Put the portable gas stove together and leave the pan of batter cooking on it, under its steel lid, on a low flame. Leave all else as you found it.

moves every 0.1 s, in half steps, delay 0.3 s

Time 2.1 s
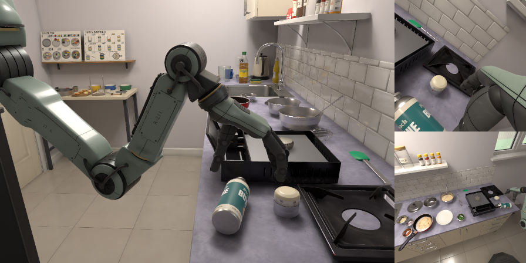C520 R528571390500600500599500486115t519487648i527625649m505626650r484626645e450583407

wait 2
Ri501500500m501500500r500488501
Ri502500500m502500500r500451492
Ri503500500m502500500r502430465
Rm502500500r503441438
Rr503474446
Rr501495471
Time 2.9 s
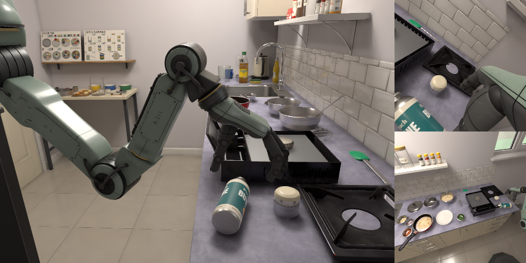C520 R528571390500600500599500486115t519487648i529625649m507626650r483590643e450583407

Rr500500491
hold
R500496500
R500486500e500486500
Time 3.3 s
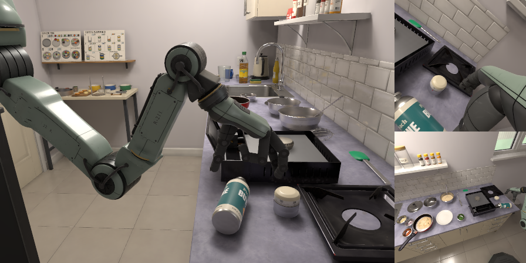C520 R528571390500600500599500486115t519487647i530625649m508626650r486548581e450583407

R500472500e498472500
R500460500e500460500
R498450500e504454498
R500450500e504454498
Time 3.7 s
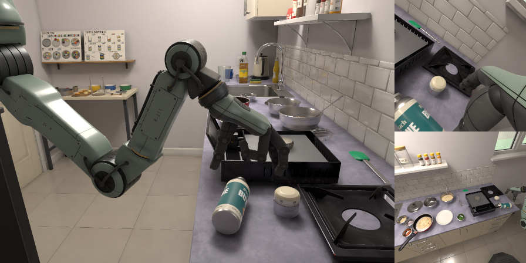C520 R528569390500600500599500486115t519487647i530625649m508626650r487548580e450582407

R500456500e502456500
R500460500e500460500
R500460500e500462500
R500462500e500462500
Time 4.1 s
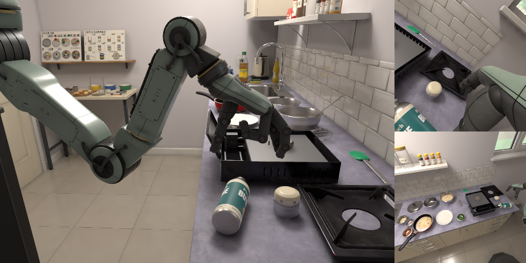C520 R528558390500600500599500486115t519487647i530625649m508626650r487548580e451572407

R500464500e498462500
R500462500e498462500
R500460500e500460500
R500460500e500460500
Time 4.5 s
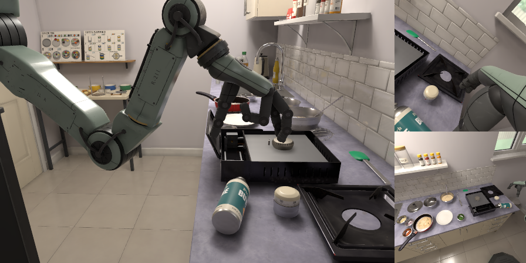C520 R528549390500600500599500486115t519487647i530625649m508626650r487548580e451563407

R500464500e498462502
R500474500e494468504
R498486502
hold
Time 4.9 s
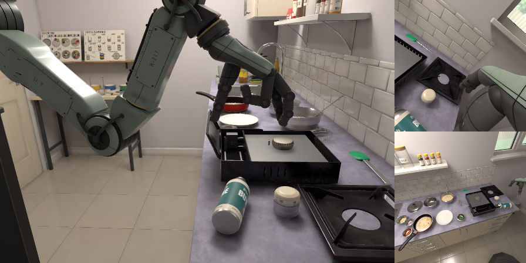C520 R528540390500600500599500486115t519487647i530625649m508626650r487548580e451554407

hold
R502498498
hold
Rt500501500i500498501m500499500
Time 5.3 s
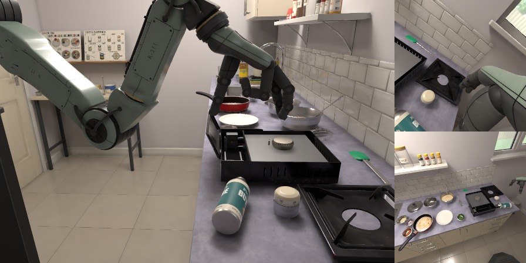C520 R528538390500600500599500486115t519487647i530625649m508626650r487548580e450550407

R496512502t500504501i500493501m500496500
R492532502500502500500t500507501i500490501m500493500
R488558502502506500500t500508501i500489500m500490500
R484580504502508500500t500506500i500497499m500489500
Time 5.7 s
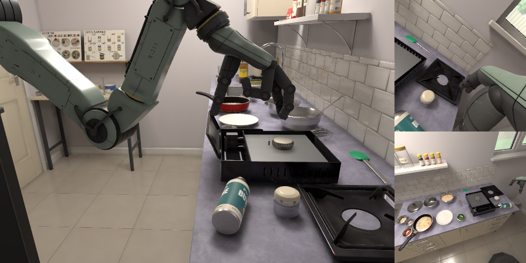C520 R528538390500600500599500486115t520488648i530624650m508625650r487548580e450550407

R480590504502512500500t500505500i500497500m500495500
R478590505504514498500t500504500m500496500
R476590505504514498500m500499500
R478588505506514498500t500508501i500496500m500496500r500500498
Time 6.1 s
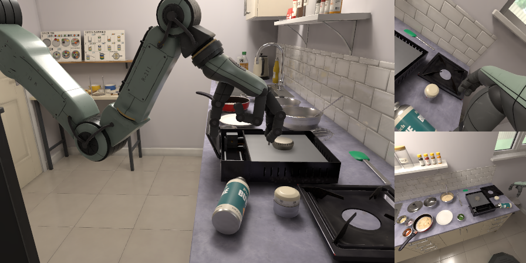C520 R525553391500600501598500481097t520497649i530613650m508613650r487548580e443559410

R484576504506512498500t500502500i501500500m500499500r500501500
R490558502504508498500t500504500i500499500m500497500
R494534502502506500500t500498500i500501500m500501500r500500501
R498512500500502500500t500498500
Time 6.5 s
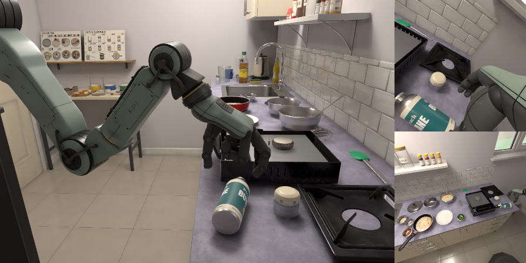C520 R520573392501600506596500470088t520503649i530609650m508610650r487548579e429571415

hold
R500498500
hold
hold
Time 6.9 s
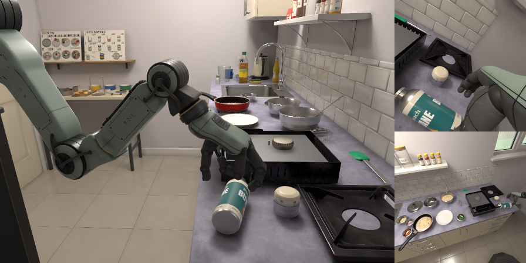C520 R519579392502600507595500467089t520502649i530610650m508610650r487548580e424574417

R471502533500500508500
R442504567498500516500
R432508576498500520500
R438514569498498520500
R463532543500498514500
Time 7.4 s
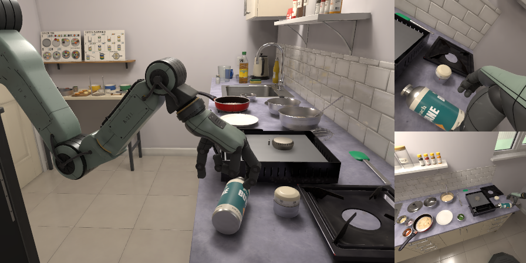C520 R515579397498600506595504468090t520502649i530610650m508611650r487548580e423575418

R490548516
R508542500
R520526494
R532510491
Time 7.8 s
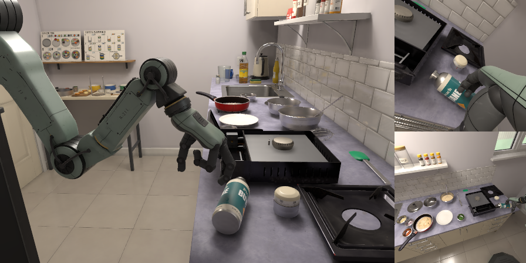C520 R504584409488599504594513468090t520502649i530610650m508611650r487548579e418579425

R538498487
R540500485i501503500
R542502485i501504499
R540506485
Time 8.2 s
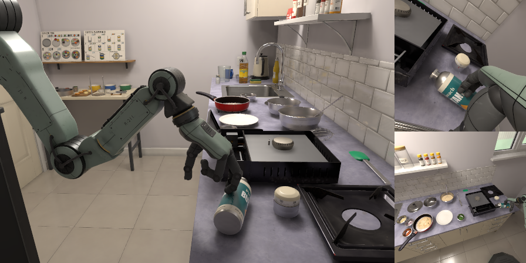C520 R509588407488599505594513468089t520502649i530608650m508611650r487548579e418579425

R538508487
R532508489i500499500
R526508491m501502501
R522508493
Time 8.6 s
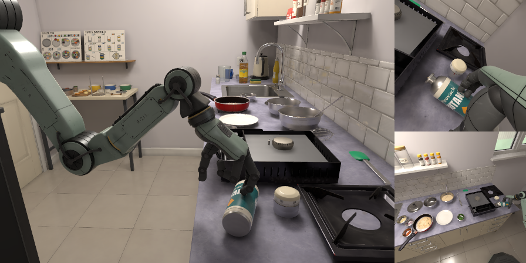C520 R518588404488599505594513468090t520502649i531612650m508609649r487548579e425575423

R518510492
R518510494
R516508494
R510506496m500498500
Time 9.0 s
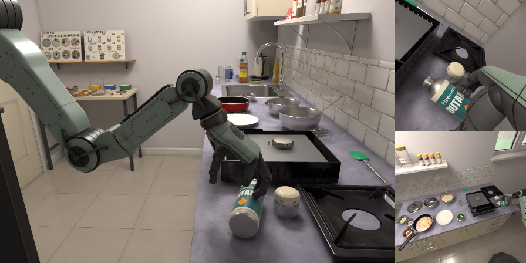C520 R525589402488599505594513468091t520501649i531611650m508612650r487548579e430572422

hold
hold
R500500500
R508490496m499498501
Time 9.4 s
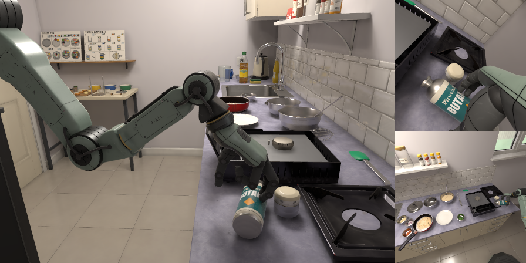C520 R528590401487599505594514468091t520501649i531611650m509612650r487548579e432570421

R516478484500500496500
R517482448502500482500
R510494422503502472500m500500499
R501500442502502480500m500501499
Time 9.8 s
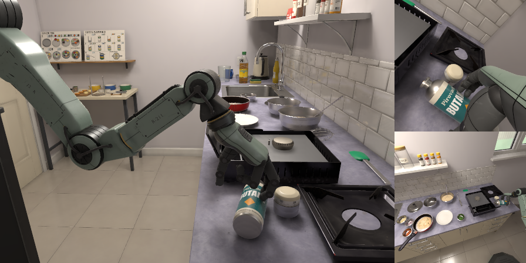C520 R529588400488599505594513468090t520501649i531611650m508610650r487548579e433570421

R501500478
R502502500500500498500
hold
R500502500500500498500i500497500m500498500
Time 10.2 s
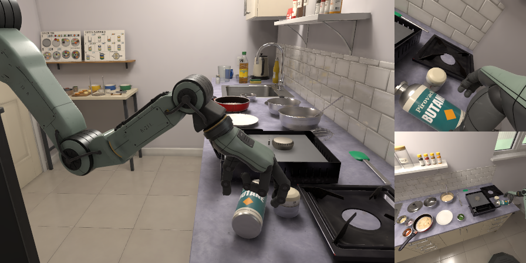C520 R531587388502600507595501468090t520501649i531611650m508611650r487548579e429571415

R496510500498500494500t500503499i500494500m500495500
R492520502494502488500i500494500
R492530506492502482500t500504500i500494500m500495500
R492536508492500482500t500506500i500494500m500495500
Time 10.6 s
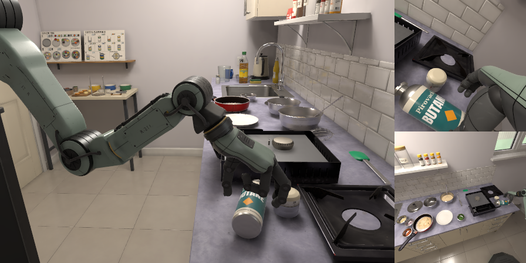C520 R532587388503600507595499468089t520501649i531609650m508610650r487548579e429571415

R492534506496500486500t500506500i500494500m500495500
R496530502498500492500t500505500i500494500m500495500
R500522498t500505500i500495500m500495500
R500516500t500505500i500495500m500495500
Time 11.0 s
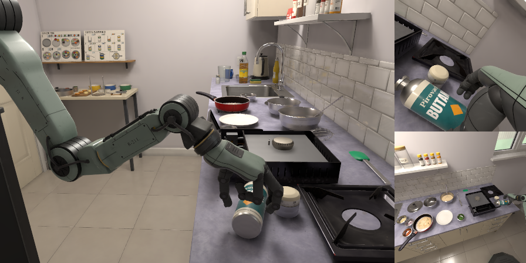C520 R530594389515599502594486468075t520508649i531601650m508603650r487548579e419577419

Rt500505500i500500501m500495500
Rt500505500i500501500m500495500
R500500500t500499500m500495500
Rt500506500i500496499m500497499
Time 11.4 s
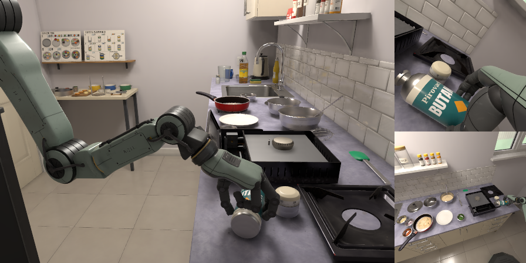C520 R530599389517599501593484468064t520513648i531595650m508597650r487548579e415579420

Rt501518498i499491499m500493498r500500497
Rt502529496i499486499m500488497r500500496
Rt502530495i499486499m500487497
Rt502531495i499484498m500485497r500500497
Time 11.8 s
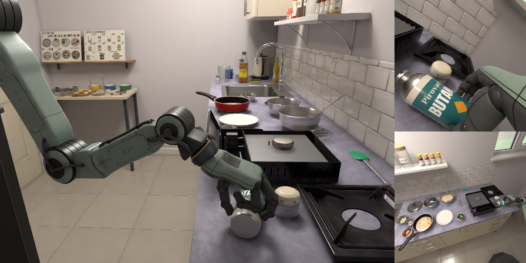C520 R530599389517598501593484468062t520514649i531595649m508595650r487548579e415579420

Rt502531494r500500497
Rr500500497
Rr500501497
Rr500501497
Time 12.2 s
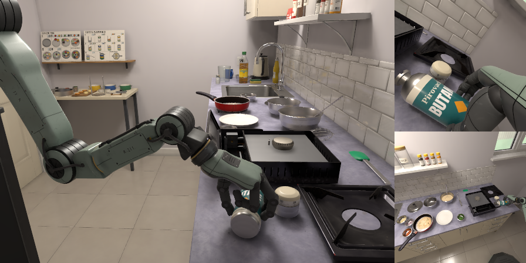C520 R530598389517598501593484468059t520516649i531594650m508594650r487548575e415579420

R500498500
R500486500m499485496r500501497
R500470500
R500452500
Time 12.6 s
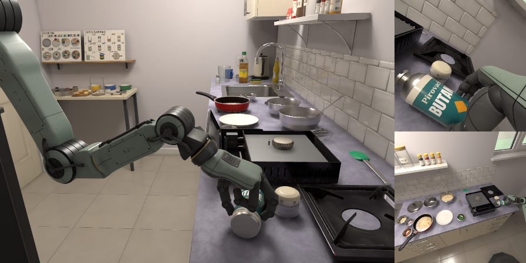C520 R530598389517598501593484467059t520516649i531594650m508594650r487549571e415579420

R500436502r500502499
R500416510504500500500
R501402524508500500500
R503410554508498502500
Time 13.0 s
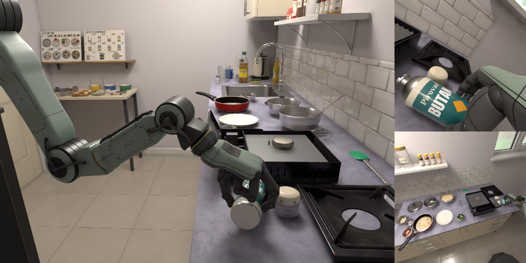C520 R530591389517598501593484468058t519516649i531593650m508594650r486550568e417578420

R502426584506494504500
R504448604502490506500
R503466614500488508500
R503482618498488510500
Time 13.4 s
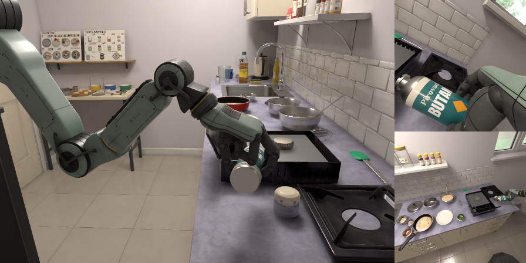C520 R530572398517598505594486468058t519516649i531593650m508594650r486552568e425574419

R505488616496488510500
R505496618494486508500
R505506620494486508500
R505514618492488508500
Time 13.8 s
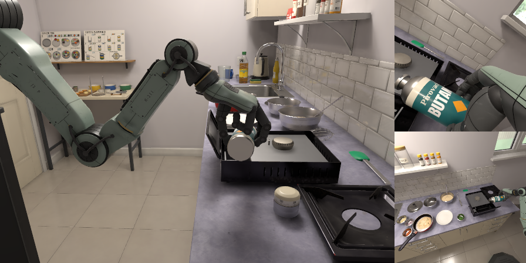C520 R531565423510599505597491476058t519516649i531593650m508594650r486552568e432571428

R503520612490488508500
R502526586490488508500
R503528556492490506500
R501516526496496504500
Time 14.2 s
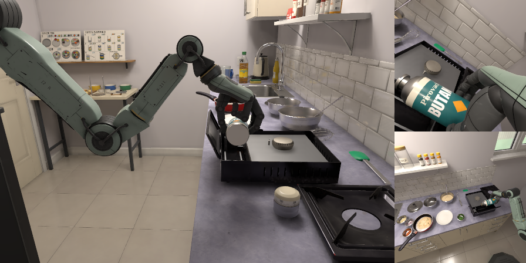C520 R531568449504600499599496486058t519516649i531593650m508594650r486552568e435569440

hold
hold
hold
R502502506492500504500t504531494
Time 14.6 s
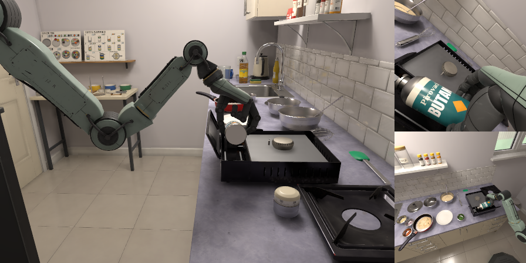C520 R532572460500600492600500491058t519516649i531593650m508594650r486552568e435568448

R504506512482502510500
R504508518478502511500
R504512518480502512500
R504516516484502510500
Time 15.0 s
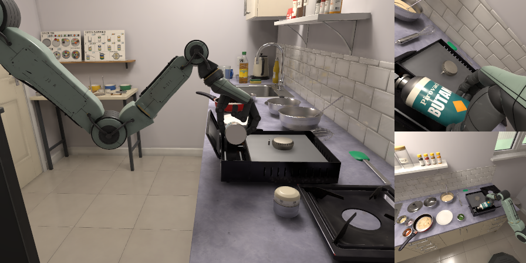C520 R532573460497599488600501491058t520516649i531593650m508594650r486552568e436567448

R502522514488502506500
R500524512
R500528514
R502528516
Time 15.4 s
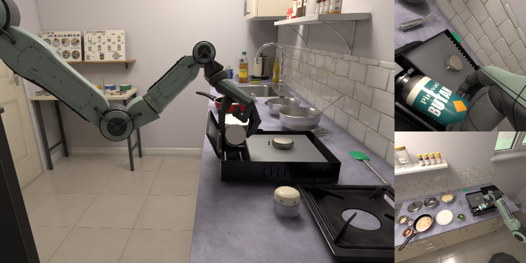C520 R532576463489596474599508488058t520516649i531593650m507594650r486552568e439564455

R502524518
R500520514500498502500
R498516508
R500510504
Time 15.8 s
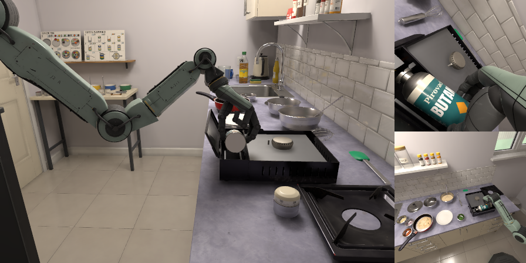C520 R532581464489596473599508487058t518517649i530593650m507594650r486552568e438565455

hold
hold
R500504506t503523496i499488498m500490498
R500506506t501508499i500496499m500497499
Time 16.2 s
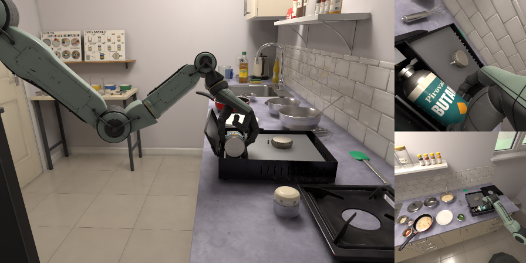C520 R532584465488595472599509488058t519516649i530593650m507593650r486552568e437565455

Rt500499500i500501500m500501500
hold
Ri500502500m500502500
Rt500499500
Rt500497500i501505500m500503500
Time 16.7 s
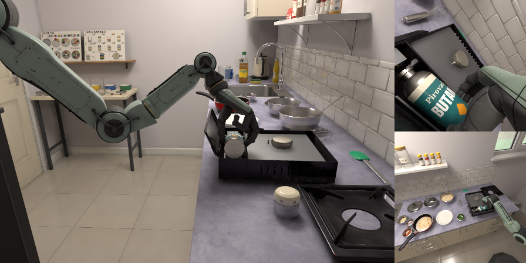C520 R532584465489595472599508488058t519516648i530593650m507593650r486552568e437565455

Rt500495500i501508501m500505500r500498503
Rt500497500i502509501r500497507
R500502500t501499500i501508500r500497508
R502484498t501501500i500500499m501501500r500499507
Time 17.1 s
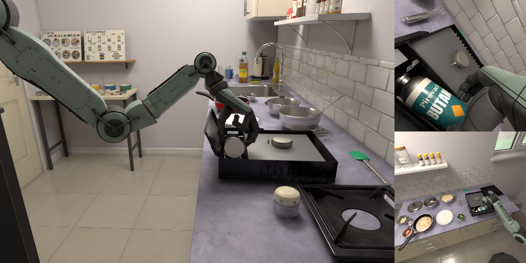C520 R532584466489595472599508488062t519514649i530594649m507596650r486552568e437565456

R506466498i500498500r500500505
R506460498r500500503
R508460500
R508462500i500499500
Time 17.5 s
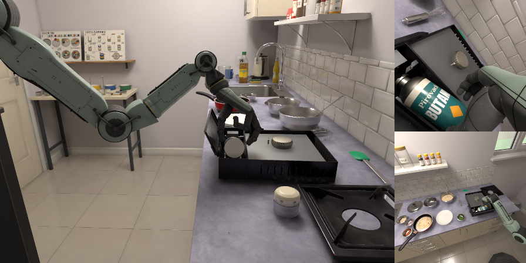C520 R533582465488595472599509488069t519512649i531601650m508599650r487549577e437565456

R506466500r500500501
R504480500
hold
hold
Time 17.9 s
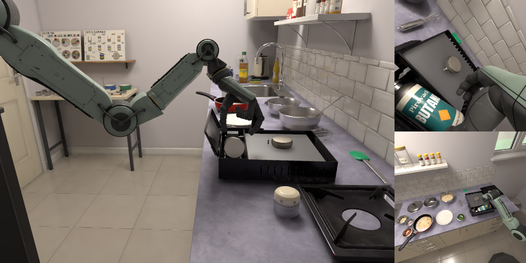C520 R535573465488595473599509488068t520512649i531600650m508599650r487549579e442561457

R507498466512500494500
R514496430526502487500
R516498414532502487500
R516502420530500487500
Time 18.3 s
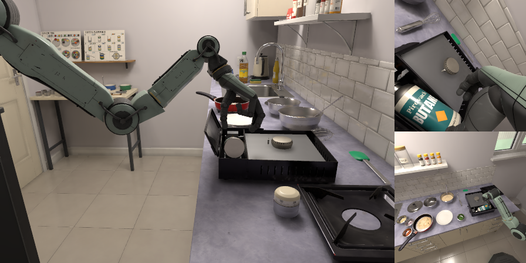C520 R535572465489596474599509489068t520512649i531600650m508599650r487549580e443560457

R511518444522500491500
R509536468514502494500
R504546488
R502544500
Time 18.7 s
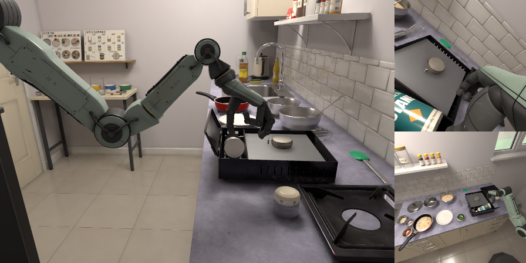C520 R539572448498600496599501489068t520512649i531600650m508599650r487549580e441564443

R502530510500500498500
R504514518
R502504518
R502500514
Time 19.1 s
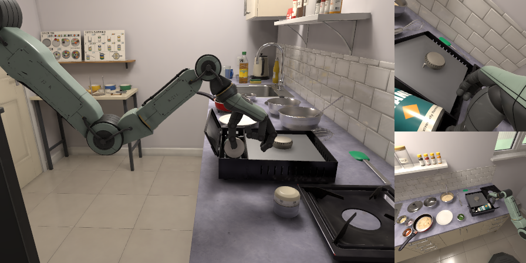C520 R540582447500600500599500488068t520512649i531600650m508599650r487549580e437568439

R502500512
R502500512
R502498512
R502498512
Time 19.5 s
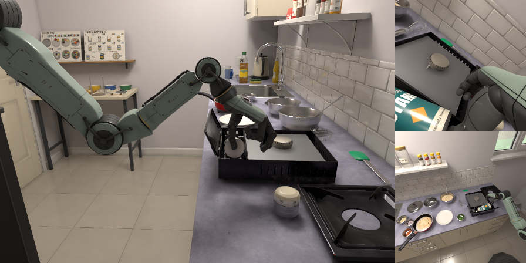C520 R541583450500600500599500488068t519512649i531600650m508599650r487549580e436568441

R502498510
R502496506
R500490498
R498482492
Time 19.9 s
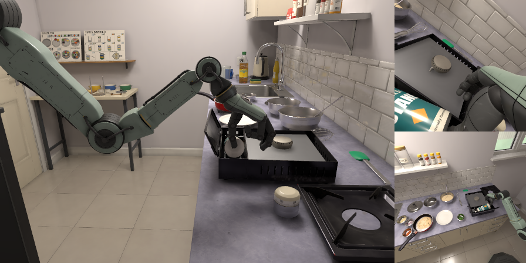C520 R541582453500600500599500488068t519512649i531600650m508599650r487549580e436568442

R496470496
R496464504
R498478504
R500494502
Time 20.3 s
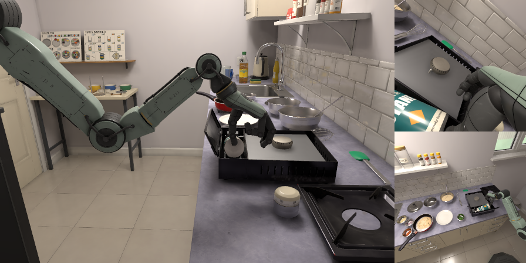C520 R541579452500600500599500488068t519512649i531600650m508599650r487549580e437567442

hold
hold
R500514496
R500526494
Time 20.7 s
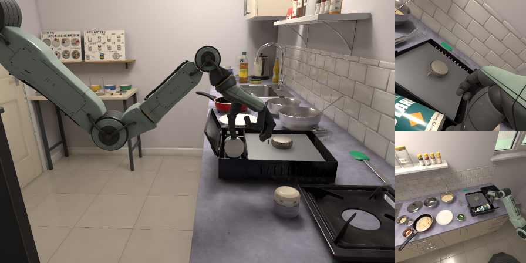C520 R541575453500600500599500488068t520512649i531600650m508599650r487549580e439566443

R500530496
R500526500
R502516504
R502506508
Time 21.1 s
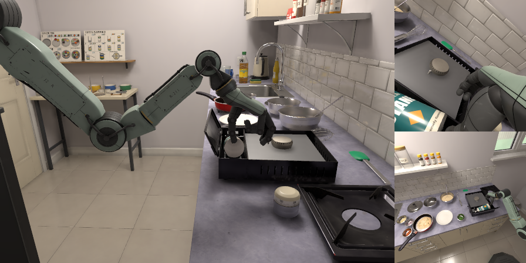C520 R541579452500600500599500488068t520512649i531600650m508599650r487549580e438567442

R502502512
R502502512
R500504508
R500508504
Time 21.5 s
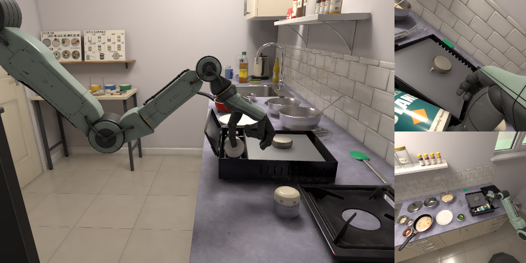C520 R541582453500600500599500488068t519512649i531600650m508599650r487549580e437568442

R500512502
R500512500t504500500
R498514498
R498514496t506500501
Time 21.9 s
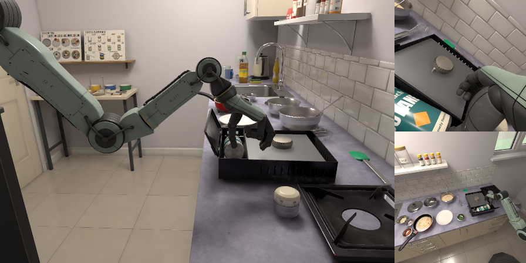C520 R541583454500600500599500488068t517512648i531600650m508599650r487549580e436568443

R498506492
R498494488t506501501
R496478492t505501500
R496464500
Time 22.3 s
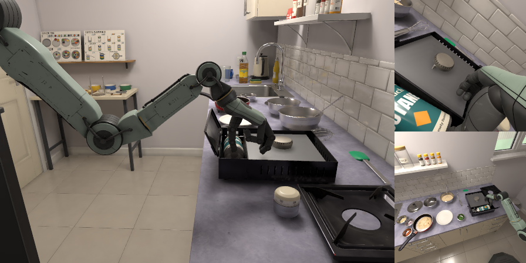C520 R541586453500600500599500489068t517512649i531600650m508599650r487549580e435569442

R496456506500500502500t499500500
R496458508t497499500
R498474506
hold
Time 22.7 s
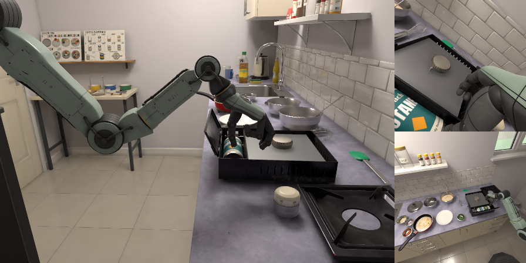C520 R540580452500600500599500488067t523513649i531600650m508599650r487549580e436568442

Rt499500500
hold
R500500504t499498500i500502500m500503500
R497504524500500498500t500496500i500504500m500504500
R495508546
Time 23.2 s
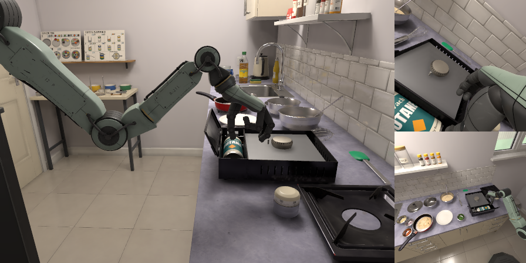C520 R540576453500600500599500489068t520512649i531600650m508599650r487549580e439566443

R495514556
R495520550
R497514528
R500506508
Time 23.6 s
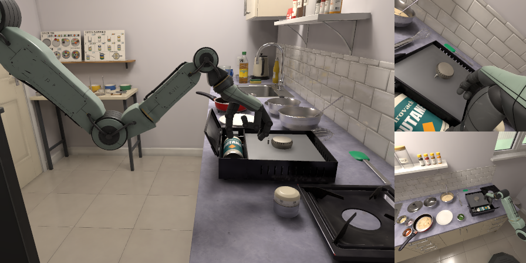C520 R539577460501600500599499488075t520509649i531603650m509603649r487549580e438567445

hold
hold
hold
hold
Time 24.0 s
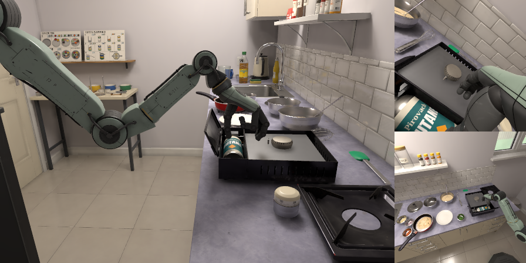C520 R539579465500600500599500488075t520509649i531603650m509603649r487549580e436567448

R498508500
R496518500
R496522502500500502500
R496520502
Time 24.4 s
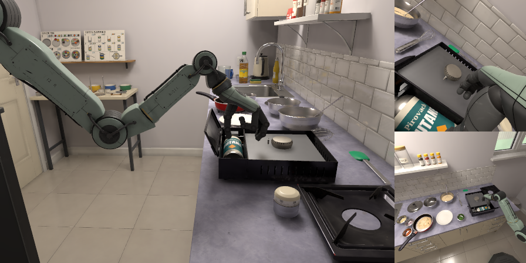C520 R539580465501600500599499489075t520509649i531603650m509603649r487549580e436567448

R496520502
R496520500
R496520500
R496520500
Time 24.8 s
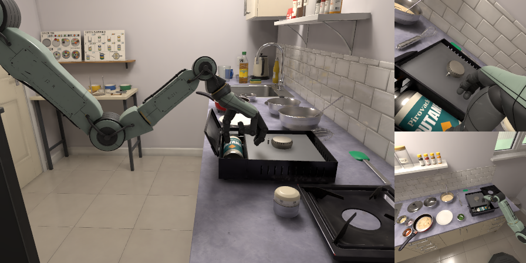C520 R538584465500600500599500489075t520509649i531603650m509603649r487549580e435569448

R496512502
hold
hold
hold
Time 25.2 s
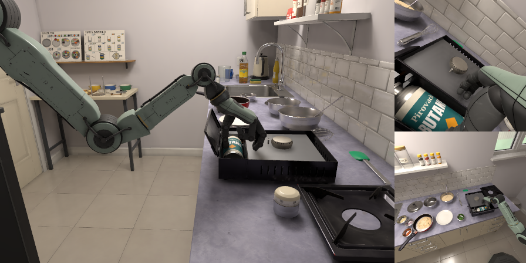C520 R537589466500600500599500488076t520509649i531603650m509603649r487549580e432570447

R508500498
R512498496
R514494496t500501499
R516494496t499503499
R516496496
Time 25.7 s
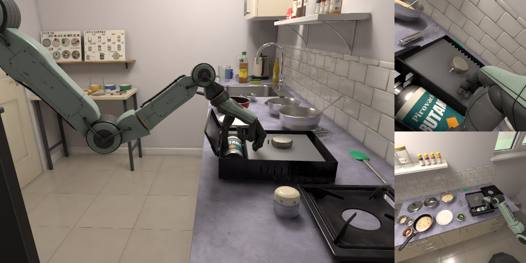C520 R537589466499600500599501489077t520507649i531604650m509603649r487549580e432570447

R514498498t499503500
R516498498
R516498498t500504501
R516500498
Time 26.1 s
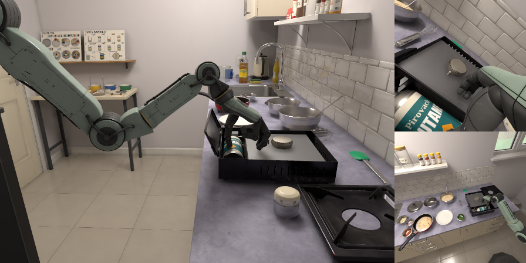C520 R540587465499600500599501489078t519507648i531603650m509603649r487549580e435568447

R516502498t501505501
R516504498
R516502498t501507500
R510494498t501505500
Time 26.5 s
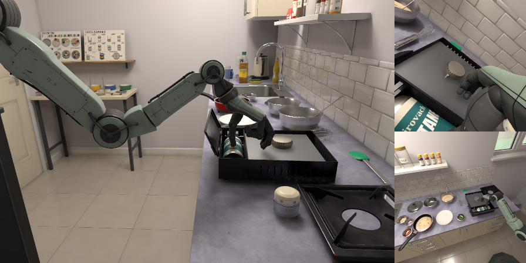C520 R544586465499600500599501489078t519506648i531604650m509603649r487549580e438566447

R506478500t501501500
R510446500t500498500
R516428498t500497500
R512450498
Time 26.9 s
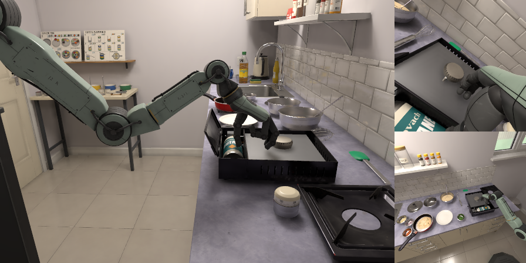C520 R547586464499600500599501488073t520512649i531604650m509603649r487549580e440564447

hold
R502500500t500499500
hold
R496500500
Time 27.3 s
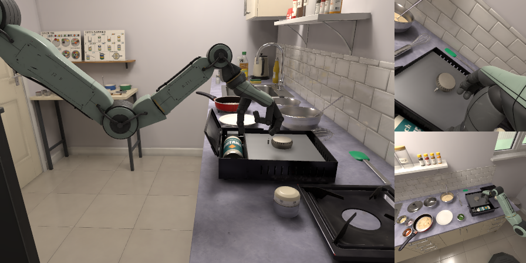C520 R549574464500600500599500488075t520510649i531604650m509603649r487549580e445559448

R484512502
R470524503
R464528505
R464528507
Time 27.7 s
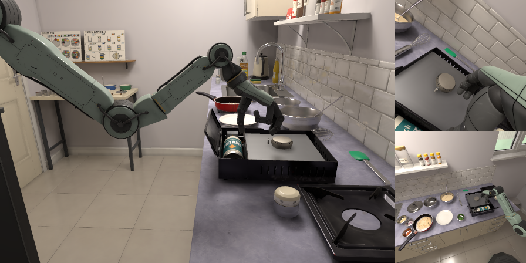C520 R549574464500600500599500488075t519509649i531604650m509603649r487549580e445559448

R470530505
R478528501500500500500
R488524500
R496522500
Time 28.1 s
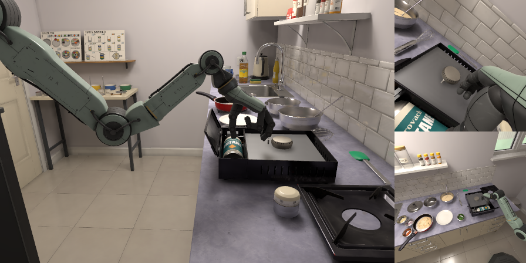C520 R542580465500600500599500489075t519509649i531604650m509603649r487549580e438565448

R500520500
R500518500
R500510500
hold
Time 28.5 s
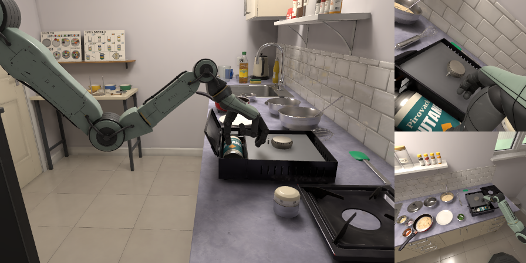C520 R539586465500600500599500489076t519509649i531604650m509603649r487549580e434569448

hold
hold
R502506500498500498500
R504508500
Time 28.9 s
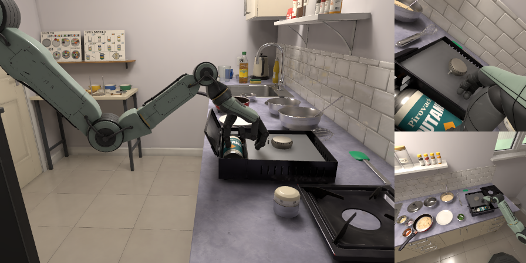C520 R539588465500600500599500489076t519508649i531604650m509603649r487549580e434569447

R506508498
R508508498
R510508498t500502500
R508508498t501504500
R506506498t501506501
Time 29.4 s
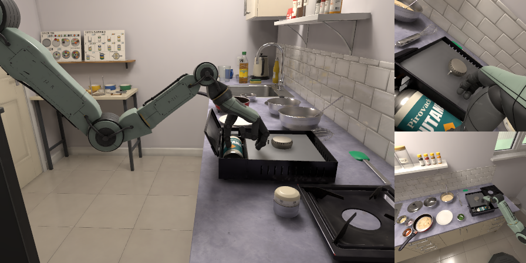C520 R540588465500600500599500489078t519507648i531604650m509603649r487549580e434569448

Rt501508501
Rt501509501
Rt501510501
R504508498t501511501
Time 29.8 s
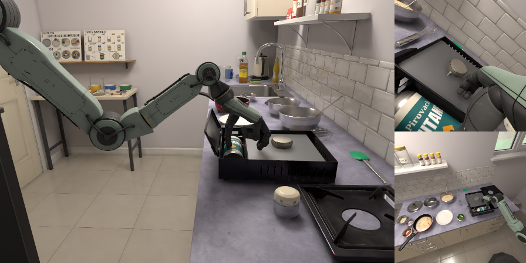C520 R541588465500600500599500489081t519503648i531604650m509603649r487549580e435568448

R506508498t501512500
R508510498500500498500
R510510496t501513500
R512510496t502514500
R512510496t501515500
R512512496t501516500
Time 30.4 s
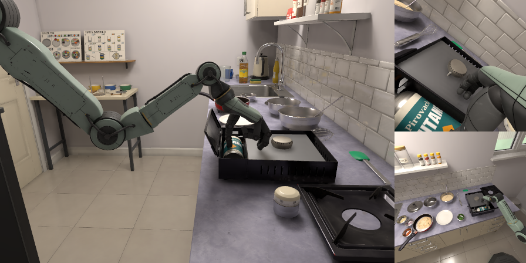C520 R541588465499600500599501489080t519504648i531604650m509603649r487549580e435568448

R510512498500500496500t501517500
Rt501518501
Rt502519501
hold
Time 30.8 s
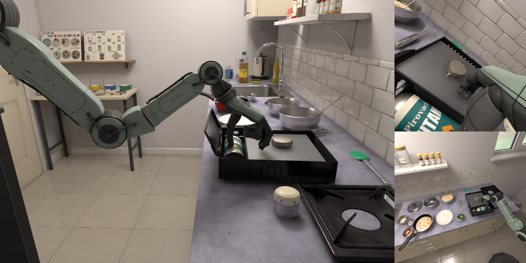C520 R542587465499600500599501489081t519504648i531604650m509603649r487549580e437567448

R506516498t502520500
R502518498t502520500
R498516498498500494500
R504508494t502521499
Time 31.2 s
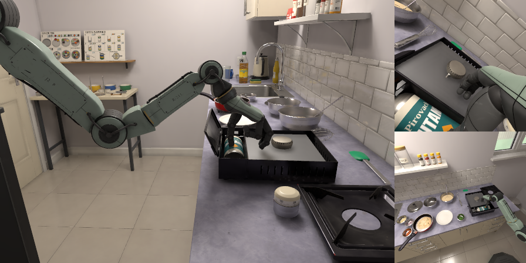C520 R542587465499600500599501489079t519505649i531604650m509603649r487549580e437567448

R514502492498500492500
R522502491498500486500
R524510493498500482500t500516499
R520520494498500484500
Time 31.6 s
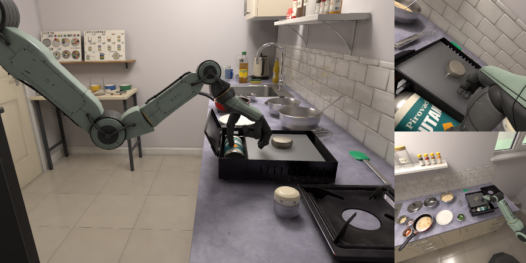C520 R542586465500600500599500489075t521510649i531604650m509603649r487549580e436567448

R516528496496500486500
R512534496t499519499
R510542496498500492500
R510544494t499521500
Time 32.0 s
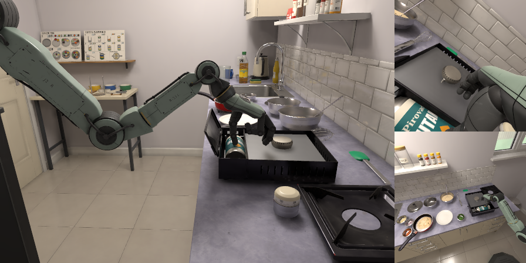C520 R545584464508600500599492489078t521507648i531604650m509603649r487549580e435568447

R514544494t500523500
R518544492t500526500
R520542492t500530499
Rt501534499
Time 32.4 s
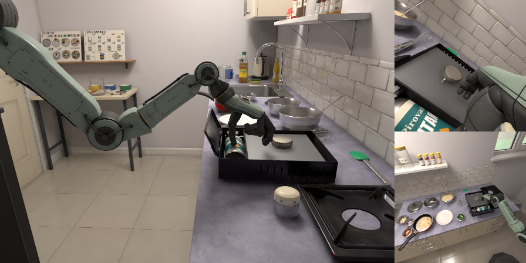C520 R544585465508600500599492489083t520502648i531604650m509603649r487549580e435568447

Rt501537499
Rt501539498
Rt501541497
Rt502542497
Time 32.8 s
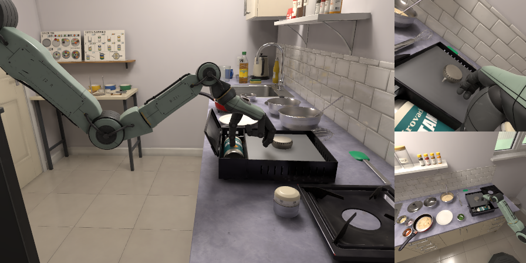C520 R545586465507600500599493488087t519498648i531604650m509603649r487549580e436568447

Rt502543496
Rt502542496
Rt501541496
hold
R514546492t501537496
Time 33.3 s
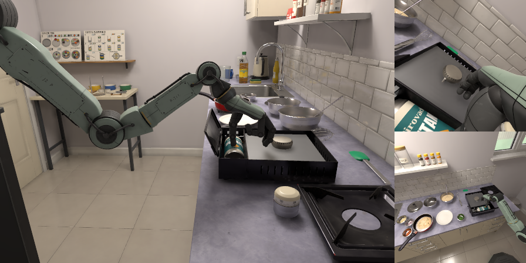C520 R545585465506600500599494488083t519502648i531604650m509603649r487549580e436567447

R506530498t500501500
R496496500t501492501
R490488500t501488502
R488488502t501485502
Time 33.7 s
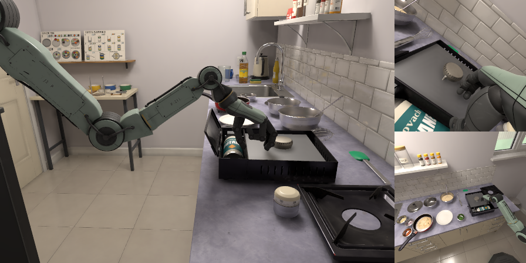C520 R546590464507600499599493488055t519529647i531604650m508603649r487549580e434569447

R488492502t500483501
R486492504t500481501
R486482504500500504500t500480500
R490470502500500508500t500479500
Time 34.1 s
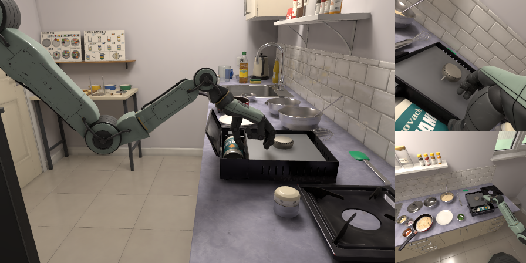C520 R545587464512599499599488489060t520524648i531604650m508603649r487549580e432571447

R496462500500500510500t500482499
R500456500500500508500t500499500
R500474500500498506500t500506500
R500490500t500508500
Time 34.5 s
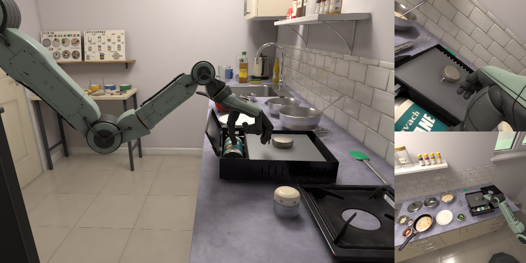C520 R543582464510600499599490489079t520506649i531604650m508603649r487549580e433570447

hold
hold
R512512502500502498500
R522524505500502496500
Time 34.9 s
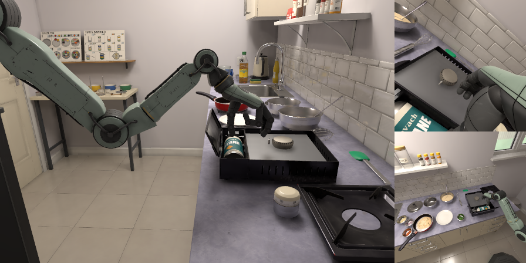C520 R542577464505600499599494490078t520506648i531604650m509603649r487549580e437566448

R522530505502500496500
R520528504502500496500
R510524502
R500520502
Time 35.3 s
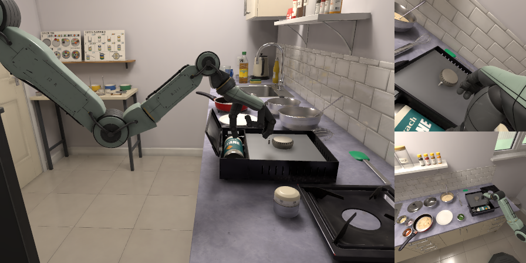C520 R545579465507600499599493489076t520508648i531604650m509603649r487549580e438566448

R496518502
R494514500
R494512500
R496512500
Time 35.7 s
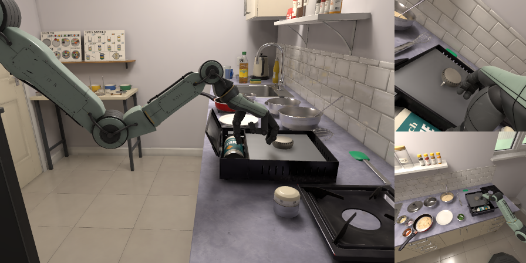C520 R548584465508600500599492488076t520508648i531604650m508603649r487549580e437567448

R500514500
R504516500t499497501
R506516500
R506518498t499497501
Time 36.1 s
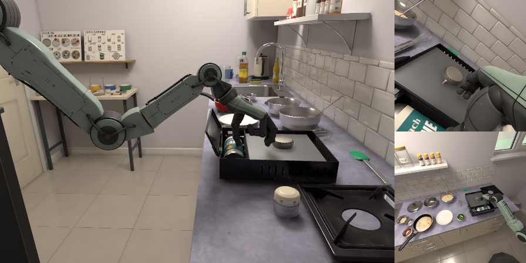C520 R547586466508600500599492488074t520511648i531604650m508603649r487549580e436568448

R506520498498500498500t500497500
R504522498
R502522498
Rt500501500
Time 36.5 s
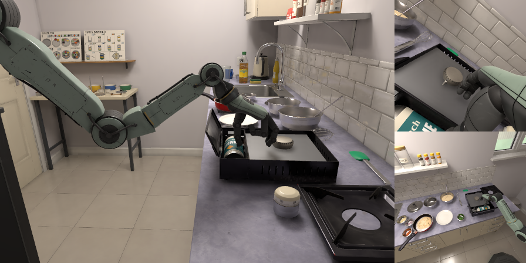C520 R548586466508600500599492488076t519508649i531604650m508603649r487549580e437567448

hold
hold
R504520498t500502501
R506518498
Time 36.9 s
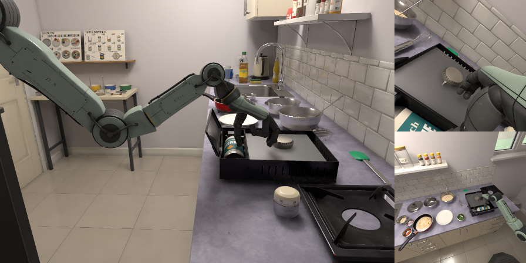C520 R548586466507600500599493488078t519507648i531604650m509603649r487549580e437566448

R508518498
R508512498
R506504498
R504500500
Rt499497499
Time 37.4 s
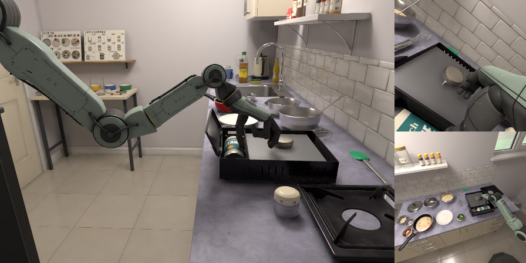C520 R550587465507600500599493488073t520511649i531604650m508603649r487549580e438566448

R502500500
Rt500499499
hold
R500498500
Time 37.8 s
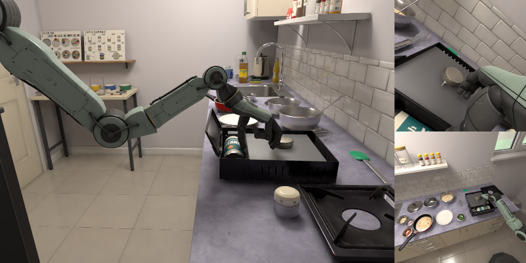C520 R551588465508600499599492488075t519509649i531604650m508603649r487549580e438566448

R498488500
R498476500
R494468502500500498500
R486464502500500496500
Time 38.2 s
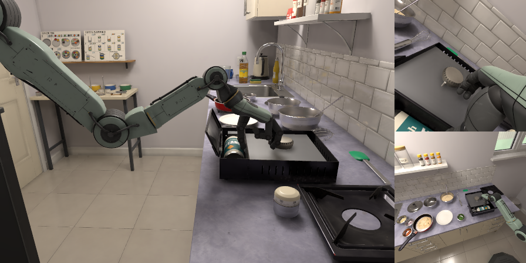C520 R551588465509600499599491489076t519508648i531604650m509603649r487549580e438566448

R476464501498500494500
R474466503498500494500
R482480502500500496500
hold
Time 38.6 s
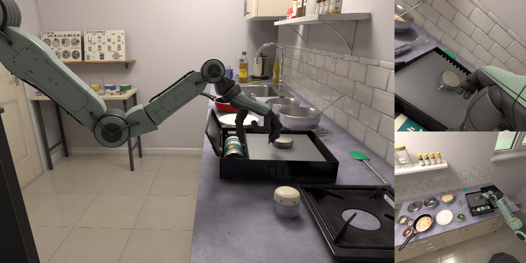C520 R549581465510599499599490488076t519508648i531604650m509603649r487549580e438566448

hold
R502500500
hold
Rt519510502i500512499m500505501r500499501
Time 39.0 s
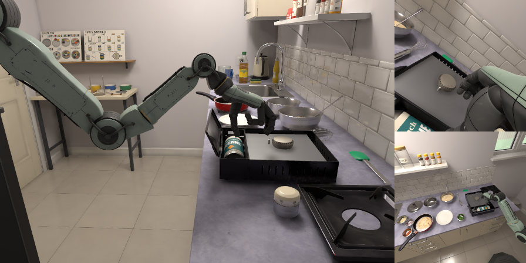C520 R546577466514599499598486489076t519508648i531604650m509603649r487549580e435568448

Rt553538493i502533492m499523501r499501521
Rt565567473i503552478m499550494r496528555
Rt543585452i503549472m498561482r493588555
Rt500580446i501532477m498547478r492619514
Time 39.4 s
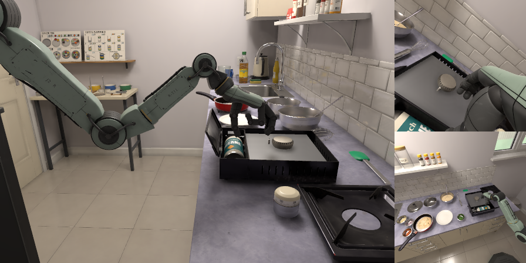C520 R546577466514599499598486489077t524510649i531607650m509604650r487548580e435568448

Rt480552464i500515487r495592481
Rt486520486i500506494m499512489r499530485
Rt497499502i496491510m499497502r500502497
Rt496482513i489455531m499454522r501471517
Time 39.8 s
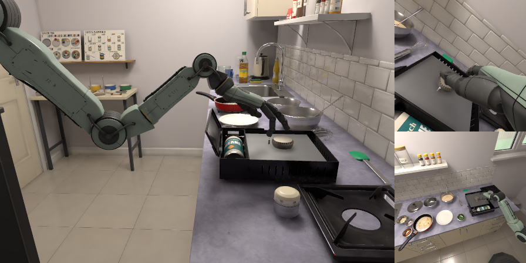C520 R546577466514599499598486489048t590600604i534665623m507670635r479631643e435568448

Rt485466517i489416534m500396508r504421513
Rt470453509i493411519m502390463r508392473
Rt461450494i500434501m503429441r507418443
Rr504467446
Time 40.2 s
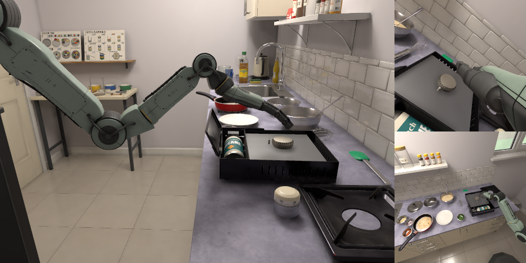C520 R546577466514599499598486489025t573616596i529656632m505664638r478658630e435568448

Rt487483495i501486496m501496485
Rt495497497i500494498m500499496r500500491
R498502500t498498499m500500498
R482508502t497498498i500497499
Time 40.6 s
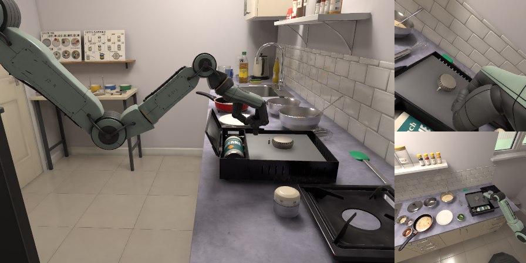C520 R546577466514599499598486489000t534558601i522565651m508553594r486548589e435568448

R464516503
R456520503i500498499
R456522503498498500500
R466524503i500499500
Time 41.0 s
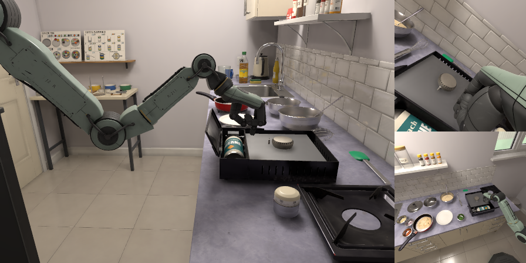C520 R544577466514599499598486489000t528554597i523559649m508552590r486548580e434569448

R476524501
R488522500i500499500
R496520500i500501501
R500518500
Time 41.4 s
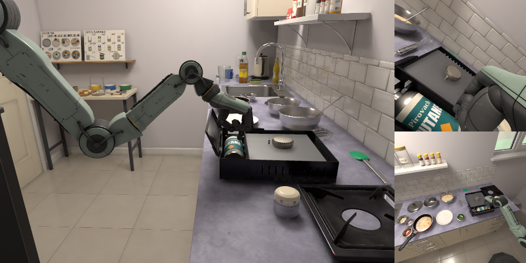C520 R535582466514599498598486489000t527553597i523556648m508552590r486548580e426574447

R502514500
R502512500
R502512500
R502514500
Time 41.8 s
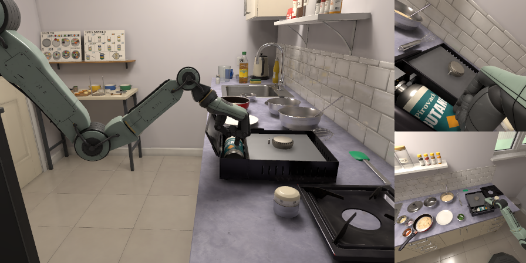C520 R534587466514599498598486489000t527553596i523557649m508552590r486548580e423576447

R504516498i499502501
R506518498
R506520500
R504520500i499502501
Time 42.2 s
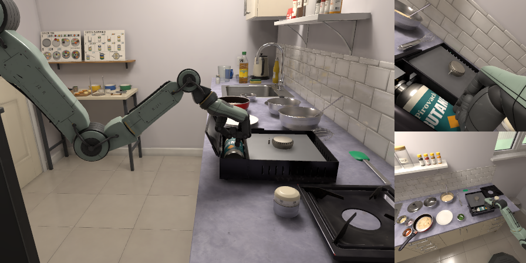C520 R534588466515599498598485489000t527553597i524556648m508552590r486548580e422576447

R502520500
Ri499503501
Ri499505502
hold
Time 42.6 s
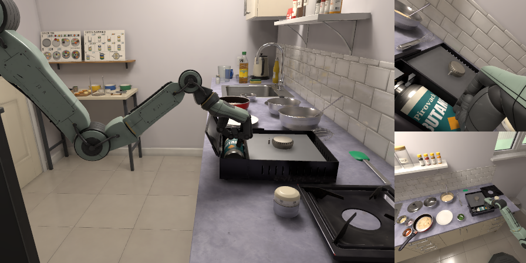C520 R535588466515599499598485489000t527553596i523555648m508552590r486548580e423576447

Ri499506502
hold
R502520498
R504518498
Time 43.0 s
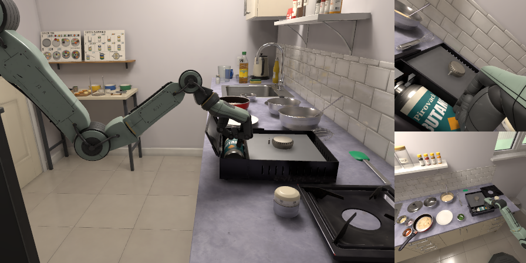C520 R536588466515599499598485489000t527553596i523555648m508552590r486548580e423576447

R504516498
R504510498
hold
Ri500497499
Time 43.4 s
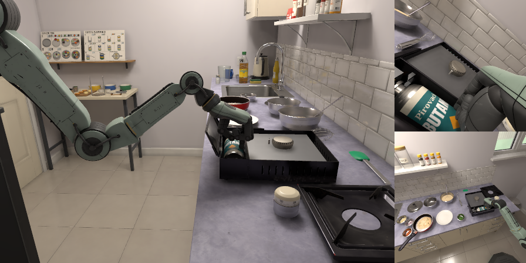C520 R536590466514599498598485490000t527553596i522563651m508552590r486548580e423576447

hold
Ri500497499
hold
R500508500i500497499
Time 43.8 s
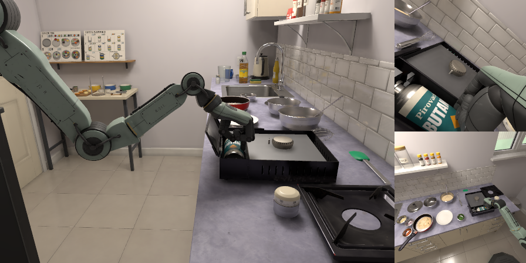C520 R537590466514599498598486490000t527553596i522562650m508552590r486548580e424576447

R500510500i501496499
R500512500i501495499
R500514500i501495498
R498514500i501493498
Ri500496499
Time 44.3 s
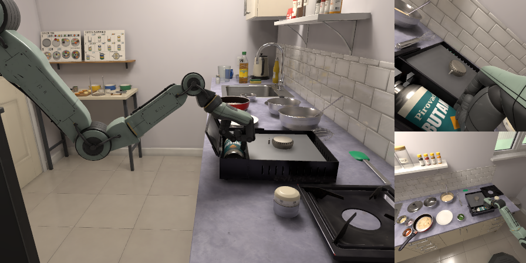C520 R537590466515599498598485489000t527553596i523561650m508552590r486548580e424575447

Ri501493498
Ri501492497
R496510500
R496504500i501491497
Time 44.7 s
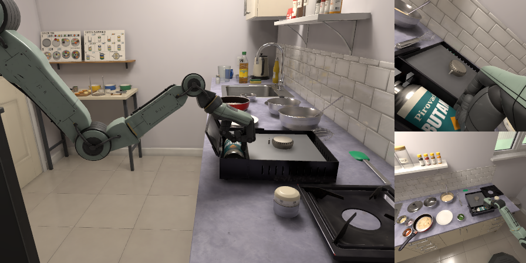C520 R538591466515599498598485489000t527553596i523561650m508552590r486548580e424575447

R494498500
R494492500
R494486500i501492497
R494484502
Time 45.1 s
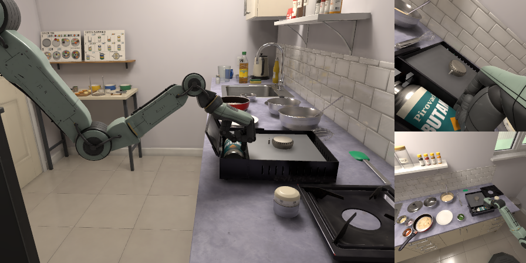C520 R538591466515599498598485489000t527553596i523559650m508552590r486548580e424575447

R494482502
R490484502
R486490502i499504501
R486498502i499505502
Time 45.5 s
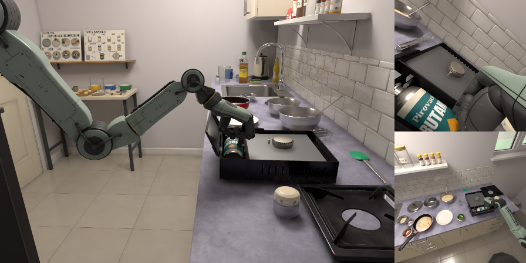C520 R537587466514599498598486489000t527553596i524553647m508552590r486548580e424575447

R488504500
R494510500
R500512500
R504512500
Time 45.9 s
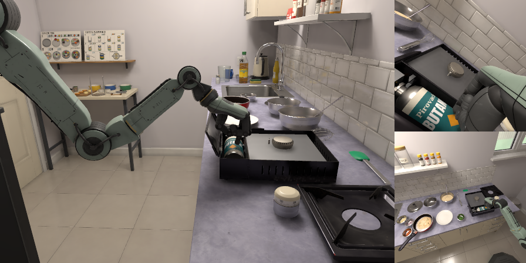C520 R534586466514599498598486489000t527553596i523557649m508552590r486548580e423576447

R504512500
R502514500
R504516500
R504518500
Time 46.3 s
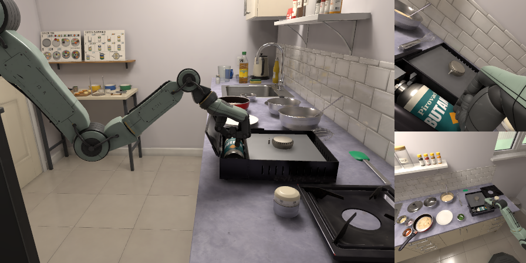C520 R534588466514599498598486490000t527553596i523557649m508552590r486548580e422576447

R504520500i500502501
R504520498
R504520498
R504520500i499504501
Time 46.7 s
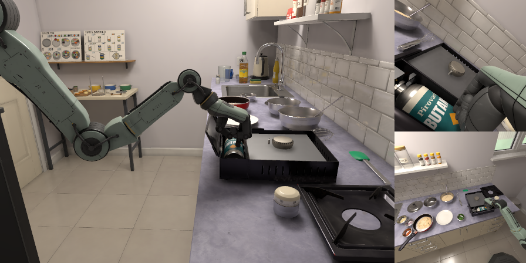C520 R535588466515599498598485489000t527553596i523556648m508552590r486548580e423576447

Ri499505502
hold
Ri499506502
Ri499505502
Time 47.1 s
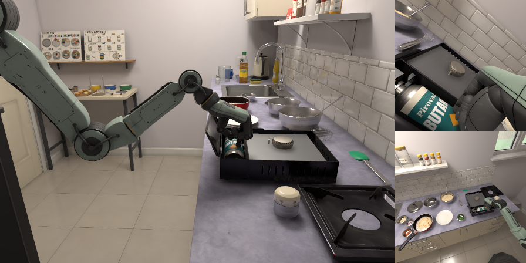C520 R536588466515599499598485489000t527552597i524555648m508552590r486548580e423576447

R500518500
R502518498i499503501
Ri500502501
Ri500501500
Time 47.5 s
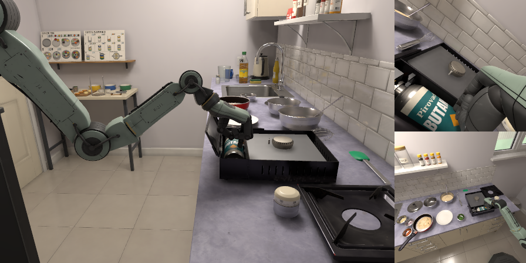C520 R536589466515599498598485489000t527553596i523558649m508552590r486548580e423576447

R498510500i500499500
Ri500497499
R496506500
R498500500i501494498
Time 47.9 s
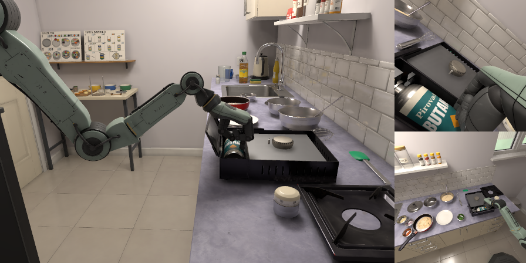C520 R536590466515599498598485489000t527553596i523562650m508552590r486548580e423576447

R500490498
R496482490502500508500i501493498
R491476478502500512500i501494498
R487476466502500518500i500499500
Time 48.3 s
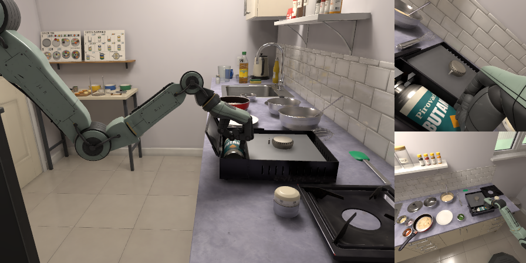C520 R536589466514599498598486490000t527553596i523561650m508552590r486548580e423576447

R483482458503500524500
R481488454502500520500i500503501
R477496455500500514500
R477502459i500501500
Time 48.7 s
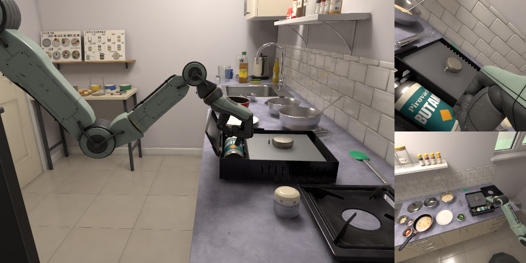C520 R533584461503600500599497489000t527553596i523556648m508552590r486548580e428573445

R479508463
R487518478
R496526494
R500524504
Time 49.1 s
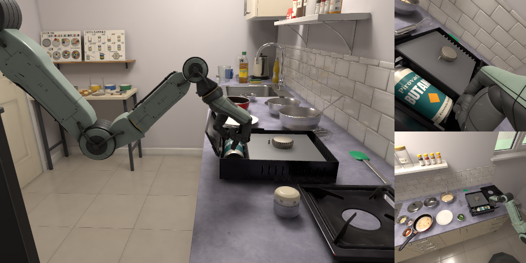C520 R528584451495600500599505489000t527553596i523557649m508552590r486548580e430572441

R502518510
R502510512
R502502510
R506500506
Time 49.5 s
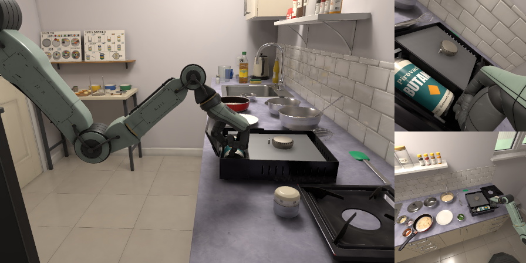C520 R527589450495600500599505489000t527553596i523558649m508552590r486548580e427574440

R508500506i499503501
R508500504
R508500504
R508500506
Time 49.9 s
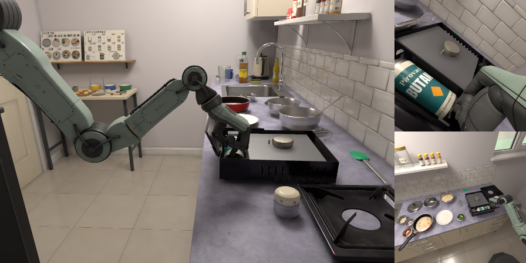C520 R528590452495600500599505489000t527553596i523558649m508552590r486548580e427574441

R508500508
R508500506
R506500502
R504500496
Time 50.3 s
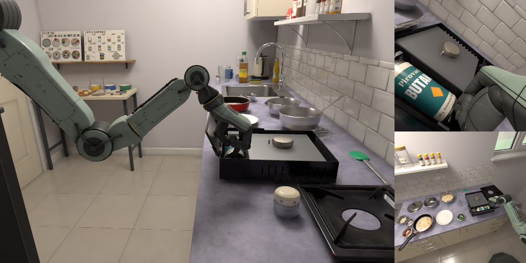C520 R530589452495600500599505489000t527553596i523560649m508552590r486548580e428574441

R502496490i500499500
R502480494i500499500
R504464502i500497499
R508456506i501496499
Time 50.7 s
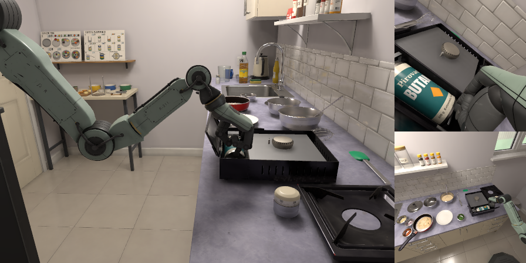C520 R531589452495600500599505489000t527553596i523560650m508552590r486548580e429573441

R508456508i500498500
R504472504
hold
R500500500
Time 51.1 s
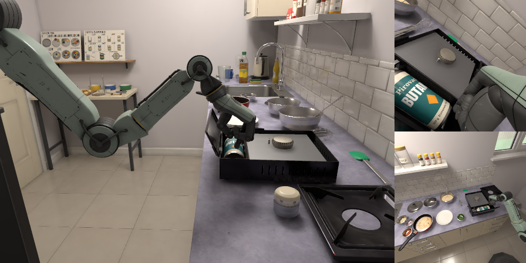C520 R532581452495600500599505489000t527553596i523557649m508552590r486548580e432571442

Ri500501500
R500502500
R494516492
R488530486
R488534486
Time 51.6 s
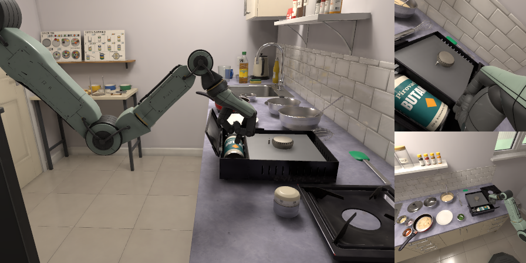C520 R532579453495600500599505489000t527553597i523557649m508552590r486548580e434569442

R492532490
R496528498
R498524506
R502514510
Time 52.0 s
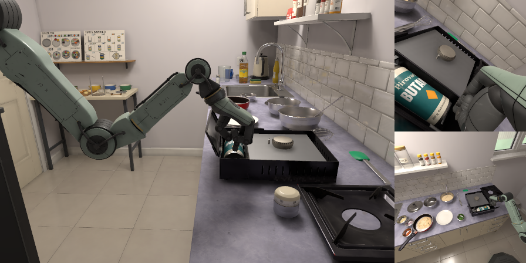C520 R530585450495600500599505489000t527552597i523556648m508552590r486548580e431572441

R502504510
R502500512
R500500512i499502501
R498500510i499503501
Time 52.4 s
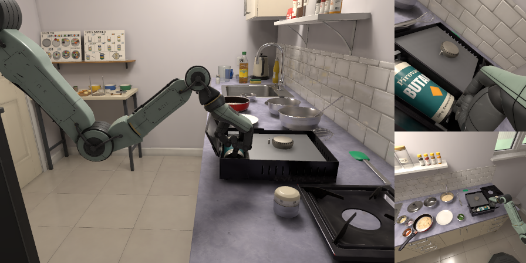C520 R530590451495600500599505489000t527552597i523556648m508552590r486548580e428573441

Ri500502501
R496500508
hold
Ri500499500
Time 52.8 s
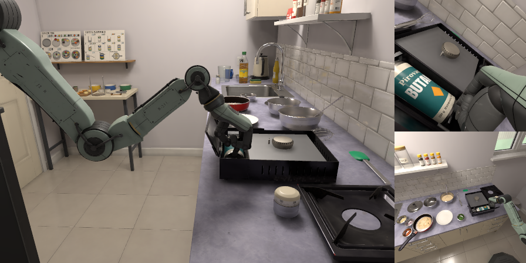C520 R530590452495600500599505489000t527553596i523559649m508552590r486548580e428573441

hold
hold
R498502508i500498499
R496502508
R496500506i500497499
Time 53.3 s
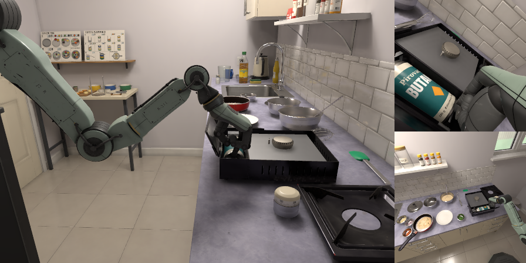C520 R529589452495600500599505489000t527553596i523559650m508552590r486548580e428574441

R496500506i501495499
Ri500499500
Ri500498499
R498502502
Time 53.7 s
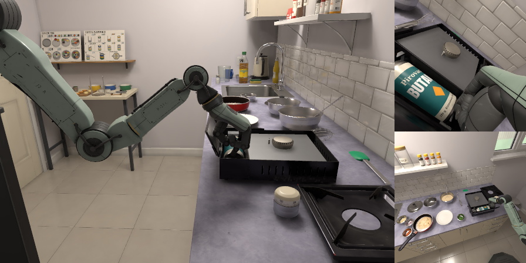C520 R529589453495600500599505489000t527553596i523558649m508552590r486548580e428574442

Ri500499500
Ri500497499
R500500502i500497499
R498498492
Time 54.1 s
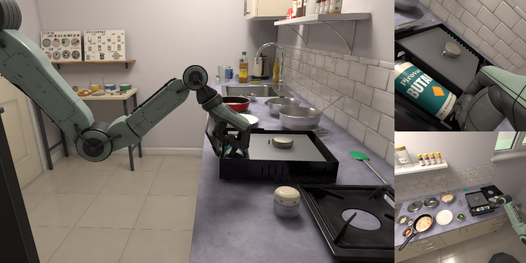C520 R528590453495600500599505489000t527553596i523557649m508552590r486548580e427574442

R498492484
R504472492i500499500
R512452504i500502501
R516446510
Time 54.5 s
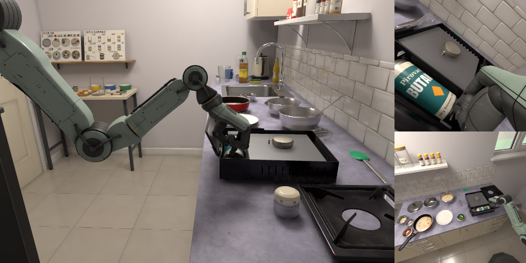C520 R528589452495600500599505489000t527553596i523556648m508552590r486548580e427574441

R514450508
R508468504
hold
R500500500
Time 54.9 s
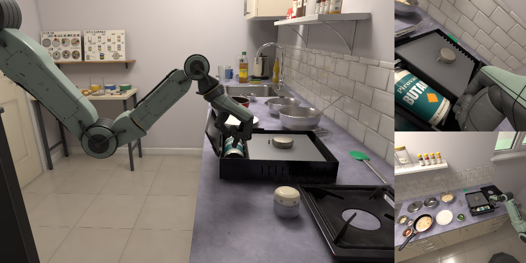C520 R530581452495600500599505489000t527553596i523557649m508552590r486548580e432571442

hold
R500498500500502500500
R498480500496508494500
R492458500492514488500
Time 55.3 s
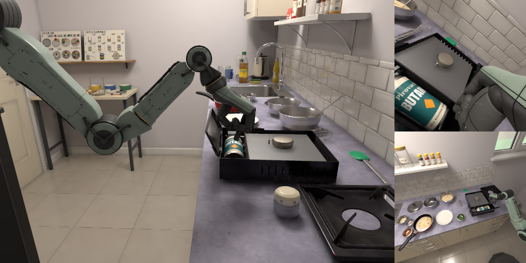C520 R531577453495600500599505489000t527553596i523557649m508552590r486548580e435569442

R482434496486524482500
R476414489481532478500
R472406487481536478500
R470406485480538480500
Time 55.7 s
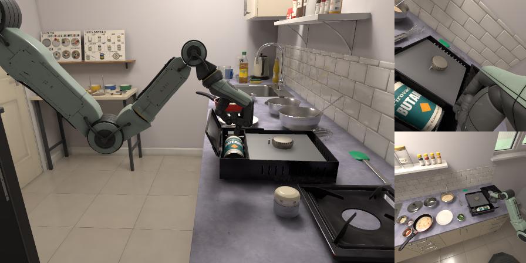C520 R530570452501600496598498481000t527553596i523558649m508552590r486548580e435569444

R470406483480540482500
R470404483480540484500
R470406483482540486500
R472408485482540486500
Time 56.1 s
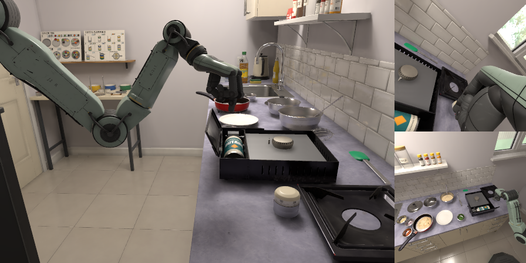C520 R525549448516597480587477456000t527553596i523558649m508552590r486548580e435567452

R480424490484534490500
R486448494488526494500
R494474496494514498500
hold
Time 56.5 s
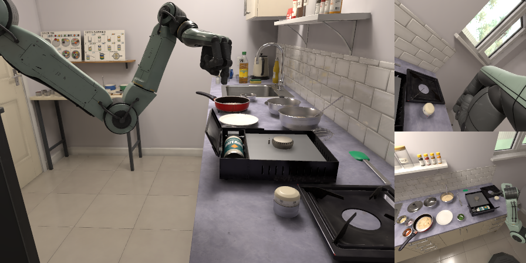C520 R519529444519591464567461437000t527553596i523558649m508552590r486548580e440561461

R500498498
hold
hold
hold
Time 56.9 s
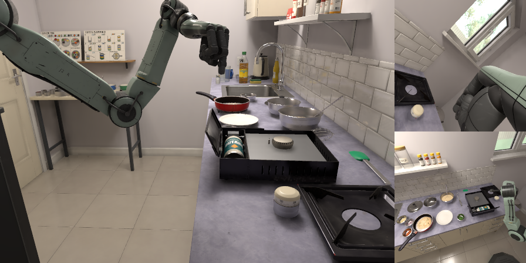C520 R517524443517590459561458433000t527553596i523558649m508552590r486548580e443557465

B500500501
B502500506
B504500512
B505500519
B507500525
R500500502 B509500531
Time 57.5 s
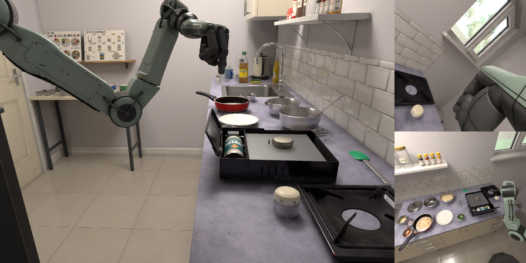C520 R517524444517590459561458433000t527553596i523558649m508552590r486548580e443557466

R500500502 B510500537
B511500542
R500500502 B513501546
B515501551
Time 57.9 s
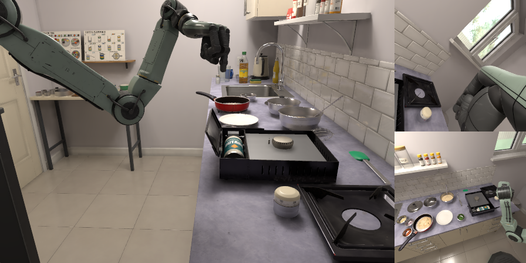C520 R520524456520590460566458438000t527553596i523558649m508552590r486548580e444557472

B516501554
B516501558
B517501561
R498498502 B518501563
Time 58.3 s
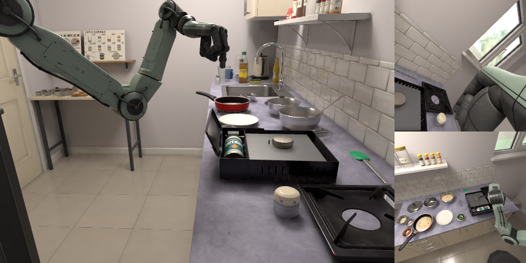C520 R521524479526590464574458448000t527553596i523558649m508552590r486548580e443556484

B519501565
B519501567
B519501568
B519501568
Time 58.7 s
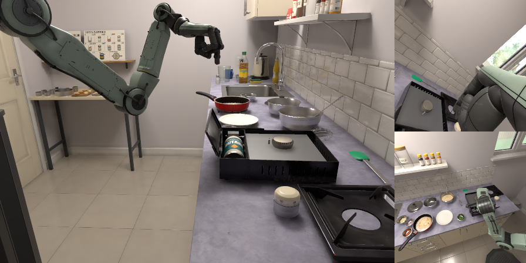C520 R518524509532589469583458463000t527553596i523558649m508552590r486548580e441556499

B519501567
B519501566
B518501563
B517501561
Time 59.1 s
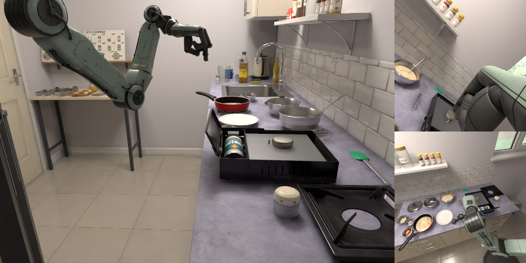C520 R508524541538589476589458481000t527553596i523558649m508552590r486548580e435556515

B517501558
B516501555
B514501551
B513501546
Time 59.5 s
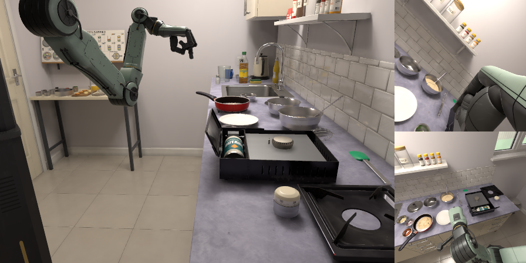C520 R492524569542589484591458499000t527553596i523558649m508552590r486548580e426556529

R500500498 B512501541
R502500498 B511501536
B509501531
B507501525
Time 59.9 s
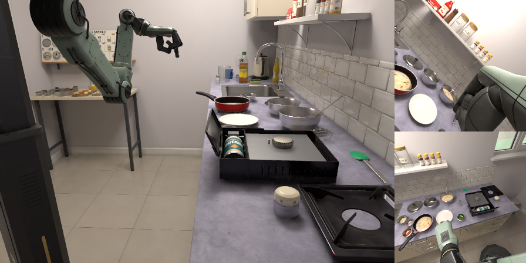C520 R476524589544589491590458513000t527553596i523558649m508552590r486548580e416556539

B505501519
B503500512
R502500496 B502500506
hold
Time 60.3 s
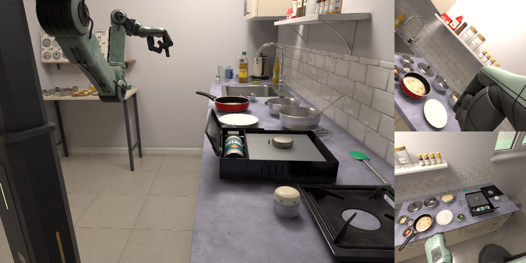C520 R465524600544589495588458522000t527553596i523558649m508552590r486548580e410556544

R502500500
hold
hold
R502500498
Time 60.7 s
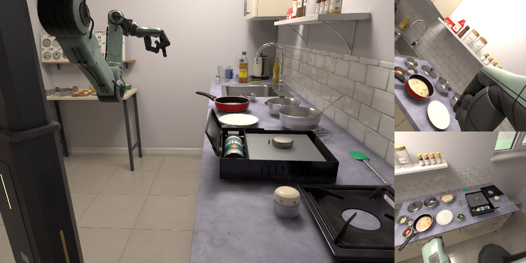C520 R462524602545589497587457524000t527553596i523558649m508552590r486548580e409557545

R518502484500502496500
R539506469498506494500
R561522453494508496500
R579538440490510500500
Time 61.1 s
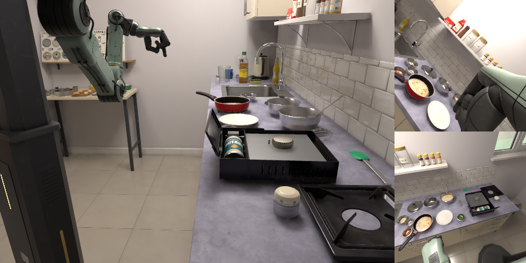C520 R462524602545589497587458524000t527553596i523558649m508552590r486548580e409557545

R588544436488510502500
R588546436486512504500
R586548436484514506500
R586548438482514506500
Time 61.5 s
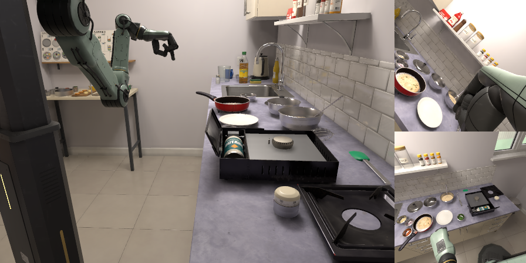C520 R475528592546588490587456521000t527553596i523558649m508552590r486548580e416562539

R588548438482514508500
R587548440480516510500
R588548438480516510500
R588548438480516510500
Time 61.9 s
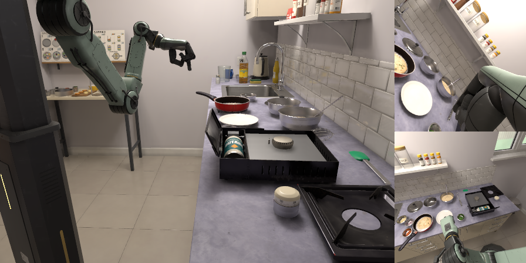C520 R494539577541588475591462517000t527553596i523558649m508552590r486548580e426566531

R586548438478516509500
R586548438478516509500
R588548438478516509500
R588550438480516510500
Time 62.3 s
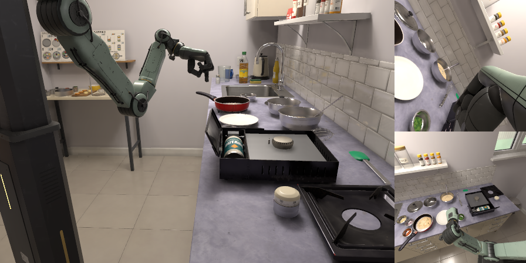C520 R514550562530585457595472511000t527553596i523558649m508552590r486548580e437567525

R586550436480514512500
R586550434480512512500
R584552434480512512500
R580556434480512512500
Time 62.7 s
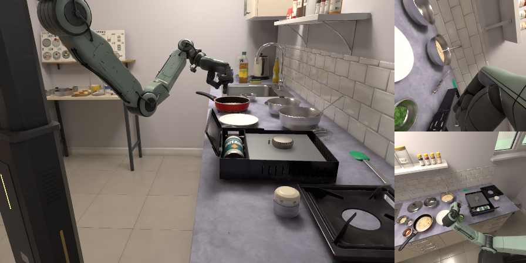C520 R533561547516578440598482502000t527553596i523558649m508552590r486548580e447565521

R572560436482510512500
R564564438482508512500
R543558447484506510500
R523548463490504508500
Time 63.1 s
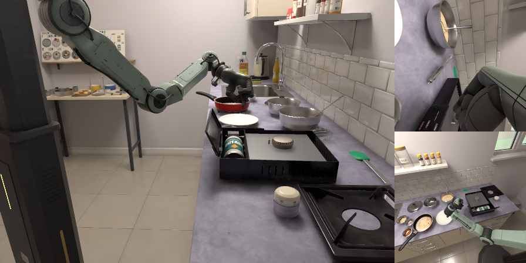C520 R551573532501568427599492494000t527553596i523558649m508552590r486548580e459560518

R508528482494502504500
R500508496
hold
R500498502502498500500
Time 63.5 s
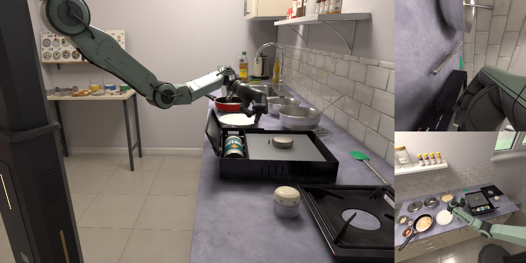C520 R560585519490558419599500488000t527553596i523558649m508552590r486548580e467555516

hold
hold
R510512492
R518522484
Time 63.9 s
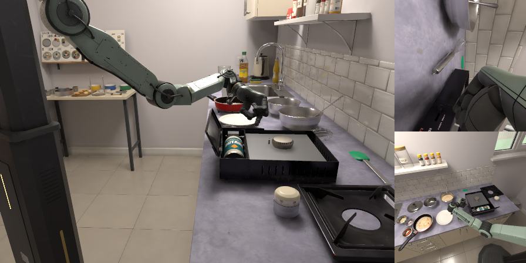C520 R560586519490557419599500488000t527553596i523558649m508552590r486548580e467556516

R520524480
R518524480
R510524484
R502522488
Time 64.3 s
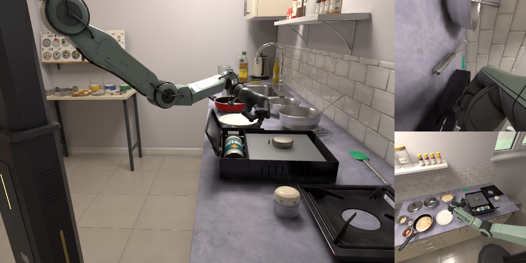C520 R563589517490557419599500488000t527553596i523558649m508552590r486548580e468555515

R500514494
R500504498
hold
hold
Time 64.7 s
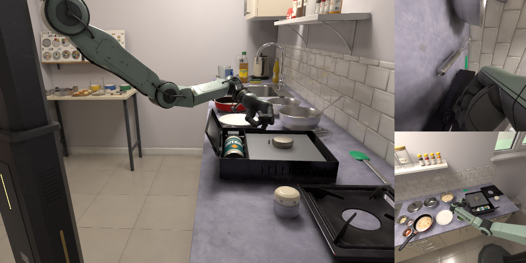C520 R565594513490557419599500488000t527553596i523558649m508552590r486548580e469555513

R492500502
R484498502
R480498502
R480500502498500500500
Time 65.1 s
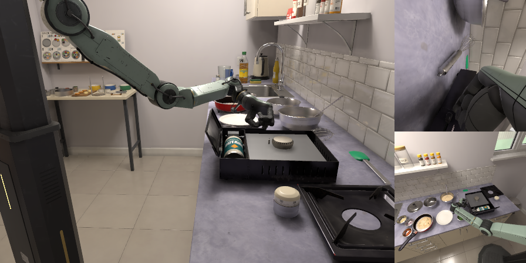C520 R565595513490558419599500488000t527553596i523558649m508552590r486548580e469555513

R480500502
R482502502
R488502502
Ri500494498
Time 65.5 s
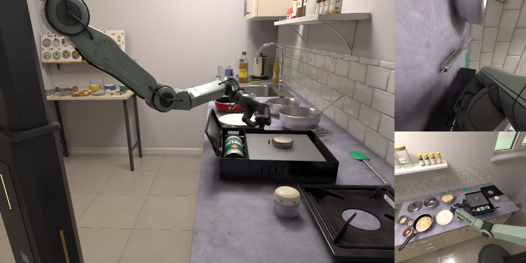C520 R562594514491557419599500488000t527553596i523559649m508552590r486548580e466558512

hold
Ri501493498
hold
Ri501493498
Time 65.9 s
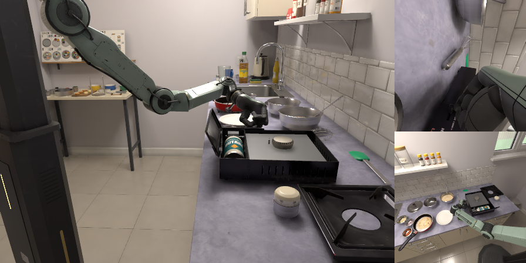C520 R559594514491557418599499489000t527553596i523561650m508552590r486548580e464560512

R494504500
R490504502
R488506502
R490506500i501494498
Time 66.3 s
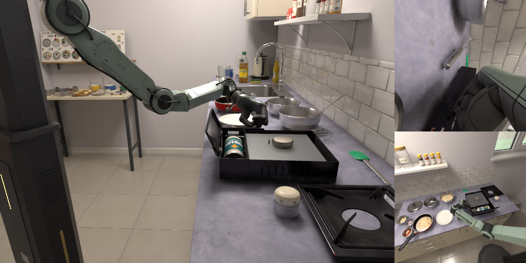C520 R559594514491557418599500488000t527553596i523558649m508552590r486548580e464560512

R490506500
R488508500500500502500i501493497
R488508498i501492497
R488508498
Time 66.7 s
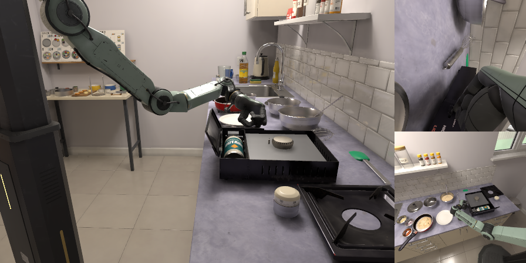C520 R558594514491557418599499489000t527553596i523560650m508552590r486548580e463561512

R486510498i501491497
R484510496
R484510496
R486510496i502487496
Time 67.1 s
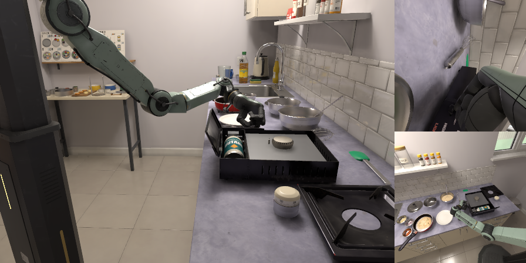C520 R557594515492557418599499489000t527553596i522563651m508552590r486548580e462562512

Ri502485495
R488510496i503483495
Ri503482494
Ri503481494
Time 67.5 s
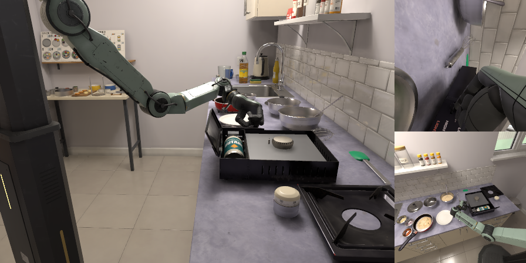C520 R555594515492557418599499489000t527553596i522567651m508552590r486548580e460563511

Ri503482493
Ri503482493
R492510496i504481492
R496506496i504480492
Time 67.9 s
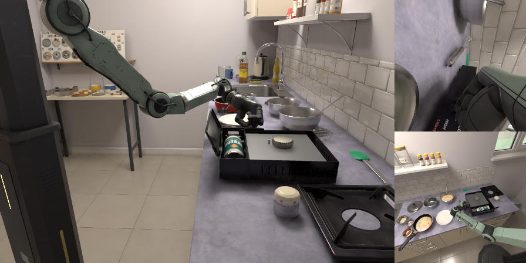C520 R555594515492557418599499489000t527553596i523561650m508552590r486548580e460563511

R500500498
R504482506
R504464516502500500500
R493454524512498488500i500498499
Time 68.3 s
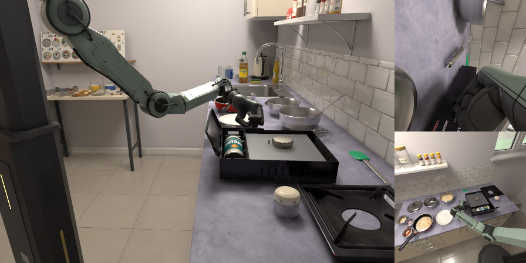C520 R556594515492557418599499489000t527553596i523559649m508552590r486548580e461563511

R479456524520496480500i499504502
R468460519527496475500i499506502
R460466517531496471500i500502501
R452472517531496471500i500502501
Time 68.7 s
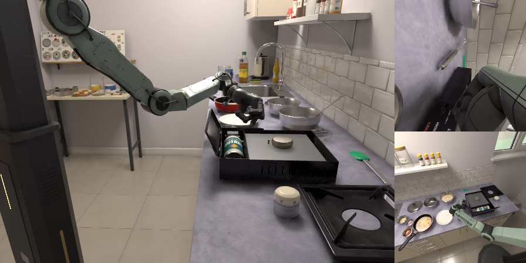C520 R556588518494561421599496490000t527551597i524551647m508552590r486548580e461562512

R436472516527496473500i500502501
R420472516523496475500
R404476514514498484500
R392480511
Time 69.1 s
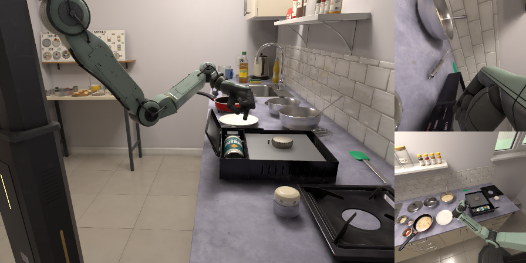C520 R548581523511577437597478491000t527552597i524556649m508552590r486548580e449572507

R390482511500502500500
R392484507
R410488484
R433494458
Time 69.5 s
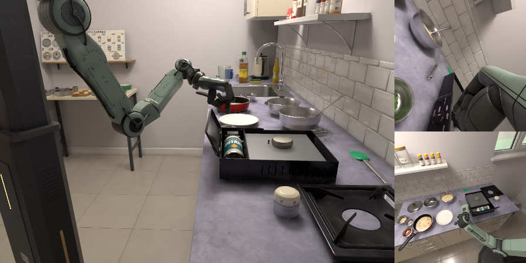C520 R528575526523582447594467490000t527553596i524558649m508552590r486548580e434580501

R463500439
R490504430
R504506430
R511506438
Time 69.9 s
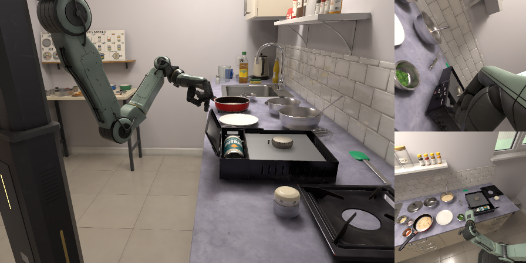C520 R508572523524582447594466490000t527553596i524558649m508552590r486548580e424584496

R517506456
R519504476
R514502492
hold
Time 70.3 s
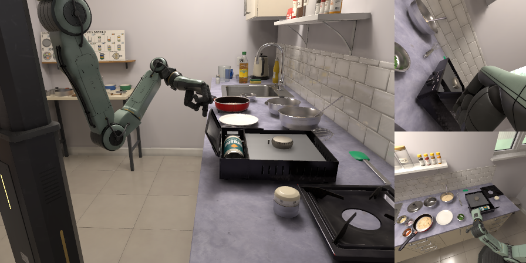C520 R508573508522582447594467489000t527553596i524558649m508552590r486548580e420586487

Ri499500500
hold
R502498500
R512492500500500498500
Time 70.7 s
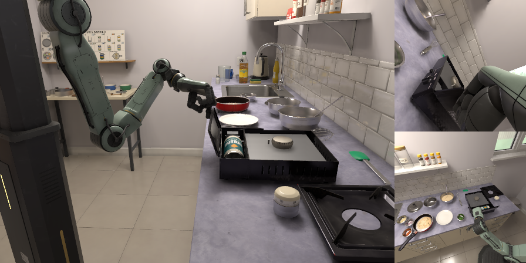C520 R510574505522582447594467489000t527553596i524558649m508552590r486548580e420586485

R526484501
R534480499502500498500
R536484497
R538488495
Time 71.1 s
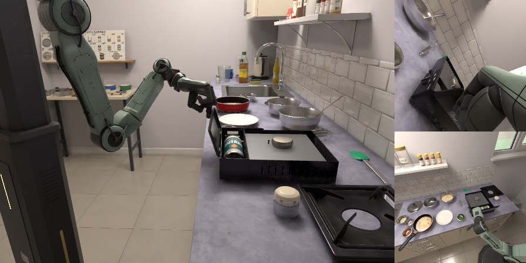C520 R511573505523581447594467489000t527553596i523558649m508552590r486548580e421586486

R538492495
R536494497
R534492495
R524474497
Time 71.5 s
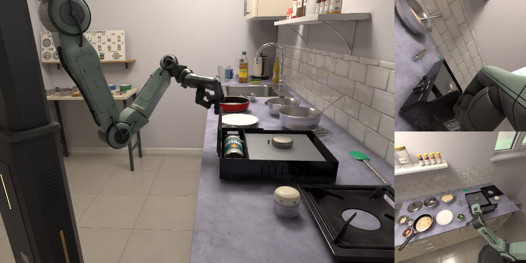C520 R519569504523582447593466489000t527553596i523558649m508552590r486548580e427585489

R512456498
R502464500
hold
hold
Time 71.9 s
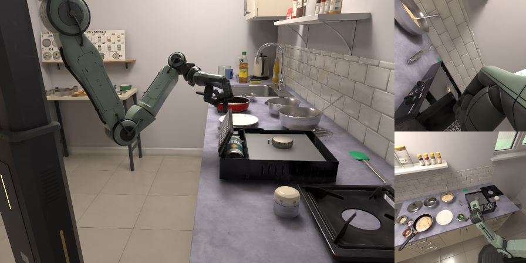C520 R527566503523582447593466489000t527553596i523558649m508552590r486548580e433583492

hold
R512524494
R524546487
R526554481
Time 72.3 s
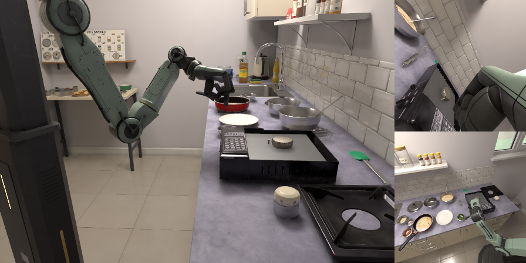C520 R527562503523582447593466489000t527553596i523558649m508552590r486548580e435582494

R524552483
R522544489
R518536492
R516530496
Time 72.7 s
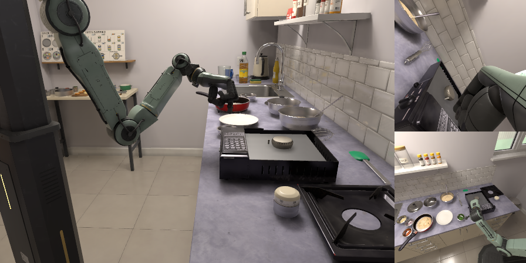C520 R531570501523582447593466489000t527553596i523558649m508552590r486548580e433583490

R514526498
R512522500
R508520500
R504514500
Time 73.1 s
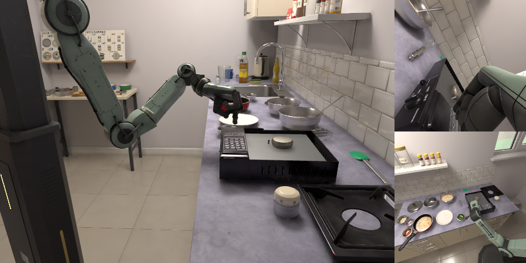C520 R536579499523582447593466489000t527553596i523558649m508552590r486548580e432584488

R502510500
R500506498
R500500498
R500482500
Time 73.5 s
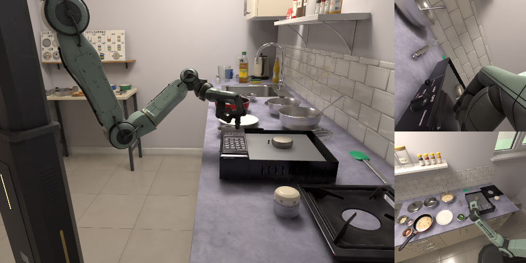C520 R538583499523582447593466489000t527553596i523558649m508552590r486548580e431584487

R500460500
R500450500
R500450500
R500452500
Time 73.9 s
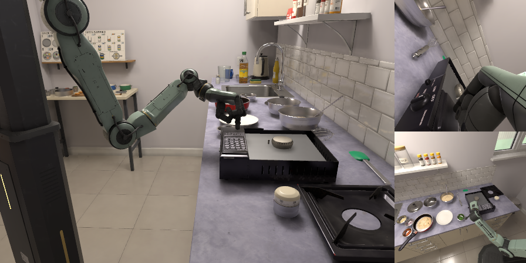C520 R538582499523582447593466489000t527553596i523558649m508552590r486548580e431584487

R500454500
R500474500
R500492500
R500500500
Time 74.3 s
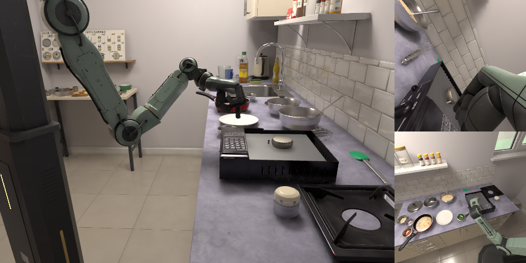C520 R538571499524582447593466489000t527553596i523558649m508552590r486548580e436582490

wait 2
Rt500502507i499510503m500500505r500500501
Rt497491534i497532505m499503523r500498515
Rt494462551i498551503m498527549r499513545
Rt493440541i503552498m497564552r498547562
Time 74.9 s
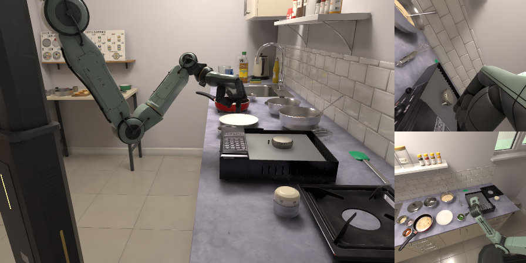C520 R538567499523582447593466489000t527553596i523558649m508552590r486548580e438581491

Rt496447517i504533496m499560533r498574546
Rt498469499i503517496m500538509r499563518
Rt499487497i504509498m500519500
Rr500512498
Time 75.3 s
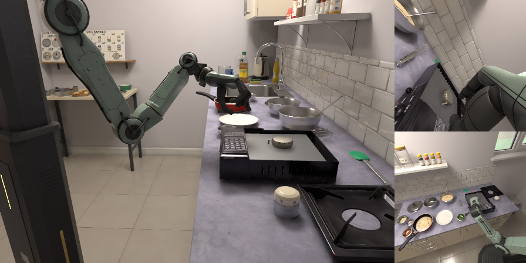C520 R538568499523582447593466489055t521519648i521606653m505580641r485561628e438581491

Ri502507498
Rt500505502i500501500m500500499r500500499
R504494484504502500500t500509501i500496500m500495500r500495500
R513486460512508502500t500511501i500492500m500492500r500492500
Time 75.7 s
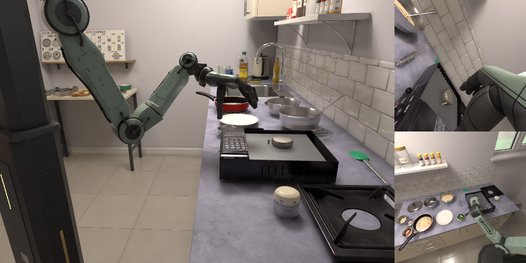C520 R538568499523582447593466489115t519487647i527622650m505624650r484624646e438581491

R524490429518512502500t500510500i500491500m500490500r500490500
R532500401520514502500i500491500m500489500r500490500
R537508387520514502500t500505500i500490500m500489500r500489500
R539510383520514502500i500490500m500489500r500489500
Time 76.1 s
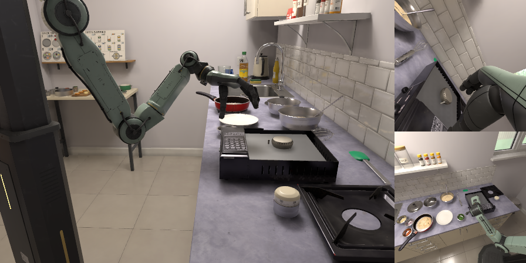C520 R539566495521584450593467485106t519494648i527618650m505620650r484621645e440581491

R537512385518514502500t500502498i500490500m500490500r500489500
R537512385518514500500t500505500i500490500m500490500r500490500
R539512385520514500500t500508500i500489500m500489500r500490500
R539512385520516500500t500510500i500489500m500489500r500489500
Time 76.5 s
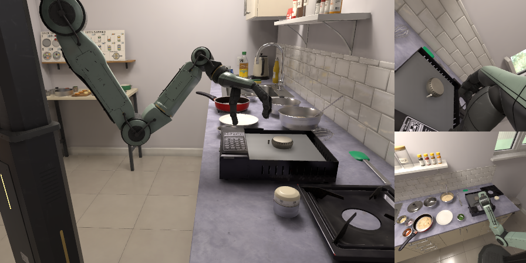C520 R547568472514591462592473470084t519503649i527605650m505606650r484607645e447579482

R539514385518516500500t500511500i500489500m500489500r500489500
R541514385518514500500t500511500i500489500m500489500r500489500
R541512385518514500500t500511500i500489500m500489500r500489500
R539512385516514500500t500511500i500494500m500494500r500490500
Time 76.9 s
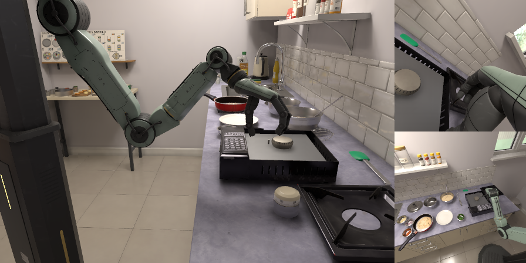C520 R555571447508597476588481456063t519511649i527592650m505592650r484593645e456576470

R539514385516512498500t500511500i500494500m500495500r500496500
R541514385514512498500t500511500i500497500m500496500r500497500
R541516387512512498500t500501500m500498500
R541518389512510498500t501509498i500494498m500496499
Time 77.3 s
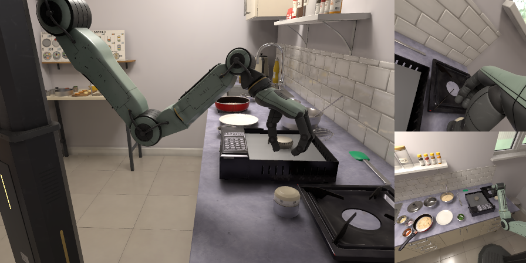C520 R564574421505599489583490445036t519524649i527579650m505580650r484579645e465569457

R539520395510508498500t500502500i500499500m500499500
R534520403506506498500t500502500
R530524417504504498500t500507498i500497499m500498499
R523530439t500501500i500501500m500501500
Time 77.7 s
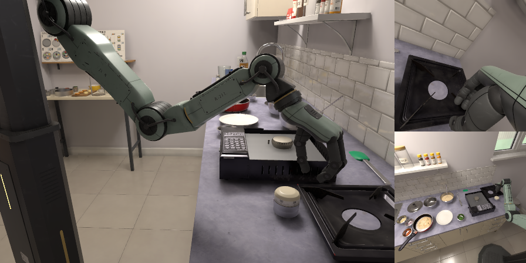C520 R573578396503600500578498437024t519533649i527575650m505576650r484576645e473558442

R515530464498502496500i500502500
R508516486
R504504500
hold
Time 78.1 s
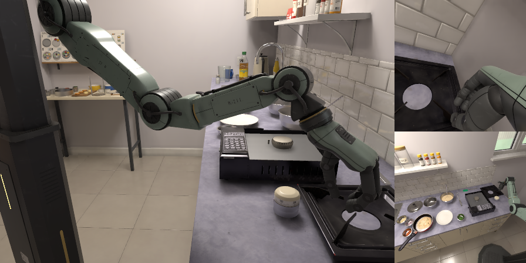C520 R579584378503600505576501435015t520539647i527572649m505574649r484576645e478547431

hold
R500500500500500500500
R500502500
R500516502
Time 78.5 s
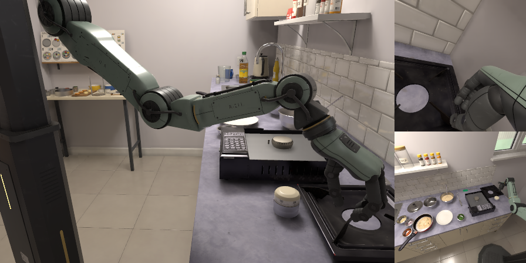C520 R581586376504600504575499434020t520536648i527575650m505576650r484576645e478547431

R502536506
R502546508
R502544506502502500500
R500534502
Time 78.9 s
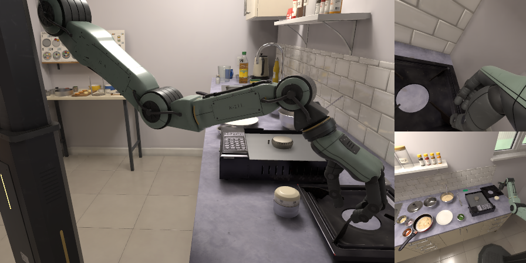C520 R581588376504600504575500434020t520536648i527575650m505576650r484576645e478547431

R500526502500500500500
R498524502
R500520500
R500514500
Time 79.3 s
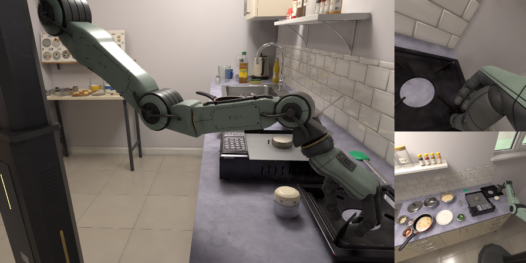C520 R581597377504600505575500434020t520536648i527575650m505576650r484576645e478548432

hold
hold
hold
Rt500502500i500498500m500498500r500498500
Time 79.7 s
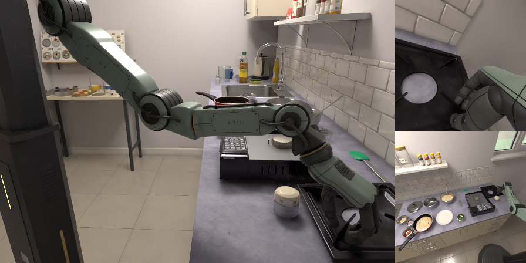C520 R581601377504600505575500434020t519536648i527575650m505576650r484576645e478548432

R498502500498498500500t500504500i500496500m500495500r500496500
Rt500504500i500496500r500496500
Rt500504500i500496500m500495500r500496500
Rt500504500i500496500m500495500r500496500
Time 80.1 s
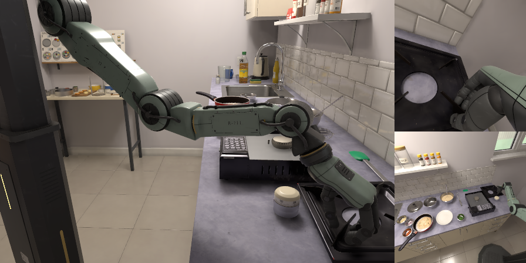C520 R581601377504600505575500434019t519537648i527574650m505575650r484575645e478549432

Ri500495500m500495500r500495500
Rt500503500i500495500m500495500r500495500
Rt500503500i500495500m500495500r500496500
Rt500504500i500495500m500496500r500496500
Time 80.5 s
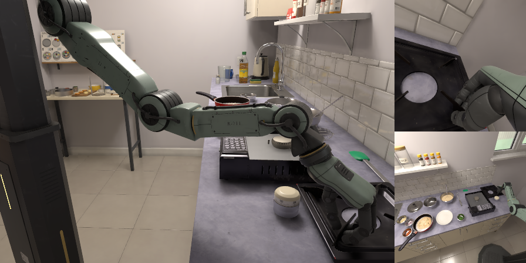C520 R581601377504600504576500434007t520543648i527569650m505568650r484569645e477549432

Rt500504500i500499500
Rt500505498i500496498m500499499r500495500
R500500500t501516494i500490496m500496497
Rt503525489i499485493m501493496
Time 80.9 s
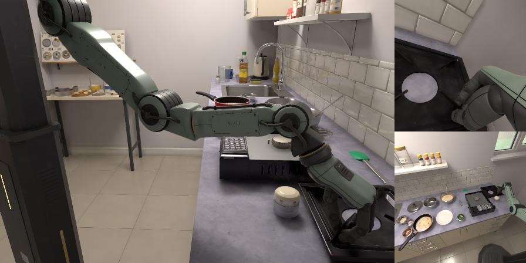C520 R581601377504600504576500434000t520545649i527565651m505563650r484564645e477549432

Rt503527488i499485493m501493496r500496498
Ri499484494m501492497
Ri499484494
R500498500
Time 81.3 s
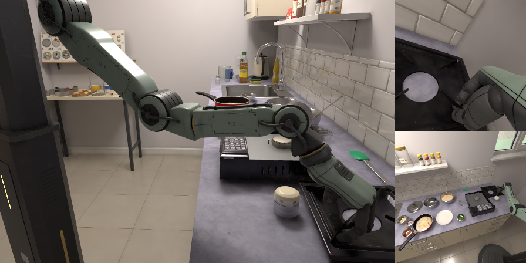C520 R581602377504600504576500435000t520547648i527563649m505563649r484561646e477549432

hold
R500498500
hold
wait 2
R500492500
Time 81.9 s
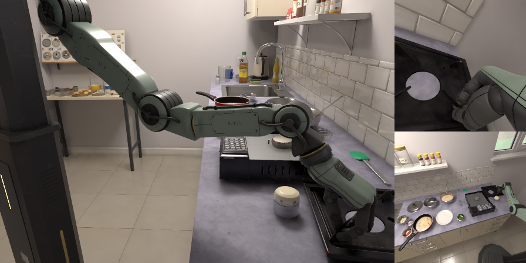C520 R581601377504600504576500435000t520547648i526564650m506562650r484559645e477549432

R500484500
R500472500
R500460502i500483492r500499500
R500440502
R498422502
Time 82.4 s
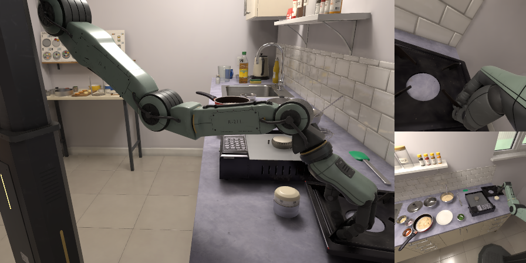C520 R581599377504600504576500434000t520547648i526564650m506562649r484558644e477549432

R494404508502502498500i501481491m500493496r500501501
R489396522
R481410550
R470434577500502500500
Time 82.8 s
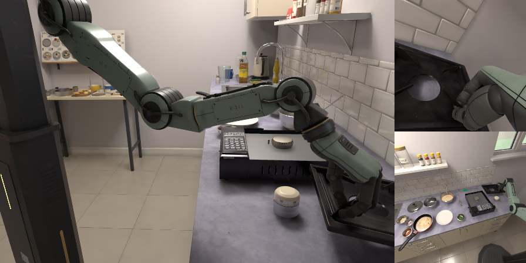C520 R581585378504600504575500434000t520548647i525565650m506562649r484557643e478547432

R462462597
R459484607t502524490i503479492
R461498611
R463502613
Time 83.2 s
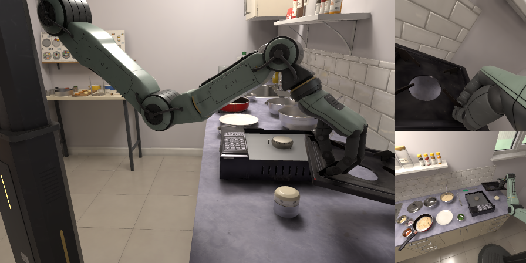C520 R575568390505600503574499433000t520548647i524566650m505562649r484556644e478550436

R463504613502502502500t501526489i493483492m501494497
R463506613i491487494r500496498
R467506613
R469506613t504527489i496484493
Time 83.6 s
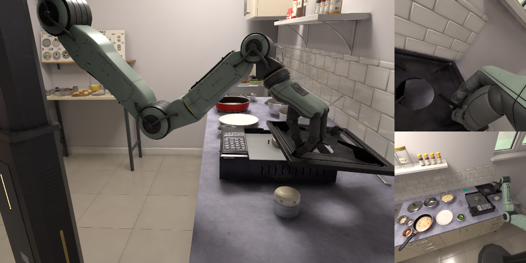C520 R567567414505600503574499433000t519545648i535562650m505562649r484562646e473560449

R469506613i499482492
R469510611i499481491r500501501
R478514589
R485518562
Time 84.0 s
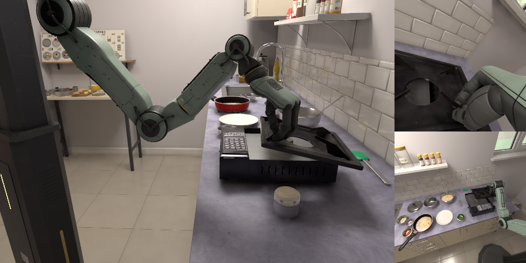C520 R559569439504600503573499432000t519547648i527565650m506562649r484558644e468567462

R491514532
hold
R500498500502500498500
R500498500
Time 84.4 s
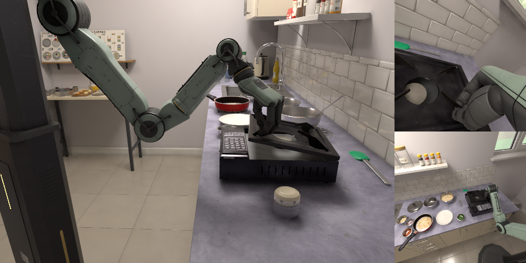C520 R555572457504600503573499432000t519547648i524564650m506562649r484558644e463571471

R500498502502500498500
R500502502502498494500
R500504502500494488500
R498506504498494486500
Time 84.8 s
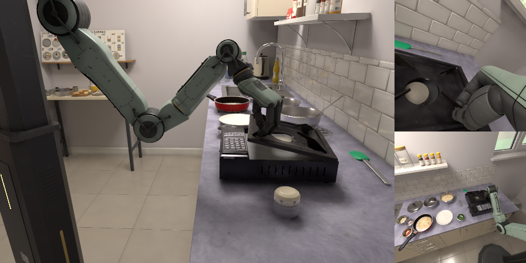C520 R555573457504600504573500432000t519547648i524565650m506562649r484558644e462572472

R498506504498494486500
R498508504500494486500
R498508502500494486500
R498508502500494486500
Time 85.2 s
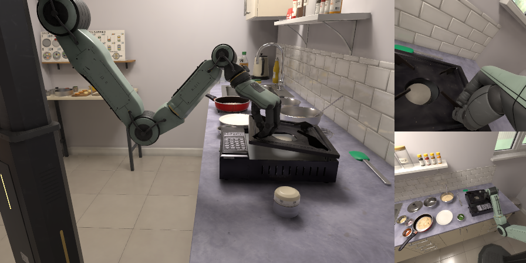C520 R555574458511599503576494435000t519547648i524565650m506562649r484558644e458574471

R500506504500494486500
R500502502500496490500
hold
hold
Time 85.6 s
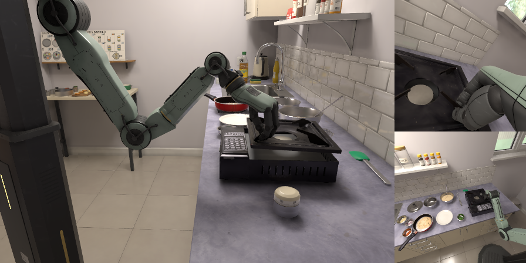C520 R555576458520598504578486439000t519547648i524565650m506562649r484558644e451578471

Rt503526488i502480491m500494497
hold
R498500500
hold
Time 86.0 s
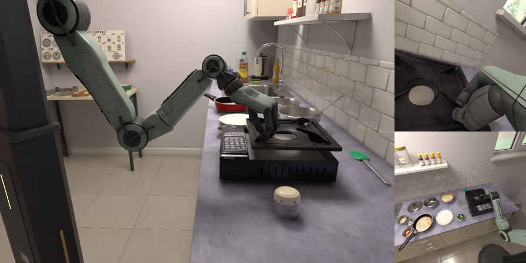C520 R556576458523597504578484440000t519547648i523564650m506562649r484558644e449579471

R498498502
hold
hold
hold
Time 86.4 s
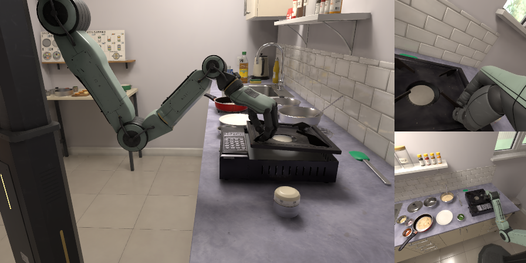C520 R555577458523597504578484440000t519547647i522564650m505562649r484558644e448579471

R496508498504498494500t503526489i504479490r500501501
R494516498506496488500
R494518498506498490500
R496518500504500494500
R498518500
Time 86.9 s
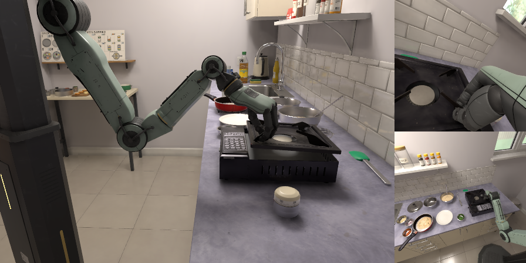C520 R555577459524597505578484440000t519547647i522564649m505562649r484558644e447580471

R500518500
R504512496
R504508494
R504504494
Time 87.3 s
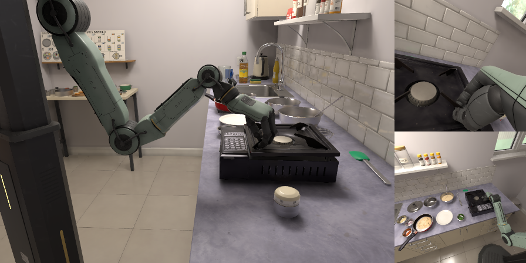C520 R555582458528596508578482440000t519547648i523564649m505562649r484559645e442582470

R502502496
R498502500
R494502504
hold
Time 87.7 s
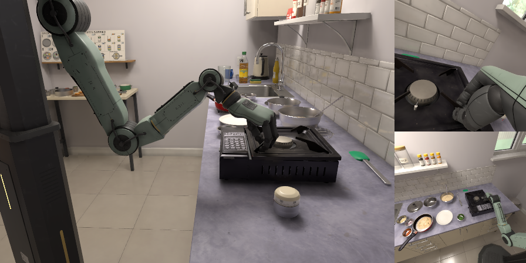C520 R556584457528596508578482440000t519547648i523564649m505562649r484559645e441582470

hold
Ri503480491m500495498
hold
R498498502500498500500t502520492i503483493m500496498
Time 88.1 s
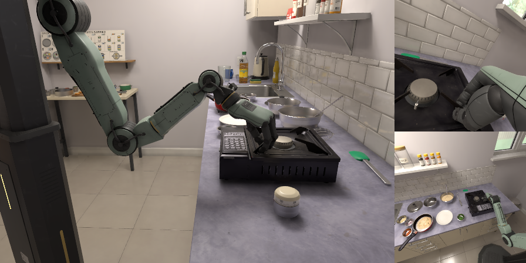C520 R555585458528596508578482440000t519547648i523564649m505562649r484559645e440583470

R498500502t501507498i502494498m500499499
Rt500499500i501500500m501500500
R500500500i499500500m501501500r500501500
Ri499500500r500502500
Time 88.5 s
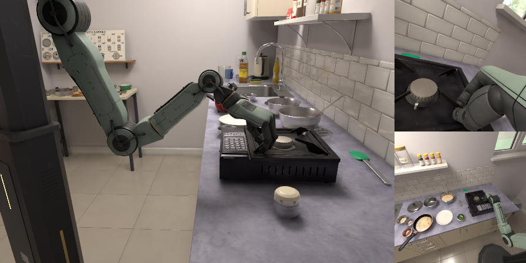C520 R555585458527596508578482441000t519547648i523565649m505562649r484559645e440583470

Rt500500499i499500499m500501499
Rt500498500i500502499m500503500r500504500
Rt500493500i500509500m500508500r500506500
Rt501489501i502512500r499522502
Rt501493501i503509500m500508500r500521501
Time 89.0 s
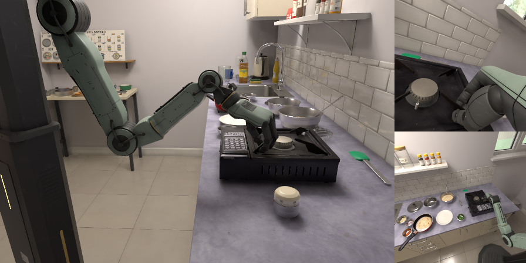C520 R555585458528596508579482441002t519545648i522567650m506564649r484560645e440583470

Rt500494501i502503500m500506500r500516500
R498492498t500495501i503499501r500509499
R498484498
R498478500t499496500r499500500
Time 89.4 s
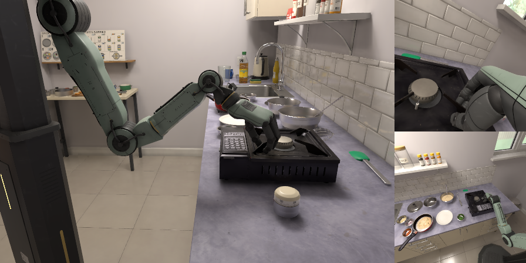C520 R555585458528596508578482441018t520538648i524577649m506572649r484576645e440583470

R500478500t500501500r499495501
R500472502t500502500r500494501
R502462500
R500452500r500498500
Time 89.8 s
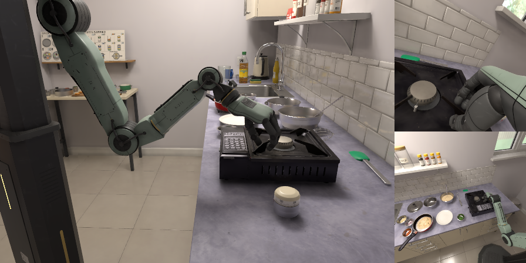C520 R555582458528596508578482441024t520533649i527576650m506577649r484584644e442582470

R500450500t500501500r500499500
R500468500
R500490500
hold
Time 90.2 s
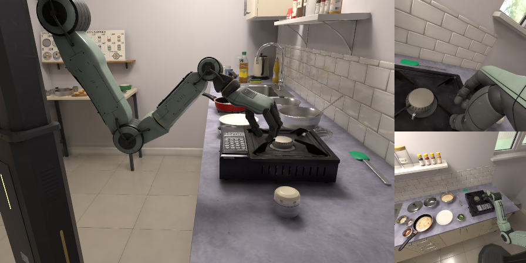C520 R555574458528596508578482441023t520535649i527576650m506577649r484578645e446580470

hold
R502490496490500506500t500497500i500504500m500503501r500503500
R508482488480496514500t500494500i500507500m500507501r500506500
R519480466467494523500t500491500i500510500m500510500r500509500
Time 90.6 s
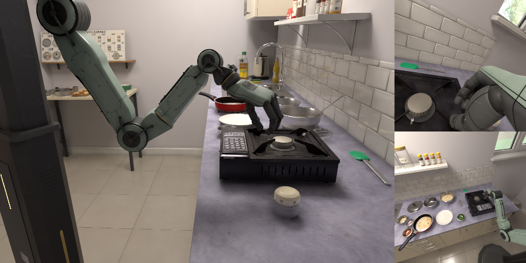C520 R555570458528596508579482441022t520535649i527576650m506577649r484578645e449579470

R527484443457492529500t500489500i500510500m500511500r500511500
R534490423455492531500t500489500i500510500m500510500r500510500
R536498411455492531500r500507500
R536500407453490531500
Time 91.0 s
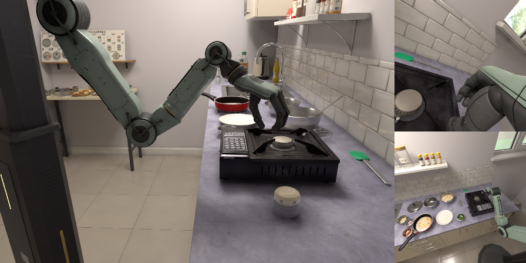C520 R557566452515598490583481447038t520528649i527585650m506585650r484585645e456575470

R538502407451490531500
R538502409453492529500
R536502411453490529500
R532500415453490529500
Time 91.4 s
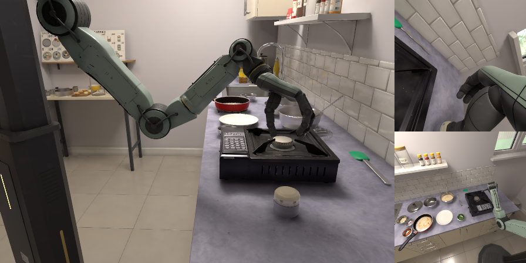C520 R565566430493590456590487459055t520519649i527593650m506593650r484594645e468567468

R530500425453490527500
R521500444461490521500
R513502464474492515500
R506500482486496506500
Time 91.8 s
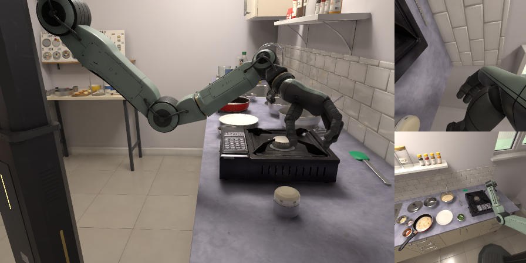C520 R572565410478566428595496468055t520519649i527593650m506593650r484594645e476561465

R502500494494498500500
hold
hold
hold
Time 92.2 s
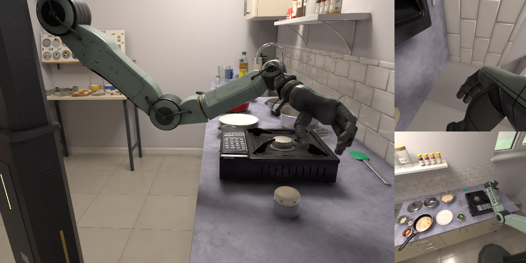C520 R575564402476550417596500472055t520519649i527593650m506593650r484594645e478559464

B502500503
B505500509
B508500516
B511500522
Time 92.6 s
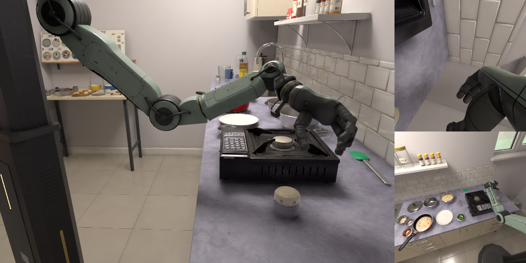C520 R575564402476550417596500473055t520519649i527593650m506593650r484594645e477559464

R500500506 B515500528
R500500504 B518501534
B521501540
B523501543
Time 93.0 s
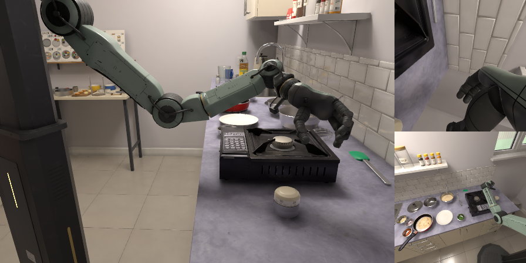C520 R579564416481550416597499478055t520519649i527593650m506593650r484594645e479559470

R500500504 B526501547
B528501553
B530502557
B532502560
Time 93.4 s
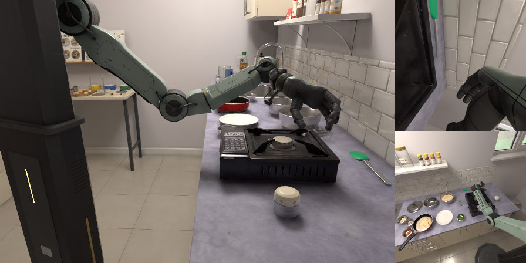C520 R588564448492550414600499490055t520519649i527593650m506593650r484594645e481559488

B533502561
B534502563
B535502566
B536502567
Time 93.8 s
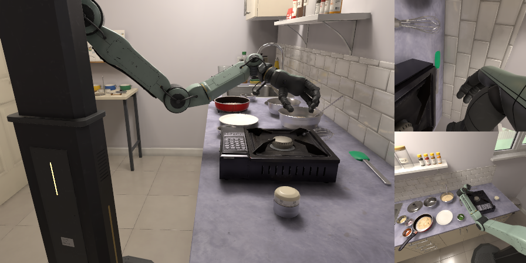C520 R593564495507550414600500508055t520519649i527593650m506593650r484594645e480559515

R498498502 B536502567
B536503567
B535503566
B534502563
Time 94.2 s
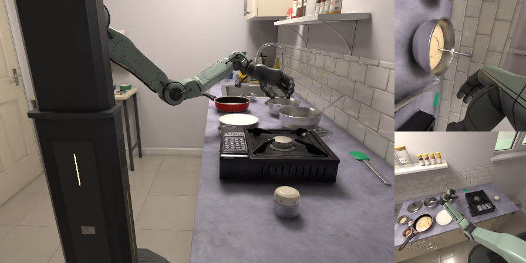C520 R588564549525550417596500529055t520519649i527593650m506593650r484594645e474559544

B533502561
B532502560
B531502557
B529502553
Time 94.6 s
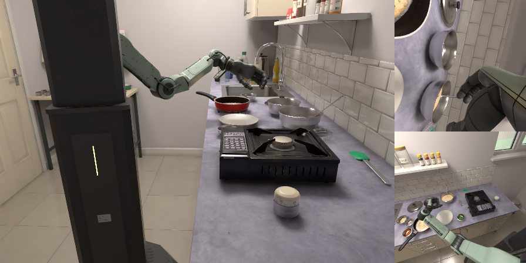C520 R572564600541550424588500547055t520519649i527593650m506593650r484594645e461559572

B526502549
B524502543
R502498494 B521501538
R502500496 B518501533
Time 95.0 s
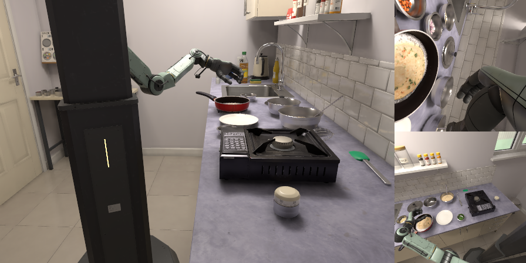C520 R550564641554550432578500562055t520519649i527593650m506593650r484594645e446559595

B515501529
B512501524
B509501517
R504498496 B506501511
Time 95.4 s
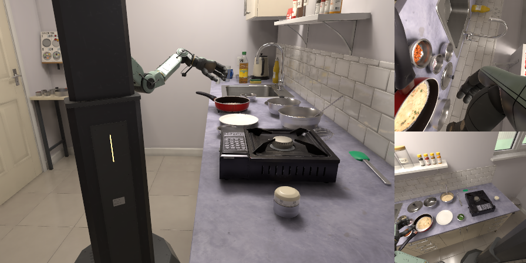C520 R532564665562550439570500571055t520519649i527593650m506593650r484594645e433559608

B503501505
hold
hold
hold
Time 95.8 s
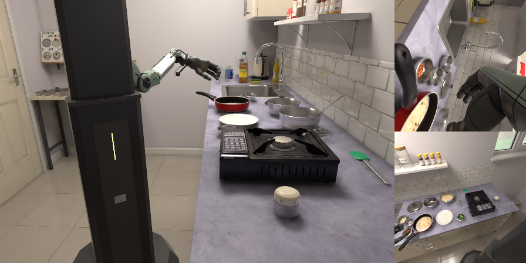C520 R525564673564550442567499574055t520519649i527593650m506593650r484594645e427559613

hold
R498532498t500504500i500498500m500499500r500497500 B500500500
R500566494t500503500m500498500
R500578492t500502500r500498500
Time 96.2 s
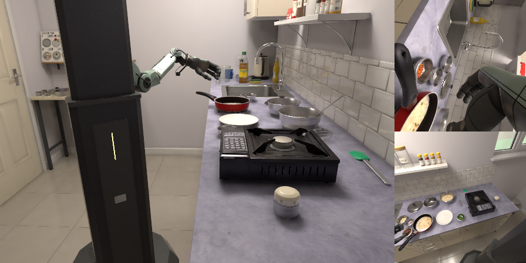C520 R525564673564550442567499574055t520519649i527593650m506593650r484594645e427559613

R500574494500498500500
R498568496
R498560496
R498548498
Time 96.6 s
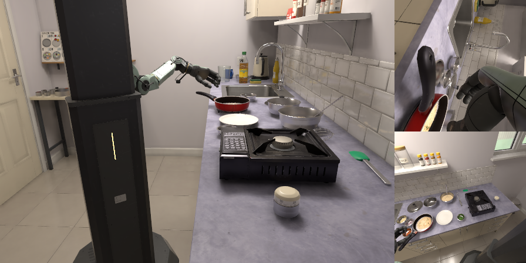C520 R525578672564550442567500574051t520522649i527591650m506591650r484591645e425562611

R500542500
R500538500
R500532500
R498518500
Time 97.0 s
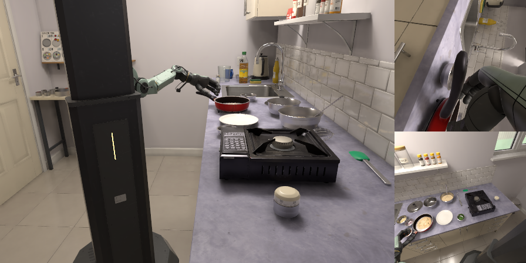C520 R525590672565550442567500574050t520522649i527591650m506591650r484591645e424565608

hold
R500500500
hold
Rt500502500i500497500m500498500r500498500
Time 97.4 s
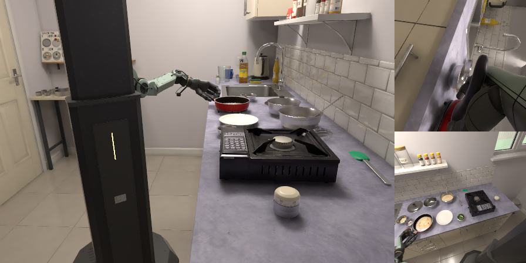C520 R525596672565550442567500574050t520522649i527591650m506591650r484591645e424565608

Rt500505500i500494500m500494500r500495500
R500500498498498502500i500493500
Rt500505500i500493500m500494500r500495500
R500500500500500500500t499499500i500493500m500494500r500495500
Ri500493500m500494500r500495500
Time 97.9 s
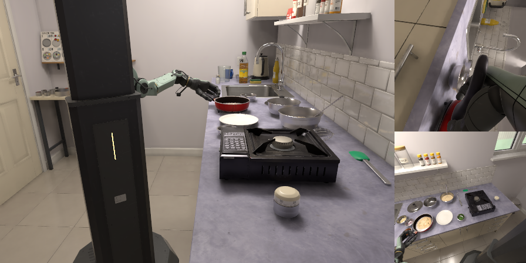C520 R525596672565550442567500575044t520524649i527587650m506587650r484588645e424565608

Rt500506499i500496499m500498499r500495500
R500500498t501519496i500493497m500497498r500494500
Rt502530492i500488496m500494497
Rt503531491i499486496m500492497
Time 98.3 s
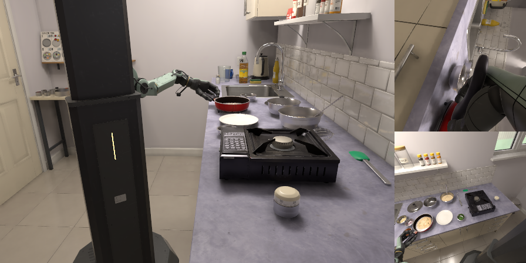C520 R525596672565550442566500575038t520524649i527579651m506582651r484582645e424565608

Rt502522494i499489497r500498500
Rt502522494i499489497m500490497
Rt502525493i499487496m501489497
Rt503528492i499486496
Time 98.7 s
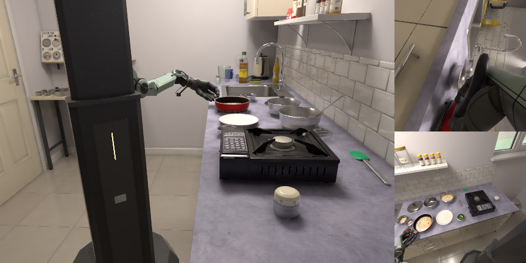C520 R525596671565550442566501575033t520529648i528578650m505584650r484577645e424565607

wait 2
R500494500m500489496
R500488500
R500480500
R500472500
R498458500
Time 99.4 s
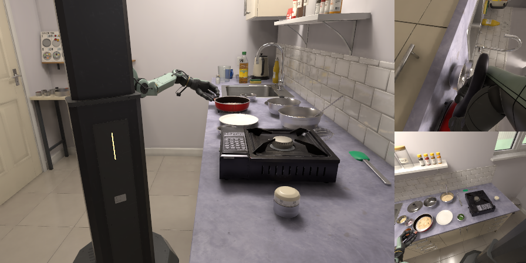C520 R525596671565550442566501575033t520529648i528578650m505584650r484576645e424565608

R498446500498498498500
R496436498498486496500t498527492i498483495
R492428496498474494500
R492432490496462494500
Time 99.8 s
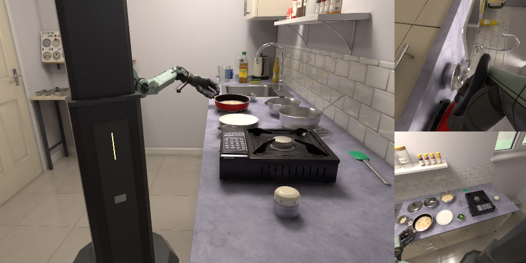C520 R525590672564552443566501575032t524530649i529579650m504582649r484576645e424565608

R494440488496452492500t496527492
R494450486496452492500
R496454486498454492500
R498458486498456492500
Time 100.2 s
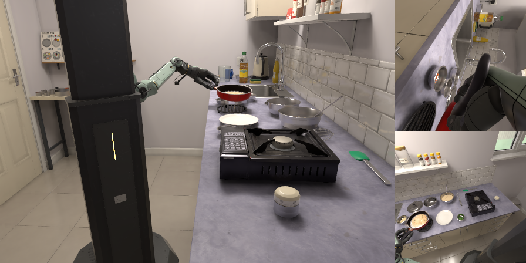C520 R525576671575553461546500589031t524530649i529579650m504581649r484576645e423570601

R498460484498458492500t495527492m502492498
R500462482498460492500
R504464480500460492500
R506464480502458492500
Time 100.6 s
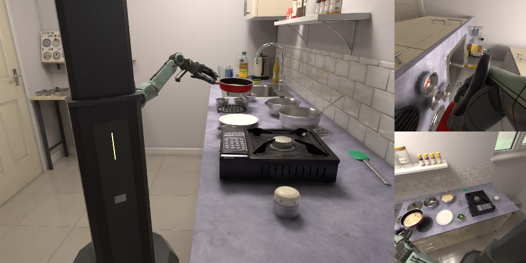C520 R524568670585551490512500599031t524530649i530579650m504581649r484576645e423575591

R509462478502458494500
R511460474500458494500
R513458470502456492500
R517452466504452492500
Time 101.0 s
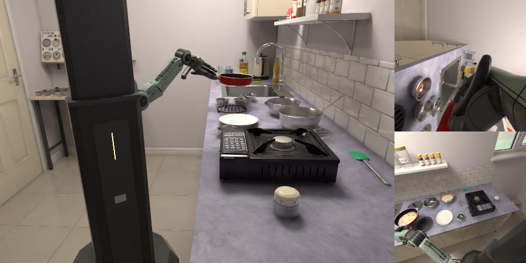C520 R525561667584551518480499598032t522530649i530579650m505582650r484576645e428576584

R521446460504450494500
R527434455504448494500
R531424449504446494500
R527424455504454494500
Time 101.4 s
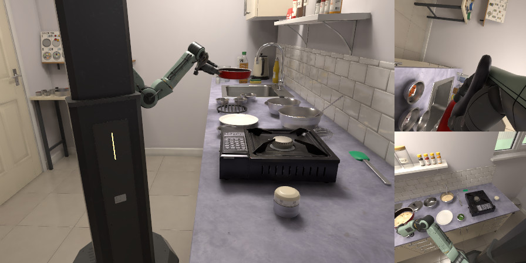C520 R528553662574550546447500585032t522530649i530579650m505582650r484576645e439571579

R519436464504468494500
R508458480504482496500
hold
R496492500
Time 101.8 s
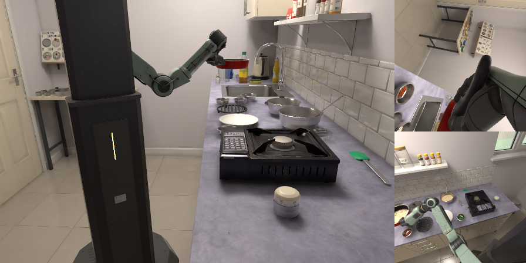C520 R533539653553549569420500560032t521530649i530579650m505583650r484575645e460557576

R496494498508500494500
hold
R498494496508502494500
hold
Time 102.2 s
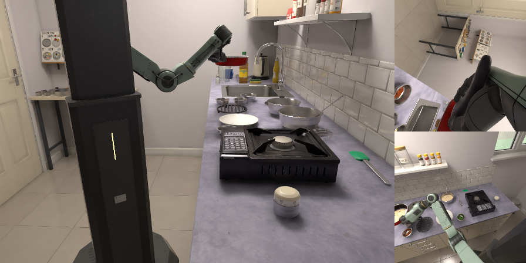C520 R534536652549549572417501556032t521530649i530579650m505582650r484575645e465551575

R496494498508500496500
Ri496482494m501490496
R498494498
hold
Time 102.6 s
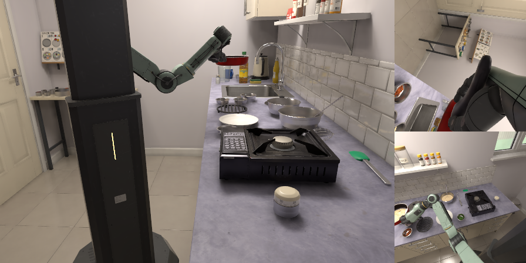C520 R534536651550547572418501557032t521530649i530579650m505582650r484575645e464552575

B501500498
B503500494
R496494498506500494500 B505500489
B506500484
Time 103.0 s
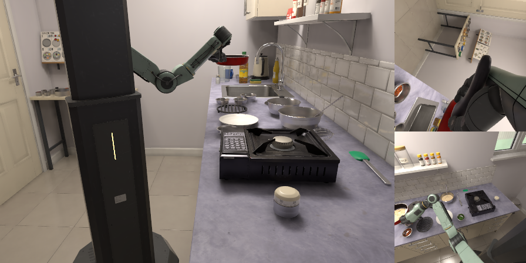C520 R534536651550547573417500556032t521530649i529580650m505582650r484575645e464552574

B508500479
R498494496 B511500474
R498494496 B513500469
R498494498506500496500 B515499465
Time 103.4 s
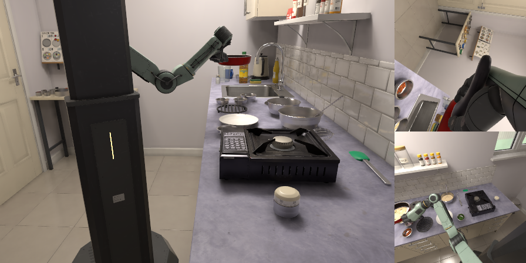C520 R537536649553547571420501559032t521530649i529580650m505582650r484575645e464553574

B517499461
B518499458
B519499454
B521499450
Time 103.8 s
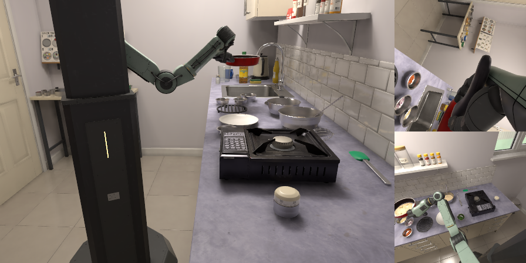C520 R545536639560547565426501567032t521530649i529580650m505582650r484575645e465553573

B523499447
R496494498 B524499444
B525499441
B526498439
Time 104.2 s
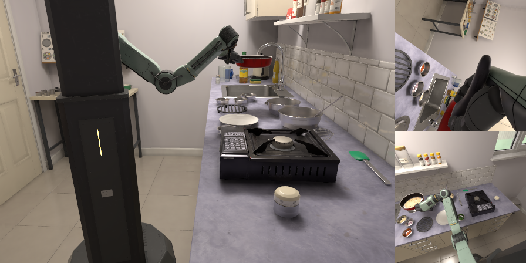C520 R555536625569547556437501577032t521530649i529580650m505582650r484575645e466552571

B527498436
B528498436
B529498435
R496494500504500494500 B529498433
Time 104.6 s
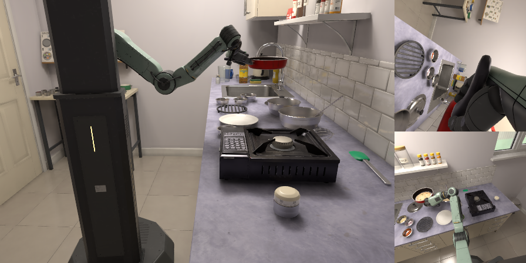C520 R564536604578547542452501588032t521530649i529580650m505582650r484575645e467553568

B529498432
B530498431
B530498431
B529498432
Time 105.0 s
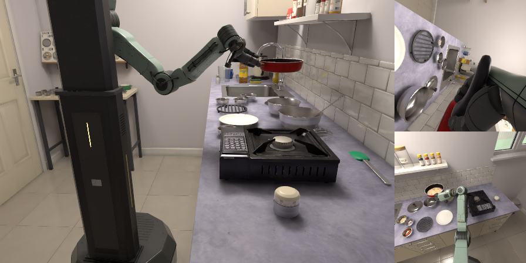C520 R570536581585547525471500596032t521530649i529580650m505582650r484575645e467553565

Rt496526492m502490497 B529498432
B529498433
B529498434
B528498436
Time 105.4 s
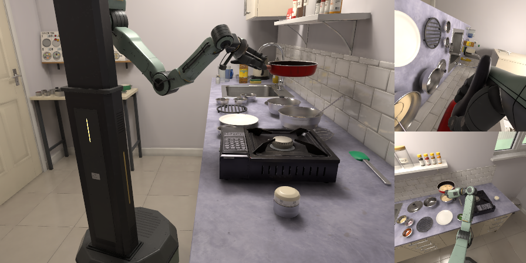C520 R570536555588547507492500600032t521530649i529580650m505582650r484575645e466552562

B527498438
B526498441
B525498443
B523498446
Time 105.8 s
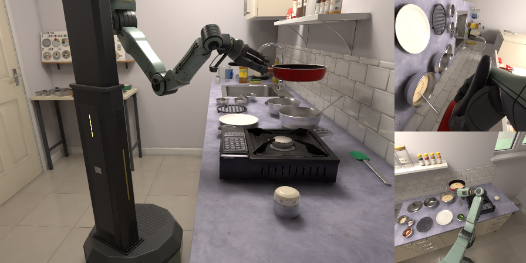C520 R566536531588547488513500599032t520530649i529580650m505583650r484575645e466552559

B522498449
B521498453
B519499456
R498494504 B517499460
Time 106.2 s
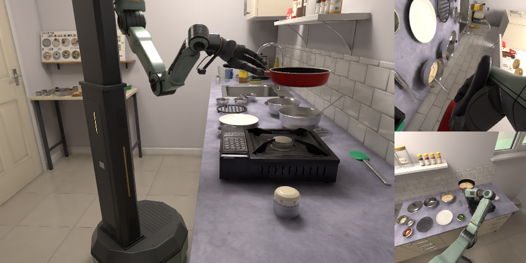C520 R558536511584547473531500595032t520530649i529580650m505583650r484575645e464552557

B516499462
B514499466
B512499471
B511499476
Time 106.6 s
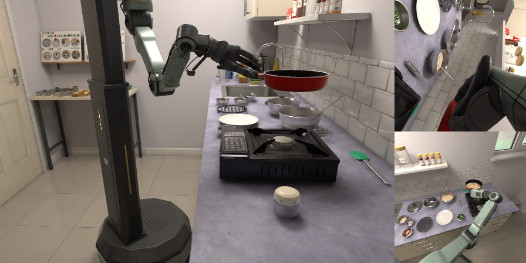C520 R550536498580547462543500590032t520530649i529580650m505583650r484575645e463553556

R498494504 B509499480
B506499485
R500494504 B504499489
B502499494
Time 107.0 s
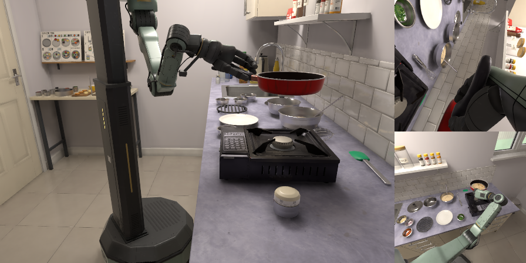C520 R544536490576547455551500586032t520530649i529580650m505583650r484575645e462553555

hold
Rt498526492
hold
hold
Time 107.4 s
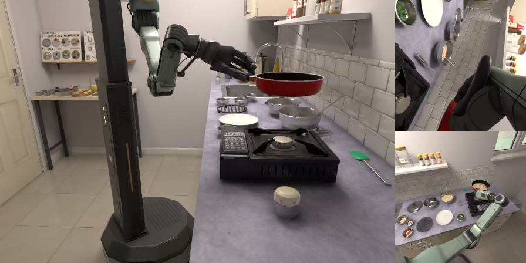C520 R542536488575547453553500585032t520530649i529580650m505583650r484575645e462553555

R498534506 B500500500
R500572510
R502588512496498496500
R504580510
R502584510496498494500
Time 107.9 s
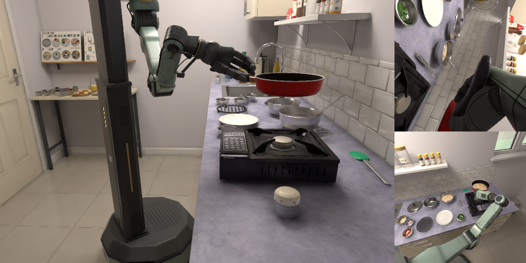C520 R542538488575546453553500585032t520530649i529579650m505583650r484575645e462554556

R500576508
R498544506
hold
hold
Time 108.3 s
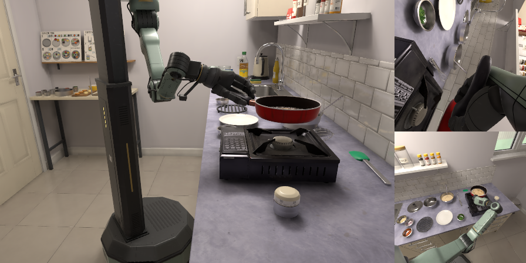C520 R544559490576547454552500586032t520530649i529580650m505583650r484575645e460562563

R496492504
hold
hold
hold
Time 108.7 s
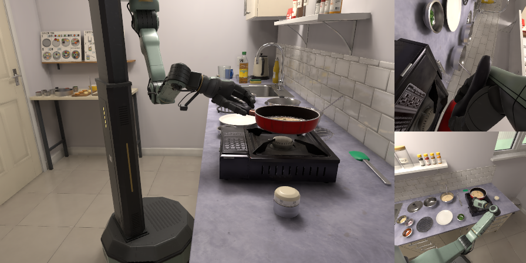C520 R544566490576547454552500586032t520530649i529580650m505583650r484575645e460564565

R498492504
hold
hold
hold
R496504504
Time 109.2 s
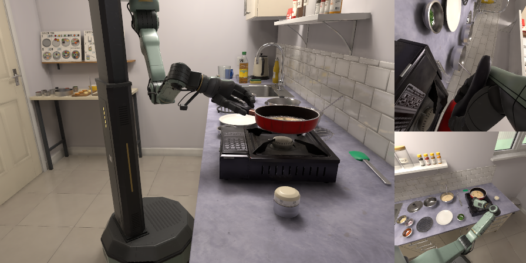C520 R544565490576547454552501586032t520530649i529580650m505583650r484575645e459564565

R494514504
R494518504
R496514504
R496512504
R498508502
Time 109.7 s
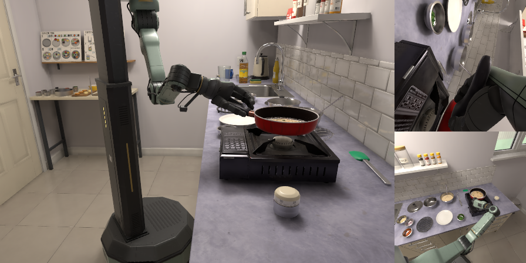C520 R543568491576547454552500586032t520530649i529580650m505583650r484575645e459564566

R498506502
R498504502
R496504504
R496502504
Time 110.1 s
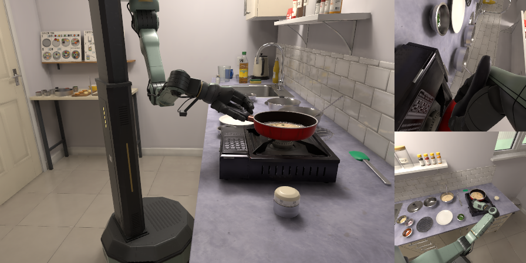C520 R543572491576547454552500586032t520530649i529580650m505583650r484575645e459565567

R498504502
R498504502
R498502502
hold
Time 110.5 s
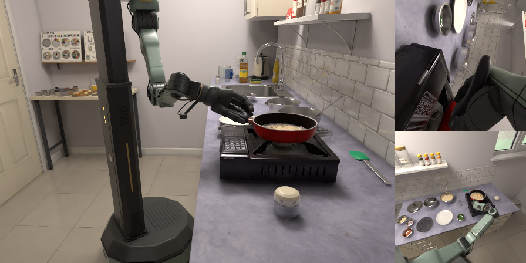C520 R543574491576546454552500586032t521530649i529580650m505583650r484575645e458566568

hold
R500504500502500504500t499514497i498491498m501495499
Rt501500500i500499500m500499500
R500506502t500499500i500501500m500501500r500501500
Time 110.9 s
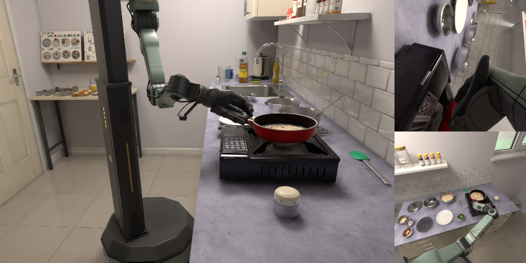C520 R543574491576545454552500586032t520530649i529579650m505583650r484575645e458566568

R500506502498500500500
R500502500t500500499i500502500m501500500r500502500
Rm501500500r500502500
Rt500496500i500506500m501504500r500506500
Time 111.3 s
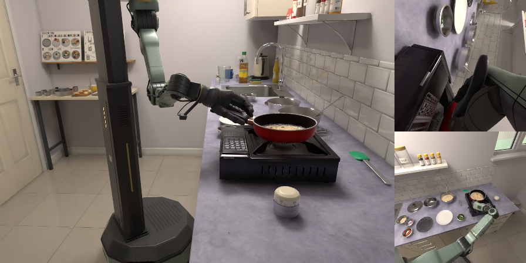C520 R543575491576547454552500586035t520528649i529580650m505585651r484576645e458566568

Rt500493500i499509500m500508499r500511500
Rm500508499r500512500
R500498500t500497500m500503499
R500488500m500498500r500504500
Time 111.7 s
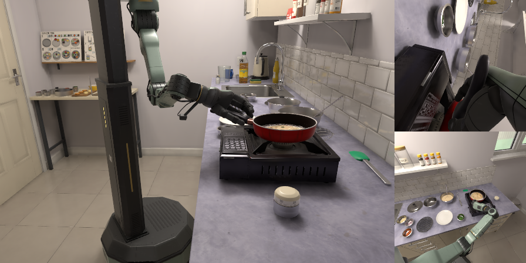C520 R543575491576547454552501586042t520525648i529585650m506588651r484581645e458566568

R500476500
R500470500
R500470500
R500464500
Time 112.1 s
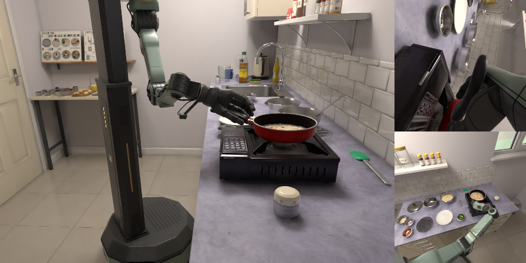C520 R543573491575547454552501586051t520521648i528591650m505592650r484591645e458566568

R500454500
R500448500
R500450500
R500470502
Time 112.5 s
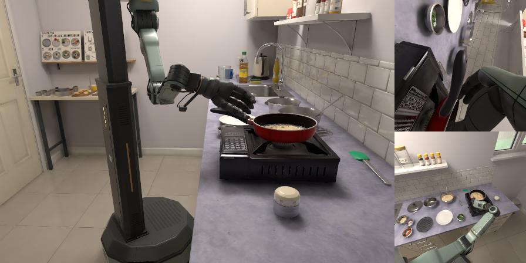C520 R543566491576547454552501586051t520521648i528591650m505591650r484591645e459564566

hold
R500498500
hold
hold
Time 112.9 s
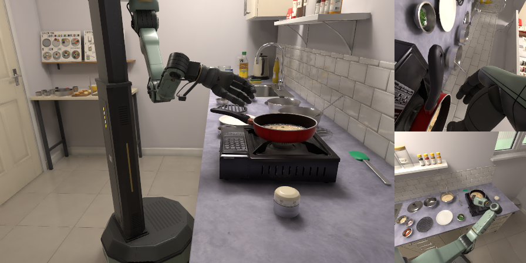C520 R543557491576547454552501586051t520521648i528591650m505591650r484591645e460562563

R500500500
R502502500
R502502498
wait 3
R510488520502502504500t500501500i500498499r500498500
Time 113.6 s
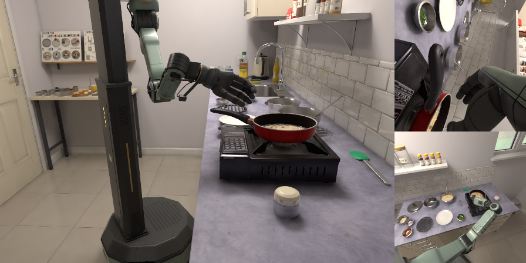C520 R543558491576547454552501586051t520521648i528591650m505591650r484591645e460562563

R523476547504504510500t500505500i500496499m500499500
R538480577504506512500t500501500i500499500r500499500
R550490601506506512500t500503500i500499500m500499500
R553498611508506510500t499500500i500501500m500499500
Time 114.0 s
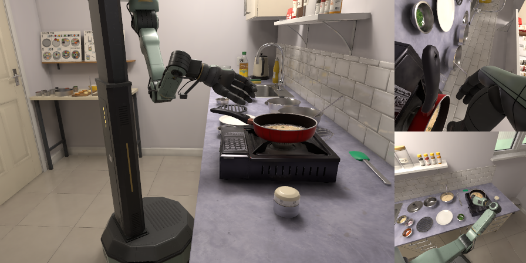C520 R544556494574549454552501585049t520521648i528589650m505591650r484590645e461562564

R553502609510508510500
R551506609510508510500
R551508609512508508500
R553508609512508508500
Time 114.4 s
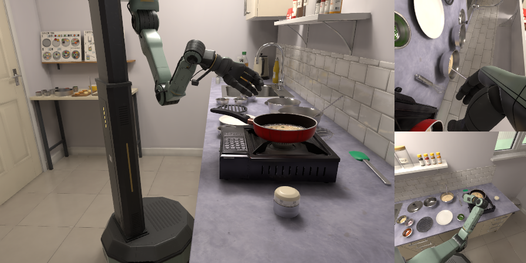C520 R555554516566558452557502582046t520524648i528588650m505589650r484590645e467568574

R553508609512510510500
R553510609514510510500
R553510609514510510500
R553510607514510510500
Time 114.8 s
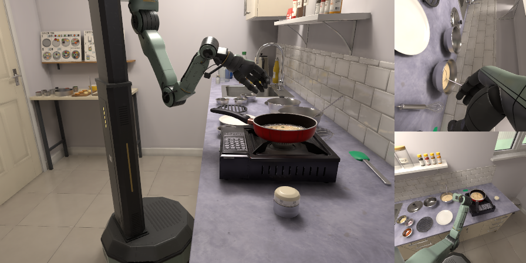C520 R566556540558566453563500578046t519524648i528589650m505589650r484590645e473572587

R553512607514510510500
R553512609514512510500
R553510609514512510500
R553510607514512510500
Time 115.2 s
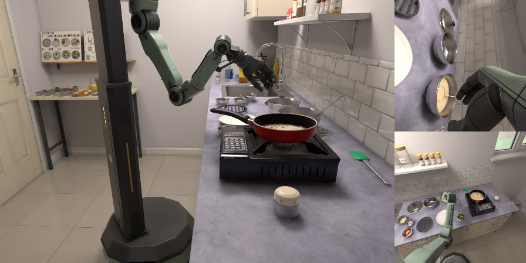C520 R578559565547576455570499571046t519524648i528589650m505589650r484590645e480574598

R551512607514512510500
R551514607516512508500
R553512607516512508500
R553512607516512508500
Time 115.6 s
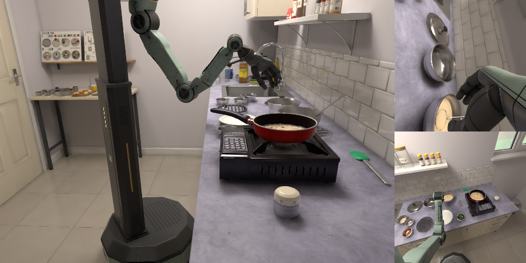C520 R589562589535584459577498564046t519524648i528589650m505589650r484590645e489572609

R553512607516512508500
R553514607514512508500
R553514607514510508500
R553514605516510508500
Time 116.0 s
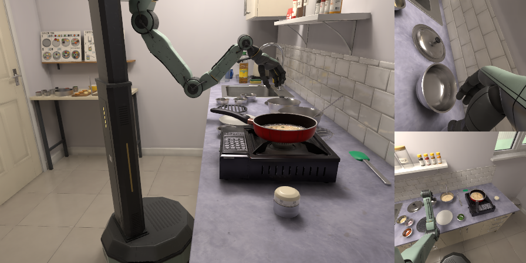C520 R600566614525591466584498555046t519524648i528589650m505589650r484590645e497569619

R553514605516512508500
R553516605516512506500
R553516605516512506500
R553518605516510506500
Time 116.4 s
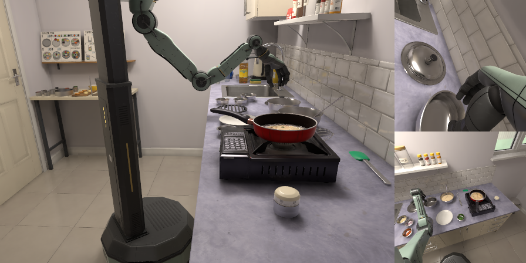C520 R612569638514596475589499547046t519524648i528589650m505589650r484590645e506562630

R552520603516510504500
R548522595516512504500
R546524587516510502500
R538526571516510502500
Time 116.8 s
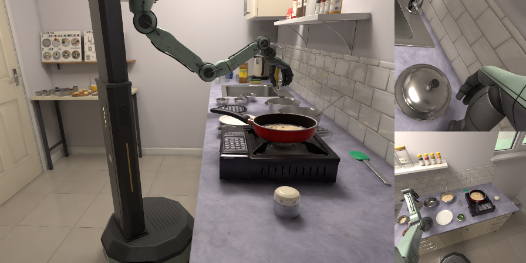C520 R623574663505599485592501538046t519524648i528589650m505589650r484590645e515551641

R527530551518510502500
R517524528514508498500
R508510508
R502500498
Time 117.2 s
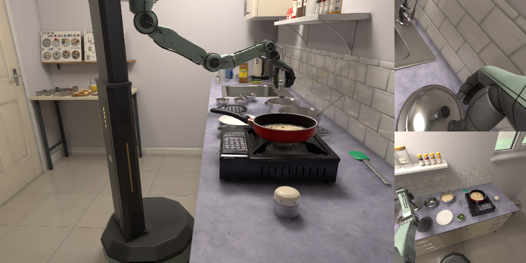C520 R632579682500600496595502530046t519524648i528589650m505589650r484590645e522539649

hold
hold
hold
R500502498
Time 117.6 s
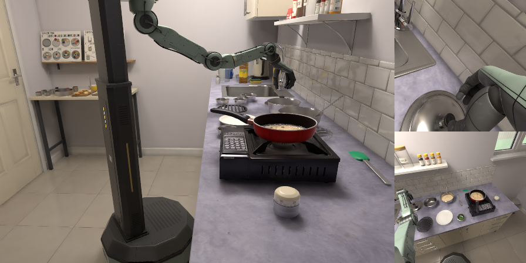C520 R633582684500600500596500527046t519524648i528589650m505589650r484590645e523538650

hold
hold
R500504498
R500522496500500502500
R500542492
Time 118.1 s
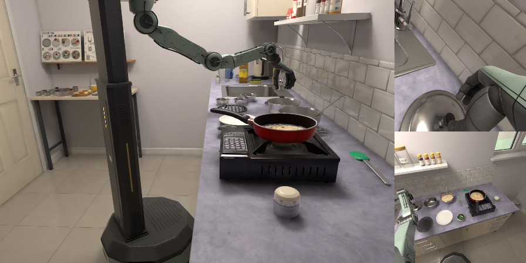C520 R633582684501600500596499528046t519524648i528589650m505589650r484590645e523538650

R500546492
R498542492
R500536496
R500530500
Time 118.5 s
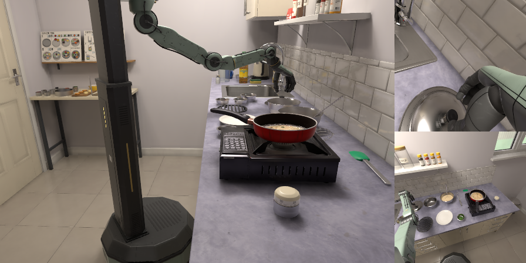C520 R633588683500600500596500528046t519524648i528589650m505589650r484590645e523538649

R500524500
R500522500
R500514500
hold
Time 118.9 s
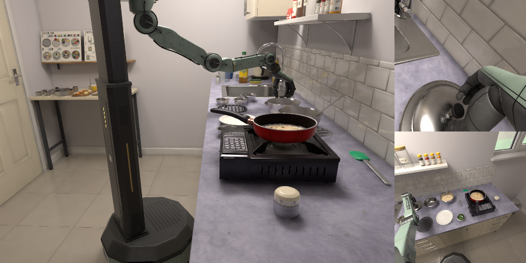C520 R633596682500600500596500528046t519524648i528589650m505589650r484590645e522539649

hold
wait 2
R498498502
hold
hold
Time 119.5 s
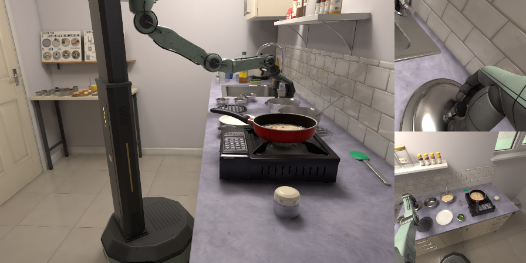C520 R633598682500600500596500528046t519524648i528589650m505589650r484590645e522540649

hold
Rt500503500i500497500m500497500r500497500
R502500498t500504500i500496500m500495500r500495500
Rt500504500i500496500m500495500r500495500
Rt500504500i500496500m500495500r500495500
Rt500504500i500496500m500495500r500495500
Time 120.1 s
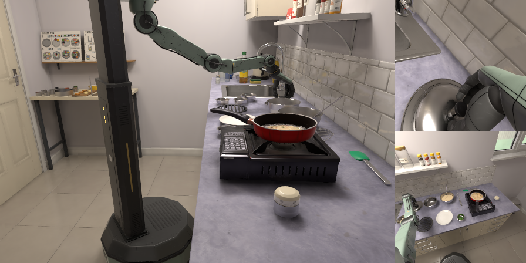C520 R633598682500600500596500528045t519524648i528588650m505588650r484589645e522540649

Ri500496500m500495500r500495500
Rt500504500i500496500m500495500r500495500
Rt500504500i500496500m500495500r500495500
Rt500504500i500496500m500495500r500495500
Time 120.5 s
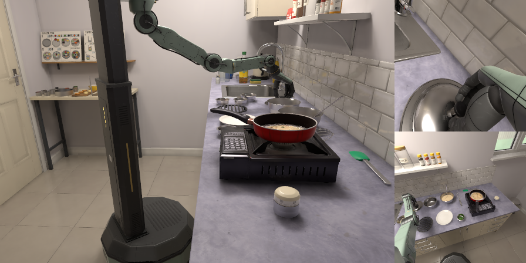C520 R633598682500600500596500528034t519529649i528583650m505582650r484582645e522540649

Rt500504500i500496500m500495500r500495500
Rt500504500i500496500m500499500r500495500
Rt500499500i500496500m500501500r500495500
Rt500506498i500498499m500497498r500497500
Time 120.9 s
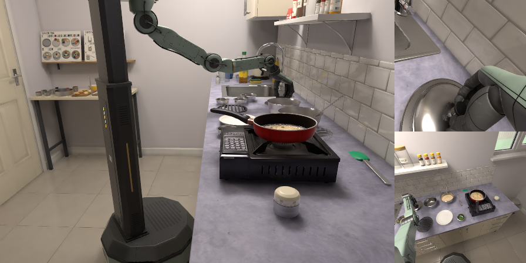C520 R633598682500600500596500528024t519534649i528578650m505576650r484576645e522540649

R500498502t501517495i499493497m500493497
Rt502519495i499493497m500494498
Rt502518495i499491497m500494498
Rt501517495i500490497
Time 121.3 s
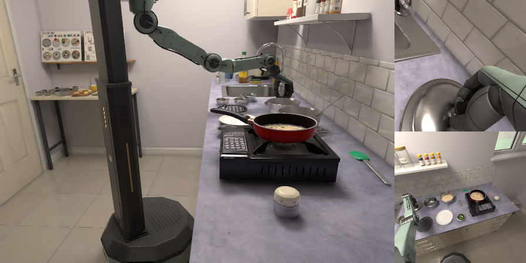C520 R633598682500600500596500528021t519534649i528575650m505575650r484570645e522540649

Rm501493498
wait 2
R498492500
R498482500
R500466500
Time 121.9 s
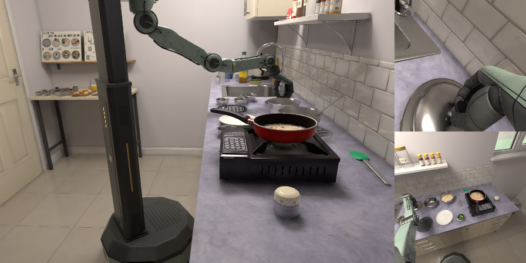C520 R633598682500600500596500528017t520538648i528575649m505574650r484570645e522540649

R500450500
R500430498500502500500t501518494i499488497m500492497
R498416490500506500500t502521493i499487496m500491496
R491406470500514500500t502524491i499485495m500490496
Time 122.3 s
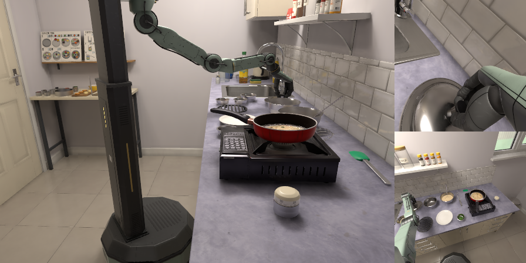C520 R633594682500600500596500528016t520539648i528575649m506574650r484570645e522540649

R483404446500522502500
R478414425500524502500t502524492i499484495m501489496r500499500
R474426409500522502500
R470440399500520502500
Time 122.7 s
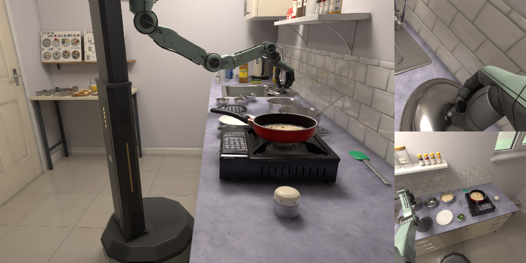C520 R632577679501600500598499522015t520540648i528575649m505574650r484570645e522540648

R471446395498520502500
R471452393498520502500
R469456393500520502500
R469460391500520502500
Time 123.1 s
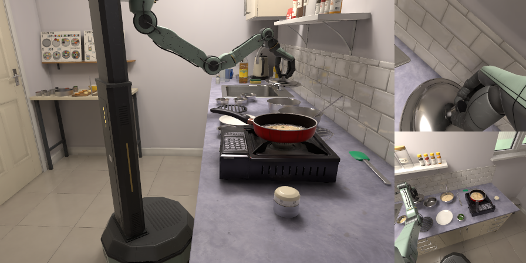C520 R627560660501600501600499505015t520540648i528574650m505573650r484569645e521543642

R469460389498520502500
R469464387498518502500
R467468387500518502500
R467472387500520502500
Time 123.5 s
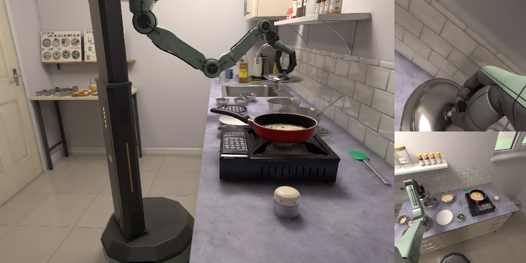C520 R620550637501600501599499490015t520540648i528574650m505573650r484569645e521545632

R467474385498520502500
R469476385498520502500
R469478387500520502500
R467478387500518500500
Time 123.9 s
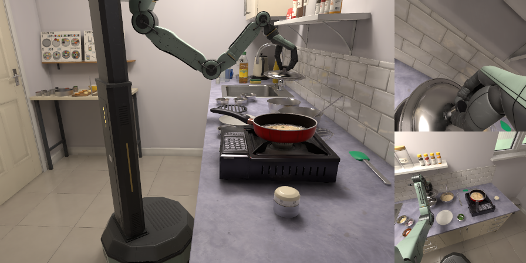C520 R613543612501600501597499475015t520540648i528574650m505573650r484569645e520545620

R467480387498518500500
R467484387498520502500
R467486387500520502500
R469488387500518500500
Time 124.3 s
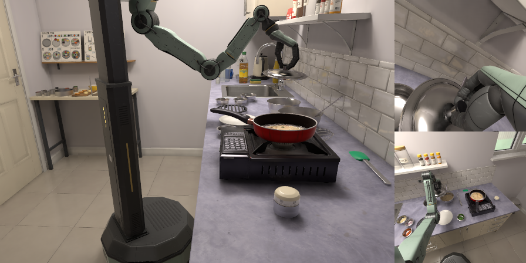C520 R606538587501600501592500461015t520540648i528574650m505573650r484569645e519544608

R469490387498518500500
R467492387498518500500
R467492387498520500500t501523492i499484494m501488495
R467494387498520500500
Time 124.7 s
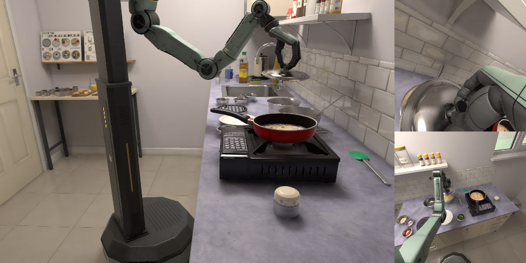C520 R599536561500600501586500448015t520540648i528574650m505573650r484569645e517541595

R467498387500518500500
R467500387500518500500
R467502387498518500500
R467506387498518498500
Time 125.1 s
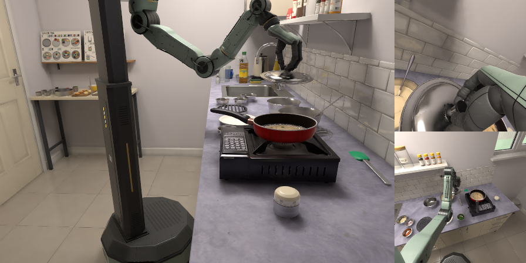C520 R592534536500600501577501436015t520540648i528574650m505573650r484569645e513537583

R469508387498520498500
R469514389498520500500
R469520389498520500500
R471528391496522498500
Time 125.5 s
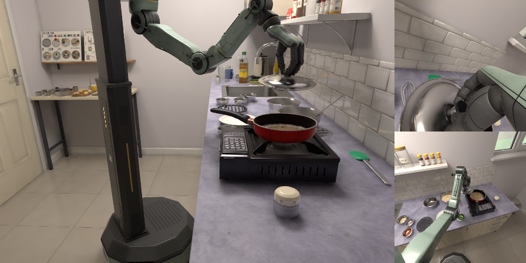C520 R585535510500600501568501426015t520540648i528574649m505573650r484569645e509531571

R472538399496522498500
R480542427498520500500
R489538458498518498500
R496524484
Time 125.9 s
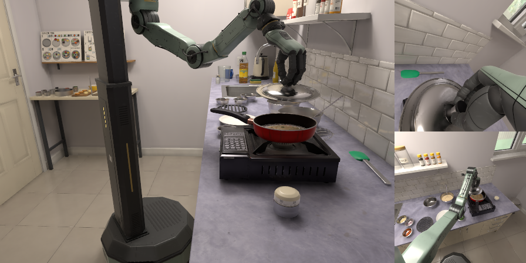C520 R578540485500600501555501416015t520540648i528574649m505573650r484569645e504523561

R500508500
hold
R500498502498500500500
R500500500
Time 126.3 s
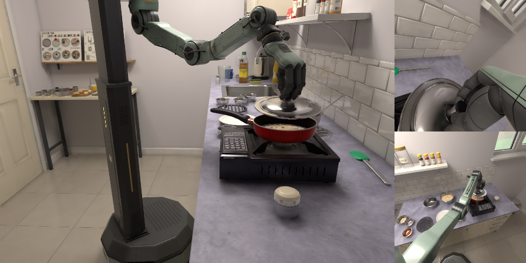C520 R575549473500600501544501410015t520540648i528574649m505573650r484569645e502520557

R500510502496500502500
R498518504494500504500
R498522506494500504500
R498524506494500502500
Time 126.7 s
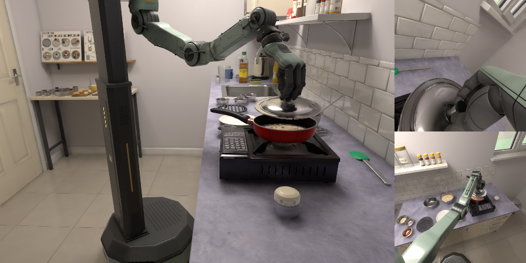C520 R575549473500600500544500410015t520540648i528574649m505573650r484569645e502521558

R496524504494500502500
R498520502494500502500
R500516502
R500512502
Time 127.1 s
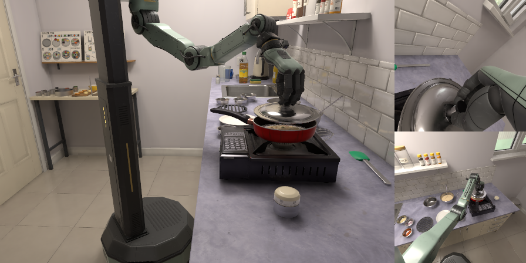C520 R575554474498600496544497410015t520540648i528574649m505573650r484569645e502527560

R498510502m501488494
R500510500
R504506500
R506504500
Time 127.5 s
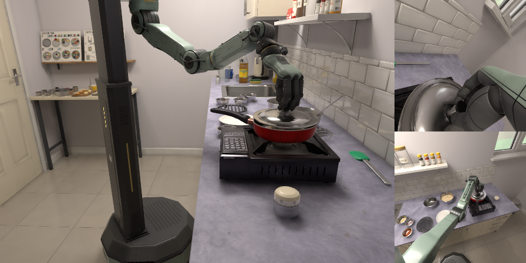C520 R574558474497600493544495411015t520540648i528574649m505573650r484569645e502530562

R506504504
R502502508
R496502508
R490500504
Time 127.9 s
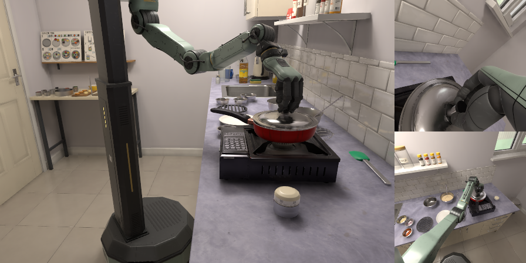C520 R575560474497600493544495411015t520539648i528573649m505573650r484569645e502530562

R490500498
R492500492
R498500488
R504500488
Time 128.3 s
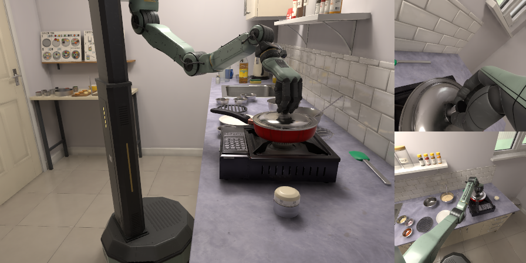C520 R574560475498600493544494411015t520539648i528574649m505573650r484569645e501532563

R506498496
R508498504
R504500506
R498500506500500500500
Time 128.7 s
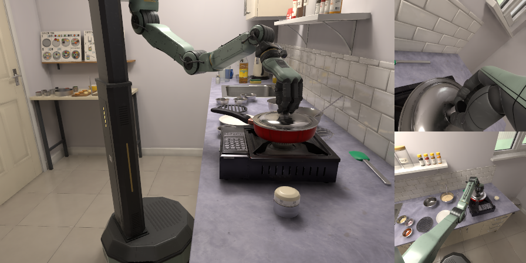C520 R574560473497600493544495411015t521539648i528573649m505572649r484569645e501530562

hold
hold
hold
R498502502t500512497i499492498m500494498
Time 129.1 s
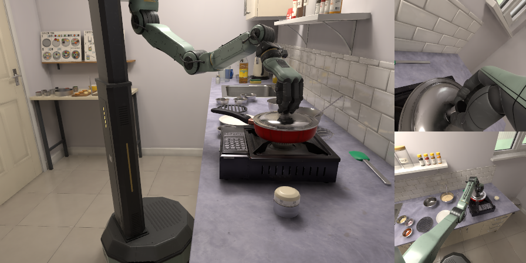C520 R574560474497600493544495410015t520539648i528574649m505572649r484569645e501531562

Rt501500500i500499500m500499500
Rt500499500i500501500m500501500r500501500
hold
Rt500500499i500500499m500500499r500502500
Rt500499500i500500499m500501500r500502500
Rt500495500i500504500m501505500r500506500
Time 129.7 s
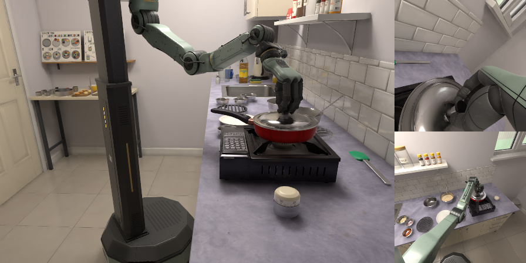C520 R574560474497600493544494410018t521538648i528576650m505574650r484569645e501531562

Rt499491500i499510500m501510499r500510500
R500500500t499491500i499512500m501512499r500514500
R500498500i499506500m500507500
R500488500t500497501i500500501
R500478500
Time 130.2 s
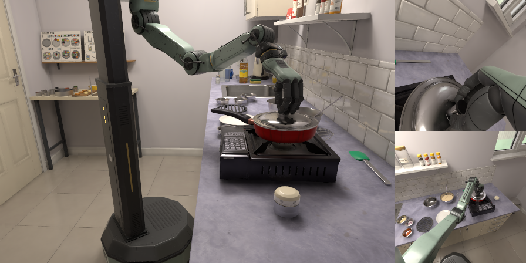C520 R574561474497600493544495410028t520533648i528581649m505579649r484576645e501531562

R500474500m500499500
R498474502
R498472502502500500500
R500466500
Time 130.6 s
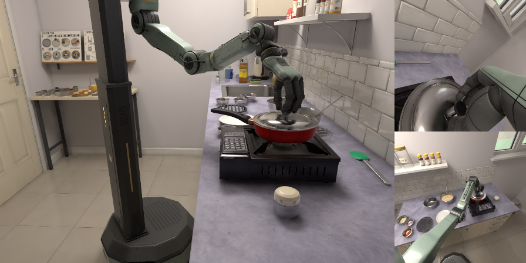C520 R574558474497600493544495410041t520526649i528586650m506586649r484586645e502530562

R500456498
R500454500
R500470502
hold
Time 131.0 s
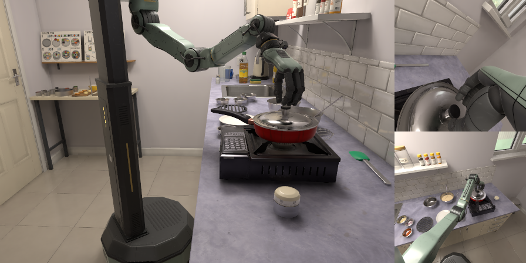C520 R574552474498600494544495410040t520526649i528585650m506586649r484586645e502527561

hold
hold
hold
Ri500501500
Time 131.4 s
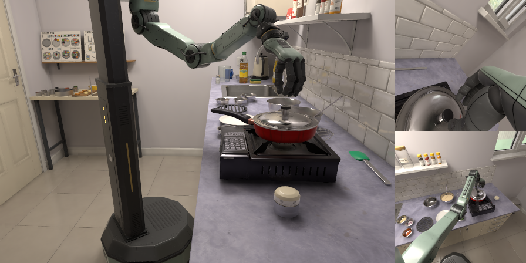C520 R574545474497600494544495410040t520526649i528585650m506586649r484586645e503524560

Rt518508500i500512501m500506502r500501500
Rt547529491i502542496m499530505r499514502
Rt560553473i505570478m499560499r498536501
Rt543570455i506566469m500574482r495570483
Rt502572447i504537476m501557475r495567472
Rt483547464i502513489m501531480r496544473
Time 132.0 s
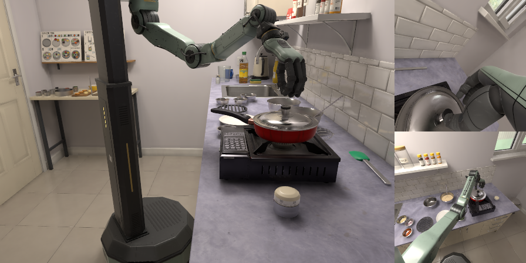C520 R574545474497600494544495410045t542536649i528602651m505596653r484590646e503524560

Rt486517489i501506494m501513489r499512491
Rt496498504i496491508m500498501r500498502
Rt497482513i489456528m499448522r501470519
Rt486466515i489417532m500394503r505412514
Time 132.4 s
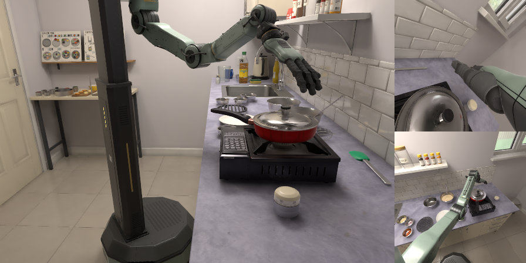C520 R574545474497600494544495410032t577619591i534666622m505674632r478667623e503524560

Rt472453508i495404515m502390458r508389470
Rt464451494i500436501m503434445r507419440
Rt473466491i501474497r504471447
Rt485484493i500496499m501497490r501497478
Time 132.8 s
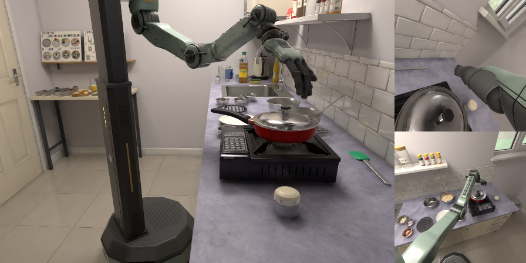C520 R574546474497600494544496410000t567605604i524624649m505618650r480629642e503524560

Rt493495497i499500500m500499493r500500494
R498498502498498502500t498498499i500495499m500500494
R494492512494490506500t498498499i500495499
R487490526490482510500i500497499
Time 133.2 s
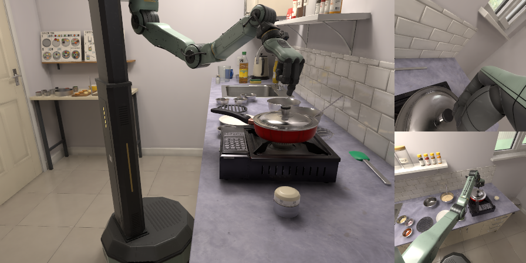C520 R574545474497600494544495410000t532556598i523564651m508552595r487548582e503524560

R479500542486478514500t498499499i500498499
R471514553484478516500i500499500
R467520557484478516500
R463524561482476516500
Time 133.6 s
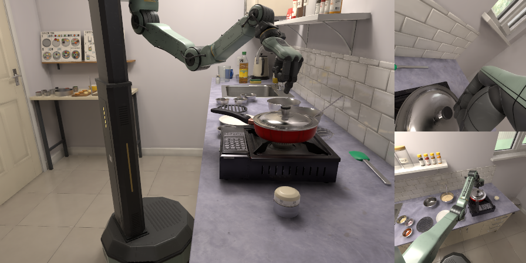C520 R573544477494599489551493414000t529553597i523559649m508552589r486548580e503528562

R458532569480472518500
R454538573480470520500
R450540577477470521500
R448544579475468521500
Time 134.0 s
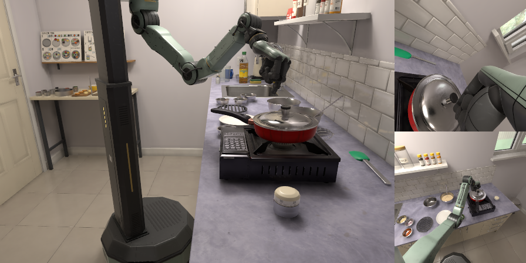C520 R565548489487595473566488426000t528553597i523558649m508552589r486548580e498546571

R446548577475468521500
R448550573475470521500
R450554571475470521500
R454560565476470519500
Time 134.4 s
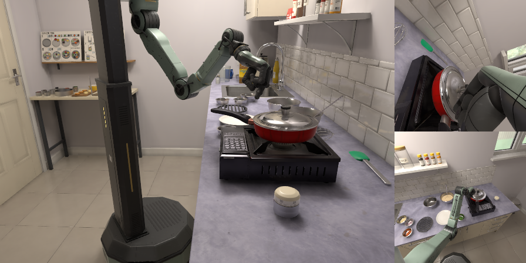C520 R554556504483586452584487447000t528553596i523558649m508552589r486548580e487565586

R457566555476472519500
R461568549478472517500
R473566533480476516500
R486558518484482512500
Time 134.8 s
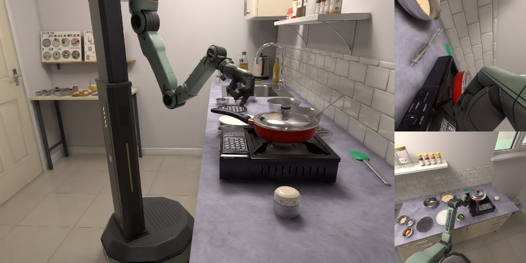C520 R543567519485572432595491470000t528553596i523558649m508552589r486548580e469580604

R494534508492490506500
hold
hold
hold
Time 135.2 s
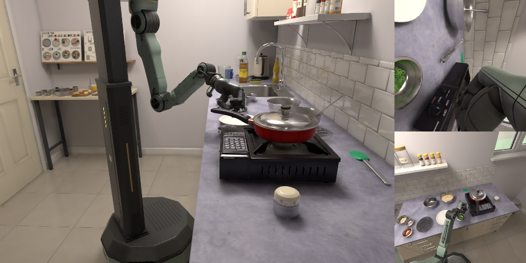C520 R537580526491558419599499489000t528553596i523558649m508552589r486548580e452587617

R494520492
R490542482
R487550478500502500500
R487546478
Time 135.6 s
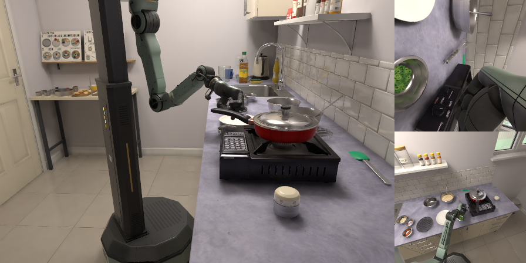C520 R537582526492557419600500490000t528553596i523558649m508552589r486548580e451587618

R491532478
R495514478
R500502484
R504492490
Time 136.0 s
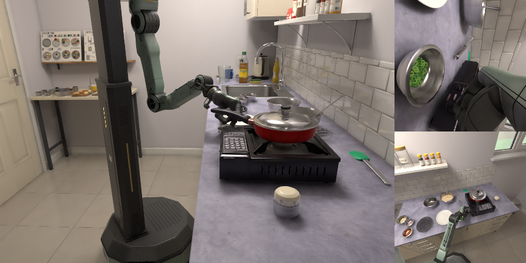C520 R534593521491558419599500489000t528553596i523558649m508552589r486548580e448587619

R508488494
R512488498i500499500
R514492498
R516494498i500501500
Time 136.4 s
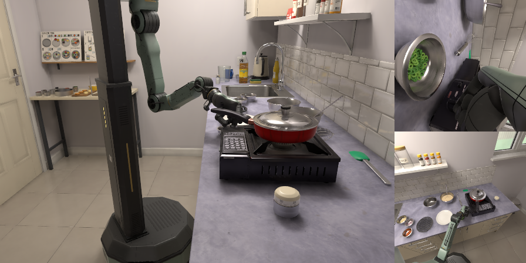C520 R535592518491558419599500489000t528553596i523557649m508552589r486548580e449587618

R518496498
R520500496
R518504496
R516506498i499503501
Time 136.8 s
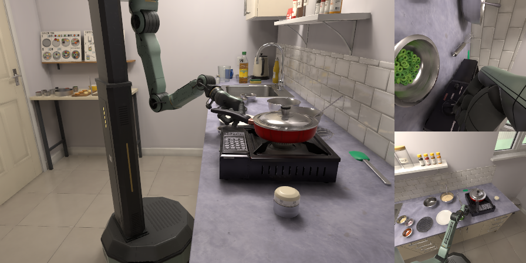C520 R538591518491558419599500489000t527552597i524555648m508552589r486548580e451587616

R514510498i499504501
R512514498
R510516500i499505501
R506516500i499505502
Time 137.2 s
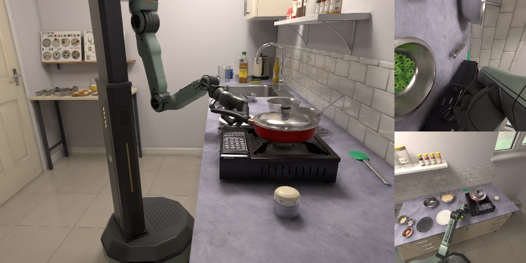C520 R541592517491558419599500489000t527552597i523555648m508552589r486548580e454586615

R504518500
R500518500
R500512498
R500504498i500501500
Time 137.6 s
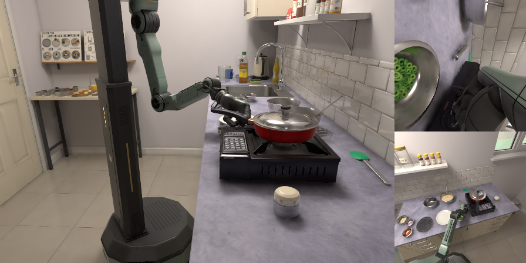C520 R543595517491557419599500489000t527552597i523558649m508552589r486548580e454586615

Ri500497499
R498498500i500497499
R500490504
R500482508i501497499
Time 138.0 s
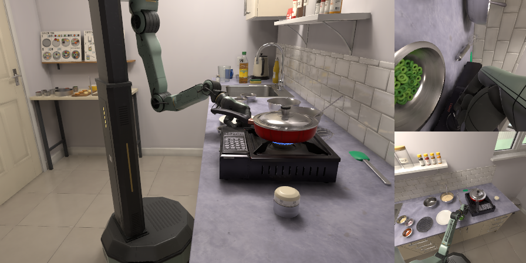C520 R543597517491558419599500489000t528553596i522562650m508552589r486548580e454586615

R496478506i500497499
R490478502
R488484498i500498500
R486490496i500499500
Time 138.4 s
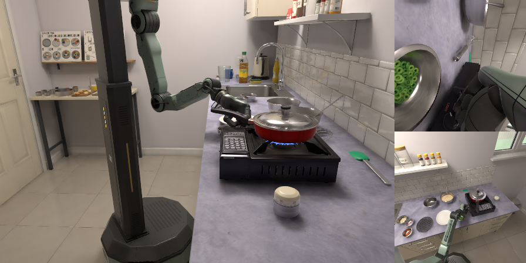C520 R543594518491558419599500489000t528553596i523559649m508552589r486548580e454586615

R484494498
R482496500
R482500500
R484502500
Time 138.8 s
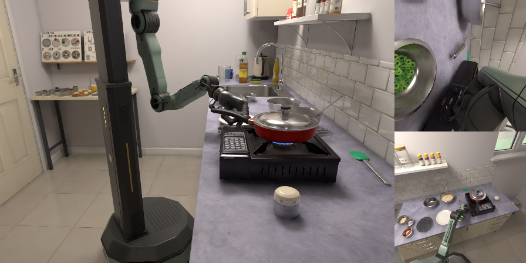C520 R540591518491558419599500489000t528553596i523557649m508552589r486548580e453586615

R484506500
R484512500
R486516500
R488518500
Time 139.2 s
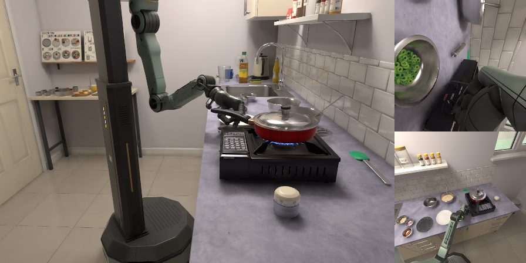C520 R537591518492558419599500490000t528553596i523558649m508552589r486548580e451587616

R492520498
R496520498
R498514500
hold
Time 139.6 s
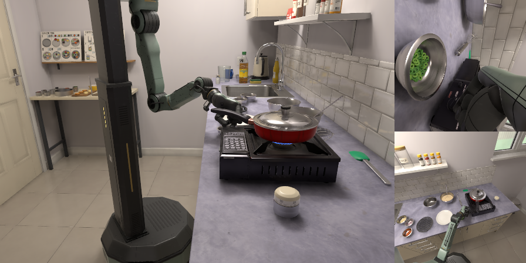C520 R534594518491557419599500489000t528553596i523558649m508552589r486548580e449587618

hold
Ri500501500
hold
hold
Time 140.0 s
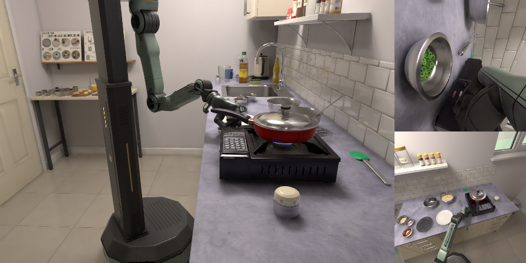C520 R533596518491558419599500489000t528553596i523557649m508552589r486548580e448587619

Ri499503501
hold
R502500500
hold
hold
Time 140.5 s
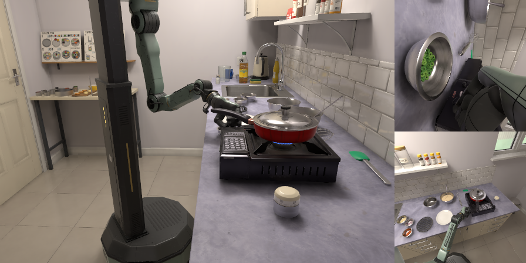C520 R534596518491558419599500489000t527552597i523556648m508552589r486548580e448587619

R502496502
R504492508498498500500i499503501
R504494516
R503496522
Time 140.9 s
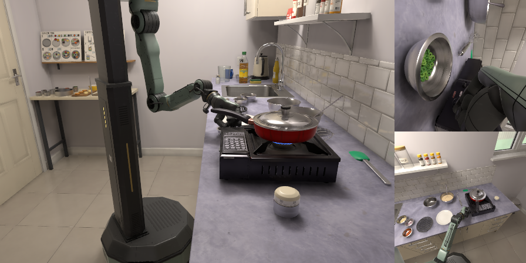C520 R534596518491558419599500489000t527553597i523557649m508552589r486548580e448587619

R511484524498500496500i500499500
R519468522496500492500
R512454514492498484500i500499500
R500450508488496480500i500499500
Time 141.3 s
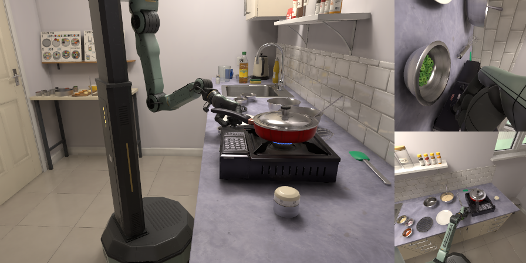C520 R535595521492557418600500490000t528553596i523559650m508552589r486548580e447588620

R494466504492498486500
hold
hold
hold
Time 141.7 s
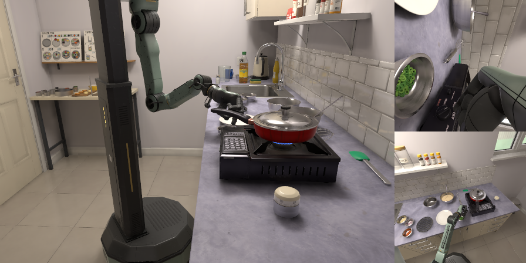C520 R537585525499553415599488492000t528553596i523558649m508552589r486548580e445588622

hold
R487480528
R473460555
R466454565
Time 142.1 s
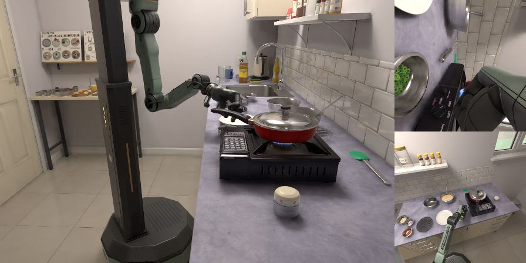C520 R537584525500552415599486492000t528553596i523557649m508552589r486548580e444588623

R468456565500500500500
R471456561
R473458555
R481474536
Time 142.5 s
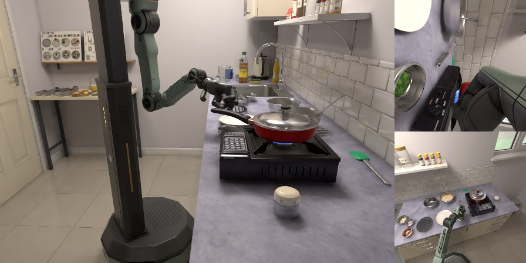C520 R532577534501552414599486492000t528553596i523557649m508552589r486548580e439588627

hold
hold
hold
hold
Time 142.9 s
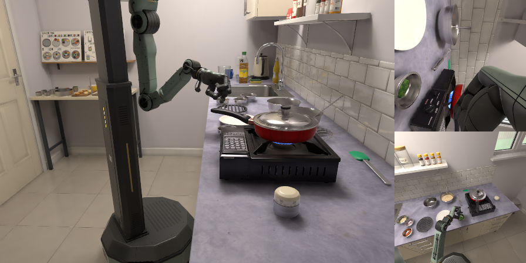C520 R527569546501552414599486493000t528553596i523557649m508552589r486548580e434588630

Ri500501500
Rt499500509i499510503m500500505
Rt497490534i499527505m499503523r500498515
Rt494462550i500550503m498528549r499509543
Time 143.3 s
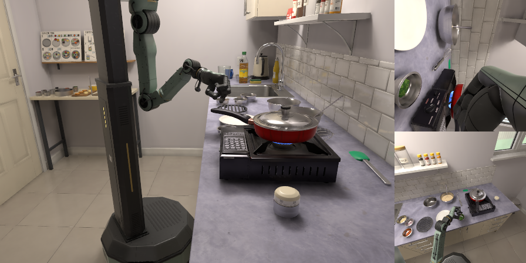C520 R526569546501552414599486492000t528553596i523557649m508552589r486548580e434588630

Rt494441540i503548499m498564552r497553562
Rt496449517i505542495m499560533r498572547
Rt498470500m500539509r499558519
Rt499487497m500519500r500526501
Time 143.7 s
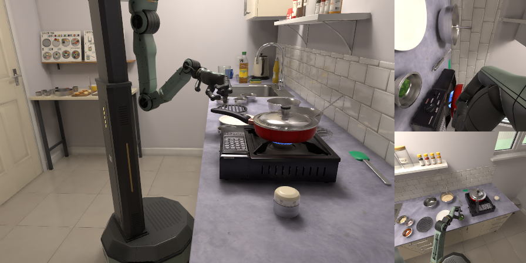C520 R526569546501552414599486492009t524542631i522583654m507557617r486546600e434588630

Rr500514498
hold
hold
hold
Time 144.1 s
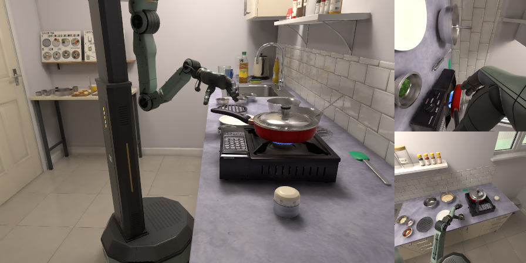C520 R526569546501552414599486492113t520490648i527623650m506620650r484617647e434588630

hold
hold
hold
hold
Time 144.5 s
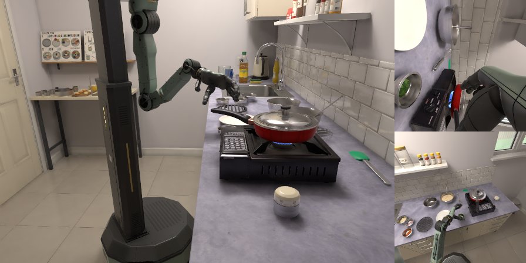C520 R526569546501552414599486492115t519487647i527624649m505625650r484626645e434588630

hold
hold
hold
hold
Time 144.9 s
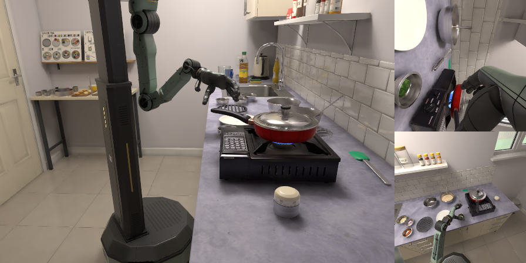C520 R526569546501552414599486492115t519487647i527624649m505625650r484626645e434588630

hold
hold
hold
hold
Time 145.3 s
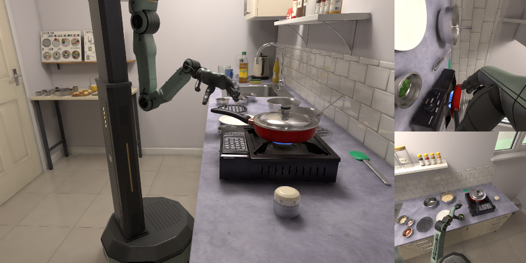C520 R526569546501552414599486492115t519487647i527624649m505625650r484626645e434588630

done
